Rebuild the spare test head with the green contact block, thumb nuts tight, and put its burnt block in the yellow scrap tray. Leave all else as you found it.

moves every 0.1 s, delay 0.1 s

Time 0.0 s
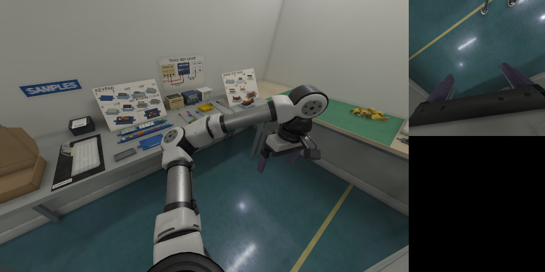C537 R560592327500600499405500469110e479573334

hold
B501499500
B502497500
B505494500
B507491500
B510488500
B512486500
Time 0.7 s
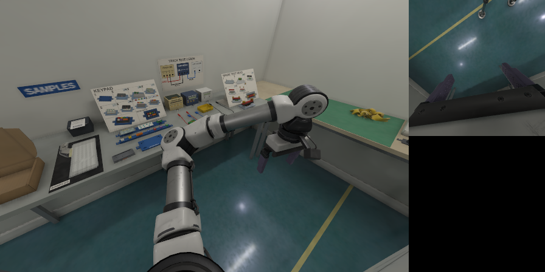C537 R560592327500600500405500469110e479573334

B515483500
B517480500
B519477500
B520475499
B522472499
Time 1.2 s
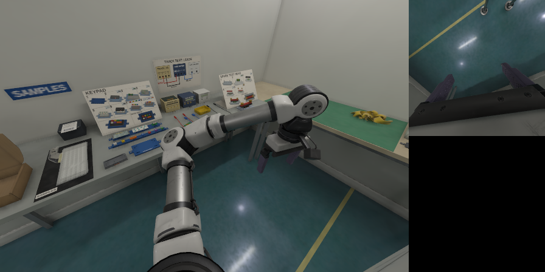C537 R560592327500600500405500469110e479573334

B525470500
B527468500
B528466500
B530464500
B531462500
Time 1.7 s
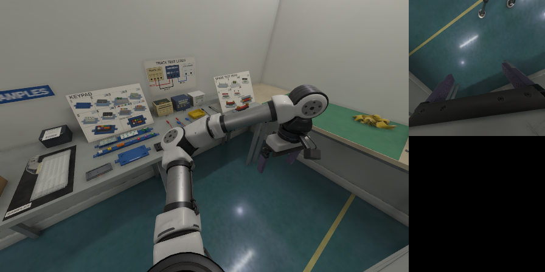C537 R560592327500600500405500469110e479573334

B533461499
B534460499
B535458500
B535457500
B536456500
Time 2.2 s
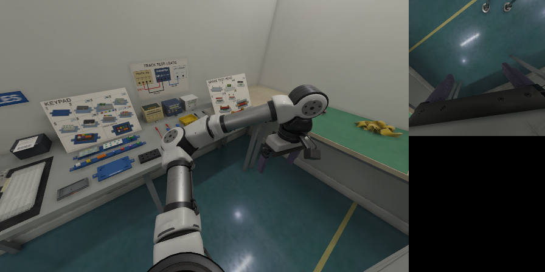C537 R560592327500600500405500469110e479573334

B537455500
B538455500
B538454499
B538454499
B538454500
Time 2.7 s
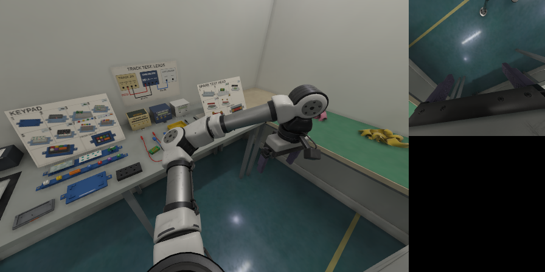C537 R560592327500600499405500469110e479573334

B537455500
B537455500
B537456499
B536456499
B535457500
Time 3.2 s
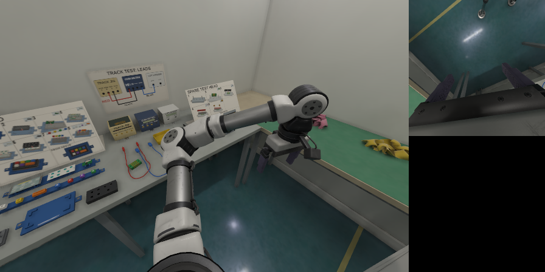C537 R560592327500600500405500469110e478573334

B535459500
B534460500
B532461500
B530463500
B529465499
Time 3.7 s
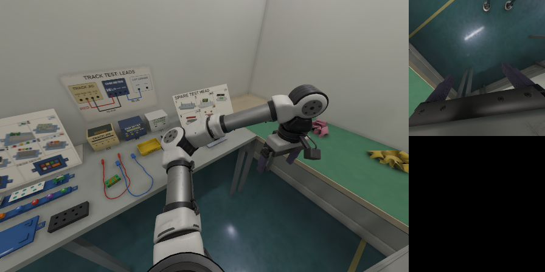C538 R560592327500600499405500469110e479573334

B528467499
B526469500
B524471500
B522473500
B520476500
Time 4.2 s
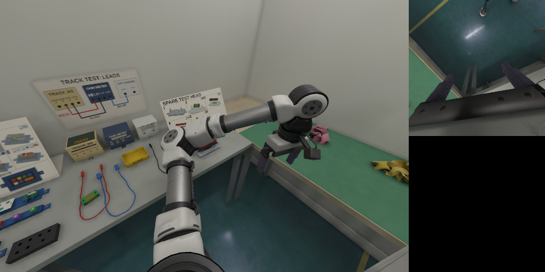C537 R560592327500600499405500469110e479573334

B518478500
B516481500
B513484500
B511487500
B509489500
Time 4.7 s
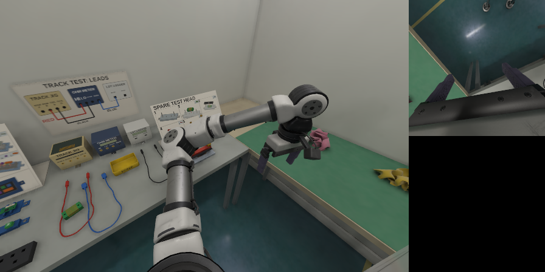C538 R560592327500600499405500469110e478573334

B506492500
B504495500
hold
hold
hold
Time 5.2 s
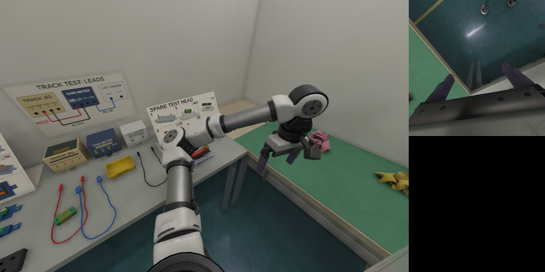C537 R560592327500600499405500469110e479573334

hold
hold
R489502512500503500460e485492496
R478504524501506500460e465481490
R466506536500508500460e454472483
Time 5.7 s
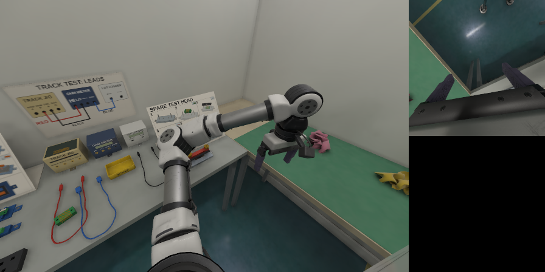C537 R556593330500600500404500472110e476572334

R460507543500508500500e451467477
R457507547500508500460e455464473
R456507548500508500469e466472476
R456507548500507500500e475494485
R456508548500507500500e481508492
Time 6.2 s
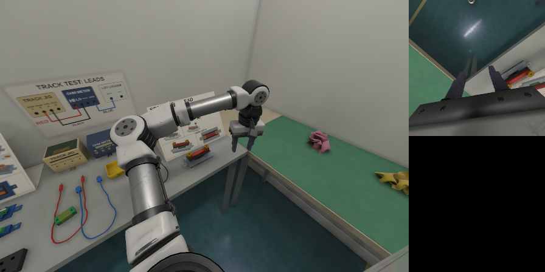C537 R534597354500600500401500487050e453556322

R456508548501508500500
R457509547501508500500
R457510547500508501500e494501496
R458513546500508501500e498498498
R462520542501507500500e499506501
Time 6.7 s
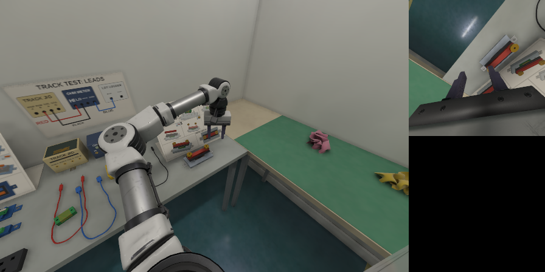C537 R510602380500600499400500502050e446559319

R468527536501507500500
R479528524501508500500
R491523511501508500500
R498514503
hold
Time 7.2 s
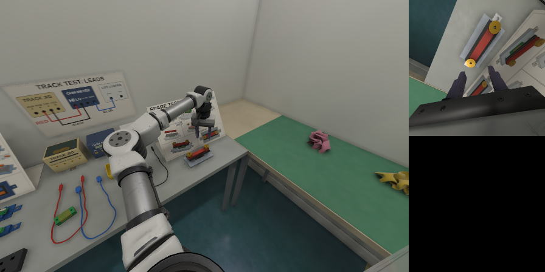C537 R498614393501600500401501515050e445565320

hold
hold
hold
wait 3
R505511497500504501492
R510522495500507501500
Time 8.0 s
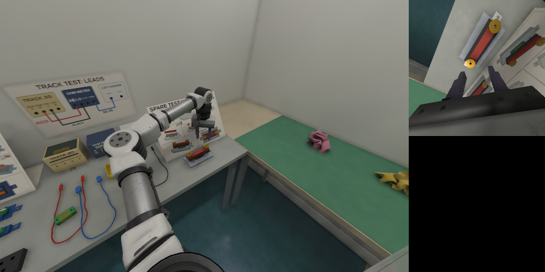C537 R498614393500600500401500515050e445565320

R510528495499508500500
R507528496500507500500
R504522498500505500500
R501514499
R500507500500501500500
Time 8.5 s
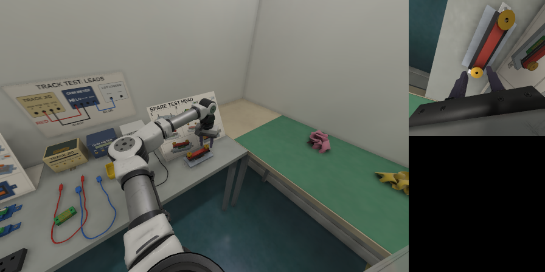C537 R502627391500600500404500527042e445572321

hold
hold
R500500500500500500476
hold
hold
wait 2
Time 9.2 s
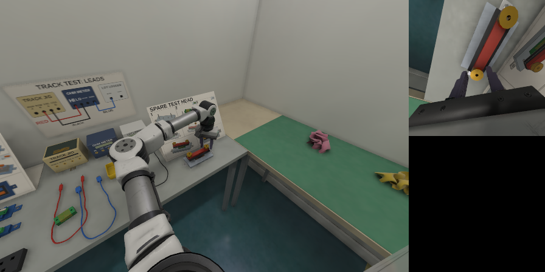C537 R502629391500600500404500528034e445572321

hold
hold
hold
R500500500500475499500
R500500500500450499500
R500500500500440500500
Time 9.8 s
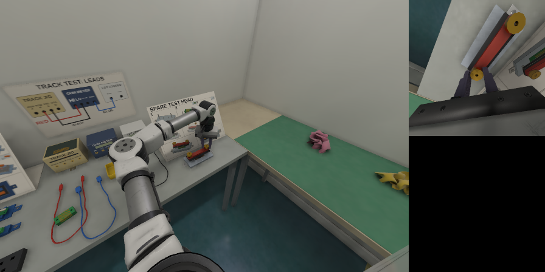C537 R502629391500600500400500504027e445572321

R500499500500440500500
R500499500500439500500
R500499500500439500500
R500499500501439500500
R500499500501440500490
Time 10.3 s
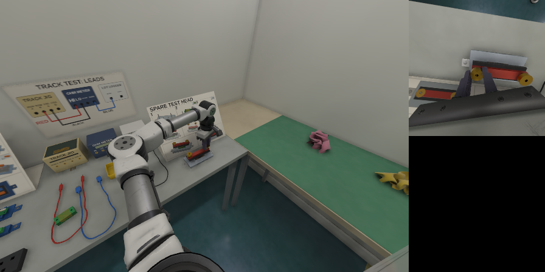C537 R502629391500600500453500412025e445570321

R500499500501440500500
R500499500501440500500
R500499501501440500500
R500499501501440500500e500498500
R500499501501440500500
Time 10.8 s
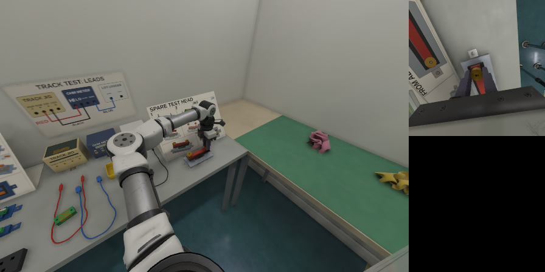C537 R502629391500600499560500420025e446567320

R500499501501440500500
R500499501501440500500
R500499501501440500500
R500499501501440500500
R500499501500439501500
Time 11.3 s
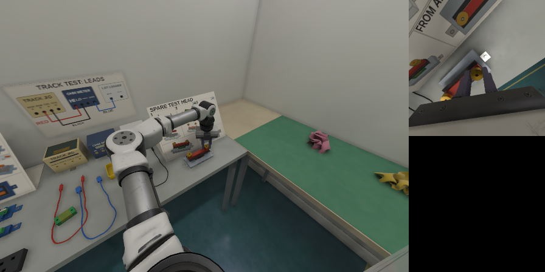C537 R502629391500600500598500519025e446565320

R500499501500439501500
R500499501501440500500
R500499501501440500500
R500499501500440501500
R500499501500440500500
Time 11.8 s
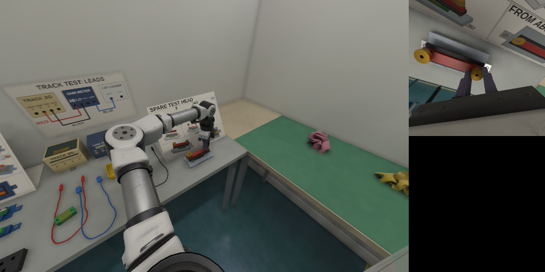C537 R502629391500600500524500597025e447561320

R500499500501444500511
R500499500500465500500
R500499500500488500500
hold
R500499500500500500500
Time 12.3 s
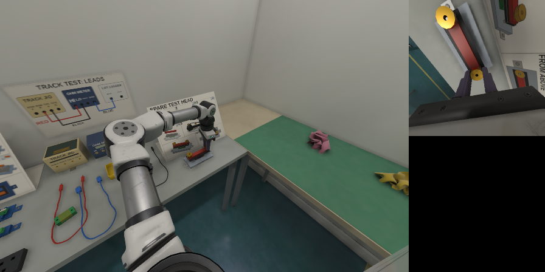C537 R502629391500600500461500592029e448557319

hold
hold
hold
R500500500500525500500
R500500500500550500500
R500501500500559501500
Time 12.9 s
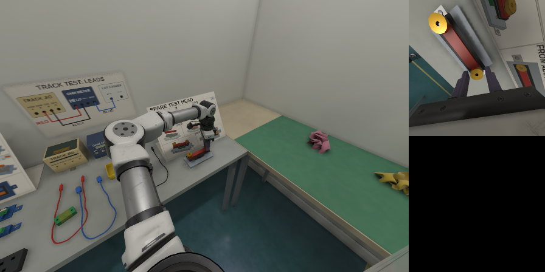C537 R502629391500600500485500599036e448557320

R500501500500560501500
R500500500500560500500
R499500500500560500500
R500500501500560500500
R501500500500560500500
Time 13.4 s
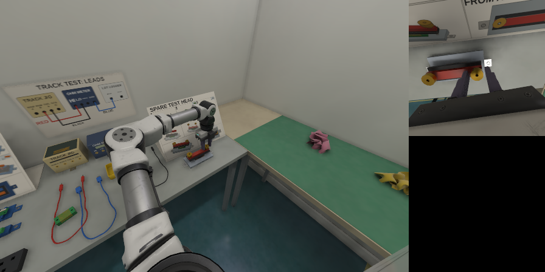C537 R502629391500600500583500556036e446562320

R500500500500560500500
R500500500500560500500
R500500500500560500500
R500500500500560501500
R500500500500560501500
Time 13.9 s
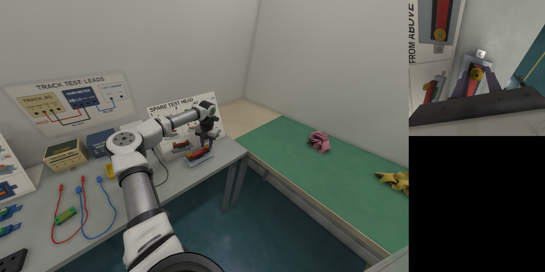C537 R502629391500600500587500450036e446566320

R500500500499560500500
R500500500499560500500
R500500500500560500500
R500500500500560500500
R500500500500560500500
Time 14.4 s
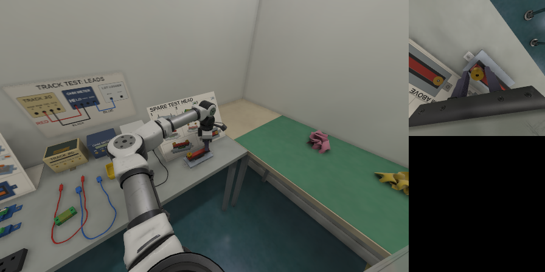C537 R502629391500600500492500400036e445569321

R500501500500560500500
R500501500500560500500
R500500500500560501500
R500500500500560501500
R500500500500560500500
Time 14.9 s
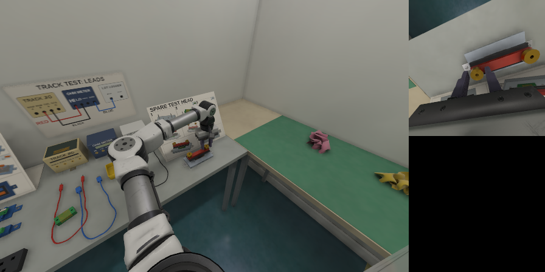C537 R502629391500600500407500464036e445571321

R499500500499556500482
R499500500500535500500
R501500500500512500500
hold
hold
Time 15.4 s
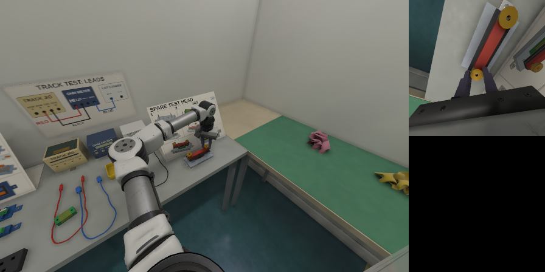C537 R502629391500600500404500528026e445572321

R500500500500500500500
hold
R500500500500500500490
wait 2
R500500500500475500500
R500500500500450500500e500500500
R500500500500441500500
R500500500500440500500
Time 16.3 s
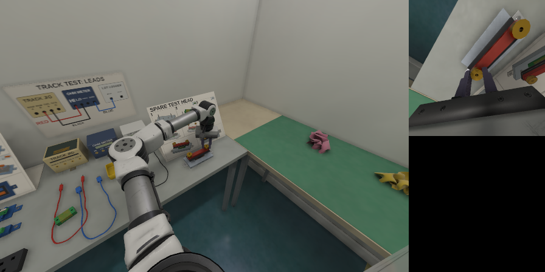C537 R502629391500600500400500492025e445572321

R500500500500440500500
R500500500501440500500
R500500500501440500500
R500500500500440500500
R500500500500440500500
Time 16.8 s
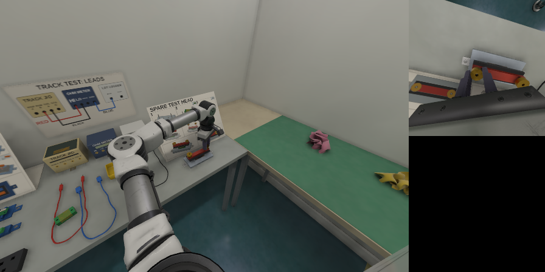C537 R502629391500600500464500407025e445570321

R500500501501440500500
R500500501501440500500
R500500501501440500500
R500500501501440500500
R500500501501440500500e500496499
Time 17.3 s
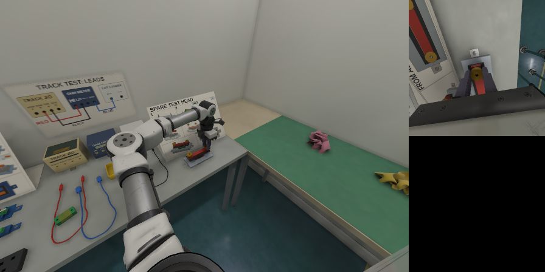C537 R502629391500600500568500427025e446567320

R500500501501440500500
R500500501501440500500
R500500501501440500500
R500500501501439500500
R500500501501439500500
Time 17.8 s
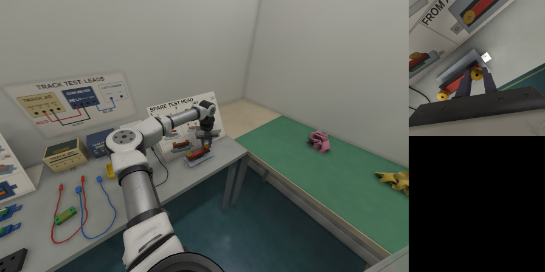C537 R502629391500600500595500530025e446564320

R500499501501440500500
R500499501500440500500
R500499501500440500500
R500499501501440501500
R500499501500444501511e503494500
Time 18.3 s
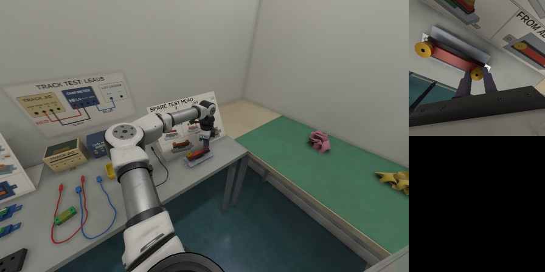C537 R502629391500600500513500599025e447559320

R500499501500465500500
R500499500501487500500
hold
hold
hold
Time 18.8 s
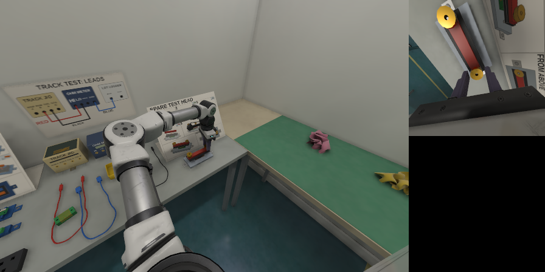C537 R502629391500600501460500592036e448557319

R500501500499526500500
R500501500499550500500
R500501500500559500500
R499500500500560500500
R500500500500560500500
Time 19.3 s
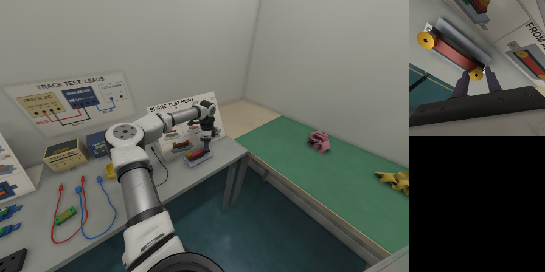C537 R502629391500600500518500598036e447560320

R500500501500560500500
R500500500500560501500
R500500500500560500500
R500500500500560500500
R500500500500560500500
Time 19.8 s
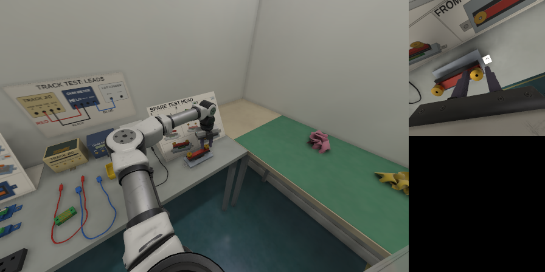C537 R502629391500600500597500526036e446564320

R500500500500560500500
R500500500500560500500
R500500500500560500500
R500500500500560500500
R500500500499560500500
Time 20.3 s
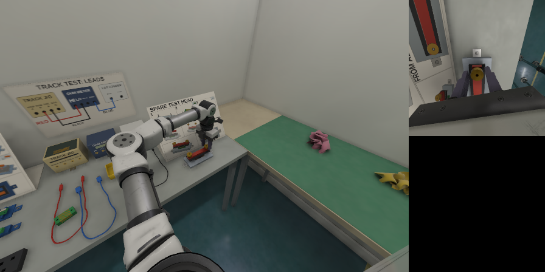C537 R502629391500600500565500424036e445568320

R500500500499560501500
R500500500500560500500
R500500500500560500500
R500500500500560500500
R500501500500560500500
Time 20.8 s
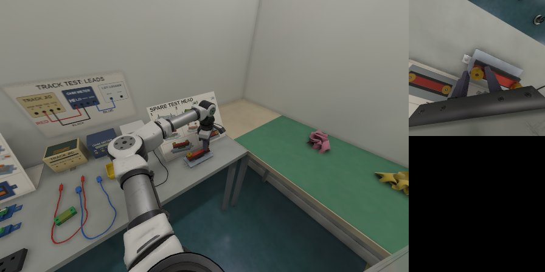C537 R502629391500600500460500409036e445570321

R500501500500560500500
R500500500500560500500
R500499500500560501500
R500500500500556501482
R500500500500535500500
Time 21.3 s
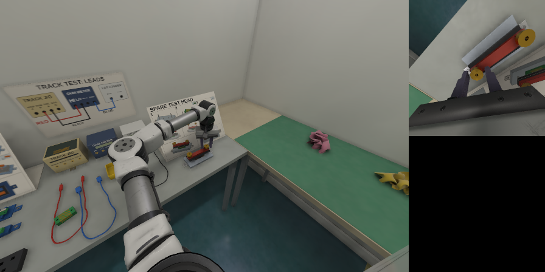C537 R502629391500600500400500497036e445572321

R500500500500512500500
R500500500500502500500
hold
hold
hold
R500500500500499500490
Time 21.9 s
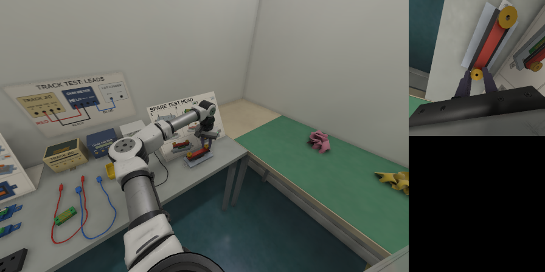C537 R502629391500600500404500528026e445572321

hold
hold
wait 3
R499500500500475500500
R499500500500450500500
R500500500500441500500
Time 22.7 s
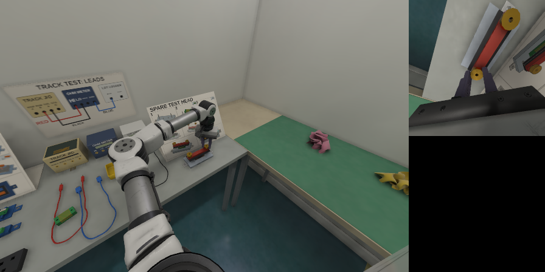C537 R502629391500600500401500514026e445572321

R500500500500441500500e501501501
R500500500500440500500
R500500500500440500500
R500500500500440500500
R500500500500440500500
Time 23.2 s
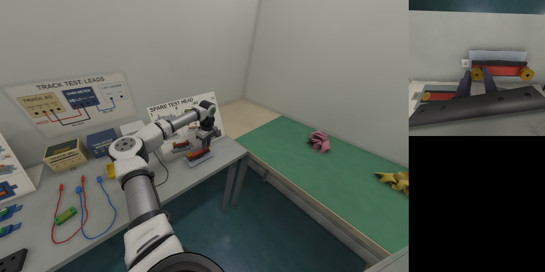C537 R502629391500600500444500417026e445571321

R500500500501440500500
R500500500501440500500
R500500501500440500500
R500500501500440500500
R500500501501440500500
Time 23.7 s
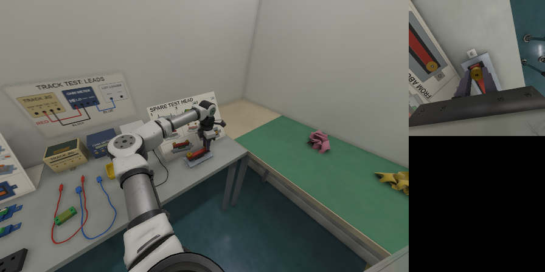C537 R502629391500600499550500414025e445569321

R500500501501440500500
R500500501501440500500
R500500501501440500500
R500500501501440500500
R500500501501440500500
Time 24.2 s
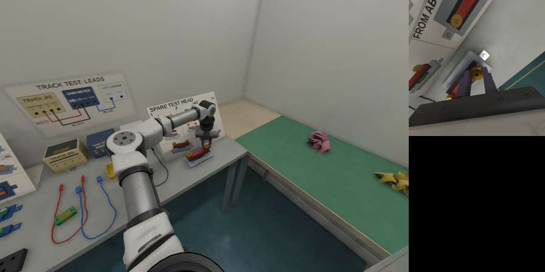C537 R502629391500600499600500508025e446565320

R500500501501440501500
R500500501501440501500
R500500501501440500500
R500500501500440500500
R500500501500440500500
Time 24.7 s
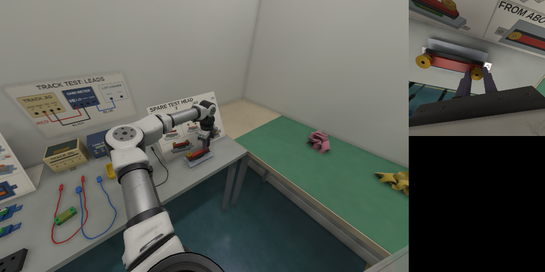C537 R502629391500600500536500593025e447561320

R500500501501444500511
R500500501500465500500
R500500500500487500500
hold
R499500500
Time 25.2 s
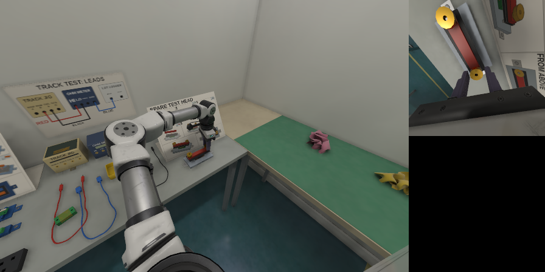C537 R502629391500600499461501592036e448557320

hold
hold
hold
R500500500500525500500
R500500500500550500500
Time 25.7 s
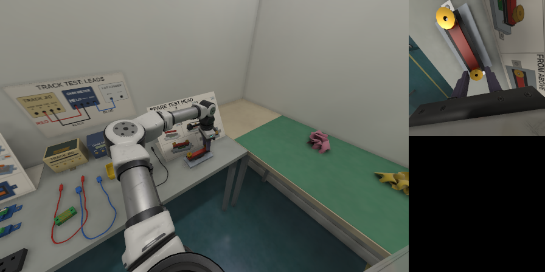C537 R502629391500600500465500594036e448557320

R500500500500559500500
R501500500500560500500
R500500499500560500500
R500500500500560500500
R500500500500560500500
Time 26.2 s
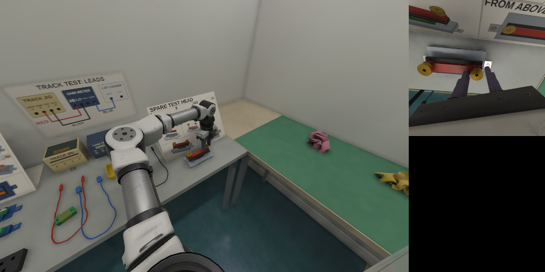C537 R502629391500600500568500573036e447562320

R501501500500560500500
R500500500500560500500
R500500500500560500500
R500500500500560500500
R500500500500560500500
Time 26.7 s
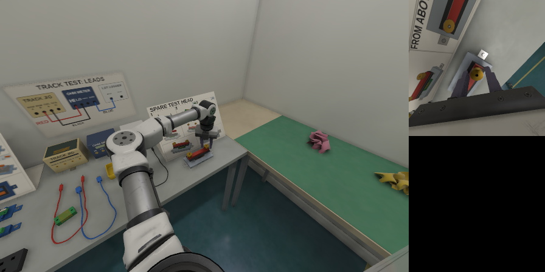C537 R502629391500600500595500470036e446565320

R500500500500560500500
R500500500500560500500
R500500500500560500500
R499500500500560500500
R500500500500560501500
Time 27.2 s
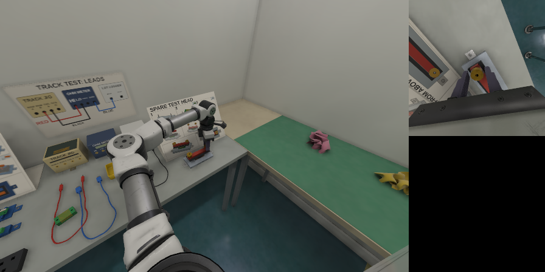C537 R502629391500600500514500401036e445569320

R500500500500560501500
R500500500499560500500
R500500500499560500500
R500501500500560500500
R500500500500560500500
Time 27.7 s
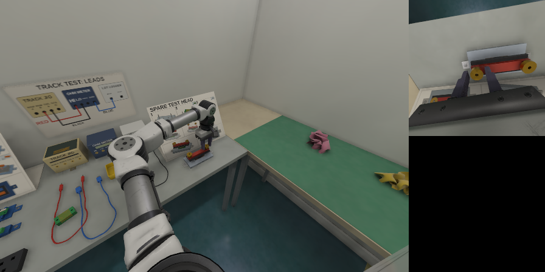C537 R502629391500600500417500445036e445571321

R500500500500560500500
R500500500500556500482
R500500500500535500500
hold
R500500500500502501500
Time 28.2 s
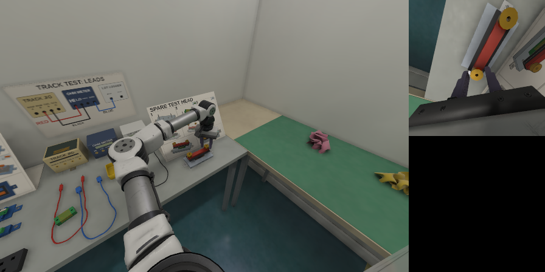C537 R502629391500600500404500528036e445572321

hold
hold
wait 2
R500500500500475500500
R500500500500450500500e500501500
R500500500500440500500
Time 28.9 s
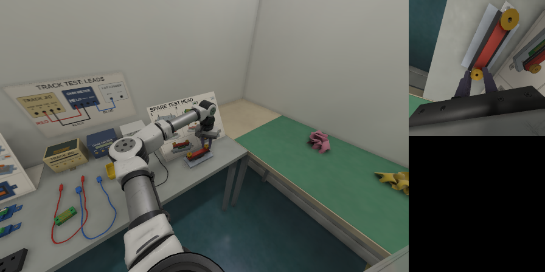C537 R502629391500600500401500515026e445572321

R500500500500440500500
R500500500500440500500
R500500500501440500500
R500500500501440500500
R500500500500440500500
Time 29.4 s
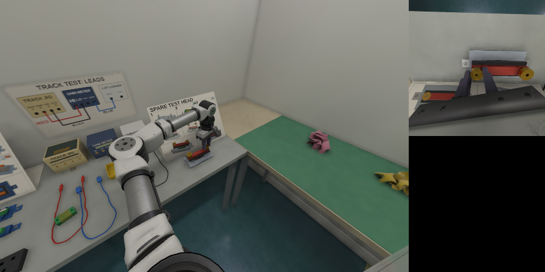C537 R502629391500600500444500417026e445571321

R500500500500440500490
R500500501501440500500
R500500501501440500500
R500500501501440500500
R500500501501440500500
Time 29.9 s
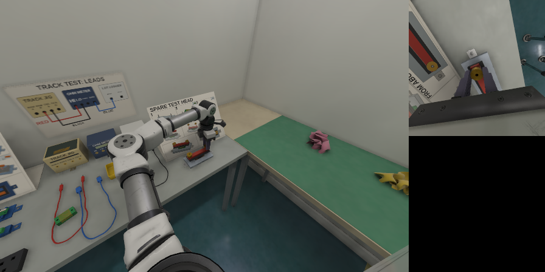C537 R502629391500600499550500414026e446568321

R500500501501440500500
R500500501501440500500
R500500500500440500500
R500500500500440500500
R500500500500440500500
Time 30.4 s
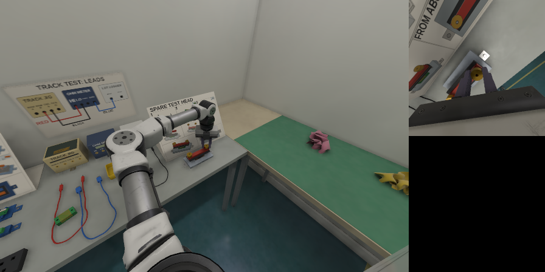C537 R502629391500600500600500508025e446565320

R500500500500440500500e501495499
R500500500500440500500
R500500500500440500500
R500500500500440500500
R501500500500440500500
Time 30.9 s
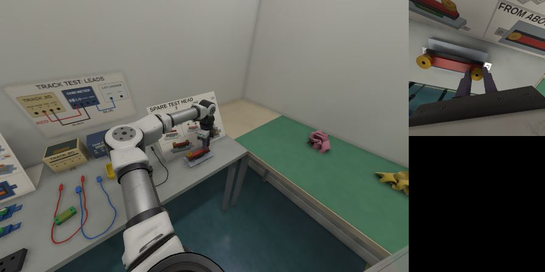C537 R502628391500600500536500593025e447561320

R501500500500444500511
R501500501500464500500
hold
R500500501
hold
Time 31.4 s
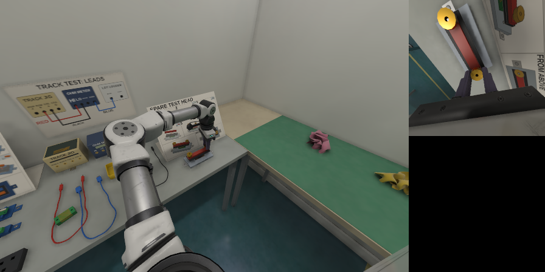C537 R502628391500600500461500592031e448557320

hold
hold
hold
R500500500500524501500
R500500499500549501500
R501501499500558500500
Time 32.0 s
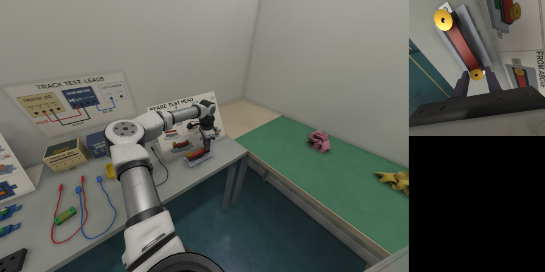C537 R502628391500600500474500597036e448558320

R500500500500559500500
R500500500500559500500
R500500500500559500500
R500500500500559500500
R500500500499559500500
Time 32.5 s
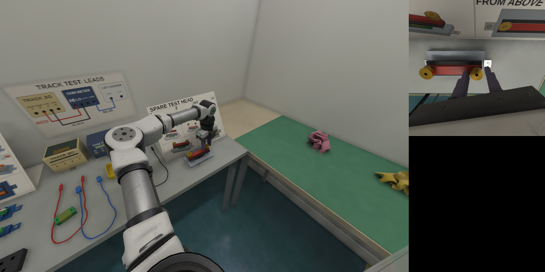C537 R502628391500600500574500567036e446562320

R500500501500559500500
R500500501500558500500
R500500500500558500500
R500500500500559500500
R500501500500559501500
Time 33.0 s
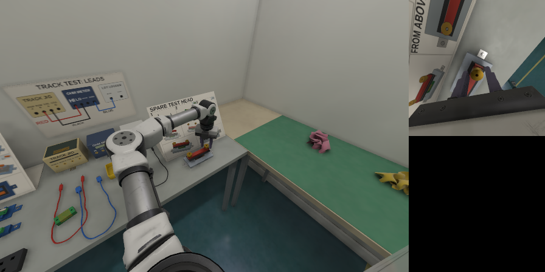C537 R502628391500600500593500464036e446566320

R500500500500559501500
R500500500499559500500
R500500500499559500500
R500500500500559500500
R500500499500559500500
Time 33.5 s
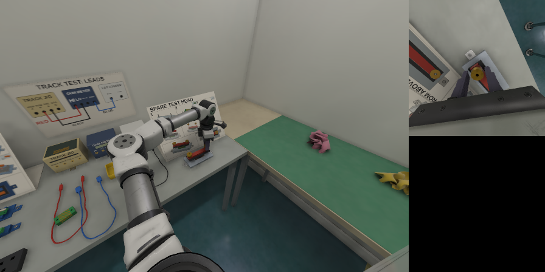C537 R502628391500600500510500400036e445569321

R500500500500559500500
R500500500500559500500
R499500500499559501500
R499500500499559501500
R501500500500558500500
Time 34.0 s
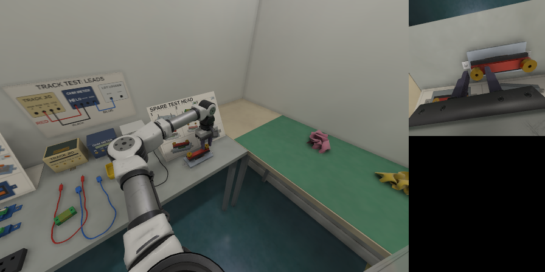C537 R502628391500600500415500447036e445571321

R501500500500554500482
R500500500500535500500
hold
hold
hold
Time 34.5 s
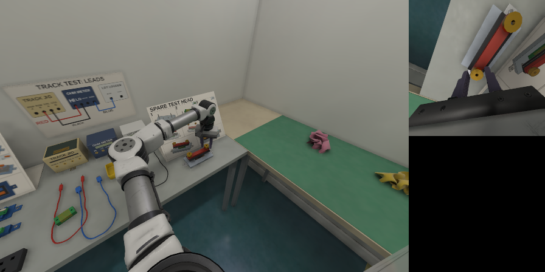C537 R502628391500600500402500519027e445572321

hold
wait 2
R500500500500476500500
R500500500500451500500e500501500
R500500500500442500500
R500500500500441500500
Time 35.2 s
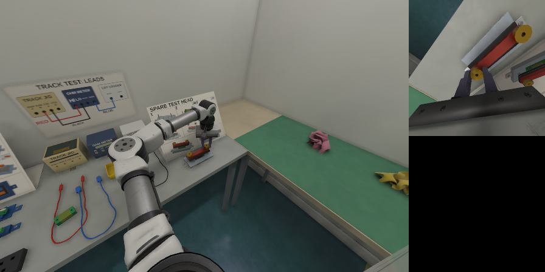C537 R502628391500600500401500483026e445572321

R500500500500441500500
R500500500500441500500
R500500500501441500500
R500500500501441500500
R500500500500441500500
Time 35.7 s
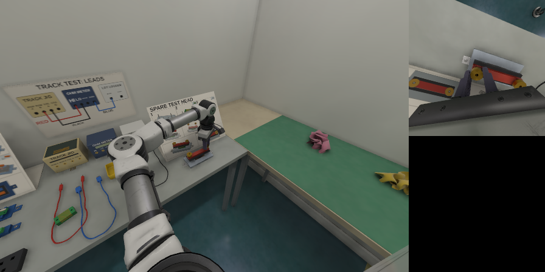C537 R502628391500600500471500404026e445570321

R500500500501441500500
R500500500501441500500
R500500500500441500500
R500500501500441500500
R500500501501441500500
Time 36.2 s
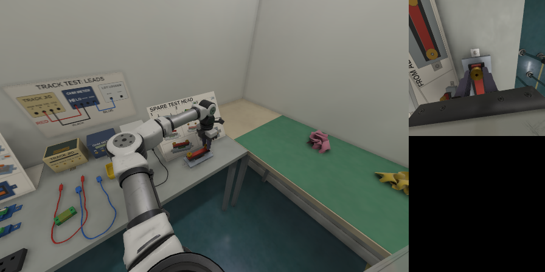C537 R502628391500600500572500431026e446567320

R500500501501441500500
R500500501501441500500
R500500501501441500500e501496500
R500500501500441500500
R500500501500441500500
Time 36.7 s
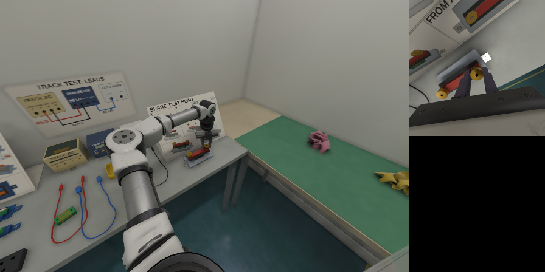C537 R502628391500600500594500533026e446564320

R500500500501441500500
R500500500501442500500
R500500500500442500500
R500500500500441500500
R500500500500445500500
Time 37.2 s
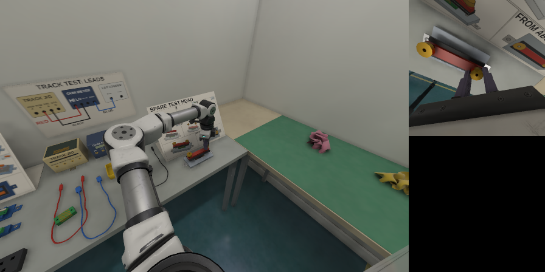C537 R502628391500600500513500599026e447560320

R500500500500466500500
R500500500500487500500
R500500500
hold
R500499500
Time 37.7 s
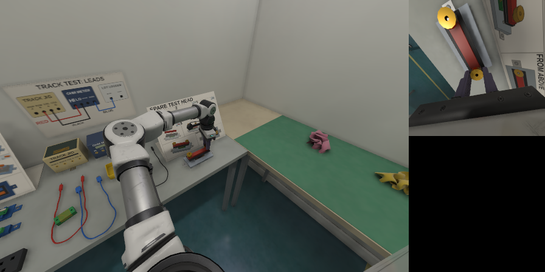C537 R502628391500600500461500592026e448557319

R500493500
R501487500500503500500
R506484502500515500500
R513485505500530500500
R522491508500542500500
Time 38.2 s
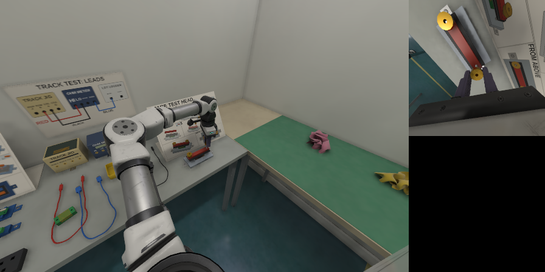C537 R504623392500600500476500597026e449556320

R529497511500550500500
R532500512500553500500
R531503511500553500500
R524511509500553500500
R517521506500554500500
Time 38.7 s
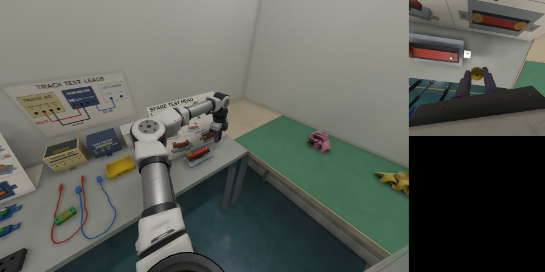C537 R519622397500600500564500577026e460560327

R508529503501554500500
R503532501501553500500
R500529500500548500500
R500523500500540500500
R500517500500524500500
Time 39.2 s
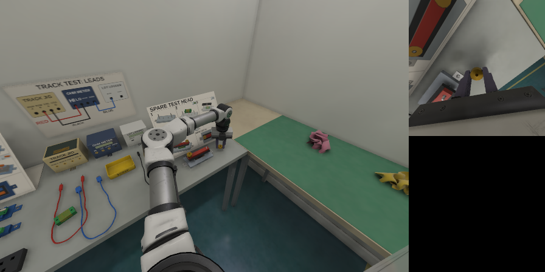C537 R522637398500600500600500493026e464570330

R500512500
R500506500
hold
hold
R500500500
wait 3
R500500500500500500514
hold
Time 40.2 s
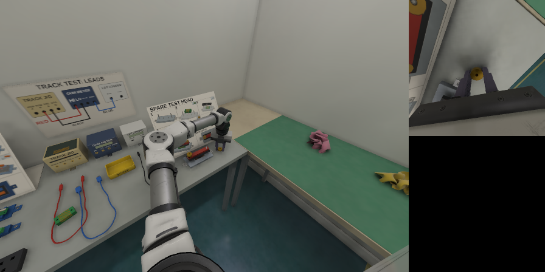C537 R522641398500600500598500479026e464573330

hold
hold
hold
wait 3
R500490500500504500500
R500479500500510500500
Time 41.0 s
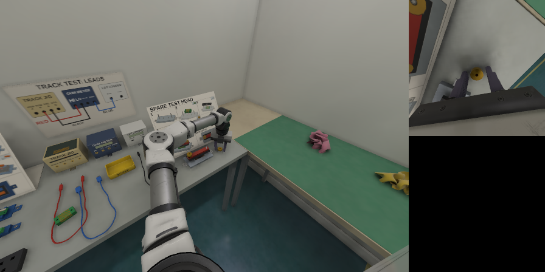C537 R522641398500600500598500479040e464573330

R498470499500526500500
R496468498500542500500
R490471494500549500500
R482476490499550500500
R475486487499550500500
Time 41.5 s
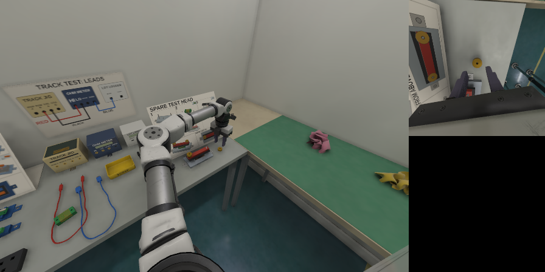C537 R520627397500600501572501430040e461567328

R471494485500551500500
R470499484500551500500
R470499484499550500500
R469500484499550501500
R469500484500551501500
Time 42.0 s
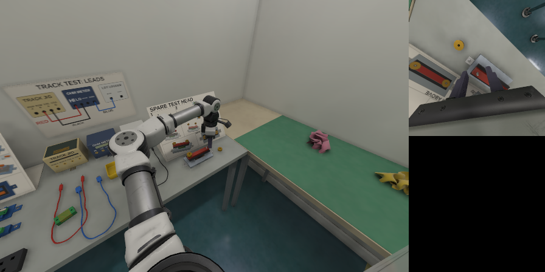C537 R505623389500600500485500401040e446566321

R469501483500551500500
R470501483499550500500
R470500483499550501500
R470500484499551501500
R474500486499551500500
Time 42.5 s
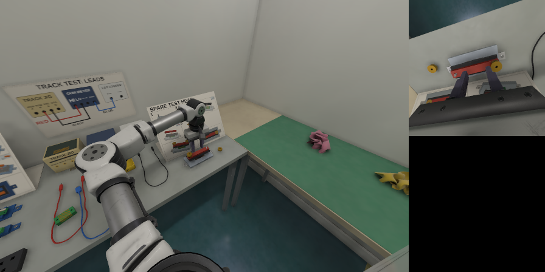C537 R489623380500600500411500454040e432569309

R480500490499547500500
R489500495500529500500
R497500498500510500500
hold
hold
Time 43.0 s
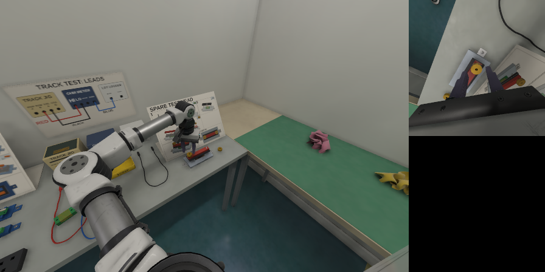C537 R480623375501600500401500517040e425571303

hold
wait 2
R500509500500507501500
R500516500500513501500
R500516500500510500500
R500511500500504500500
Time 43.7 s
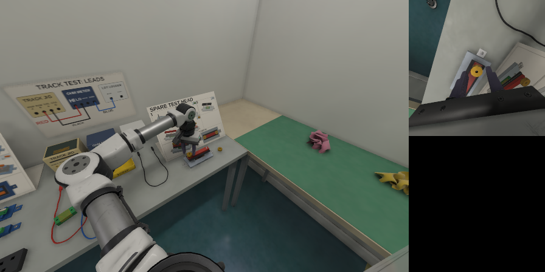C537 R480626375499600500403500526040e426572304

R500506499500501500500
hold
hold
R500500501500500500478
hold
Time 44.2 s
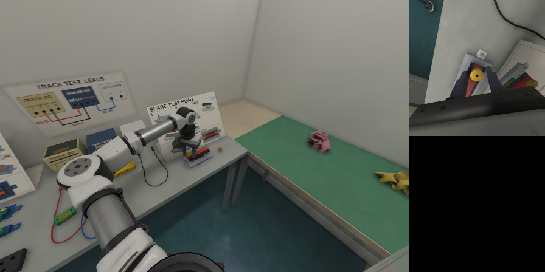C537 R480629375500600500405500530040e425574303

R500500500
hold
hold
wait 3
R499500500500475500500
R499499500500450500500
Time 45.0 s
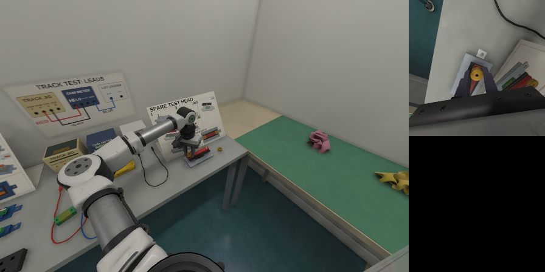C537 R480629375500600500403500526027e425574303

R500499500501440500500e500499500
R500499500501439500500
R500499500501440499500
R500499500500440499500
R500499500500440500500
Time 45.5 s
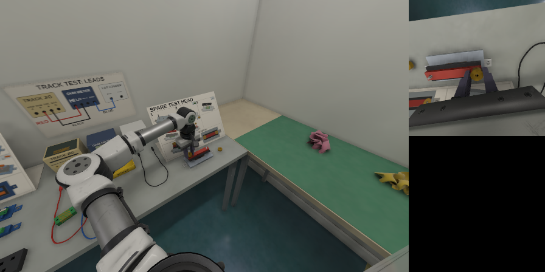C537 R480629375500600500433500426027e425573303

R500499500501440500500
R500499500501440500500
R500499500501440500500
R500499500501440500500
R500499500501440500500
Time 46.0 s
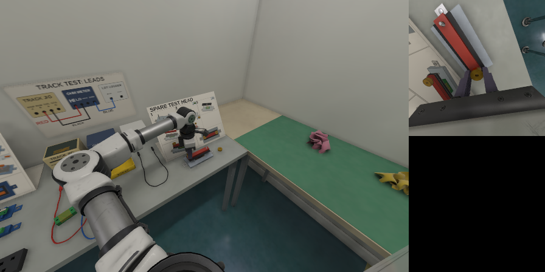C537 R480629375500600500538500408027e426569303

R500499500501440500500
R500499500501440500500e500496499
R500499500500440500500
R500499500500440500500
R500499500500440500500
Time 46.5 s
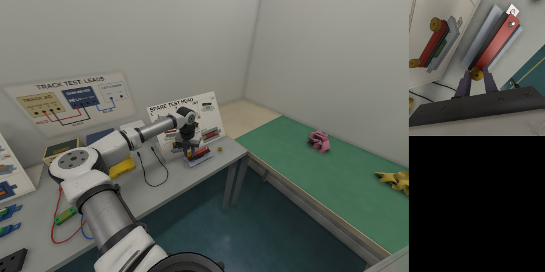C537 R480629375500600500600500495027e426567303

R500499500500439500500
R500499500500439500500
R500499500500440500500
R500499500500440501500
R500499500500440501500
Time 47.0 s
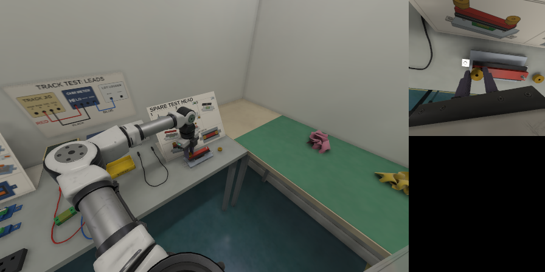C537 R480629375500600500547500588027e427561302

R500499500501440500500
R500499500501444500510e502492499
R500499500500465500500
hold
R500499500500498500500
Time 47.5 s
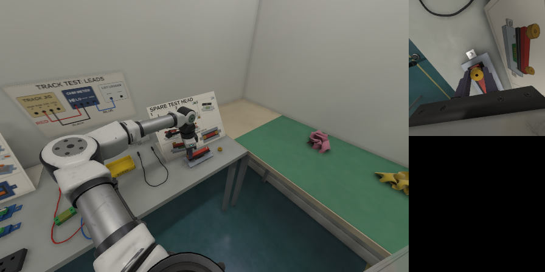C537 R480629375500600500463500593035e428557302

hold
hold
R499501500500525500500
R499501500500550500500
R500500500500560500500
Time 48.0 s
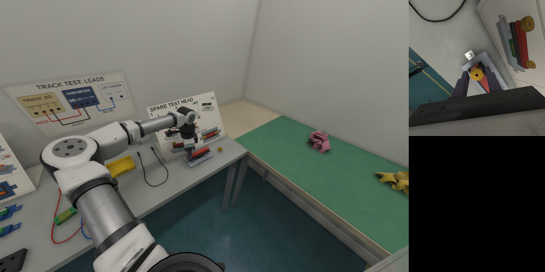C537 R480629375500600500487500599037e428557302

R500499500500560500500
R500500500500560501500
R500500500500560500500
R500500500500560500500
R499501500500560500500
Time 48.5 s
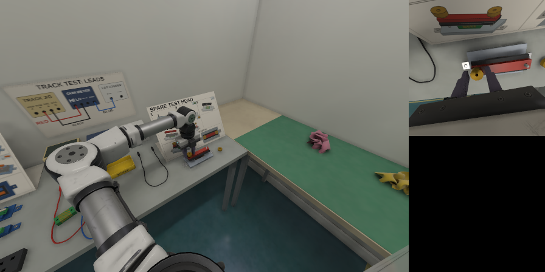C537 R480629375500600500584500555037e427562303

R500500500500560500500
R500500500500560500500
R500500500500560500500
R500500500500560501500
R500500500500560501500
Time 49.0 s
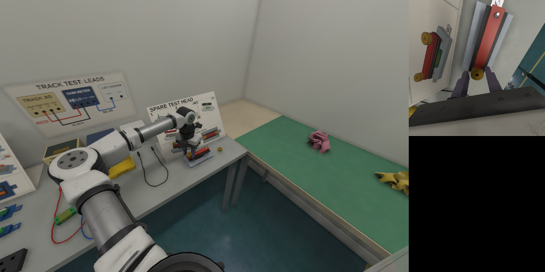C537 R480629375500600500585500448037e426567303

R501500500499560500500e499510501
R500500500499560500500
R500500500500560500500
R500500500500560500500
R500500500499560500500
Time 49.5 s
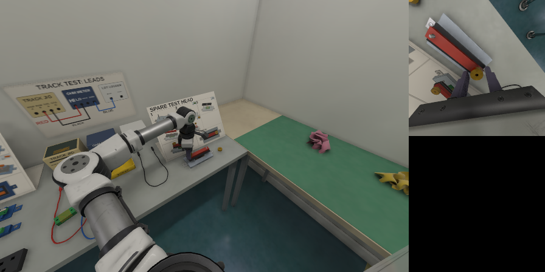C537 R480629375500600500490500401037e425571303

R500500500499560501500
R500500500500560500500
R500500500500560500500
R500500500500560500500
R500500500500560500500
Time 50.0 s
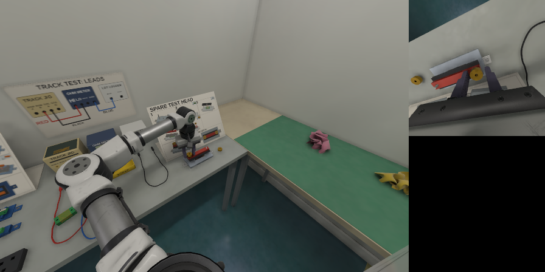C537 R480629375500600500406500466037e425573303

R500500500500556500481
R500500500500535501500
hold
R500500500500502500500
hold
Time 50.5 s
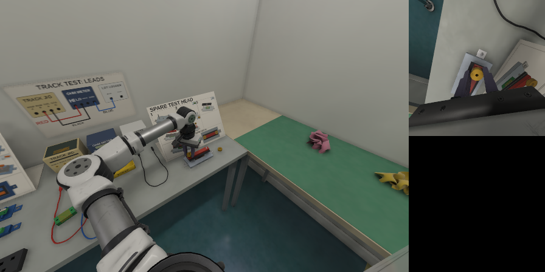C537 R480629375500600500405500530027e425574303

hold
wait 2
R499500500500474500500
R499500500500450500500e500500500
R499500500500441500500
R500500500500439500500
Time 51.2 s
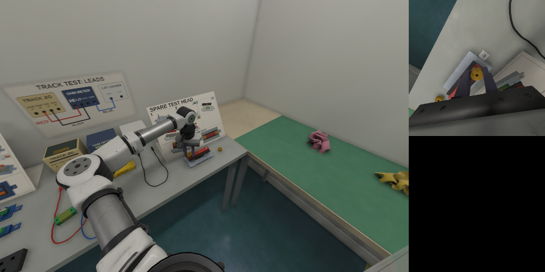C537 R480629375500600500400500495027e425573303

R499500500500439500500
R499500500501440500500
R499500500501440500500
R499500500501439500500
R499500500501439500500
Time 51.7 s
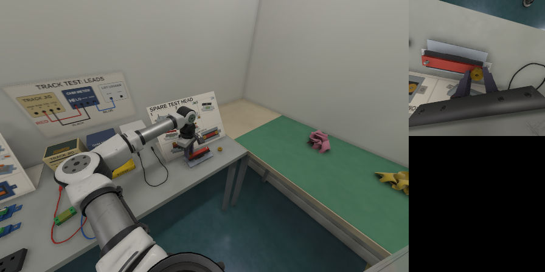C537 R480629375500600500462500408027e426571303

R499500500501440500500
R499500500501440500500e499497498
R499500500501440500500
R499500500501440500500
R499500500501440500500
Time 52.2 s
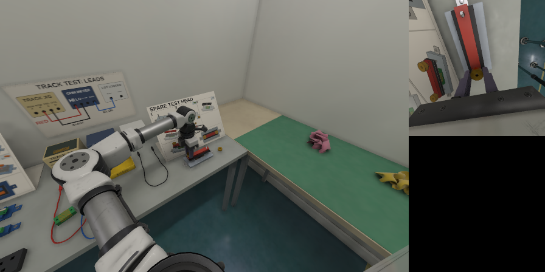C537 R480628375500600499567499426027e426568303

R499500500500440501500
R499500500500440501500
R500500500501440500500
R499500500500440501500e501495500
R499500500500440501500
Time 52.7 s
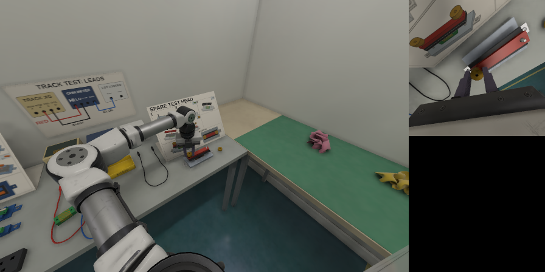C537 R480628375501600500596500528027e426564303

R500500500500440500500
R500500500500440500500
R500500500500440500500
R500500500500440500500
R500500500500444500510
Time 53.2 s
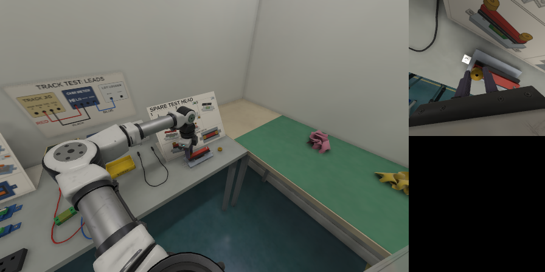C537 R480629375500600500516500599027e427560302

R500500500500464500509
hold
hold
hold
hold
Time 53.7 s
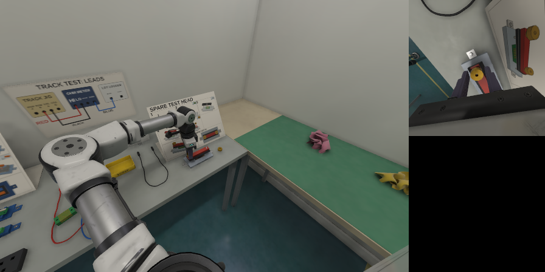C537 R480629375500600500463500593036e428556302

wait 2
R500500500500525501500
R500500500500550501500
R500500500500559500500
R500500500500559500500
R500500500500560500500
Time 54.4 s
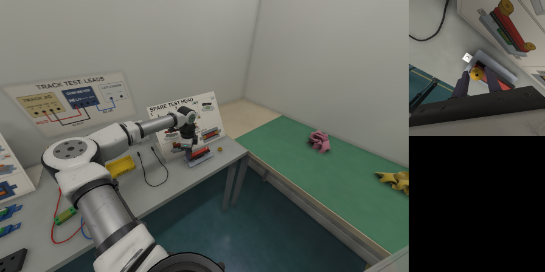C537 R480629375500600500520500598036e428559302

R500500500500560500500
R499500500500560500500
R500501500499560501500
R500500501500560501500e499511502
R500500500500560500500
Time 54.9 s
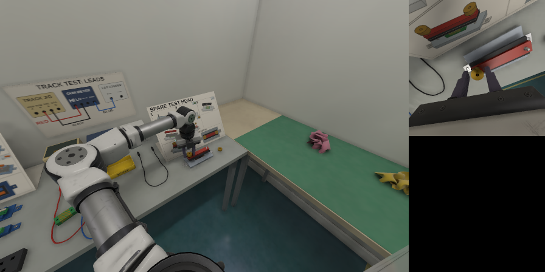C537 R480629375500600500597500524036e426564303

R499500499499560500500
R500500500499560500500
R501500500499560500500
R500500500500560500500
R500500500500560500500
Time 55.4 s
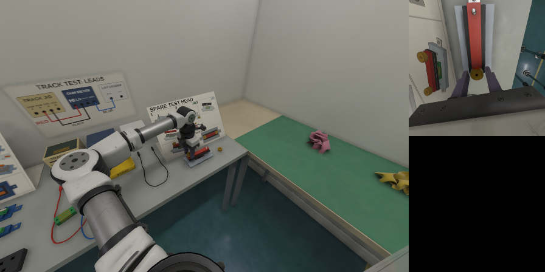C537 R480629375500600500563500423036e426568303

R500500500500560500500
R500500500499560500500
R500500500499560500500
R500500500500560500500
R500500500500560500500
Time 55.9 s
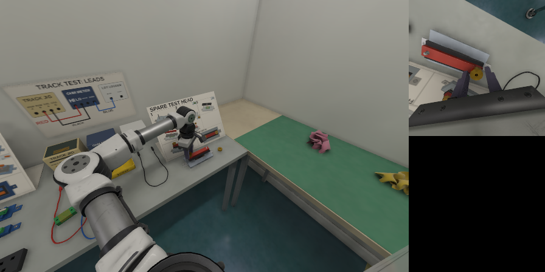C537 R480629375500600500458500409036e425571303

R500500500500560501500
R500500501500560501500
R500500500499560500500
R500500500499555500482
R500501500500535500500
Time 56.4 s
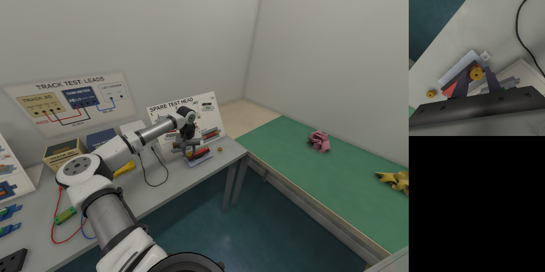C537 R480628375500600500400500499036e425573303

hold
R500500500500502500500
hold
hold
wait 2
R499500500500475500500e499502499
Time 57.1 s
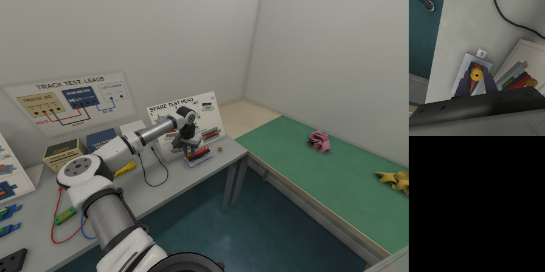C537 R480629375500600500405500530027e425574303

R499500500500450500500
R499500500500440500500
R499499500501439500500
R499499500501440500500
R499499500500440500500
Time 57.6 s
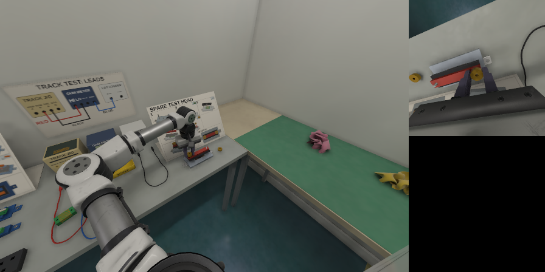C537 R480629375500600500418500442027e425573303

R499499500500439500500
R499499500501439500500e500499500
R499499500501440500500
R499499500501440500500
R499499500501439500500
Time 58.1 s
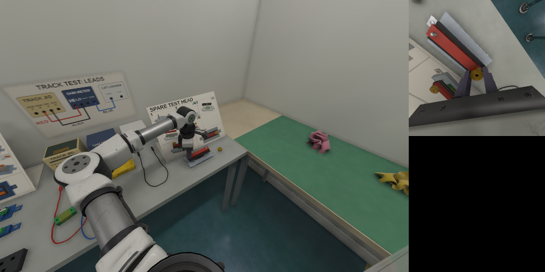C537 R480629375500600500517500401027e425571303

R499499500501439500500
R499499500501440500500
R499499500501440500500
R499499500501439501500
R499499500500439501500
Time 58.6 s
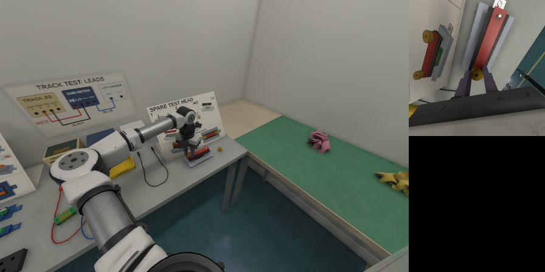C537 R480629375500600500596500473027e426568303

R499499500500439500500
R499499500501440501500
R499499500500440501500
R499499500500440500500
R499499500500440500500
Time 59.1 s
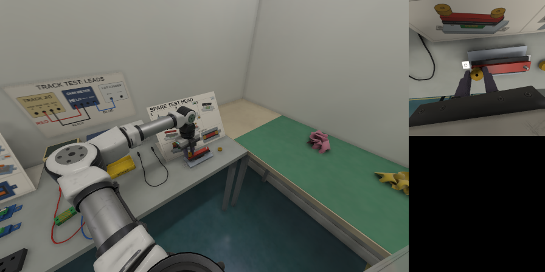C537 R480629375500600500566500575027e427563302

R499499500500440500500
R500499500501440500500
R500499500501444501510e503492500
R499499500500465500509
R499499500500487500500
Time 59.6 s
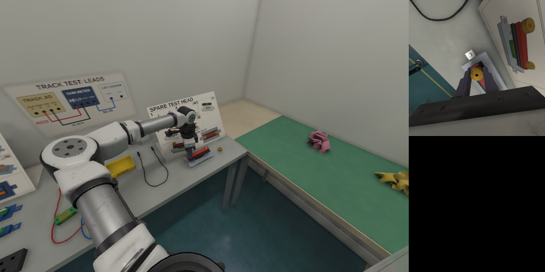C537 R480628375500600500467500594027e428557302

hold
hold
hold
hold
hold
R501501500500525500500
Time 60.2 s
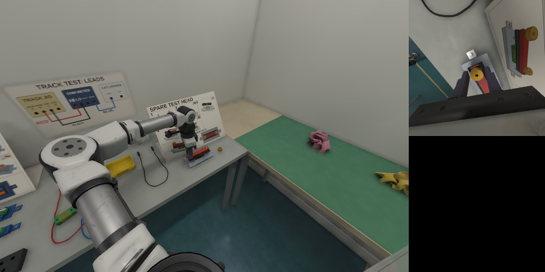C537 R480628375500600500462500593036e428557302

R501501500500550500500
R500500500500559500500
R500500500500560500500
R500500500500560500500
R500500500500560501500
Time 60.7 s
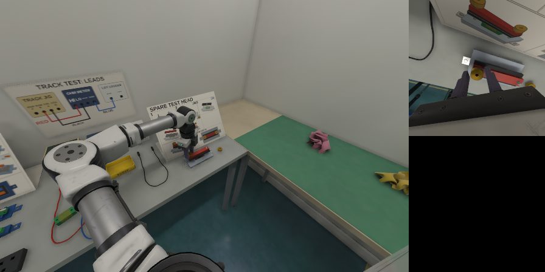C537 R480628375500600500551500586036e427561302

R500500500499560501500
R500500500499560500500
R500500500500560500500
R499500500500560500500
R500500500500560500500
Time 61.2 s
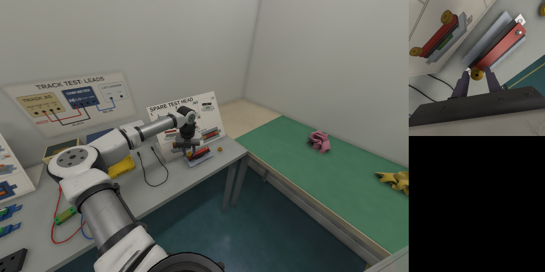C537 R480628375500600500600500491036e426565303

R500500500500560500500
R500500500499560500500
R500500500499560501500
R500500500500560500500
R500500500500560500500
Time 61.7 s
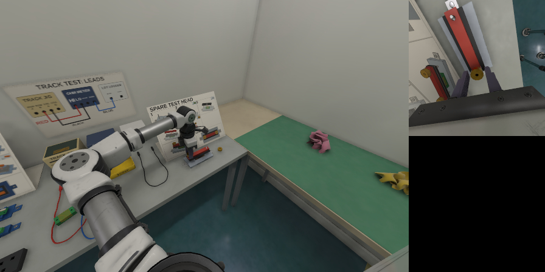C537 R480628375500600500534500406036e426568303

R500500500500560500500
R500501500499560500500e501509503
R500501500499560501500
R500500500500560500500
R500500500500560500500
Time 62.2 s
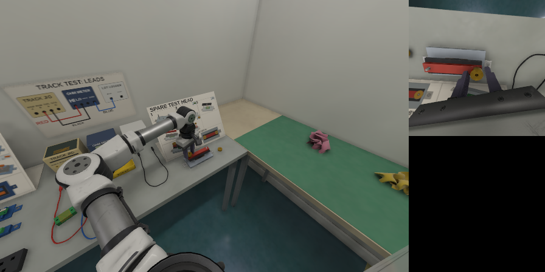C537 R480629375500600500430500429036e425572303

R500500500500560500500
R500500500500560500500
R500500500500556501482
R500500500500535501500
hold
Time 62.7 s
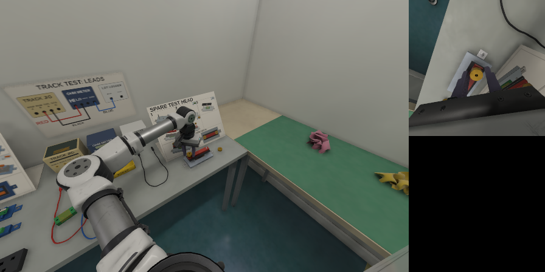C537 R480629375500600500403500526035e425574303

R500500500500502500500
hold
hold
R500500500500475500500
R500500500500450500500
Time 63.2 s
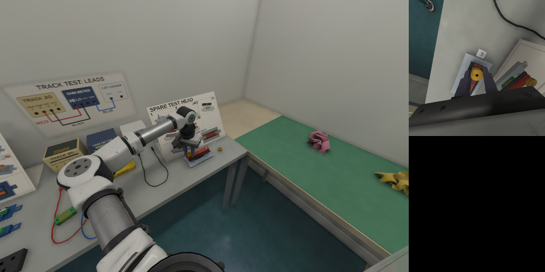C537 R480629375500600500403500526026e425574303

R500500500500440500500e501499501
R499500500500440499500
R499500500501440499500
R499500500500440500500
R500500500500440500500
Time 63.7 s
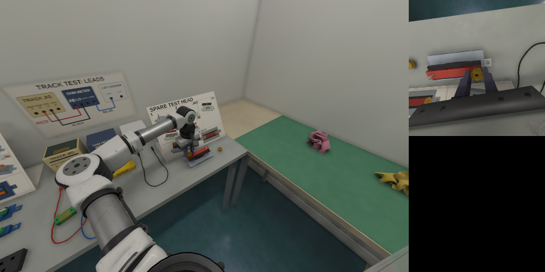C537 R480628375500600500434500425026e425573303

R500500500500440500490
R500500500500440500500
R500500500500440500500
R500500500500440500500
R500500500501440500500e500496499
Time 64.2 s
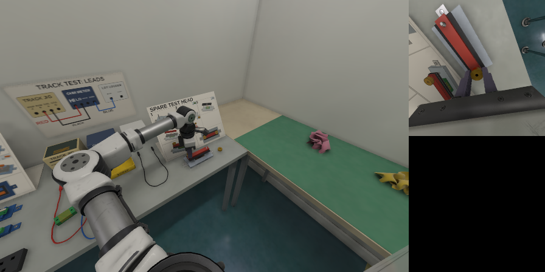C537 R480628375500600500539500408025e426569303

R500500500501440500500
R500500500500440500500
R500500500500440500500
R500500500501440500500
R500499500501440500500
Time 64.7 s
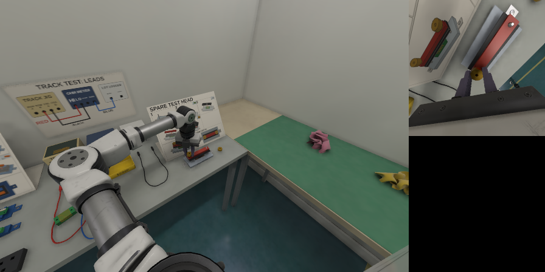C537 R480628375500600500600500495025e426566303

R500499500500439500500
R500499500500439500500e501495500
R500499500500440500500
R500499500500440500500
R500499500500440500500
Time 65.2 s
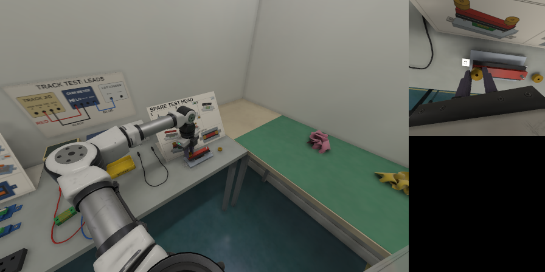C537 R480628375500600500547500588025e427562302

R500499500500440500500
R500499500500444500511
R500499500500465500500
hold
R500499500500498500500
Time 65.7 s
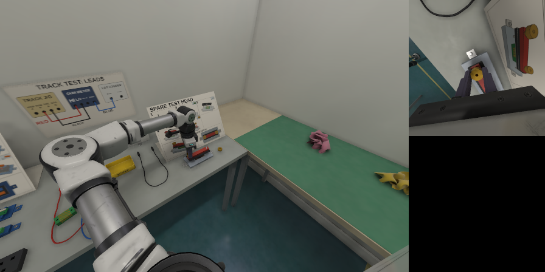C537 R480628375500600500463500593025e428557302

hold
hold
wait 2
R500501500500525501500
R500501500500549501500
R500500500500558500500
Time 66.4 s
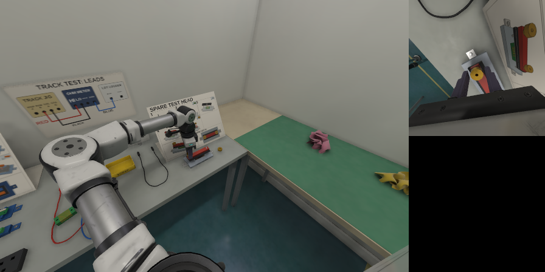C537 R480628375500600500476500597036e428557302

R499500500500559500500
R500500500500559500500
R500500501500559500500
R500500500499559500500
R500500500499558500500
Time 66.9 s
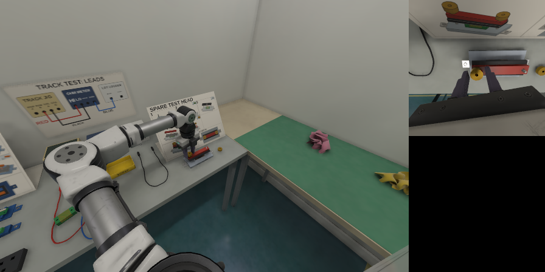C537 R480628375500600500576500566036e427562302

R500500500500558500500
R499500500500559500500e498512501
R500501500500559500500
R500500500500559500500
R500500500500559500500
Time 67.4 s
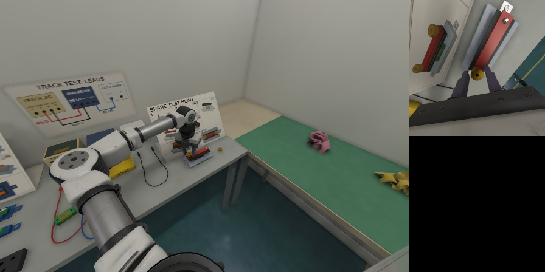C537 R480628375500600500593500462036e426568303

R500500500500559500500
R500500500500559501500
R500500500500559501500
R500500500499559500500
R500500500499558500500
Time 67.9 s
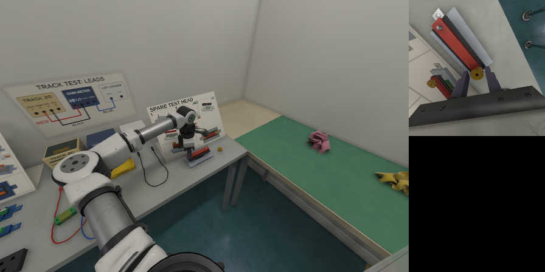C537 R480628375500600501508501400036e425570303

R500500500500558500500
R500500500500559500500
R500500500499559501500
R500500500499559501500
R500500500500559500500
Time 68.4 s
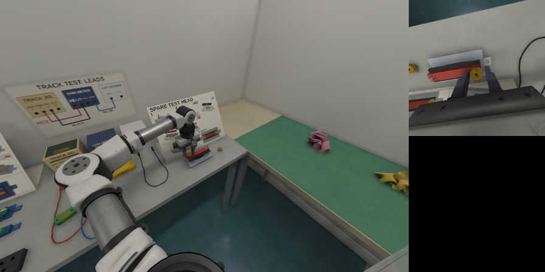C537 R480628375500600500415500448036e425572303

R500500500500555500482
R500500500500534500500
R500500500500512500500
hold
hold
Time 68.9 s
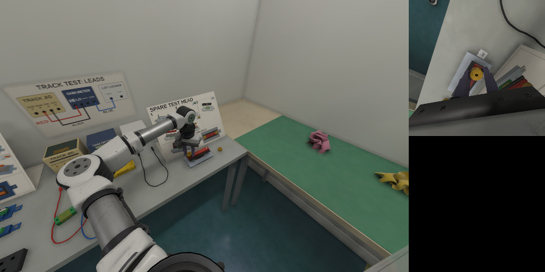C537 R480628375500600500402500520027e425574303

hold
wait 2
R499500500500476500500e500501500
R499500500500451500500
R499500500500441500500
R499500500500440500500
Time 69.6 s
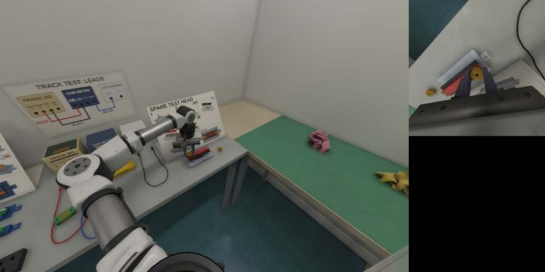C537 R480628375500600500403500474026e425573303

R499500500500440500500
R499500500500440500500e500499500
R500500500501441500500
R500500500501441500500
R499500500501440500500
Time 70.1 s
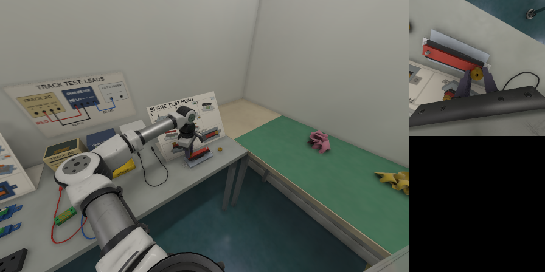C537 R480628375500600500479500402026e426572303

R499500500501441500500
R499500500501441500500
R500500500501441500500
R500500500500441500500
R500500500500441500500
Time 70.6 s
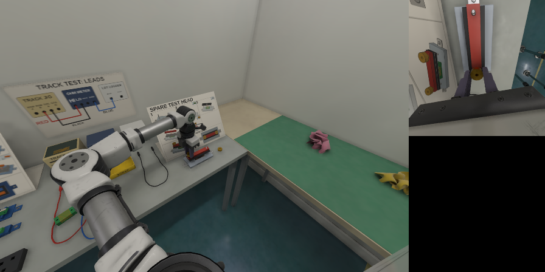C537 R480628375500600500578500438026e426568303

R500500500501441501500
R499500500501441501500
R499500501500441500500
R500500501500441500500e501496500
R500500501501441500500
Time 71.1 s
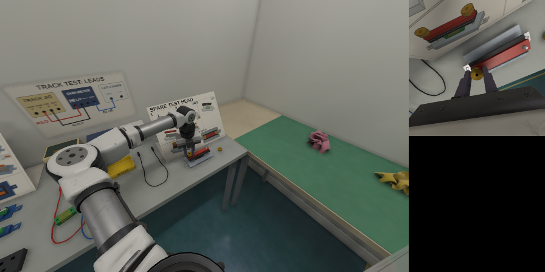C537 R480628375500600500591500542026e426564303

R500500500501442500500
R500500500500442500500
R500500500500441500500
R500500500500441500500
R500500500500445500500
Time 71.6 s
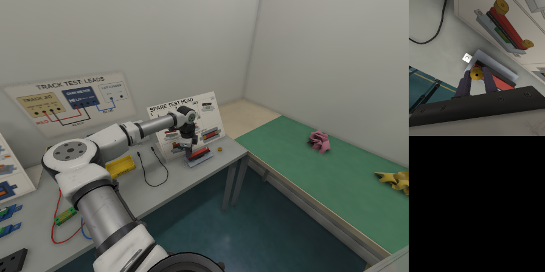C537 R480628375500600500503500600026e427560302

R500500500500466500500
R500500500500488500500
R500500500500498500500
hold
R500499500
R500494500
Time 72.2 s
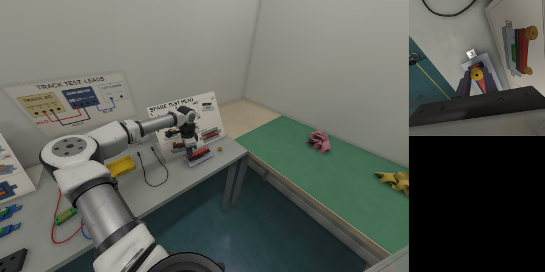C537 R480628375500600500462500593026e428557302

R499488500500502500500
R496484497500511500500
R491484492500522500500
R479490482500534500500
R470499474500542500500
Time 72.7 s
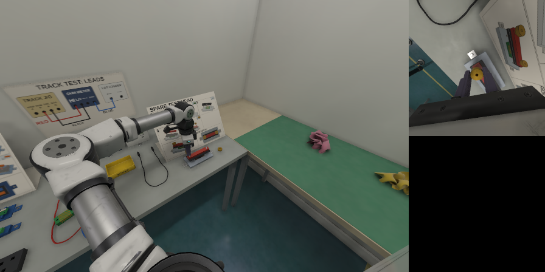C537 R478622374500600500479500598026e427554300

R469509473499544500500e475515469
R474518477499545500500
R485530487499546500500
R495538496500545501500
R500533500500539501500
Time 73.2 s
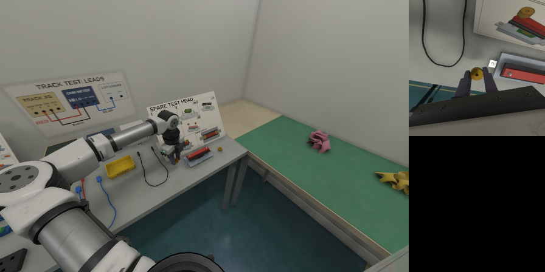C537 R465628362500600500557500582026e416562286

R500523500500531500500
R500515500500518500500
R500511500
R500506500
hold
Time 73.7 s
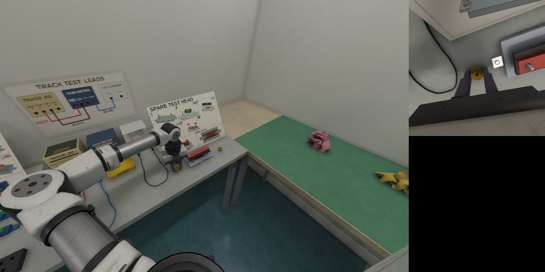C537 R465641362500600500588500548026e415569287

hold
R500500500500500500500
hold
hold
hold
R500500500500500500514
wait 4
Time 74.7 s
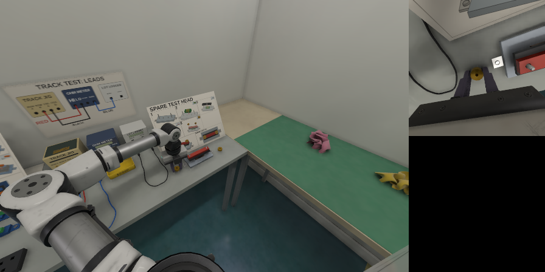C537 R465641362500600500588500548035e415569287

hold
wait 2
R500489500500504500500
R501476501500510500497
R507464506500525500500
R516461513499538500500
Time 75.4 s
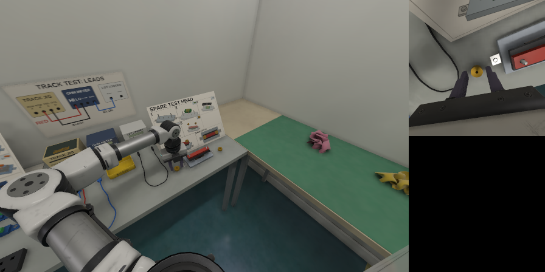C537 R465636362500600500591500541040e415567287

R529472523499544500500
R540488531499546500500
R543498534500546500500
R541500532500546500500
R532500525500546500500
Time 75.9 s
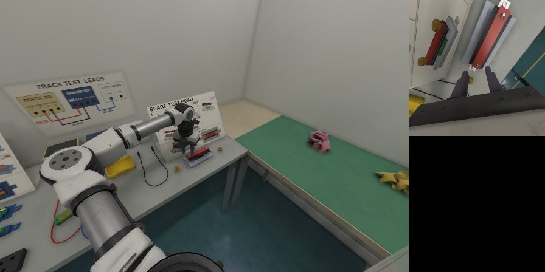C537 R481624375500600500593500464037e426565303

R521500517500543500500
R510500509501526500500
R503500503501509500500
hold
hold
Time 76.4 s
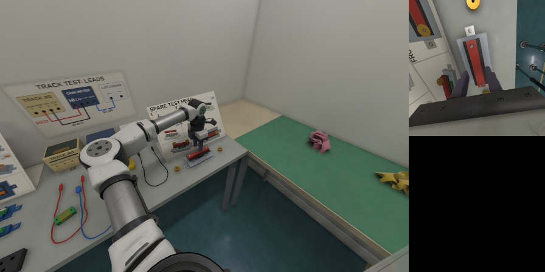C537 R491624383499600500558500418037e435567312

hold
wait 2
R501511500
R501520500
R501520500
R500514500
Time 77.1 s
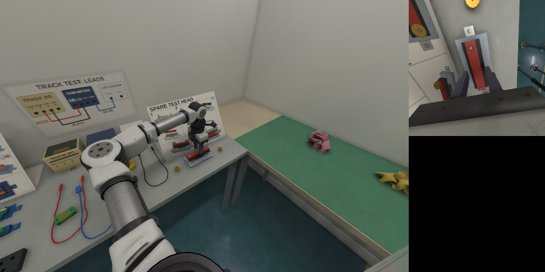C537 R491628383500600500558500419037e435569312

hold
R500502500
hold
R500500500500500499476
hold
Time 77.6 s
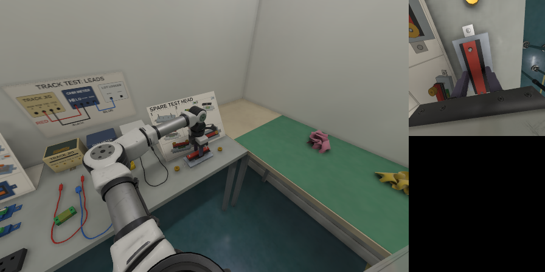C537 R491632383500600500558500419037e435571313

hold
hold
hold
hold
hold
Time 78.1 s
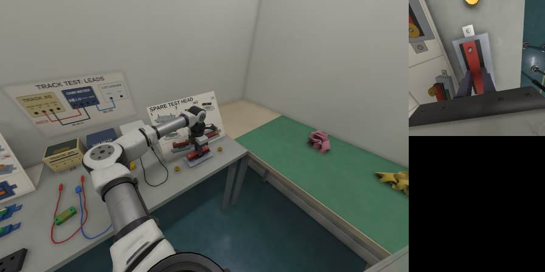C537 R491632383500600500558500419021e434571312

hold
hold
R500500500500500500490
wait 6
R500494499
R500488499
R500485500
R500485500
R503483499
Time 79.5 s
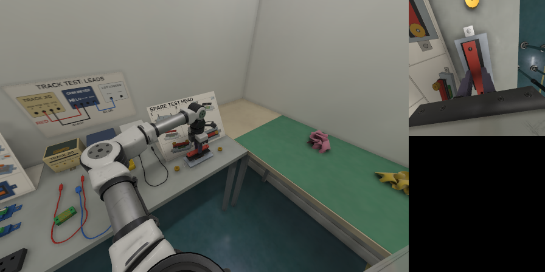C537 R491627383501600500558500419021e434569312

R508483497
R524489490
R541498483
R547507481e516504514
R543516482
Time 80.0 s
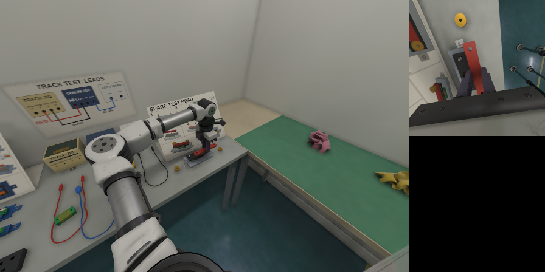C537 R504622378500600500558500419021e438565314

R526530489
R508540496
R500535500500500500500
R499523500
R500514500
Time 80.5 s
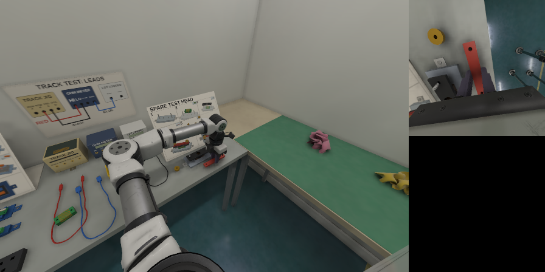C537 R513638374500600500558500419021e442573318

R500510500
R500506500
hold
hold
R500500500
hold
hold
hold
R500500500500500500514
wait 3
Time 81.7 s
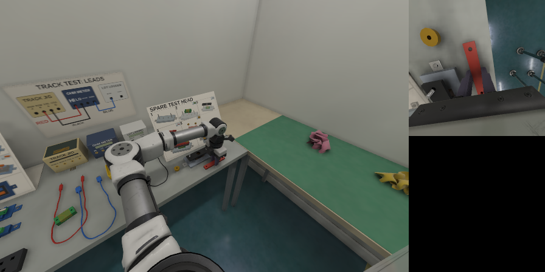C537 R513642374500600500558500419021e442575319

hold
hold
hold
hold
R500488500
R498475501500500500520
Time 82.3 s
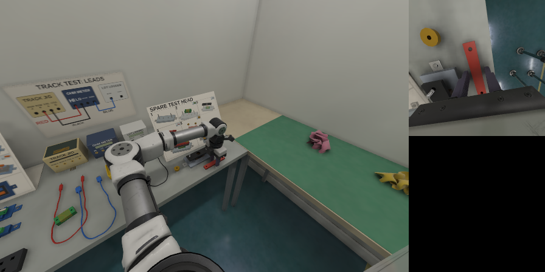C537 R513641374500600500558500419035e442575319

R489462504
R478458509
R464471515
R454489519
R460498517
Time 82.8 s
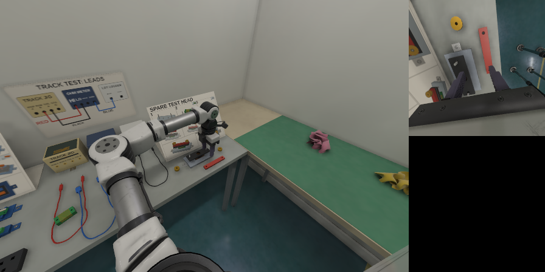C537 R501624379500600500558500419055e438567315

R473500512
R487500506
hold
R500501500500501500500
hold
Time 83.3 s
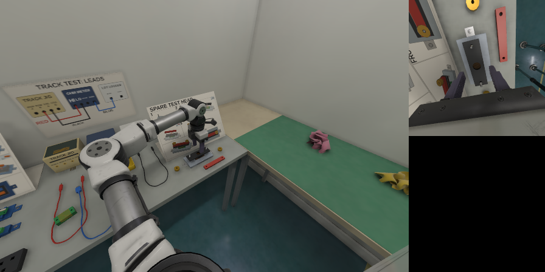C537 R491624383500600500558500418055e435567312

R500500500
hold
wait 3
R500513500
R500525500
R500525500
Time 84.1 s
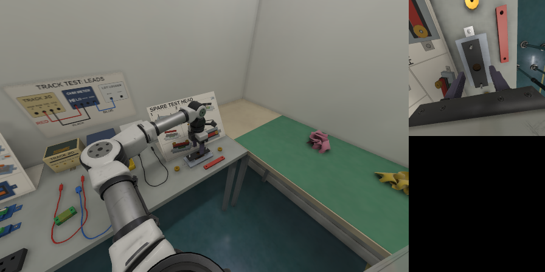C537 R491628383500600500557500418055e435568312

R500517500
R501508500
hold
R500500500
R499500500500499500477
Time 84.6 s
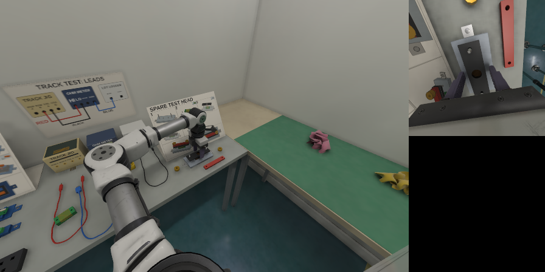C537 R492634383500600500557500418055e435572313

hold
R500500500
hold
hold
hold
hold
R500500500500500500490
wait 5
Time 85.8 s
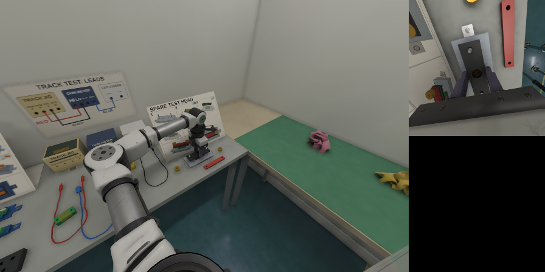C537 R491634383500600500558500419039e434572313

R500494500
R500488500
R500484500
R500484500
R500485500
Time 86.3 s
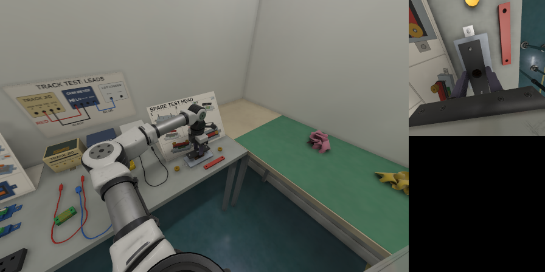C537 R491629383500600500558500419039e435570312

R499485498
R497486489
R493488478
R487493462
R483499450
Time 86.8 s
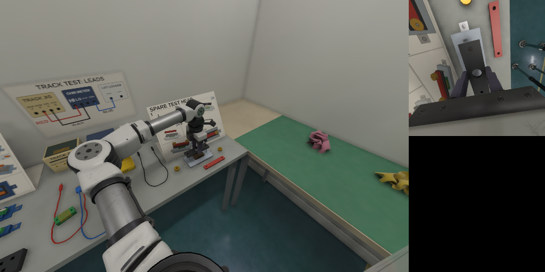C537 R489622376500600500558500419039e432566309

R483507447e469504462
R485515453
R491529471
R496541490
R500537499
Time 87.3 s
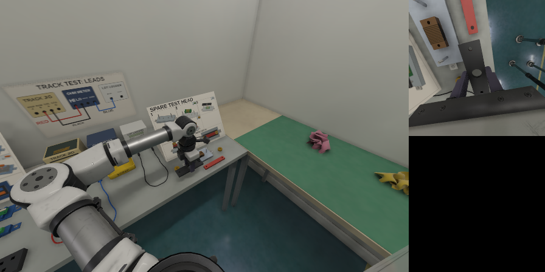C537 R482631355500600500558500419039e418568292

R500525501
R500515500
R500511500
hold
hold
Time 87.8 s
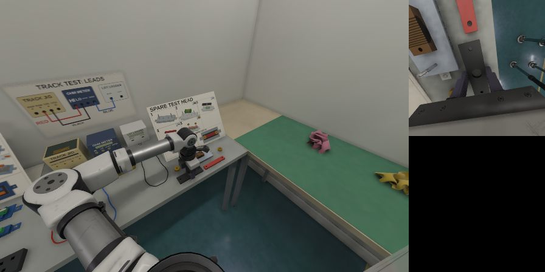C537 R482642355500600500558500419039e417574292

R500500500
hold
hold
hold
R500500500500500500514
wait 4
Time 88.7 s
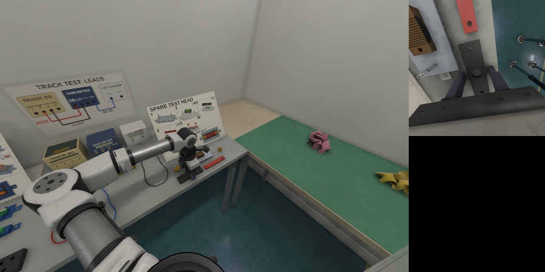C537 R482641355500600500558500419053e417574292

hold
R500491500
R500480501500500501495
R502466506
R505459514
R510469530
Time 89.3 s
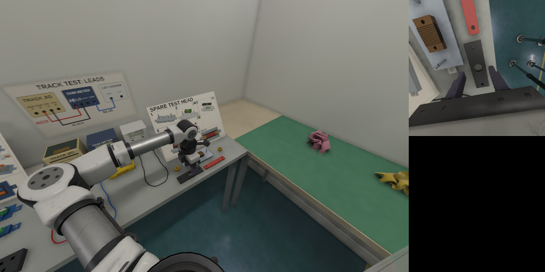C537 R483631357499600500558500419048e418570293

R515484544500501500500
R516495549
R515499545500500500500
R511500534
R507501523
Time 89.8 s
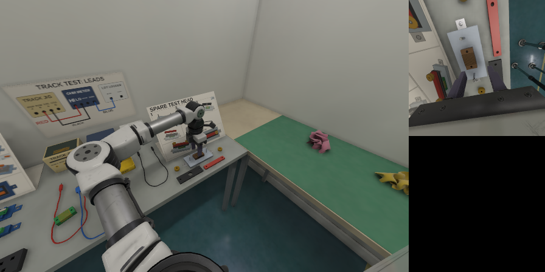C537 R490624379500600499557499418048e431566308

R503501512
R501501504
hold
hold
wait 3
R500510500
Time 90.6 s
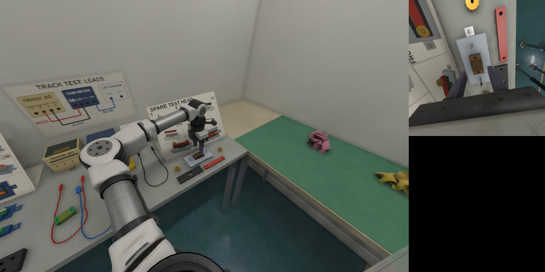C537 R491624383500600500558500418048e435567312

R500521500
R500526500
R500524500
R500518500
R500512500
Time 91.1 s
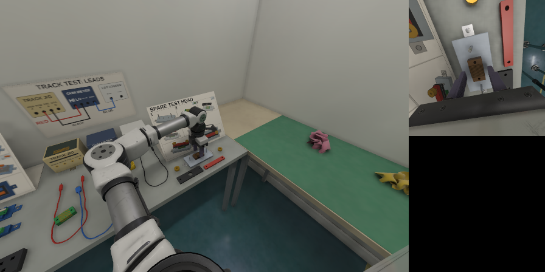C537 R491634383500600500558500418048e435571313

R500506500
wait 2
R500499500500500500476
hold
R500500500
hold
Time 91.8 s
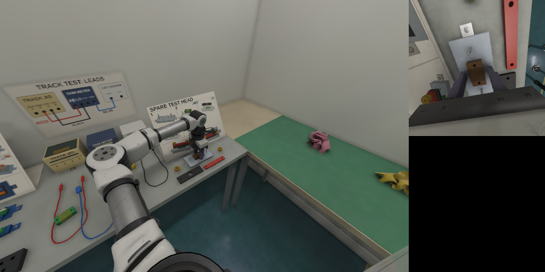C537 R491637383500600500558500418048e435573313

hold
hold
hold
hold
R500492500
R500483500500500499490
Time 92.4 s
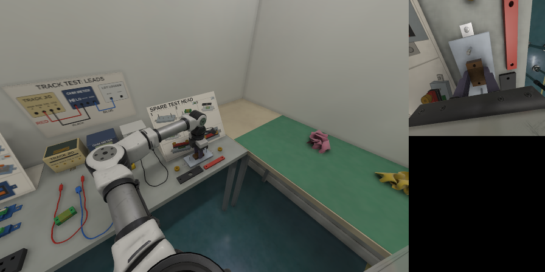C537 R491637383500600500558500418031e435573313

R500479500
R499478499500500500500
R491473497
R480470493
R462479486500499500500
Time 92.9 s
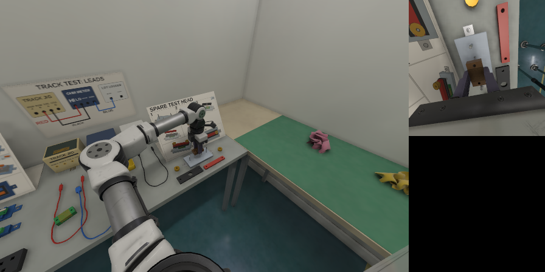C537 R490626383500600500557500418031e434567311

R447492481
R439499479500499500500e467505461
R439500479e471507462
R439501479499499500500e475503461
R439501480
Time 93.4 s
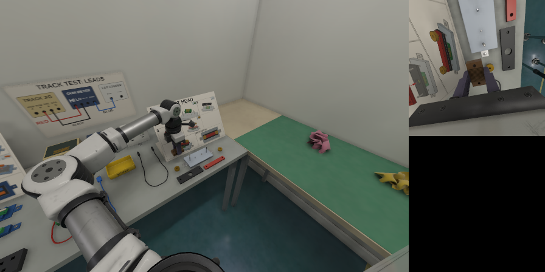C537 R463621373500600501559500419031e419566293

R438500485
R437500490500499501500
R436500494
R435500496500499500500
R436500497500499500500
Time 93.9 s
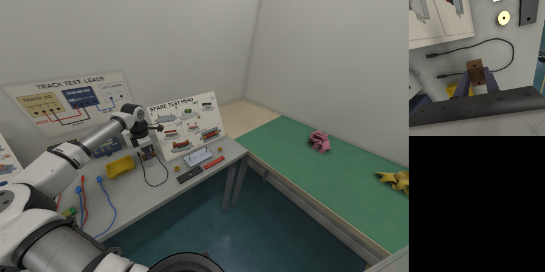C537 R429621366500600500560500420031e411567277

R437501498
R441506498500499501500
R449513498
R468519499
R487521500
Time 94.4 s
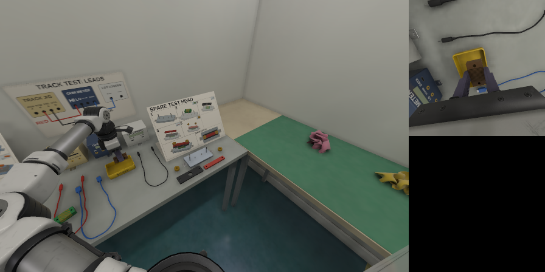C537 R396623364501600500561500421031e410570275

R498513501
R500504501500499500500
R501500500
R501500500500500500500
hold
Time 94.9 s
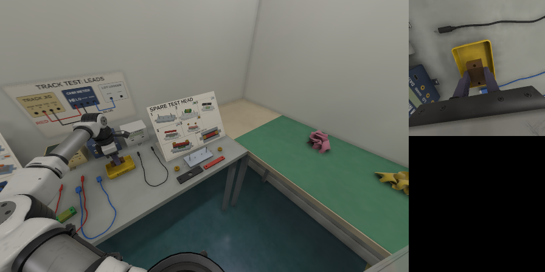C537 R393629364500600500562500421031e409573275

hold
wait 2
R500510501
R499520502
R499522502
R500517501
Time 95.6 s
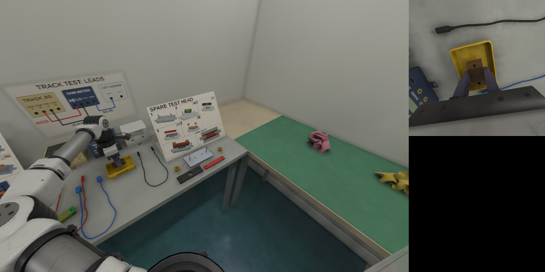C537 R393634364500600500561500421031e409575275

R500513500
R500510500
R500505500
hold
hold
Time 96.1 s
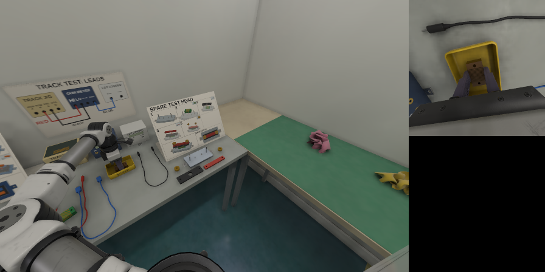C537 R393640365500600500561500421031e409578276

R500502500500500500514
hold
hold
hold
hold
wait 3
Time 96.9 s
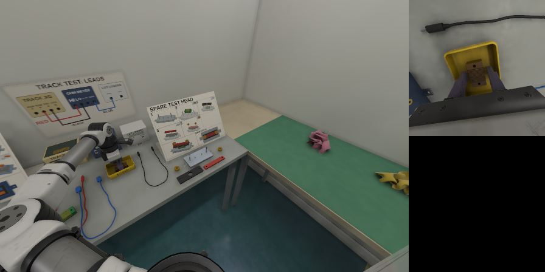C537 R393640365500600500561500421045e409578276

R500488500
R499477497500499499500
R495472487500497500500
R489475474500496500503
R482484459500495500500
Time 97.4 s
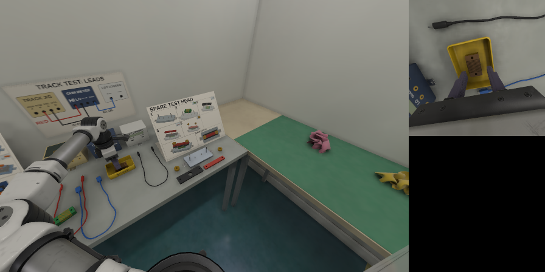C537 R391631361500600500564500423045e409574273

R477495448500494500500
R475500444500494500500
R474500443500494499500
R475500443499494499500e498504453
R475501444499494500500
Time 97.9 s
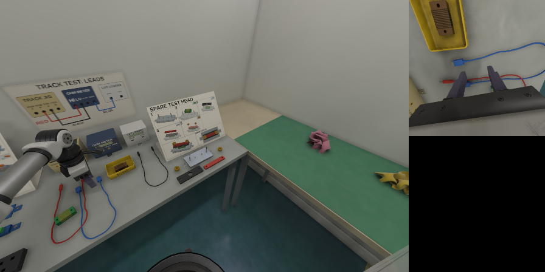C537 R379628332500600501572500430048e405572248

R476501446499494500500
R479502450500494500500
R485505465500494500500
R491509480499494500500
R496507491
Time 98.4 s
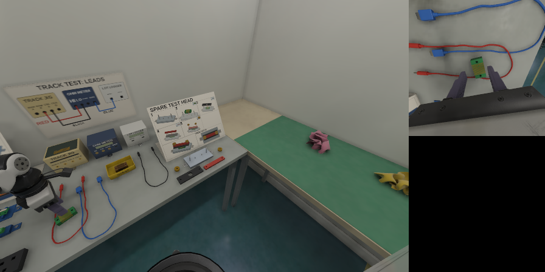C537 R368631308500600501579500439048e407574226

R499503497500499500500
hold
hold
hold
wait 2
R500513500
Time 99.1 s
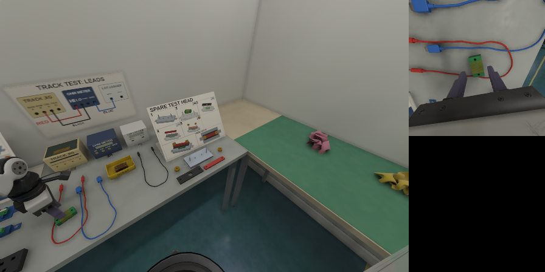C537 R368632307500600500580500440048e407574225

R500524500
R500524500500501500500
R500516500
R500508500
hold
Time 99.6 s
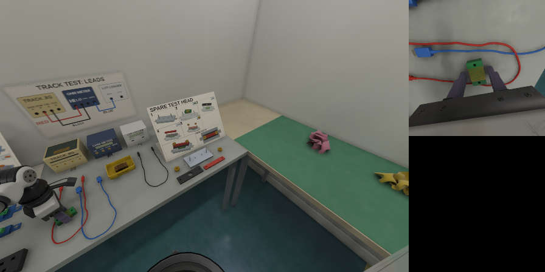C537 R368641307500600500580500440048e407579225

hold
R500500500500500500476
hold
hold
hold
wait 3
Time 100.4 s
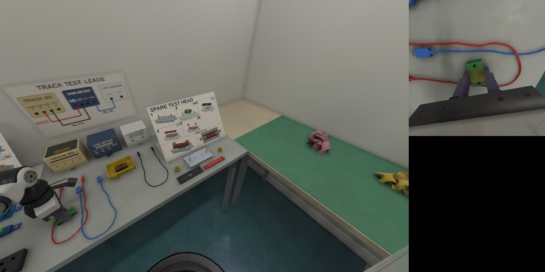C537 R368641307500600500580500440031e407579225

hold
R500487500
R502472501500502499490
R508458505500503500500
R517454510500503500500
R532468520500503500500
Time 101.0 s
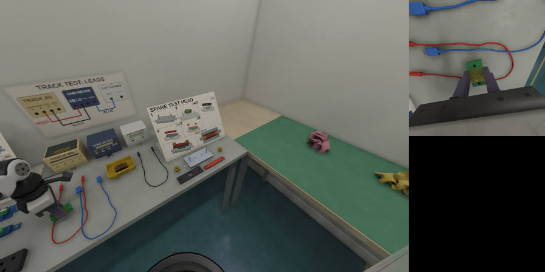C537 R369631307500600500578500438031e407574225

R545486528499503500500
R551497532499503500500
R552499533500503499500
R553499532501503499500
R553500532501503500500
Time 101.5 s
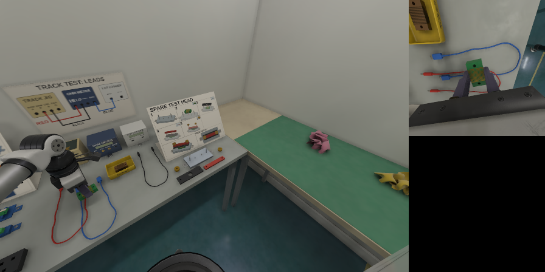C537 R392622322500600500575500434031e406568233

R552500533500503500500
R552500533500503499500
R552500532500503499500
R553500532500503500500e503501541
R553500532500503500500
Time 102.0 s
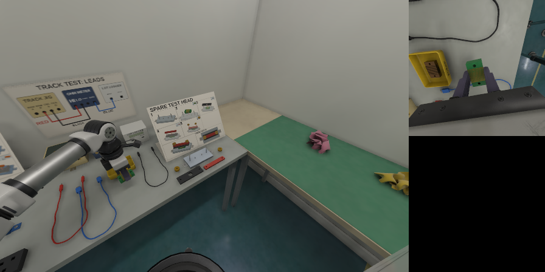C537 R421622340500600500571500429031e406566250

R552500532501503500500
R552499532501503500500
R552499533500503500500
R552500533500504499500
R553500532501504499500
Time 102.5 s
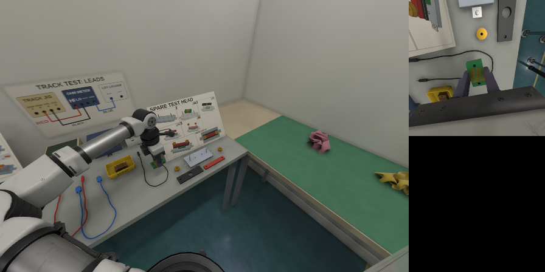C537 R449621357500600500567500426031e411564276

R552500532501503500500
R552500532500503500500
R553500532500503500500
R551503531501503500500
R541515526501503500500
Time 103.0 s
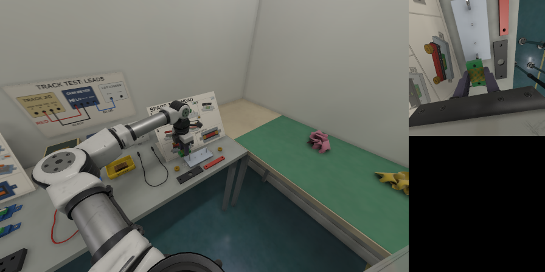C537 R478622375500600499562499422031e425564301

R529527519501503500500
R515528510501502499500
R505521503500502499500
R500511499
hold
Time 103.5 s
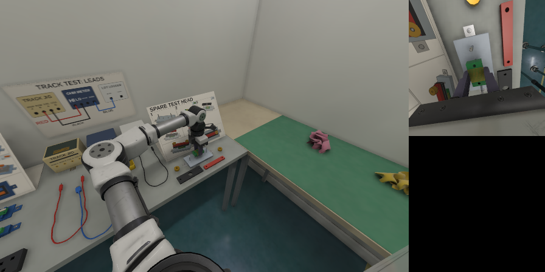C537 R491633383500600500558499419031e435570313

R500500500
hold
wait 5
R500502501
R500503501
R500503500
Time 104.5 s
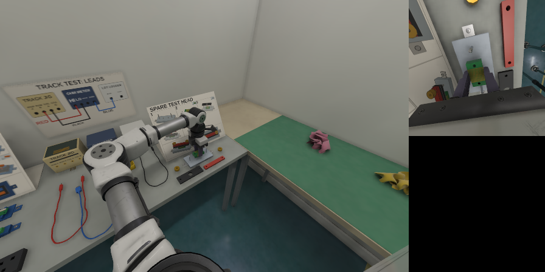C537 R491634383501600500558499418031e435570313

R500503500501500501500
R500504500
R500504500
R500504500
R500505500
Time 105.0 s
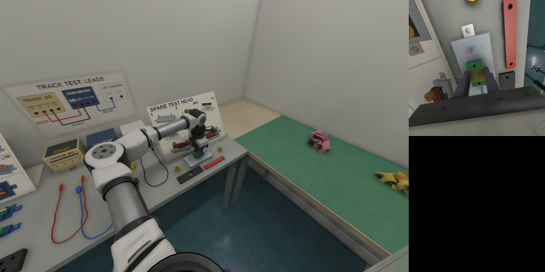C537 R491636384500600500558501418031e435571313

R500507500
R500508501
R500497501
hold
hold
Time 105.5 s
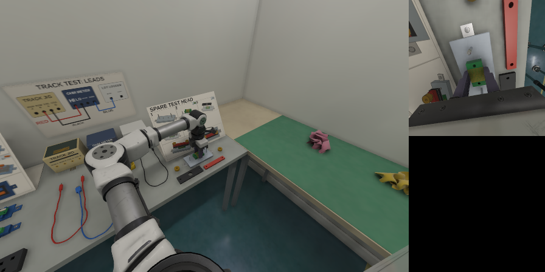C537 R491636383500600500558500418031e435571313

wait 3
R500500501
R501502501500500499500
R501504501
R501505501
R501504501
hold
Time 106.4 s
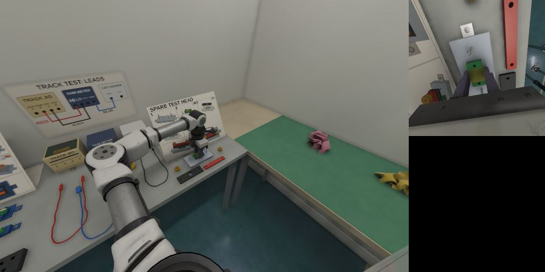C537 R491637383500600500558499418031e435572313

hold
R500500500500500500500
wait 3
R500500500500500500514
hold
hold
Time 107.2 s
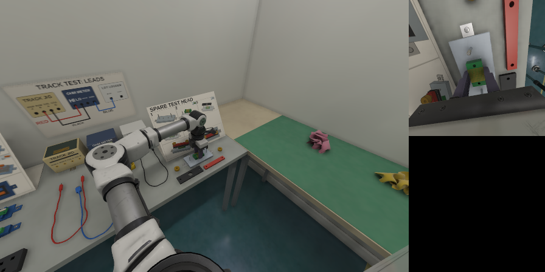C537 R491637383500600500558500418032e435572313

hold
hold
hold
R501489501
R500476499501500499500
R497468490
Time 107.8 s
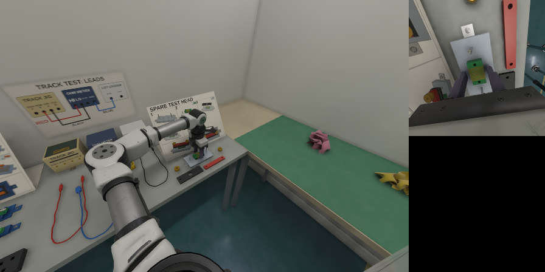C537 R492634383500600500558500418045e435571313

R493467478500500500510
R487479461
R482495448
R482509447
R485518454
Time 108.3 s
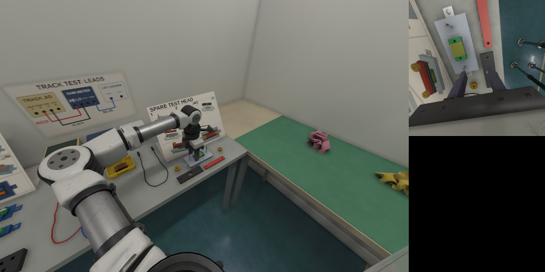C537 R485624365500600501558501418053e425563301

R492523472
R497522490
R499514499
R500505500
hold
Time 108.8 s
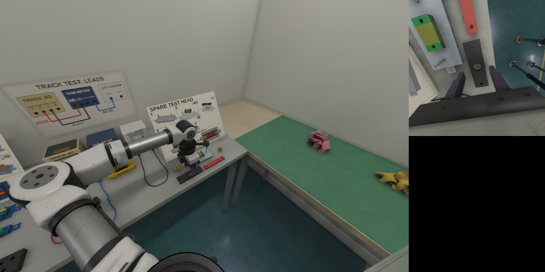C537 R482633355501600500558500418055e418567291

R500500500
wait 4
R500511500
R500521500
R500521500
R500514500
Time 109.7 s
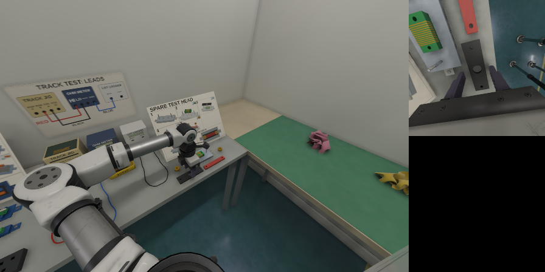C537 R482638355501600500558500418055e418569292

R500507500
hold
R500500500
R500500500500500501477
hold
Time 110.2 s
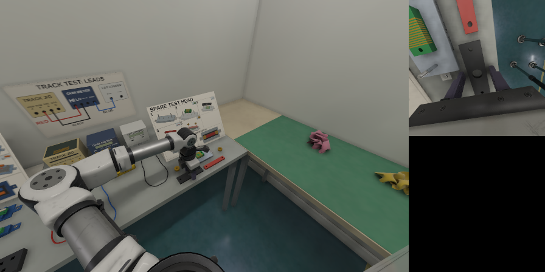C537 R482642355501600500558500418055e418571292

R500500500500500500500
hold
hold
hold
hold
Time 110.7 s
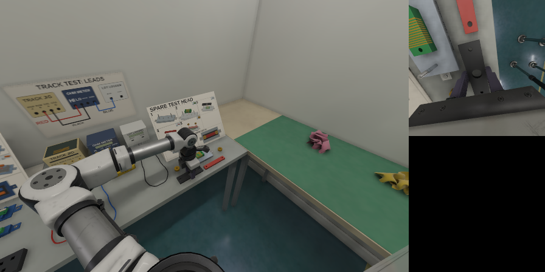C537 R482642355500600500558500418039e418571292

hold
R500488500
R500474501500500500490
R502460507
R506454517
R512466534
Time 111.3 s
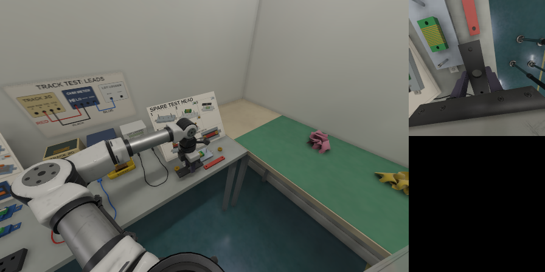C537 R483629357500600500558500418039e419566292

R516484548
R517497551
R515502545
R510507531
R505511517
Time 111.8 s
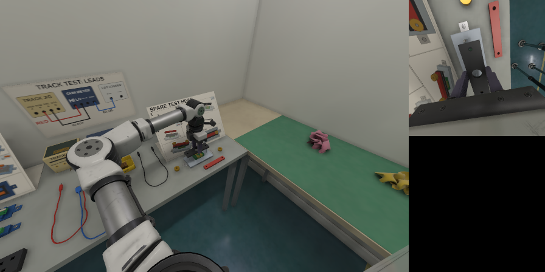C537 R491623380500600499558499418039e432563309

R501509507
hold
hold
R500500500
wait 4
R501501500
R501502500
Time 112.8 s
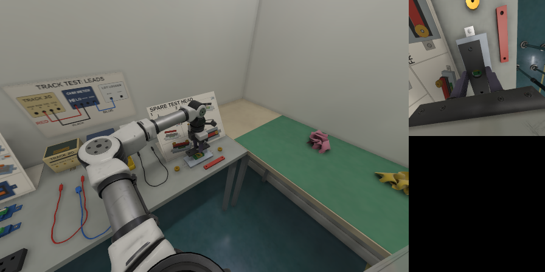C537 R491626383500600500558500418039e435565312

R501503501
R500503500
R500503500
R500503500
R500504500
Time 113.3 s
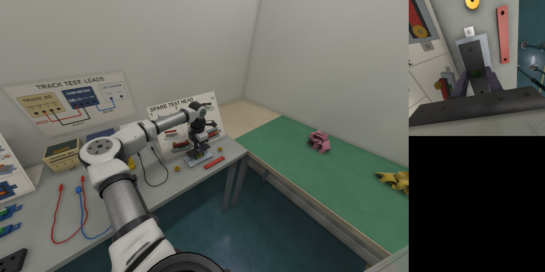C537 R491627383500600500558500418039e435566312

R500505500
R500506500
R500505500
R500505500
R500506500
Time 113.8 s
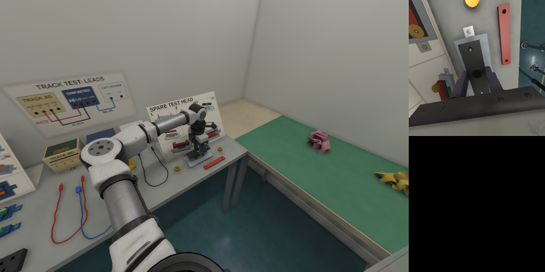C537 R492630383500600500558500418039e435567312

R500505500
R500505500
R500506500
R500508500
R500510500
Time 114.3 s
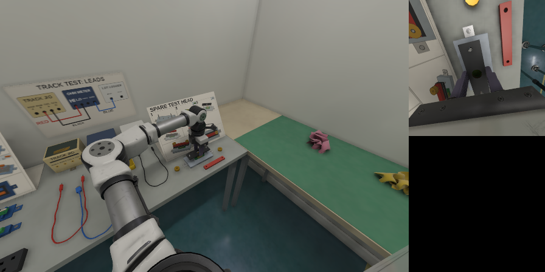C537 R491631384500600500558501418039e435568313

R500512500
R500498501
hold
hold
hold
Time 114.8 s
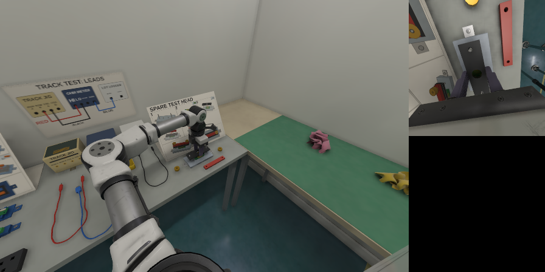C537 R491631383500600500558500418039e435568313

hold
hold
R500501500
R500503500
R500504500
R500504500
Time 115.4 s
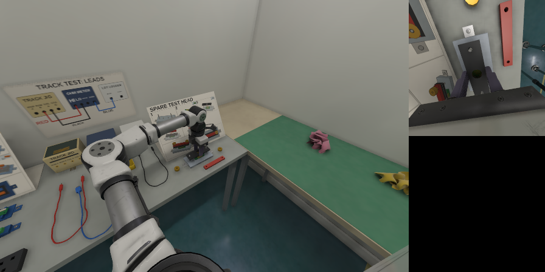C537 R491632383500600500558500418039e435568313

R500505500
R500505500
R500504500
hold
hold
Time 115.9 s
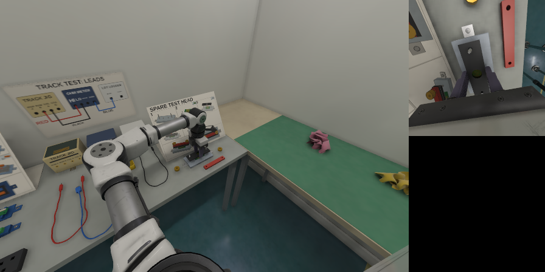C537 R491634383500600500558500418039e435569313

R500501500500500500514
hold
hold
R500501500
hold
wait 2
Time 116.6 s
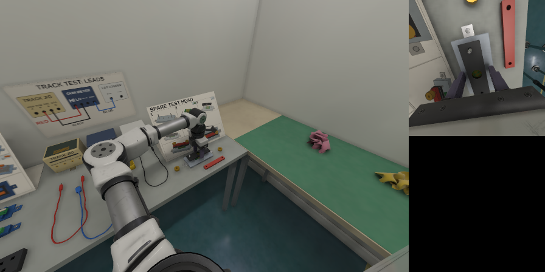C537 R491635383500600500558500418053e435569313

hold
R500489500
R502479499
R508474496
R518476492500500500485
R533485486
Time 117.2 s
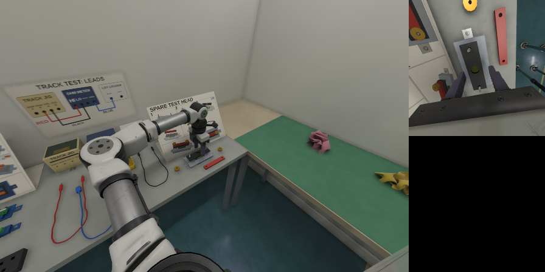C537 R494626382500600500558500418053e436566312

R544496481
R542509482
R531519486
R517522493
R506519498
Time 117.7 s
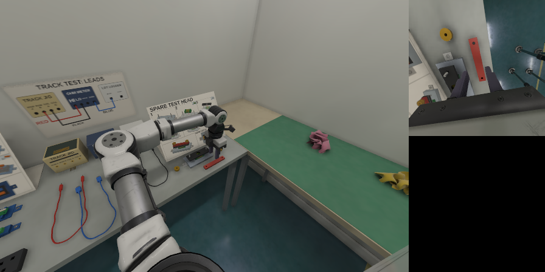C537 R513629374500600500558501418038e442564317

R501512500
hold
hold
hold
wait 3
R499511500
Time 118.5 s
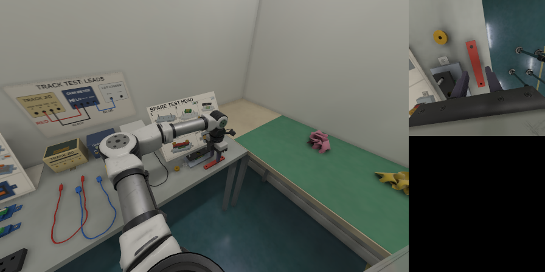C537 R513633374500600500558500418038e442566318

R499522500
R500522499
R500515500
R500507500
R500502500
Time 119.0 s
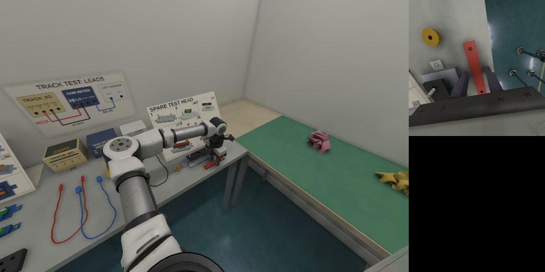C537 R513641374500600500558500418038e442570319

hold
R500500500500500500476
hold
hold
hold
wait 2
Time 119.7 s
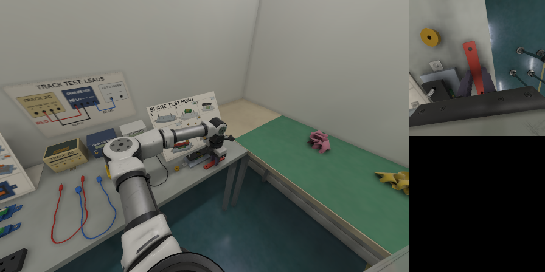C537 R513641374500600500558500418021e442571319

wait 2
R500490500500500499490
R499477500
R495463501
R490457504
R475465511
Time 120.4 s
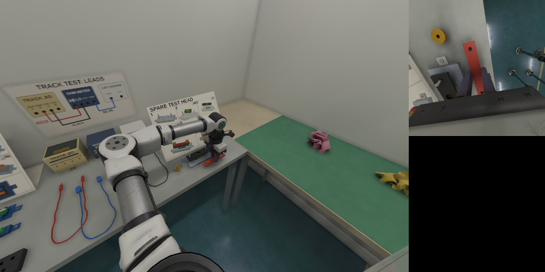C537 R512632374501600500558500418021e441566317

R461480517
R458493518
R463502515
R476508510
R487510506500500501500
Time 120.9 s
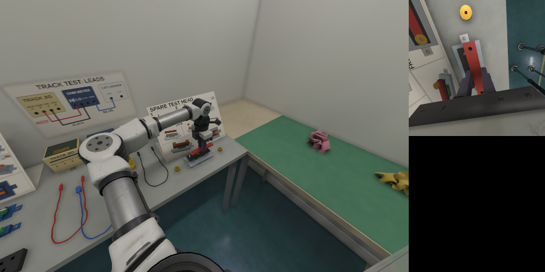C537 R495623382501600500558499418021e436563312

R496507502
R499502501
hold
hold
hold
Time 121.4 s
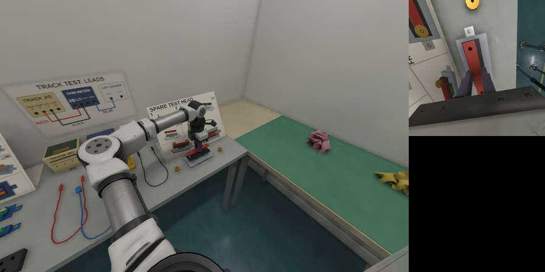C537 R491626383500600500558500418021e435564312

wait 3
R500502500
R500503500
R500503500
R500502500
R500504500
R500505500
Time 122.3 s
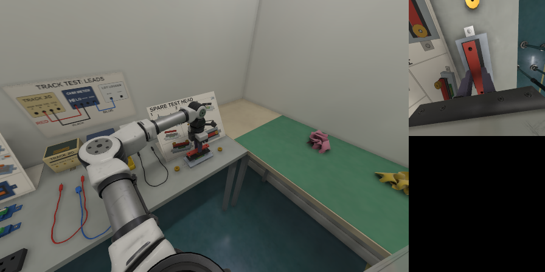C537 R491627383500600500558500418021e435565312

R500505500
R500505500
R500505500
R500505500
R500505500
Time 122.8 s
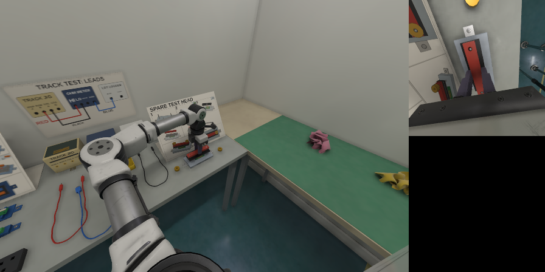C537 R491630383500600500558500418021e435566312

R500505500
R500505500
R500505500
hold
hold
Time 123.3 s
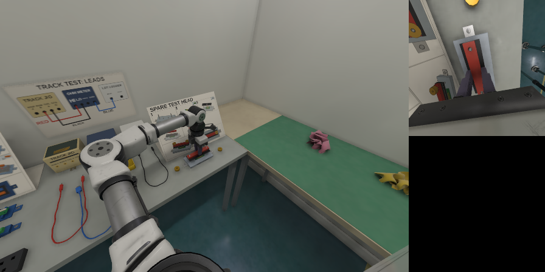C537 R491632383501600501558500418021e435568312

R500504499
R500506499
R500508499498501502500
hold
hold
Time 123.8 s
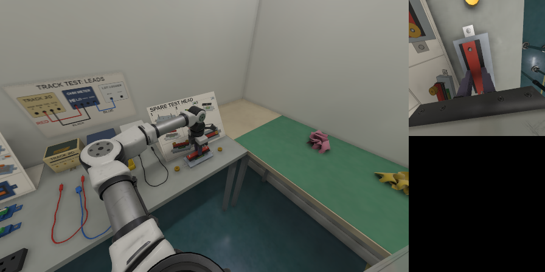C537 R491632384500600501558500418021e435568313

R500507499499500501500
hold
hold
R500501501500500500500
hold
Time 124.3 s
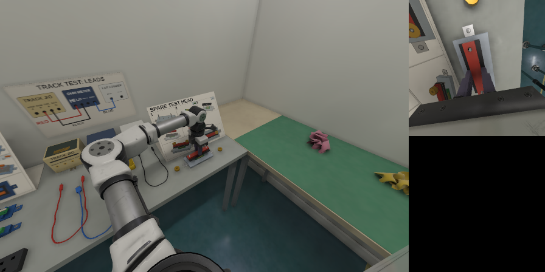C537 R491632383500600500558500418021e435567313

hold
hold
R500500500
hold
hold
hold
R500500500500500500514
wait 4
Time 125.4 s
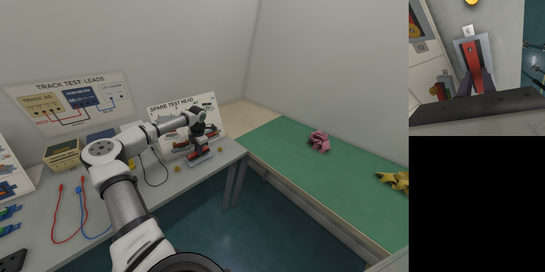C537 R491632383500600500558500418029e435567312

hold
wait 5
R500502500
R500506499499500500500
R501507498499500501479
hold
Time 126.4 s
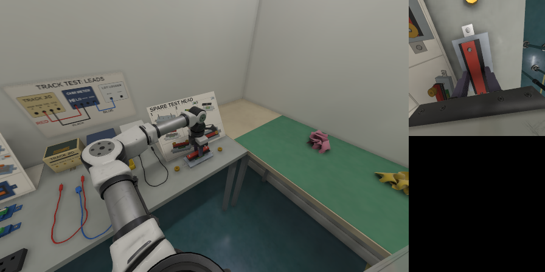C537 R491633383500600500558500418035e435568313

hold
hold
hold
hold
R500501500
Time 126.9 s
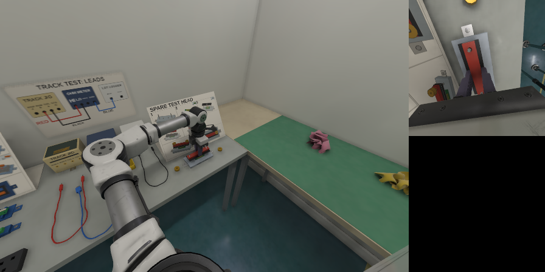C537 R491633383499600499557500418021e435567313

hold
hold
R500501500500500500490
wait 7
R500501500500500500514
hold
hold
hold
hold
hold
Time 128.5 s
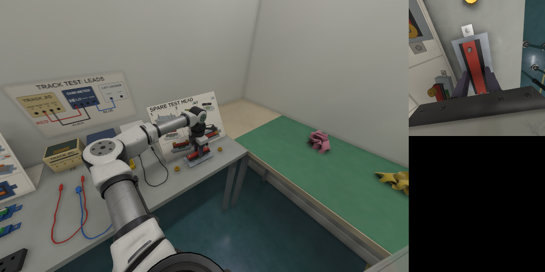C537 R491633383499600499558500418035e435567313

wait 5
R501490500501500500500
R502481501501498499500
R510477505501488499500
R520480510500476500507
R533489516500466500500
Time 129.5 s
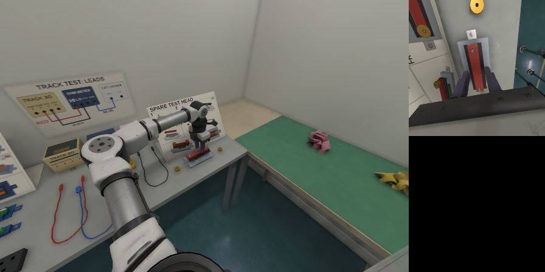C537 R495625384500600501567500426035e436564313

R541497520500461500500
R545500522500459500500
R544501522500459500500
R539507519501459500500
R531514515501459500500
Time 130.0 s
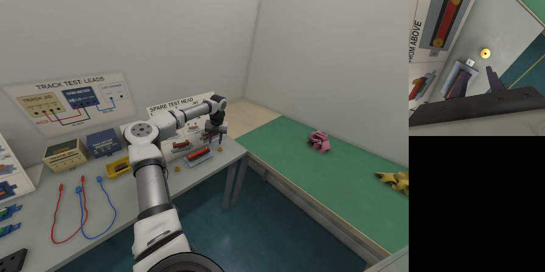C537 R516624395500600500600500490042e456562325

R517518508501459499500
R505518503501462499500
R500510500501476500500
R500503500
R500500500500499500500
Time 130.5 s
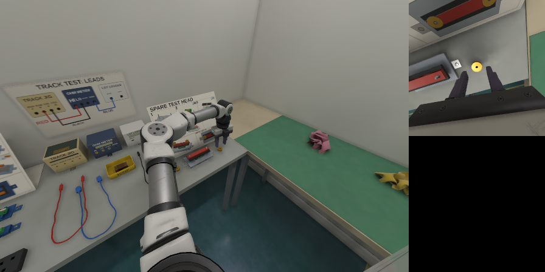C537 R523631398500600500588500548042e464564329

hold
hold
hold
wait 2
R500513501
R499525501
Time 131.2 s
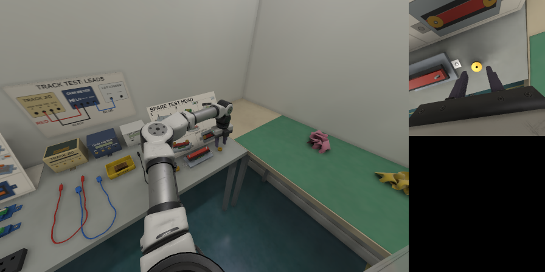C537 R523632399500600500588500548042e464564329

R500525500
R500517500
R500508500
hold
hold
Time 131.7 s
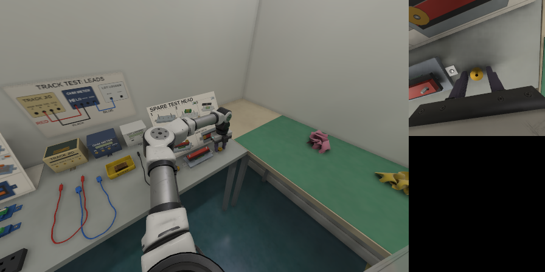C537 R522641399500600500588500548042e464569330

R500500500500500500476
hold
hold
hold
hold
hold
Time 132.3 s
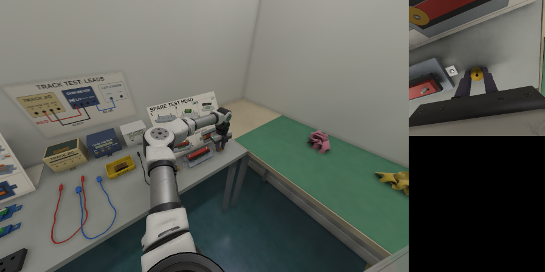C537 R522641399500600500588500548026e464569330

hold
R500500500500500500490
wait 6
R500489500500491500500
R499478500500481500500
R498467499500471499500
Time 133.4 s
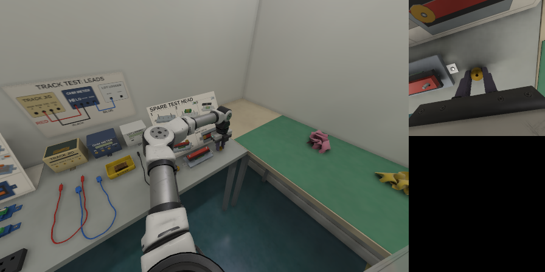C537 R522638399500600500583500556025e464568330

R494462497500465500500
R483465493500462500500
R473474490500461500500
R465485487499461500500
R465492486499461500500
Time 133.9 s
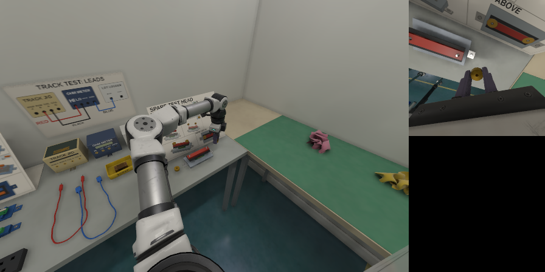C537 R514622395500600501529499596025e459557325

R472496489500461500500
R480498493500464500500
R490499496499477500500
R497500499
R500500500500499500500
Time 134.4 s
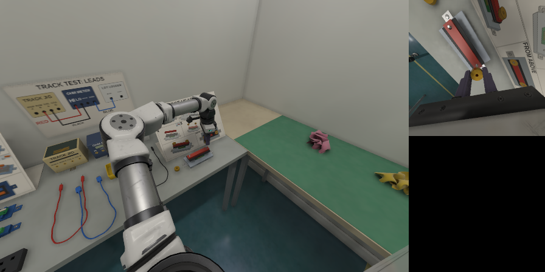C537 R502620391500600500473500596025e450551318

hold
hold
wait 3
R499506500
R498513500
R499514501
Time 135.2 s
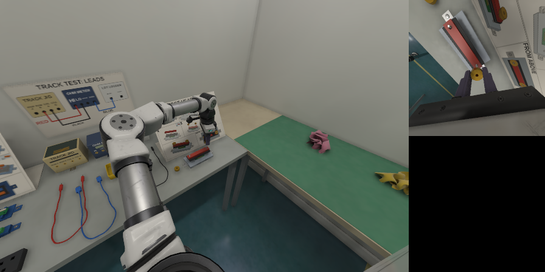C537 R502621391500600500473500596025e449551318

R500511500
R500506500
hold
R500500500
hold
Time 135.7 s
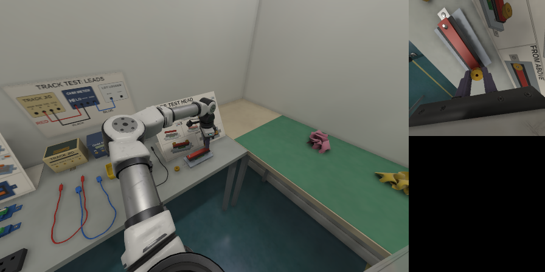C537 R502626391500600500473500596025e449553319

hold
R500502500
R500503500
R500504500
R500504500
R500504500
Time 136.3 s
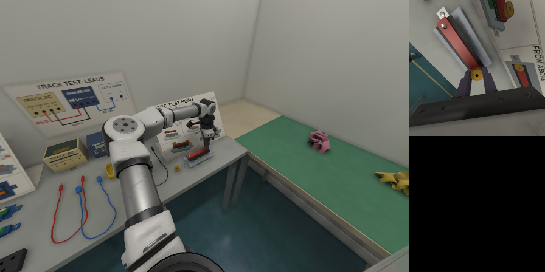C537 R502627391500600500473500596025e449554319

R500504500
hold
hold
R500501500501524500500
R500501500501549500500
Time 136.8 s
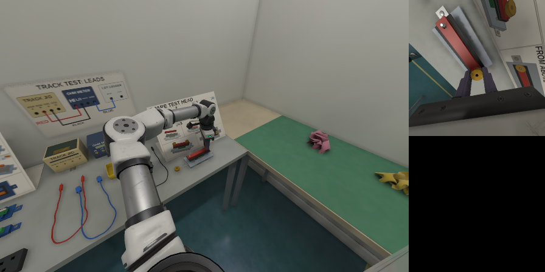C537 R502628391500600500477500597025e449554319

R500501500500558500500
R500501500500558500500
R500501500500559500500
R500501500500559500500
R500501500500558500500
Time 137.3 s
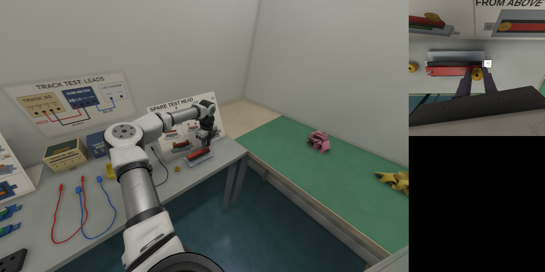C537 R502628391500600500575500566025e447559320

R500501500500558500500
R500501500500559500500
R500501500500559500500
R500501500500558501500
R500501500500558501500
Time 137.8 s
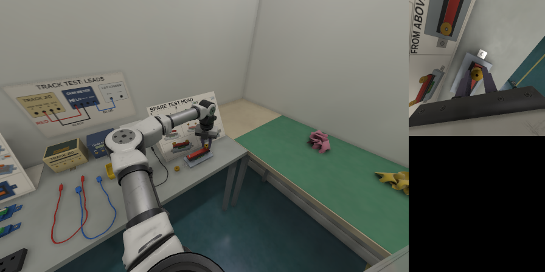C537 R502628391500600500593500464025e446564320

R499501500500559500500
R499501500500559500500
R499501500501558501500
R499501500500558500500
R499501500500559500500
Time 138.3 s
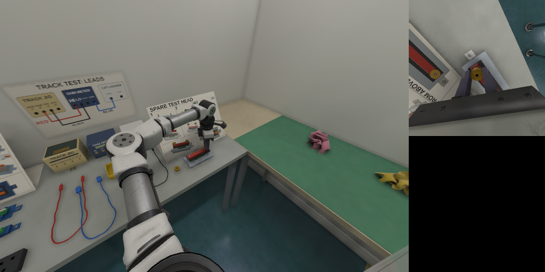C537 R502628391500600500510500401025e445567320

R499501500501559501500
R499501500500558501500
R499501500500558500500
R499501501500559500500
R499501501500559501500
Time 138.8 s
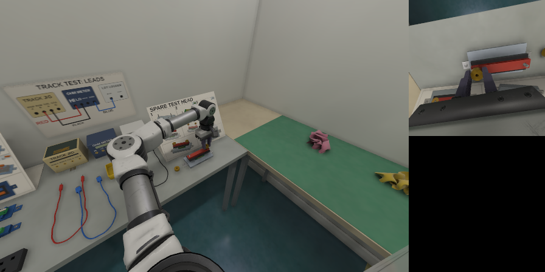C537 R502628391501600500416500445025e445570320

R499501501500558501500
R499501501500554501511
R499501501500534501500
R499501501500512500500
hold
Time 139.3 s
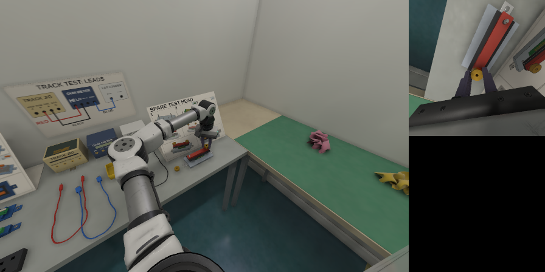C537 R502628391501600500404501527025e445572321

R500501501501500501500
hold
hold
R500501501500499500500
R500500500
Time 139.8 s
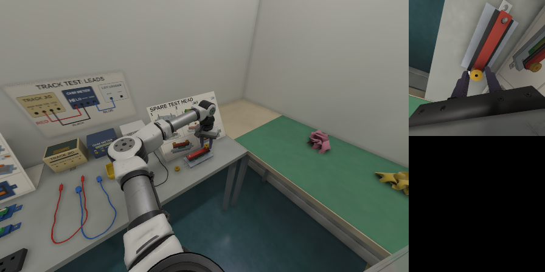C537 R502629391500600500404500528036e445572321

hold
hold
R500500500500475500500
R500500500500450500500
R500499500500441500500
R500499500500440500500
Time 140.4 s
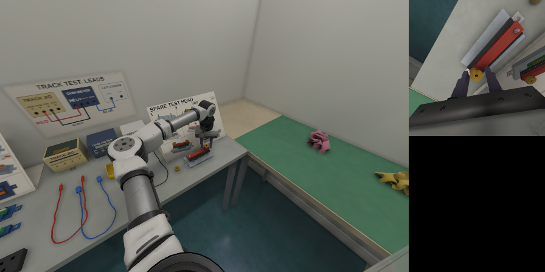C537 R502629391500600500400500491036e445571321

R500500500500440500500
R500501500500440500500e500500500
R500500500500440499500
R500500500501440499500
R500500500500440500500
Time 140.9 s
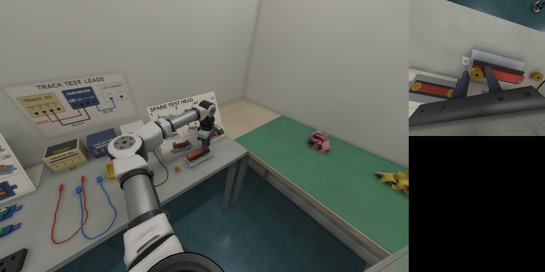C537 R502629391500600500465500406036e445570321

R500500500500440500500
R500500500500440500500
R500500500500440500500
R501500500500440500500
R501500500501440500500
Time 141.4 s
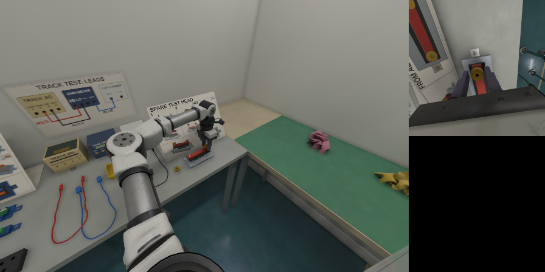C537 R502629391500600500569500428036e446566320

R500500500501440500500
R499500500500440499500
R500500500500440499500
R500500500500440500500
R501500500500440500500
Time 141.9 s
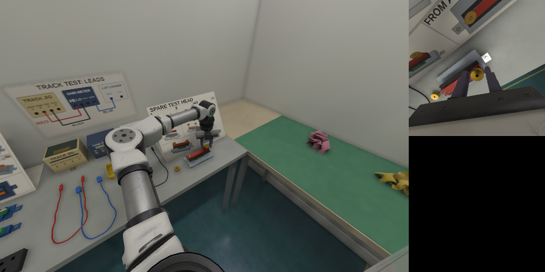C537 R502629391500600500595500531036e446563320

R500500500500440500500
R500499500500440500500
R500500500500440500500
R500500500501440500500
R500500499500444500482
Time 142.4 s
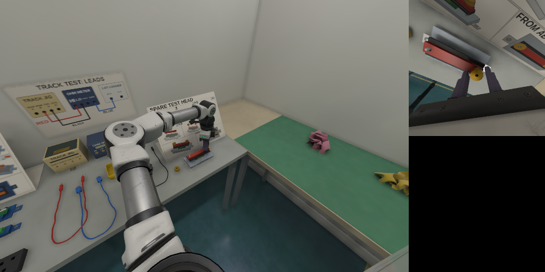C537 R502629391500600500513500599036e448558320

R500499500500465500500
hold
hold
R500500500500500500500
hold
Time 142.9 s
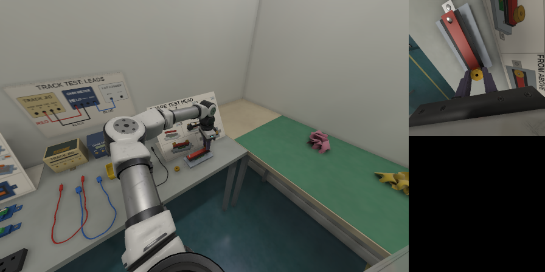C537 R502629391500600500460500592025e449555319

hold
R500500500500500500490
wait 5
R500500500500525500500
R500500500500550500500
R500500500500559500500
R500500500500560500500
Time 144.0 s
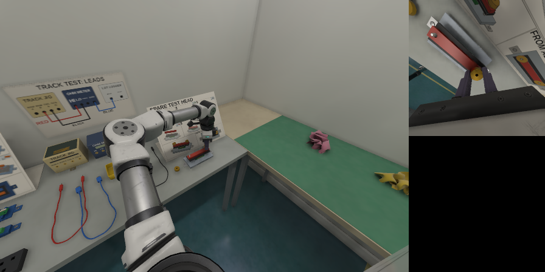C537 R502629391500600500506500600025e448556319

R500500500500560500500
R500500500500560500500
R500500500500560500500
R500500500500560501500
R500500500500560501500
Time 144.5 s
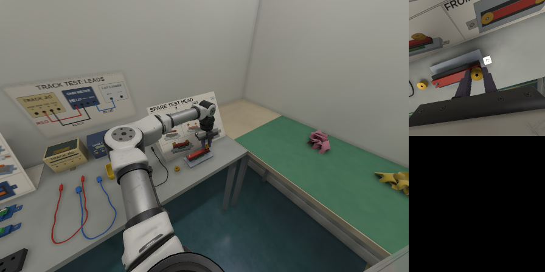C537 R502629391500600500593500537025e446561320

R500500500500560501500
R499500500500560501500
R500500500500560501500
R500501500500560501500
R500501500500560501500
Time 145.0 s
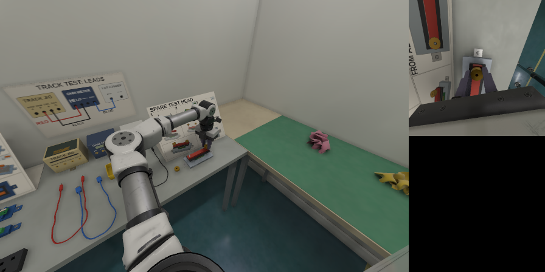C537 R502629391501600500574500433025e445565320

R500501500500560501500
R500501500500560501500
R500501500500561501500
R500501500500561501500
R500501500500560500500
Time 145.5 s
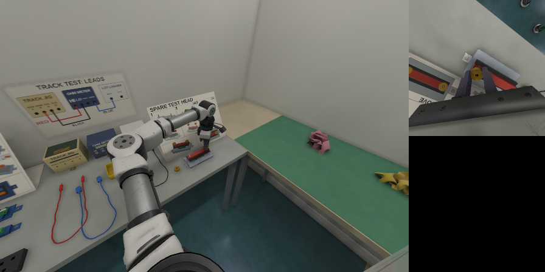C537 R502629391500600500470500404025e445569320

R500501500500560500500
R500501500500560501500
R500501500500560500500
R500501500500560500500
R499501500500556500511
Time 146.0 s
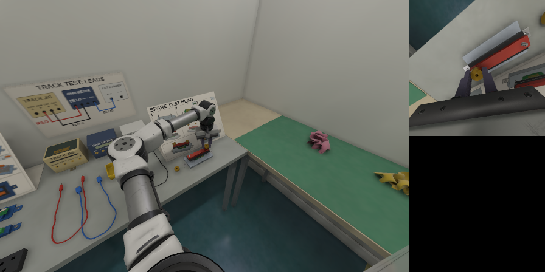C537 R502629391500600500401500485025e445571321

R499501500500535500500
hold
R500501500500502500500
hold
R500500500
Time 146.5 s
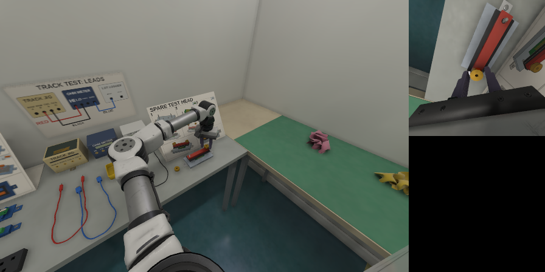C537 R502629391500600500404500528036e445572321

hold
hold
R500499500500475500500
R500499500500450500500
R500500500500440500500e500500500
R500500500500440500500
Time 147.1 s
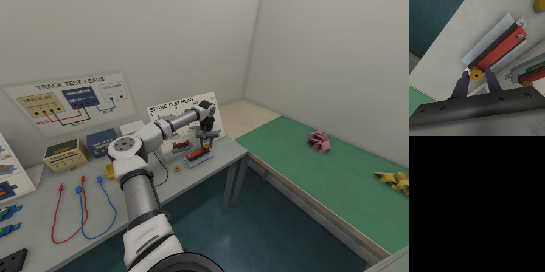C537 R502629391500600500402500481036e445571321

R500500500500440500500
R500500500500440500500
R500500500500440500500
R500500500501440500500
R500500500501440500500
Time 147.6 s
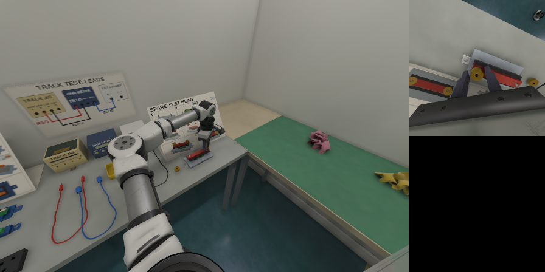C537 R502629391500600500475500403036e445570321

R500500500500440499500
R500500500500440499500
R500500500500440500500
R500500500500440500500
R500500500500440500500
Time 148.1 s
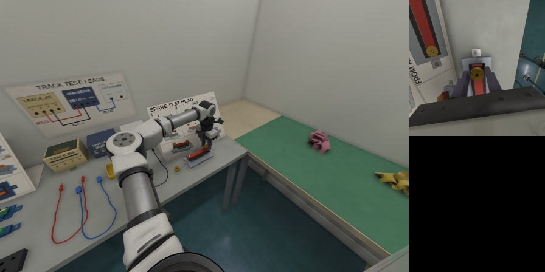C537 R502629391500600500577500436036e445567320

R500500500501440500500
R500500500501440500500
R500500500500440499500
R500500500500440499500
R500500500500440500500
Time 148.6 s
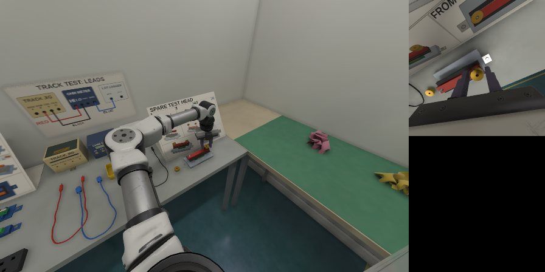C537 R502629391500600500591500542036e446563320

R501500500500440500500
R501499501500440500500
R500500500500440500500
R500500500500440500500
R500500500500444500482
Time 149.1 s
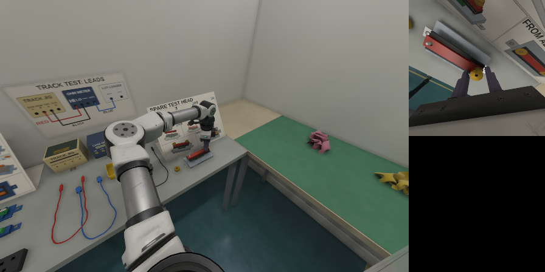C537 R502629391500600500501500600036e448558320

R500500500500465500500
hold
hold
R500500500500500500500
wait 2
R499500500500500500490
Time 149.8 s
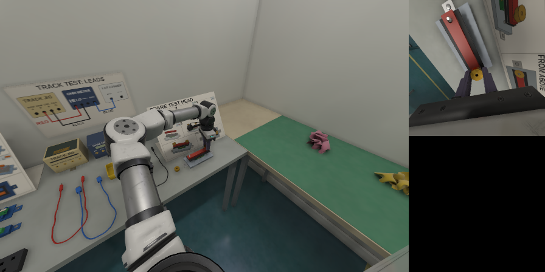C537 R502629391500600500460500592025e449555319

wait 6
R500500500500525500500
R499500500500550500500
R499500500500559500500
R499500500500560500500
R499500500500560500500
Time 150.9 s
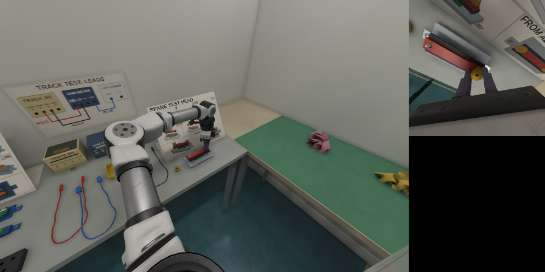C537 R502629391500600500528500596025e448558319

R499500500500560500500
R499500500500560500500
R499500501500560501500
R499500501500560501500
R499500501500560501500
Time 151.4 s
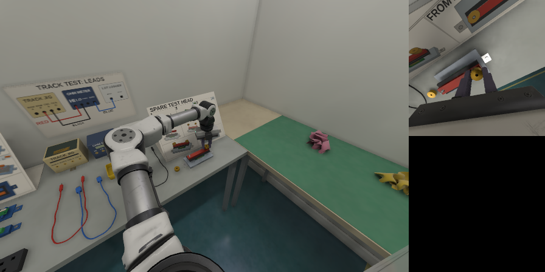C537 R502629391500600500599500516025e446563320

R499500501500560501500
R499500501500560501500
R499500501500560501500
R500500501500560501500
R500500500500560501500
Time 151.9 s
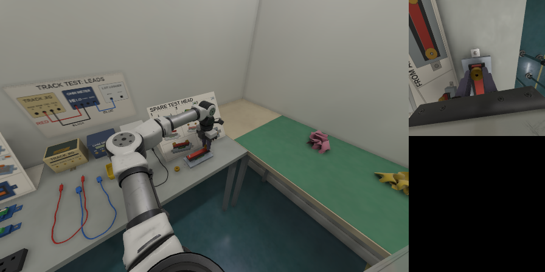C537 R502629391500600500557500418025e445567320

R500500500500560501500
R500500500500560501500
R500500500500560500500
R500500500500560500500
R500500500500560500500
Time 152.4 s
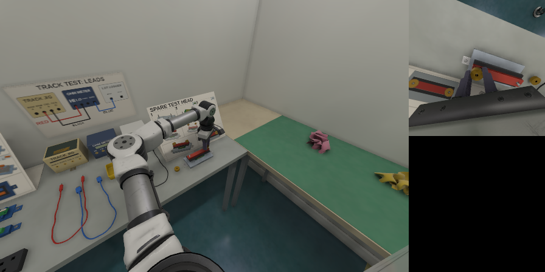C537 R502629391500600500450500413025e445569320

R500500500500560500500
R500500500500560500500
R499500500500560500500
R499500500500556500511
R499500500500535500500
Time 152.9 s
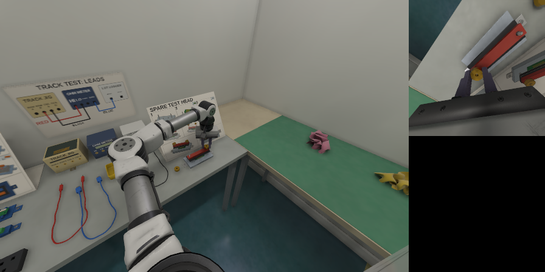C537 R502629391500600500400500507025e445572321

R499500500500513500500
hold
hold
hold
hold
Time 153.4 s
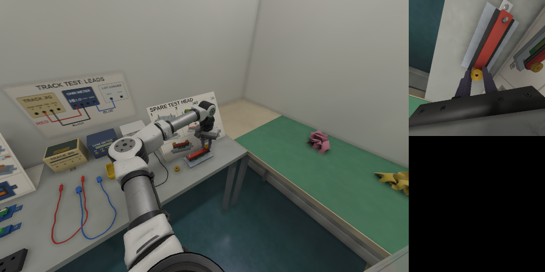C537 R502629391500600500404500528025e445572321

hold
hold
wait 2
R501500500500475500500
R501500500501450500500e500500500
R500500500501441500500
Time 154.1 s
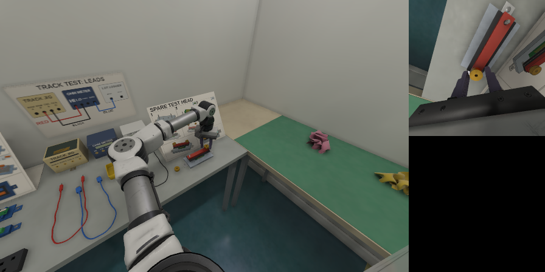C537 R502629391500600500401500513036e445572321

R500500500500440500500
R500499500500440500500
R500500500500440499500
R500500499500440499500
R500500500500440500500
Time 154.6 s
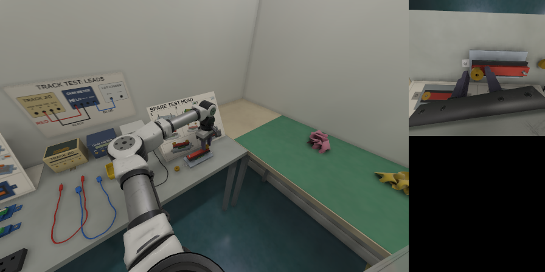C537 R502629391500600500445500417036e445570321

R500500500500440500500
R500500500500440499500
R500500500501440499500
R500500500501440500500
R500500500500440500500
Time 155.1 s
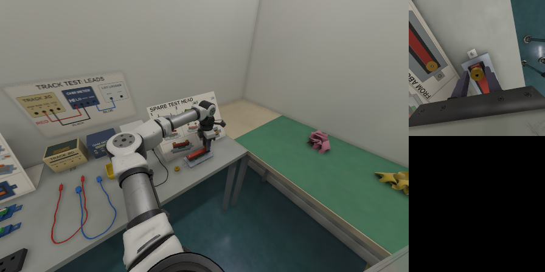C537 R502629391500600500551500414036e445567320

R500500500500440499500
R500500500500440499500
R500500500500440500500
R500500500500440500500
R500500500500440500500
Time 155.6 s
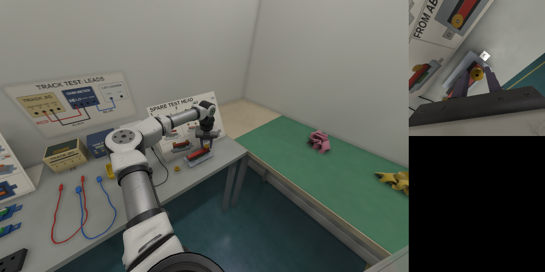C537 R502629391500600500600500509036e446563320

R500500500500440500500e502495500
R501500500500440500500
R501499500501440500500
R500499500501440500500
R500500500500440499500
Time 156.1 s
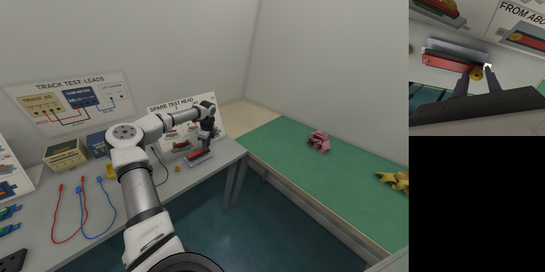C537 R502629391500600500534500594036e447559320

R500500500500444499482
R500500500500465500500
R500500500500488500500
hold
hold
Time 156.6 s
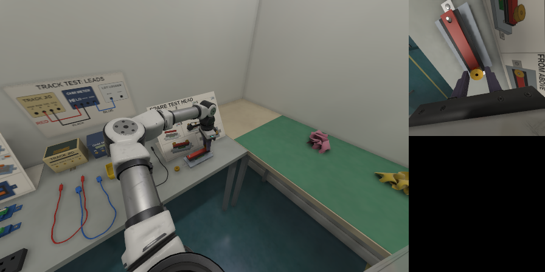C537 R502629391500600500460500592036e448556319

hold
hold
hold
R500500500500525500490
R500500500500550500500
R499500500500559501500
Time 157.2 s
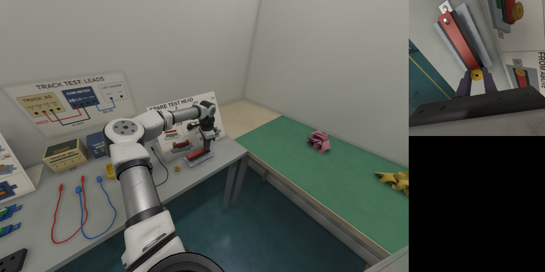C537 R502629391500600500474500597025e448556319

R499500500500559501500
R499500500500560501500
R500500500500560501500
R500500500500560501500
R499500500500560501500
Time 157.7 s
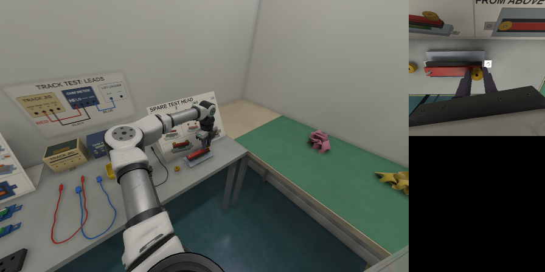C537 R502629391500600500575500566025e446561320

R499500500500560501500
R499500500500560501500
R500500500500560501500
R500500500500560501500
R500500500500560501500
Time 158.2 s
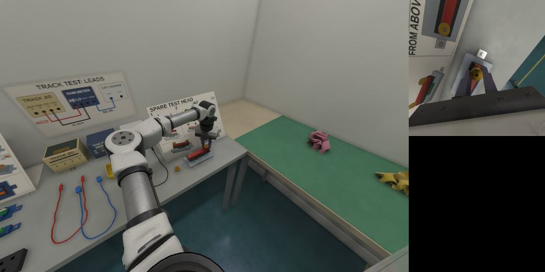C537 R502629391501600500592500461025e445565320

R499500500500560501500
R499500500500560501500
R500500500500560501500
R500500500500560501500
R500500500500561501500
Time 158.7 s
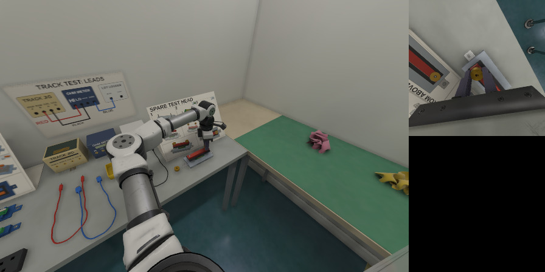C537 R502629391501600500505500400025e445569320

R500500500500561501500
R500500500501560501500
R500500500500560501500
R499500500500560501500
R499500500500560501500
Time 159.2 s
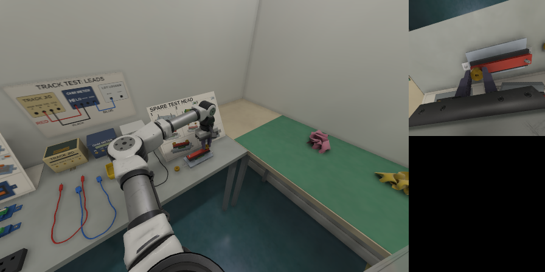C537 R502629391500600500412500453025e445571321

R499500500500556501511
R499500500500535501500
hold
R499500500500502501500
hold
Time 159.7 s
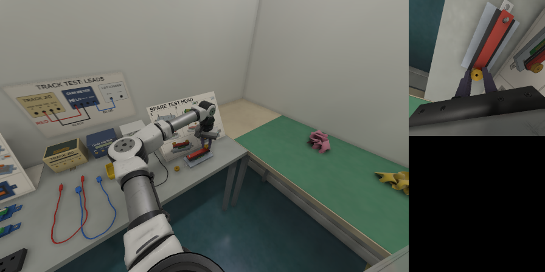C537 R502629391500600500404500527025e445572321

hold
R501500500
hold
hold
hold
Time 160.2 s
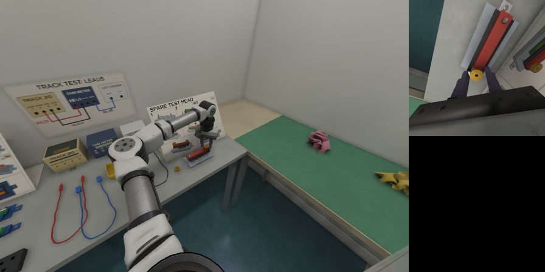C537 R502629391500600500404500528036e445572321

R500500500500476499500
R500500500500452499500
R500500500500443500500
R500500500500443500500e500500500
R500500500500443500500
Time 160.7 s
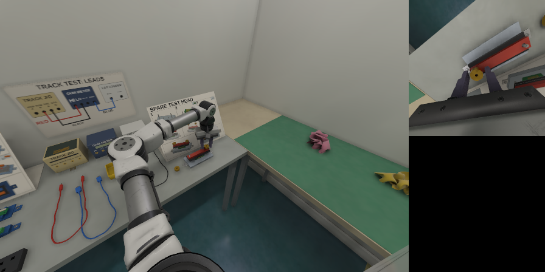C537 R502629391500600500408500462036e445571321

R500500500500443500500
R500500500500443500500
R500500500501443499500
R500500500501443499500
R500500500500443500500
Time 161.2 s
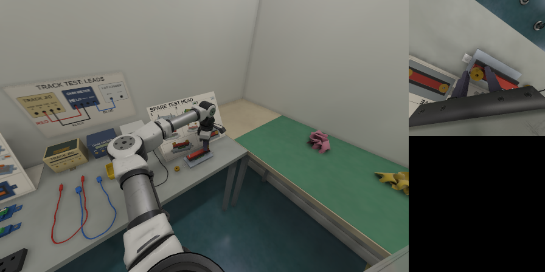C537 R502629391500600501489501401036e445570320

R500500500500443500500
R500500500500443500500
R500500500500443499500
R500500500500443499500
R500500500500443500500
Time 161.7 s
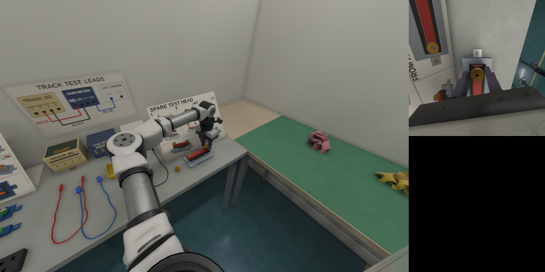C537 R502629391500600500582500443036e445567320

R500499500500447500482
R500499500500467500500
R500500500500488500500
hold
hold
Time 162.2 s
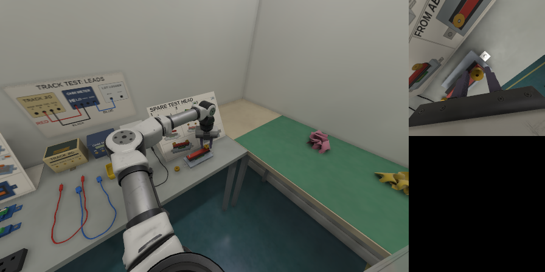C537 R502629391500600500600500501033e446564320

hold
hold
hold
R500500499500524500500
R500500499500547500500
R500500499500556501500
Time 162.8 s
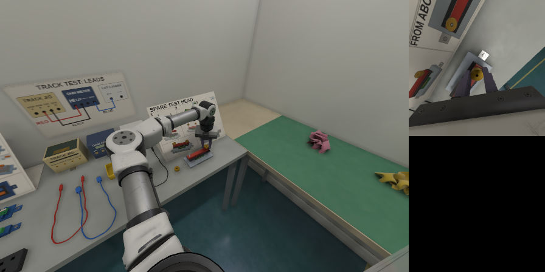C537 R502629391500600500597500477027e446565320

R499500499500558501500
R499500500500558500500
R499500500500557501500
R499500500500557501500
R499500500500557501500
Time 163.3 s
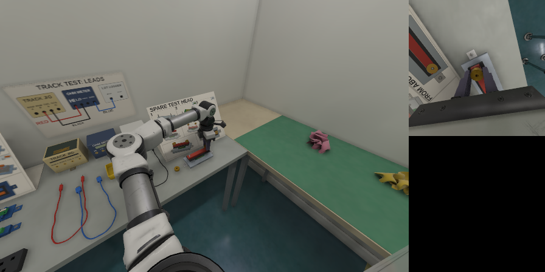C537 R502629391500600500527500404027e445568320

R499500500500557500500
R499500500500557500500
R499500500500557501500
R499501500500557501500
R499501500500557501500
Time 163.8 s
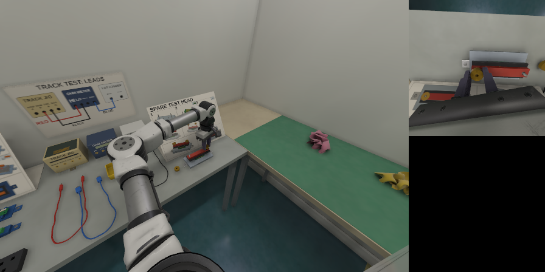C537 R502629391500600500429500430027e445570320

R499501500500557501500
R499501501500557501500
R499501501500554501513
R499501501500534501500
hold
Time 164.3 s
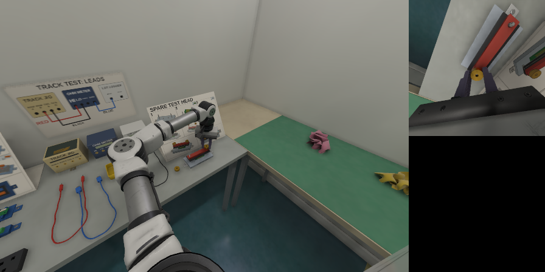C537 R502629391501600500403500523027e445572321

hold
R500500500500500500500
hold
hold
hold
R499490499500494500500
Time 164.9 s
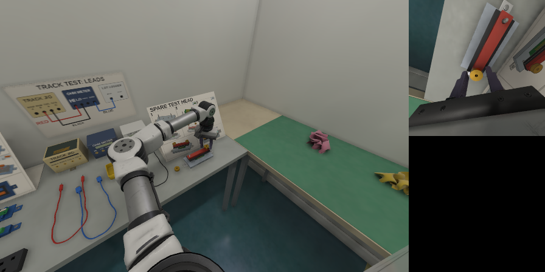C537 R502629391500600500404500527040e445572321

R496480496500486500503
R486483489500472500500
R476493482500459500500
R471499478500453500500e473497478
R471500477500452500500e473498476
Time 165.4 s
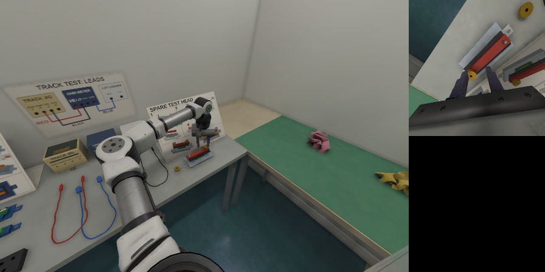C537 R496623386500600501401500488043e439568316

R471500477500452500500
R471500478499451500500
R471501478499451499500
R471501478500452499500
R470500477500452500500
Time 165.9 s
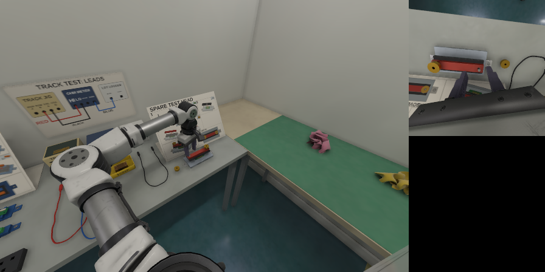C537 R481623374500600500449500414043e426566302

R471501477500452500500
R474506480500452500500
R478512483500452500500
R487516490500451500500
R495517497500455500500
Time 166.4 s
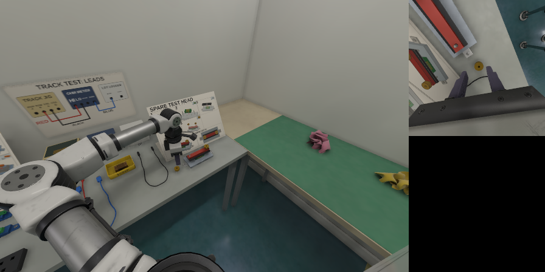C537 R466626363500600501536501407043e416562287

R500512501500472500500
R500505500500490500500
R500500500
hold
hold
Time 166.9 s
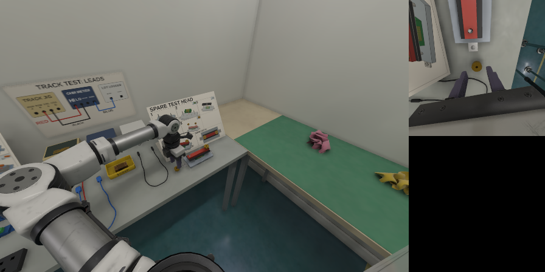C537 R465631362500600500572500431043e416562286

hold
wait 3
R500509500
R500518500
R500521500
R499518500
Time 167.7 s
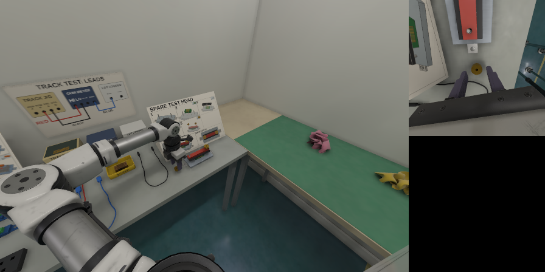C537 R465636362500600500572500430043e416564287

R500514500
R500510500
hold
hold
R500500500500500499475
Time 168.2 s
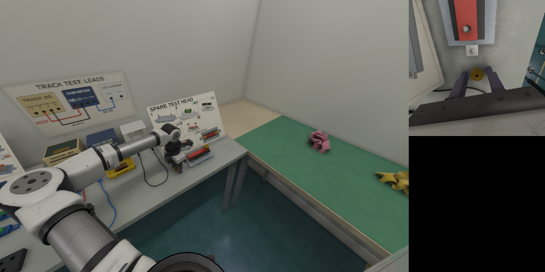C537 R465641362500600500572500430043e416567288

hold
hold
hold
hold
hold
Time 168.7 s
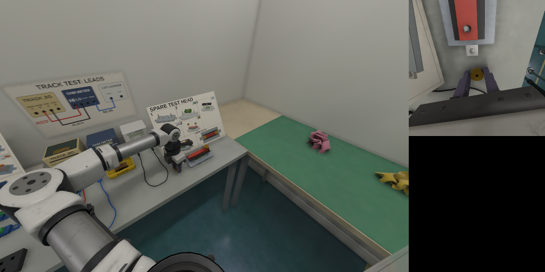C537 R465641362500600500572500430027e415568287

hold
hold
R500491500500486501500
R500481500500471501500
R500475500500459500500
R501475500500452499500
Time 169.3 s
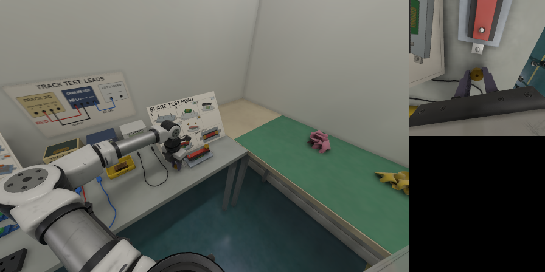C537 R465636362500600500589500453027e416565287

R502475502500448500500
R504476504500447500500
R509479507500447500500e509483507
R513483511500447500500
R516488514500447500500e512494516
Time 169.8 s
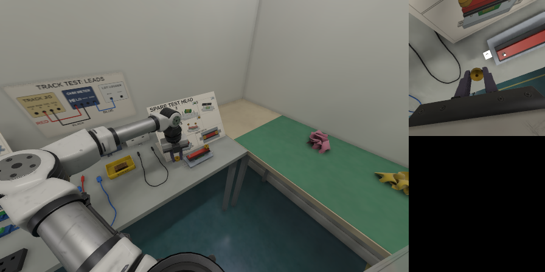C537 R468624364500600500588500547027e419555288

R518493515501447500500e511502518
R518496516501446500500e513498518
R518496516500446500500e515494518
R517497515500447500500e513503518
R515498512501451500500e511503515
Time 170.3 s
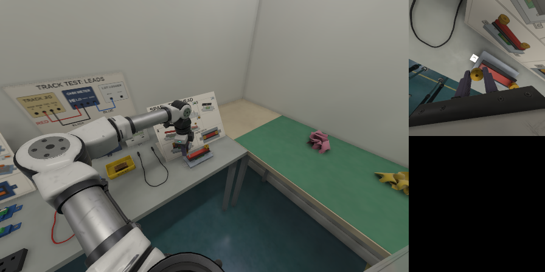C537 R477620373500600500507500600027e426552297

R509499507501469500500
R503499503500489500500
R500500500500498500500
hold
hold
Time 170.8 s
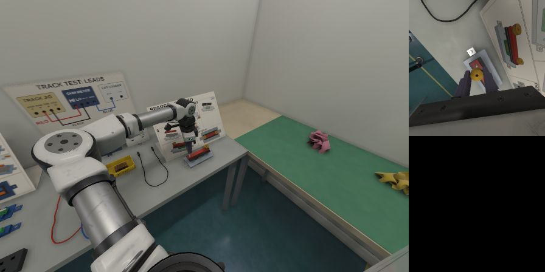C537 R480620375500600500470500595027e429552301

hold
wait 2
R499506500
R499512500
R499514500
R500511500
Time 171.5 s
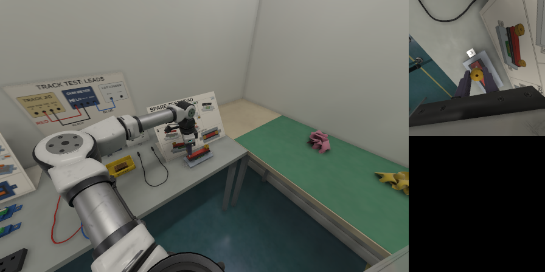C537 R480623375500600500470500595027e429553301

R500506500
R500502500
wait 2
R500501500
R500502500
R500504500
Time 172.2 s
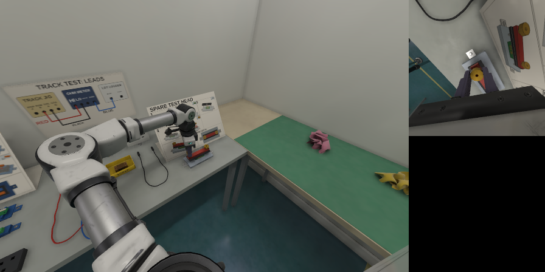C537 R480626375500600500470500595027e429555302

R500504500
R500504500
R500504500
R500503500
hold
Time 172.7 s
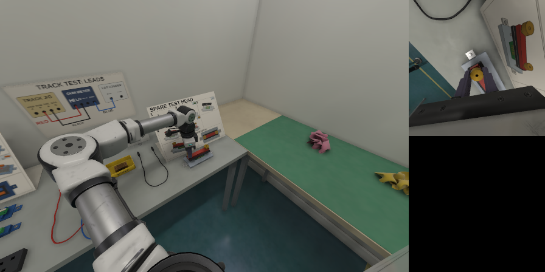C537 R480628375500600500470500595027e428556302

hold
R499500500
R499501500
R499502500
R500500500
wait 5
R500500500500524500500
R500500500499548500500
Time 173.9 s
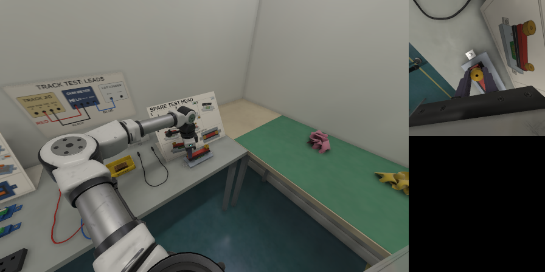C537 R480628375500600500474500597026e428556302

R500500500499558500500
R500500500500558500500
R500500500499558500500
R500500500499559500500
R500501500500559500500
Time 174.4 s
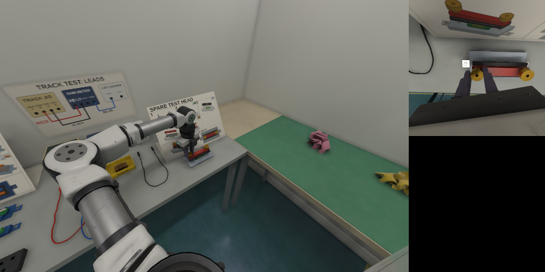C537 R480628375500600500573500569026e427561302

R500501500500558500500
R500501500499558500500
R500501500500559500500
R499501500500559500500
R499501500500559500500
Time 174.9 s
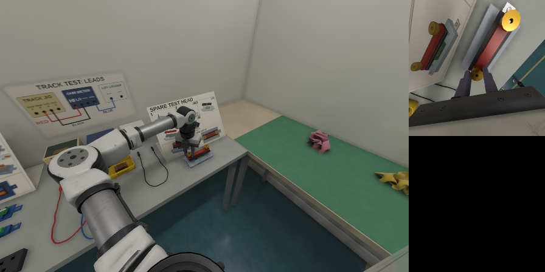C537 R480629375500600500594500467026e426565303

R499501500500559500500
R499501500499558500500e499510501
R499501500499558500500
R499501500500559500500
R499501500500559500500
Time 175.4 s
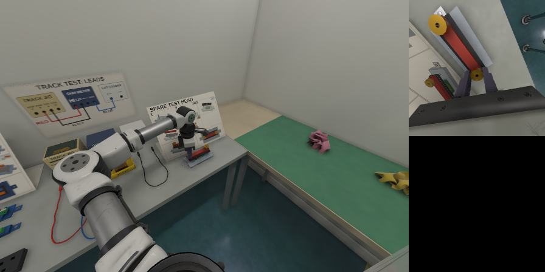C537 R480629375500600500513500401026e426570303

R499501500500558500500
R499501500500558500500
R499501500500559500500
R499501500500559500500
R499501500500559500500
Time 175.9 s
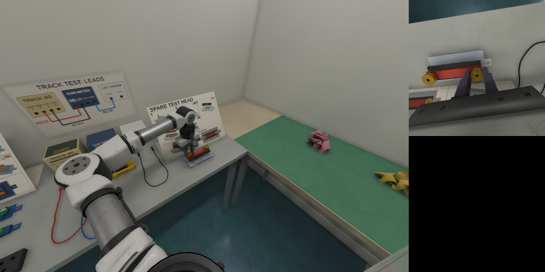C537 R480629375501600500418500443026e425572303

R499501500500558500500
R499501500500555500510
R499501500500535500500
hold
hold
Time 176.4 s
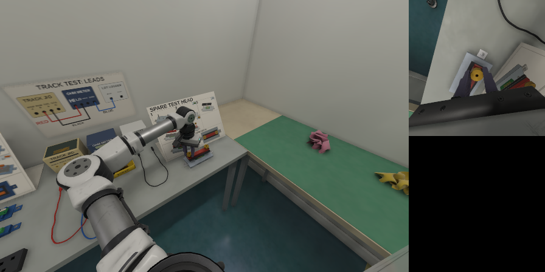C537 R480629375501600500403501525026e425574303

hold
R501500500500500500500
hold
hold
hold
R500500500500475500500
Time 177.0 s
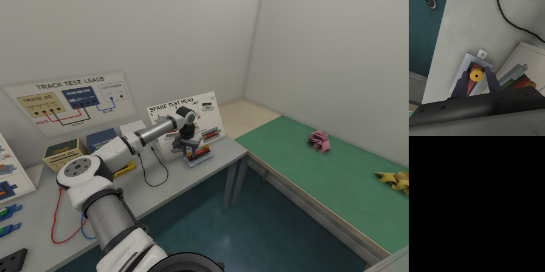C537 R480629375500600500403501525036e425574303

R500500500500450500500e500499500
R500500500500441500500
R500500500500440500500
R500500500500440500500
R500499501500440500500
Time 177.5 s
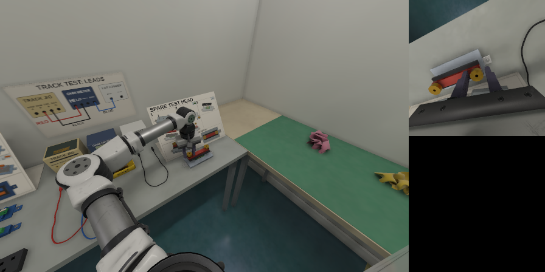C537 R480629375500600500415500447036e425573303

R500499500500440500500
R500500500500440500500
R500500500500440500500e500499500
R500500500500440500500
R500500500500440500500
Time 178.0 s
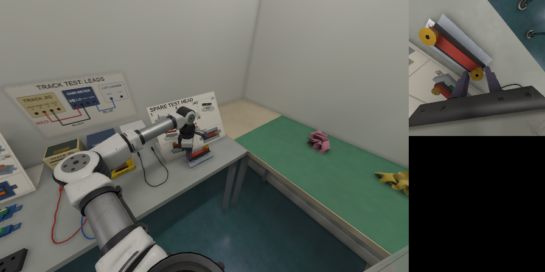C537 R480629375500600500511500401036e426570303

R500500500500440500500
R500500500501440500500
R500500500501440500500
R500500500500440500500
R500500500500440500500
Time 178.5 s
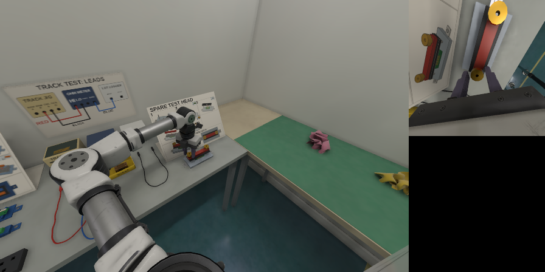C537 R480629375500600500594500467036e426567303

R500500500500440500500
R500500500500440500500
R500500500500440500500
R500500500500440500500
R500500500500440500500
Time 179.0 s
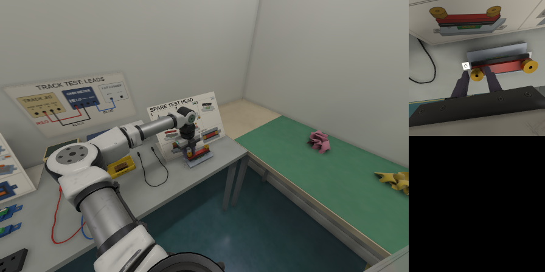C537 R480629375500600500570500571036e427562303

R500500500500440500500
R500500500500440500500e502492499
R500500500500444500482
R500499500500465500500
R500500500500487500500
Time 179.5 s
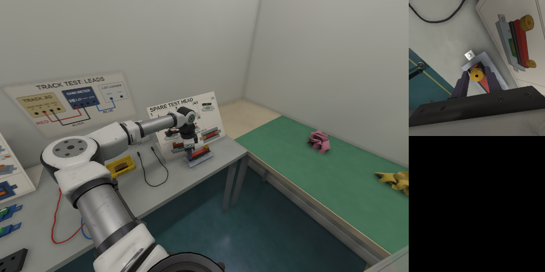C537 R480629375500600500468500595036e428557302

hold
hold
hold
hold
hold
R500500500500525500500
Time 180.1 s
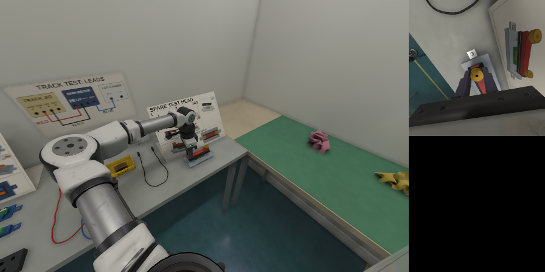C537 R480629375500600500458501591027e428556302

R500499500500550500500
R500499500500560500500
R500500500500560500500
R500500500500560500500
R500500500500560500500
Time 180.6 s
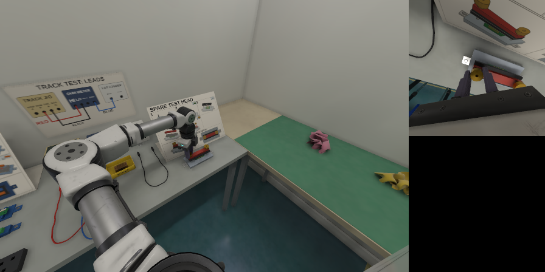C537 R480629375500600500547500588027e427560302

R500500500500560500500
R500500500500560500500
R500500500500560500500
R500500500500560500500
R500500500500560500500e498510500
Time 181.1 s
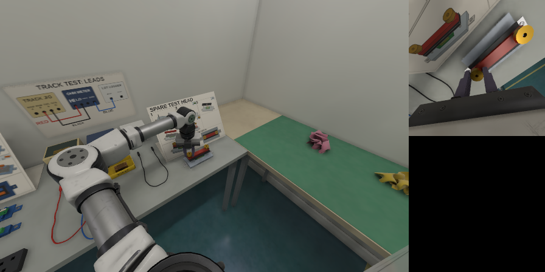C537 R480629375500600500600500496027e426565303

R500500500500560500500
R500500500500560500500
R500500500500560500500
R500500500500560501500
R499500500500560501500
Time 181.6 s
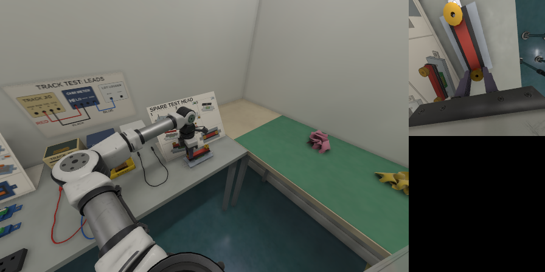C537 R480629375500600500539500408027e426569303

R499500500500560500500
R499500500500560500500
R500500500500560501500
R500500500500560501500
R500500500500560500500
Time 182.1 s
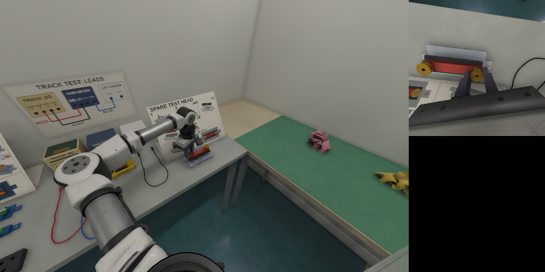C537 R480629375500600500434500425027e425571303

R499500500499560500500e500507501
R499500500499560501500
R500500500500556501510
R500500501500535500509
R500500501500513500500
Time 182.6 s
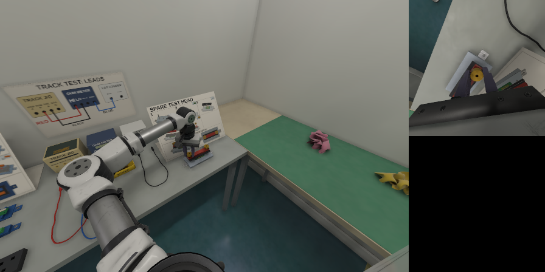C537 R480629375500600500402500520029e425574303

R500500500
R500500499500500501500
hold
hold
hold
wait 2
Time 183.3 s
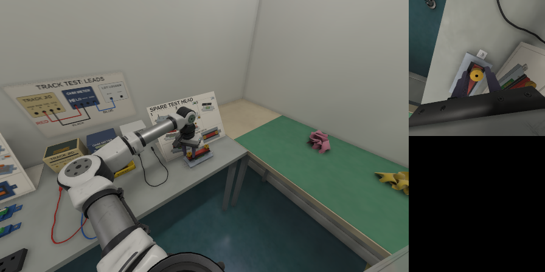C537 R480629375500600500403500525036e425574303

R500500500500475500500
R500500500500450500500
R500500500501441500500
R500500500501440500500
R500500500500440499500e500499500
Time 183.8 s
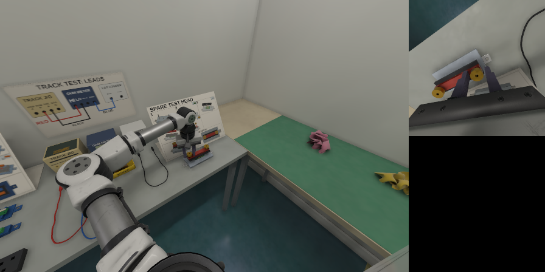C537 R480629375500600500410500457036e425573303

R500500500500440499500
R500500500500440500500
R500500500500440500500
R500500500501440500500
R500500500501440500500
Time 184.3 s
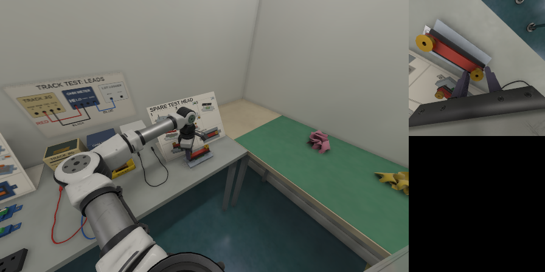C537 R480629375500600500500500400036e425571303

R500499500500440500500
R500500500500440499500
R500500501501440500500e500497499
R500500500500440500500
R500500500500440500500
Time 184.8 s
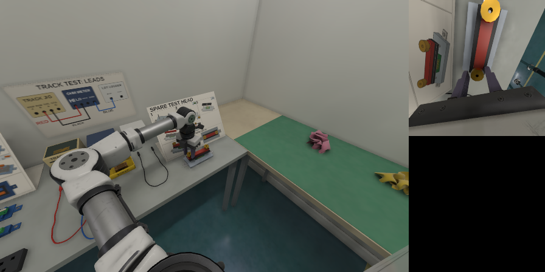C537 R480629375500600500590500457036e426568303

R500500500500440500500
R500499500501440500500
R500500500501440500500
R500500500500440499500
R500500500500440499500
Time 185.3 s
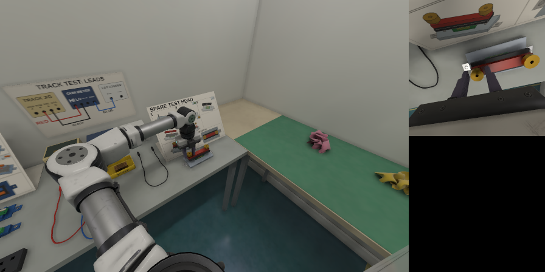C537 R480629375500600500578500563036e427563303

R500500500500440500500
R500500500500440500500e502492500
R500499500500440500500
R500500500500445500482
R501500500500465500500
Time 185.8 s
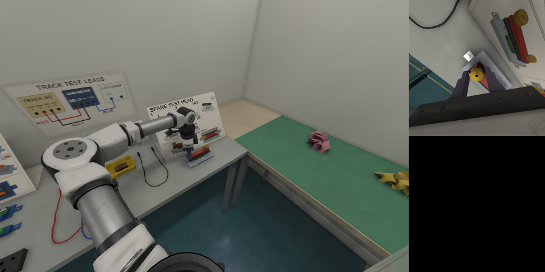C537 R480629375500600500478500597036e428559302

hold
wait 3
R500500500500500500500
hold
hold
R500501500500525500500
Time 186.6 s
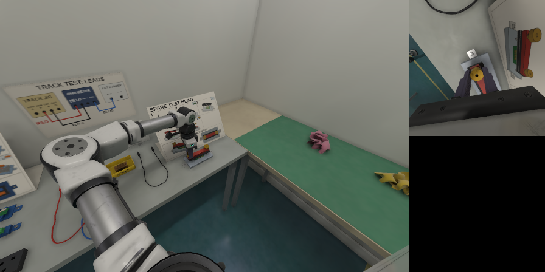C537 R480629375500600500458500591027e428557302

R499501500500550500500
R499501500500559500500
R499501500500560500500
R499501500500560500500
R499501500500560501500
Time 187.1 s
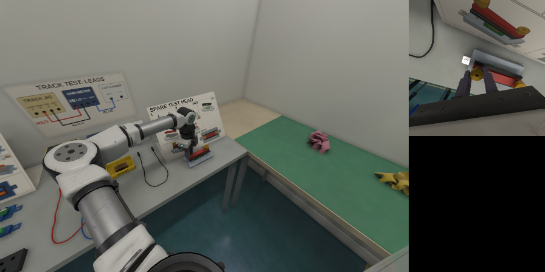C537 R480629375500600500547500588027e427561302

R499501501500560501500e498512501
R499501501500560500500
R499501501500560500500
R500501501500560501500
R500501501500560501500
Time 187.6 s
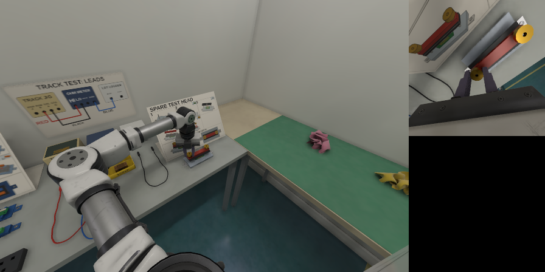C537 R480629375500600500600500495027e426566303

R500501501500560501500
R500501501500560501500
R500501501500560501500
R500501501500560500500
R500501501500560500500
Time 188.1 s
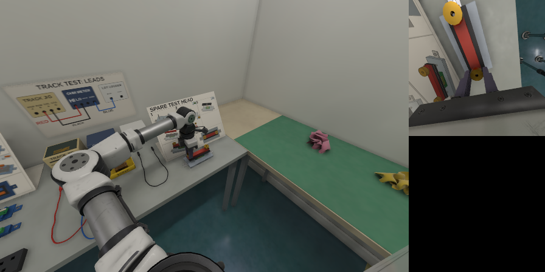C537 R480629375500600500539500408027e426569303

R500501500500560500500
R500501500500560501500
R500501500500561501500
R500501500500561500500
R500501500499560500500e500507501
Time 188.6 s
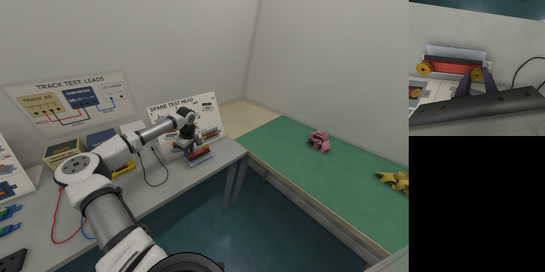C537 R480629375500600500433500425027e425571303

R500501500500560500500
R500501500500560501500
R500501500500556501510
R500501500500535501509
R499501500500513501500
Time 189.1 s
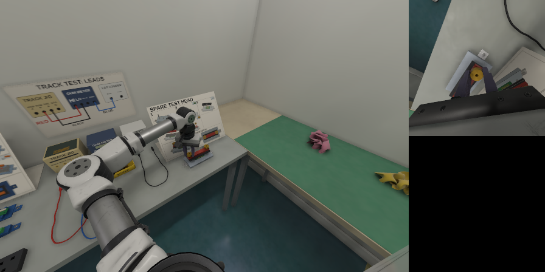C537 R480629375500600500402500521028e425574303

hold
hold
hold
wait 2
R501500500500475499500
R501500500500450499500
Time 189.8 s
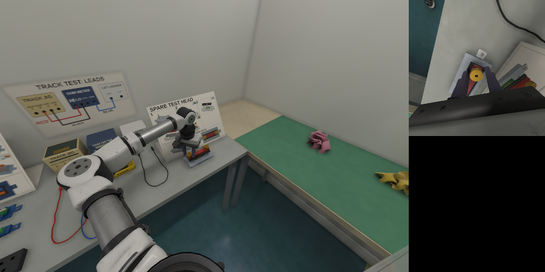C537 R480629375500600500403500526036e425574303

R500499499500440500500
R500499499500440500500e500499500
R500500500500440500500
R500501500500440499500
R500500500500440499500
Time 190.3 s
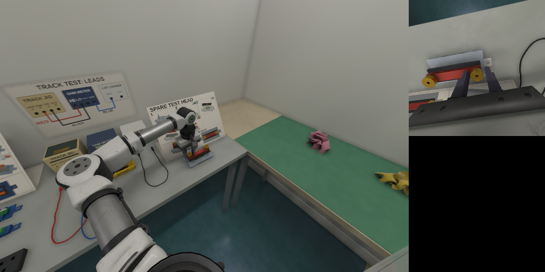C537 R480629375500600500429500430036e425573303

R500500500500440500500
R500500501500440500500
R500500500500440500500
R500500500500440500500
R500500500501440500500
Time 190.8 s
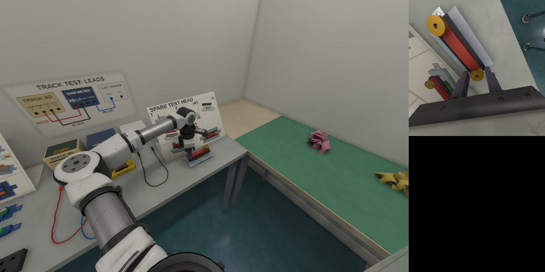C537 R480629375500600500533500406036e426570303

R500500500501440500500
R500500500500440500500
R500500500500440500500
R500500500500440500500e500496499
R500499500501440500500
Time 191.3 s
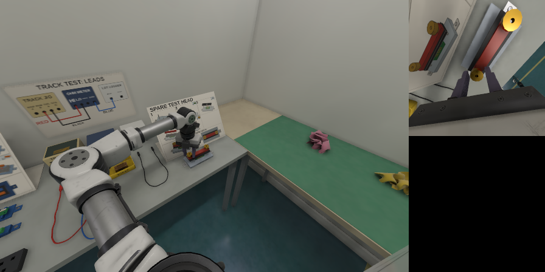C537 R480630375500600500599500489036e426566303

R500500500501440500500
R500500500500440500500
R500500500500440499500
R500500500500440500500
R500500500500440500500
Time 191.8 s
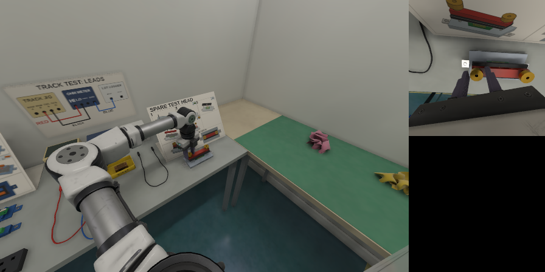C537 R480629375500600500553500585036e427562303

R500499500500440500500
R500500500500444500482
R500500500500465500500
R500500500500488500500
hold
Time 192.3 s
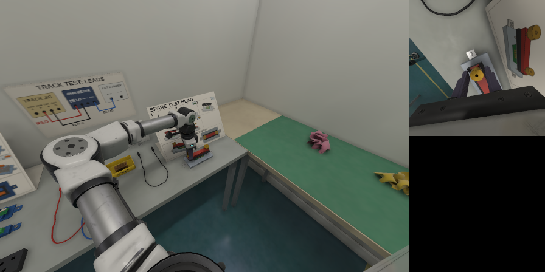C537 R480629375500600500460500592036e428557302

hold
hold
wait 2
R500500500500525500500e497507499
R500500500500550500500
R500500500500559500490
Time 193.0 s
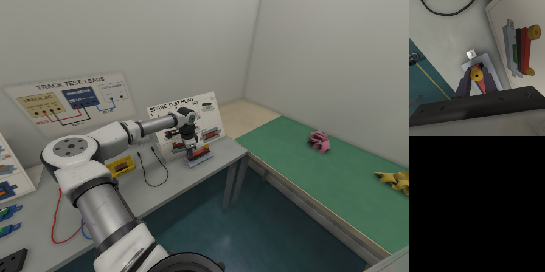C537 R480629375500600500472500596025e428558302

R500500500500559500500
R500500500500560500500
R500500500500560500500
R500500500500560500500
R500500500500560500500
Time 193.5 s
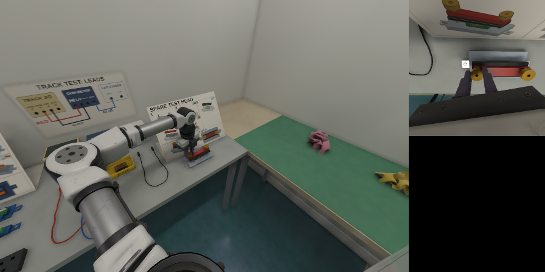C537 R480629375500600500574500568025e427563302

R500500500500560500500
R500500500500560501500
R500500500500560501500e499509501
R500500500500560501500
R500500500500560501500
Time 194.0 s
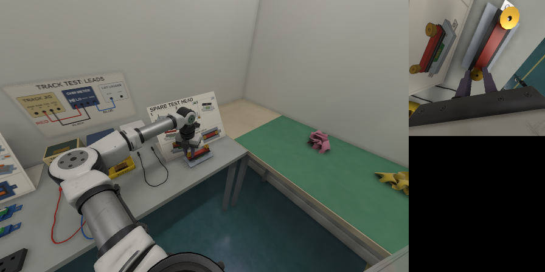C537 R480629375500600500593500463025e426567303

R500500500500560501500
R500500500500560501500
R500500500500560501500
R500500500500561501500
R500500500500561501500
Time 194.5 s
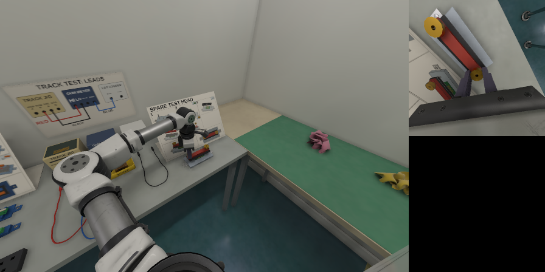C537 R480629375500600500507500400025e425570303

R500500500500560500500
R500501500500560500500
R500501500500560501500
R500501500500560501500
R500501500500560501500e500507501
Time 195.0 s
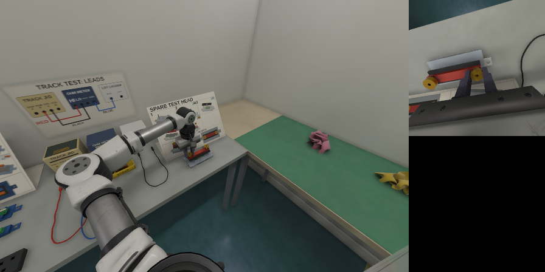C537 R480629375500600500413500452025e425573303

R500501500500556501511
R500501500500535501500
hold
R500500500500502500500
hold
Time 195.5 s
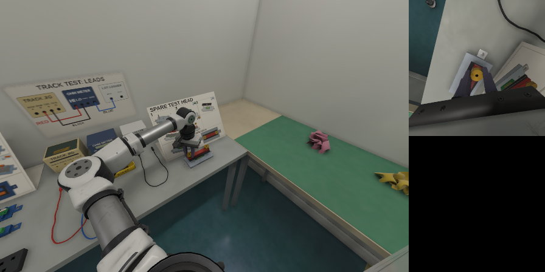C537 R480630375500600500403500525025e425575303

hold
hold
hold
R500500500500477501500
R500500500500454501500
R500500500500445500500
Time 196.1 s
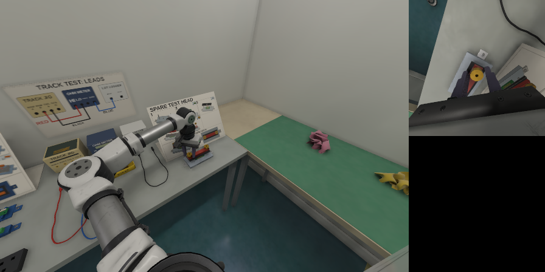C537 R480630375500600500401500513036e425575303

R499500500500444499500
R499500500500444499500
R500500500500445500500
R500500500500445500500
R500500500501445500500e501499501
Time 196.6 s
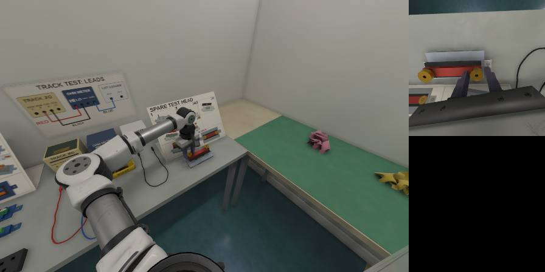C537 R480630375500600500439500421036e425572303

R500500500501445500500
R500500500500445500500
R500500500500444500500
R500500500500444500500
R500500499501445499500
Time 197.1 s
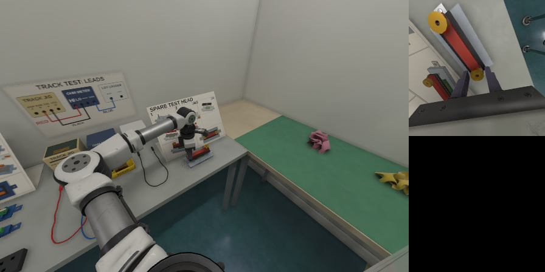C537 R480630375499600500537500407036e426570303

R500500500501445500500
R500500500500445500500
R501500500500445500500
R500500500500444500500
R500500500501444500500
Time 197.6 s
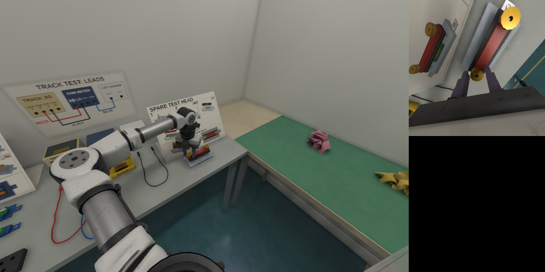C537 R480630375500600500599500484036e426567303

R500500500501445500500e500496499
R500500500500445500500
R500500500500445499500
R500499500501445500500
R500499500500445500500
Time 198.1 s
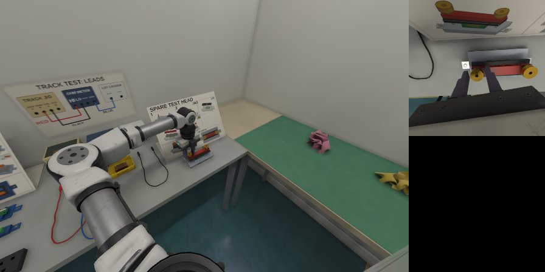C537 R480630375500600500564500577036e427563303

R500500500500448500482
R500500500500467500500
hold
hold
R500501500500500500500
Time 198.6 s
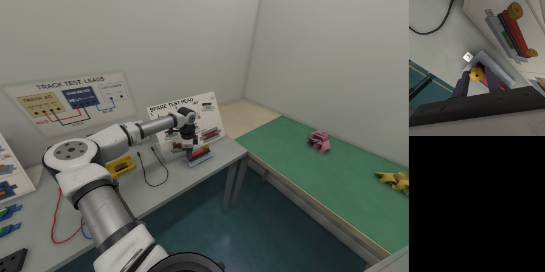C537 R480629375500600500498500600029e428559303

hold
hold
hold
R500501500500524500500
R500501500500548500500
R500501500500556500500
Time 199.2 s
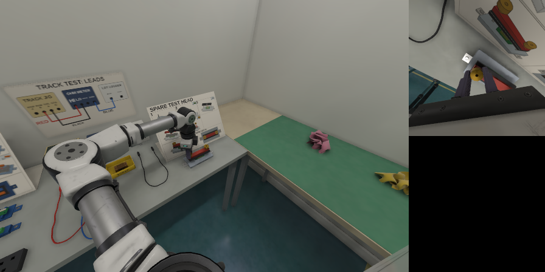C537 R480629375500600500522500598027e427560303

R500501500500557500500
R500501500500558500500
R500501500499558500500e498512501
R500501500499557501500
R500501500500557501500
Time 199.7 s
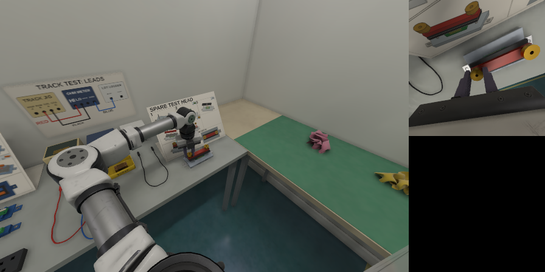C537 R480629375500600500596500528027e426565303

R500501500500558500500
R500501500500558500500
R500501500499557500500
R500501500499557500500
R500501500500558500500
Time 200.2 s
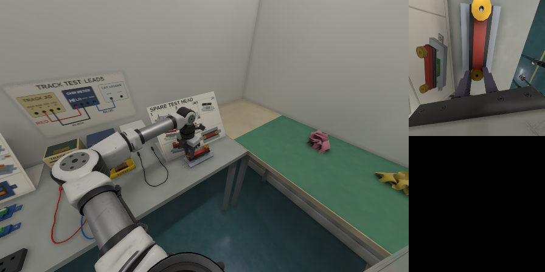C537 R480629375500600500571500430027e426569303

R500501500500558500500
R500501500500558500500
R500501500500554500500
R500501500500534500500
hold
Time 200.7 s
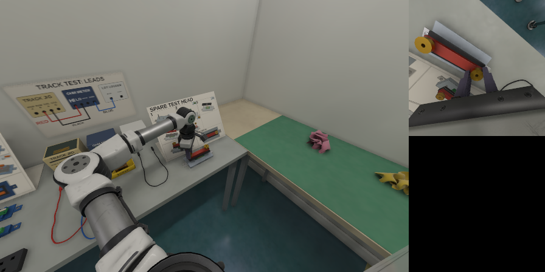C537 R480629375500600500479500402027e425571303

hold
hold
R500501500500513500500
R500501500500525501500
R500501500500529501500
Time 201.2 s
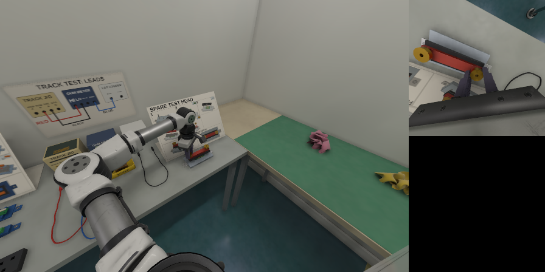C537 R480629375500600500463500407027e425571303

R500501500500529500500
R500501500499529500500
R500501500499529500500
R500501500500530500500
R500501500500530500500
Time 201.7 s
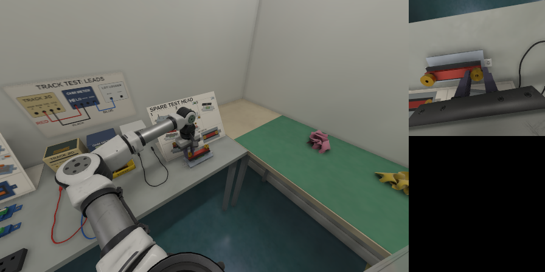C537 R480629375500600500420500439027e425572303

R500501500500529500500e500507501
R500501500500529500500
R500501500500529500490
R500501500500529500500
R500501500500529500500
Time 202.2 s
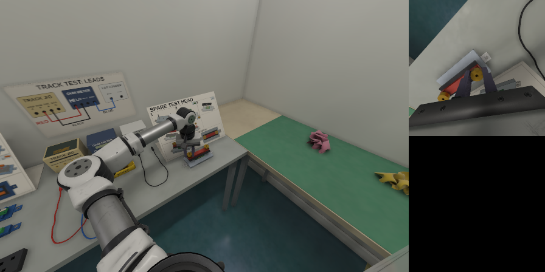C537 R480630375500600500401500490025e425575303

R500501500500529501500
R500500500500522501500
R500500500500515500500
R500500500500512500500
R500500500500497500500
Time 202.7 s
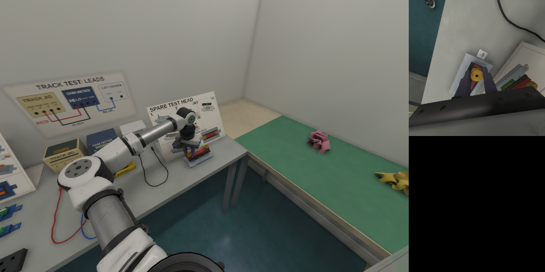C537 R480630375500600500404500527025e425575303

hold
hold
hold
hold
R500500500500505500500
R500500500500511500515
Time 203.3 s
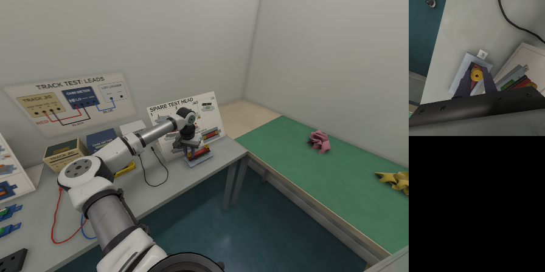C537 R480630375500600500403500525025e425575303

R500500500500510500500
hold
hold
hold
hold
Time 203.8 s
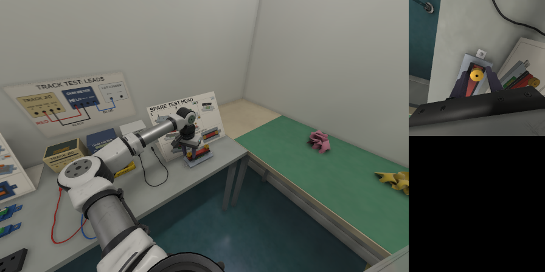C537 R480630375500600500406500534040e425575303

hold
hold
R500490500500498500500
R502481501500493500503
R509482506500478500500
R515489511500463500500
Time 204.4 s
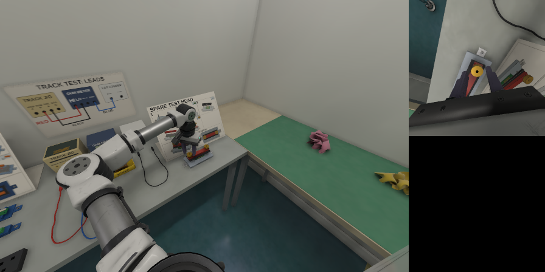C537 R481625376500600500403500526040e426573304

R520495514500456500500
R522498516500454500500
R523500516500454500500
R522501516500454500500
R522500516500454500500
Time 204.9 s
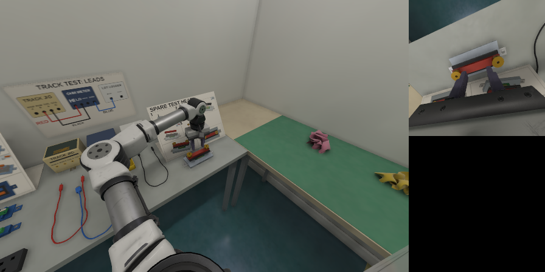C537 R492623384500600500416499446043e435569312

R522499516501454500500
R519500514501454500500
R515500511501457499500
R509500506501473499500
R503500502500491500500
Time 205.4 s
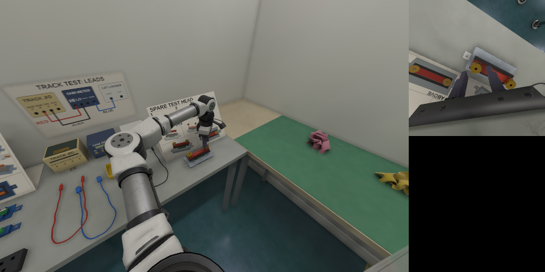C537 R502623391500600500481500402043e445567320

hold
hold
hold
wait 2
R500509499
R500516499
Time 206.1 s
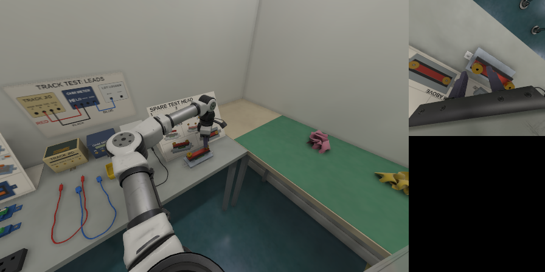C537 R502623391500600500484500401043e446567321

R500516499
R500511500
R500506500
hold
hold
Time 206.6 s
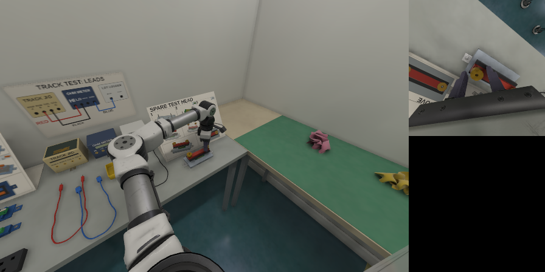C537 R502629391500600500484500401043e445570321

R500500500500500500475
hold
hold
hold
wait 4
R500500500500511500500
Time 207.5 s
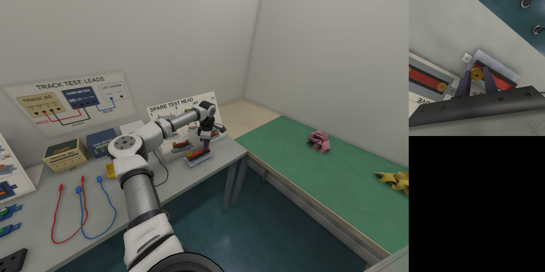C537 R502629391500600500484500401027e445570321

R500500500500523500500
R500500500500529500500
R500500500500528500500
R500500500500521500500
R500500500500514500500
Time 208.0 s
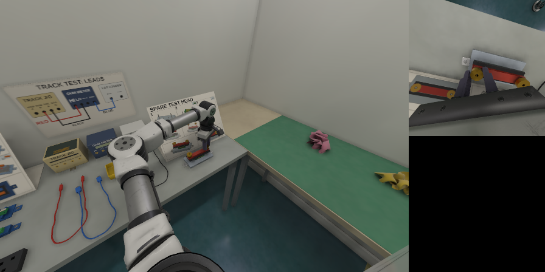C537 R502629391500600500449500414027e445570321

R500500500500510500500
R500500500500509500500
R500500500500509500490
R500500500500510500500
R500500500500517500500
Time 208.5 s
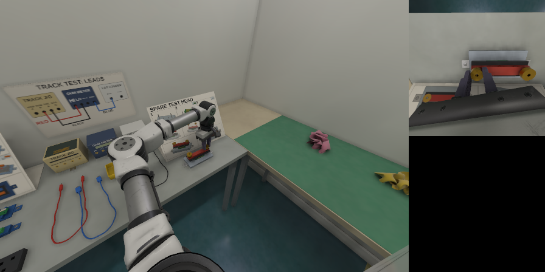C537 R502629391500600500432500427025e445571321

R500500500500525500500
R500500500500529500500
R500500500500528500500
R500500500500522500500
R500500500500515500500
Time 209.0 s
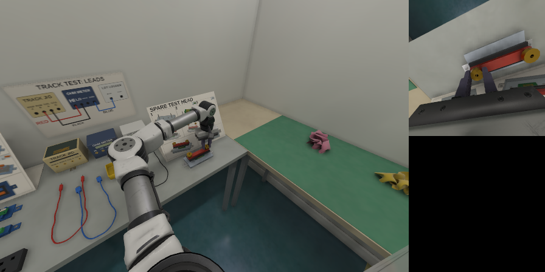C537 R502629391500600500408500460025e445572321

R500500500500496500500
hold
hold
hold
hold
R500500500500505500500
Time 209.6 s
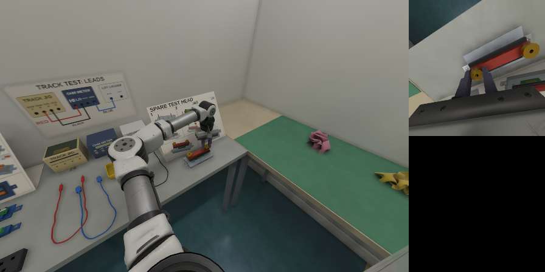C537 R502629391500600500407500464025e445572321

R500500500500511500515
R500500500500510500500
R500500500500505500500
hold
hold
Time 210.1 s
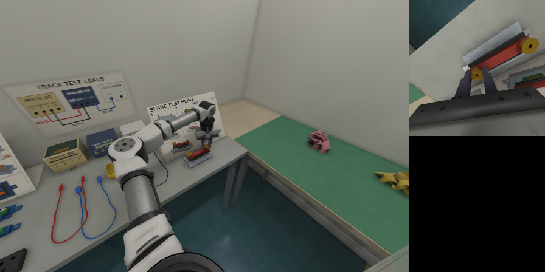C537 R502629391500600500404500473025e445572321

hold
hold
hold
R500487500
R500472498500500500530
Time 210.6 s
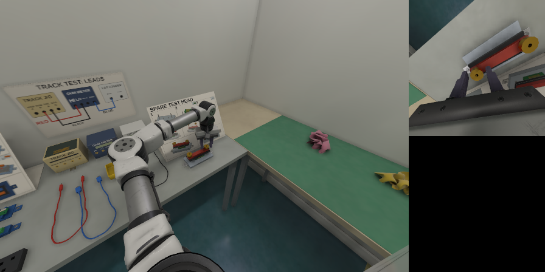C537 R502629391500600500403500474040e445572321

R502457490
R503450480
R505452469
R507462461
R506474465
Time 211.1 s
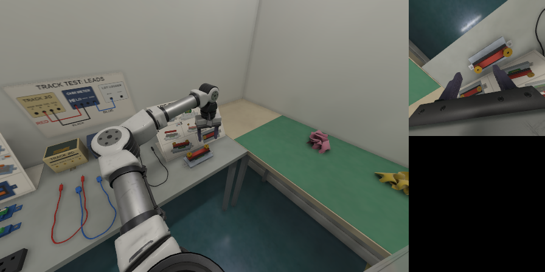C537 R504606381500600501403500474070e442561317

R504484475
R502493487
hold
hold
hold
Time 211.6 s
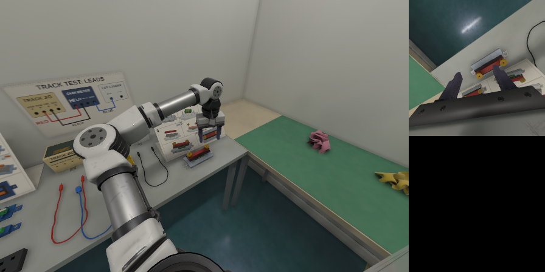C537 R505600372500600500403500474070e439556312

hold
hold
hold
hold
hold
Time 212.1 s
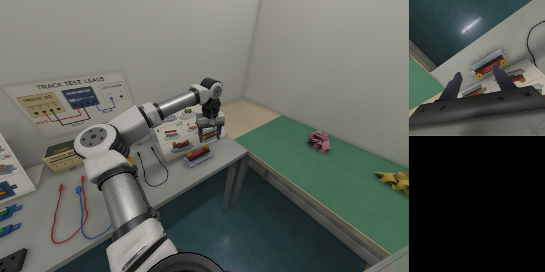C537 R505600372500600500403500474070e439556312

hold
hold
hold
hold
hold
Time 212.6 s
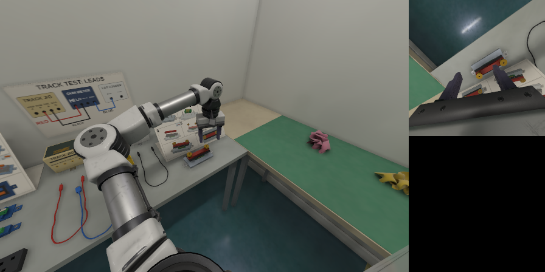C537 R505600372500600500403500474070e439556312

done
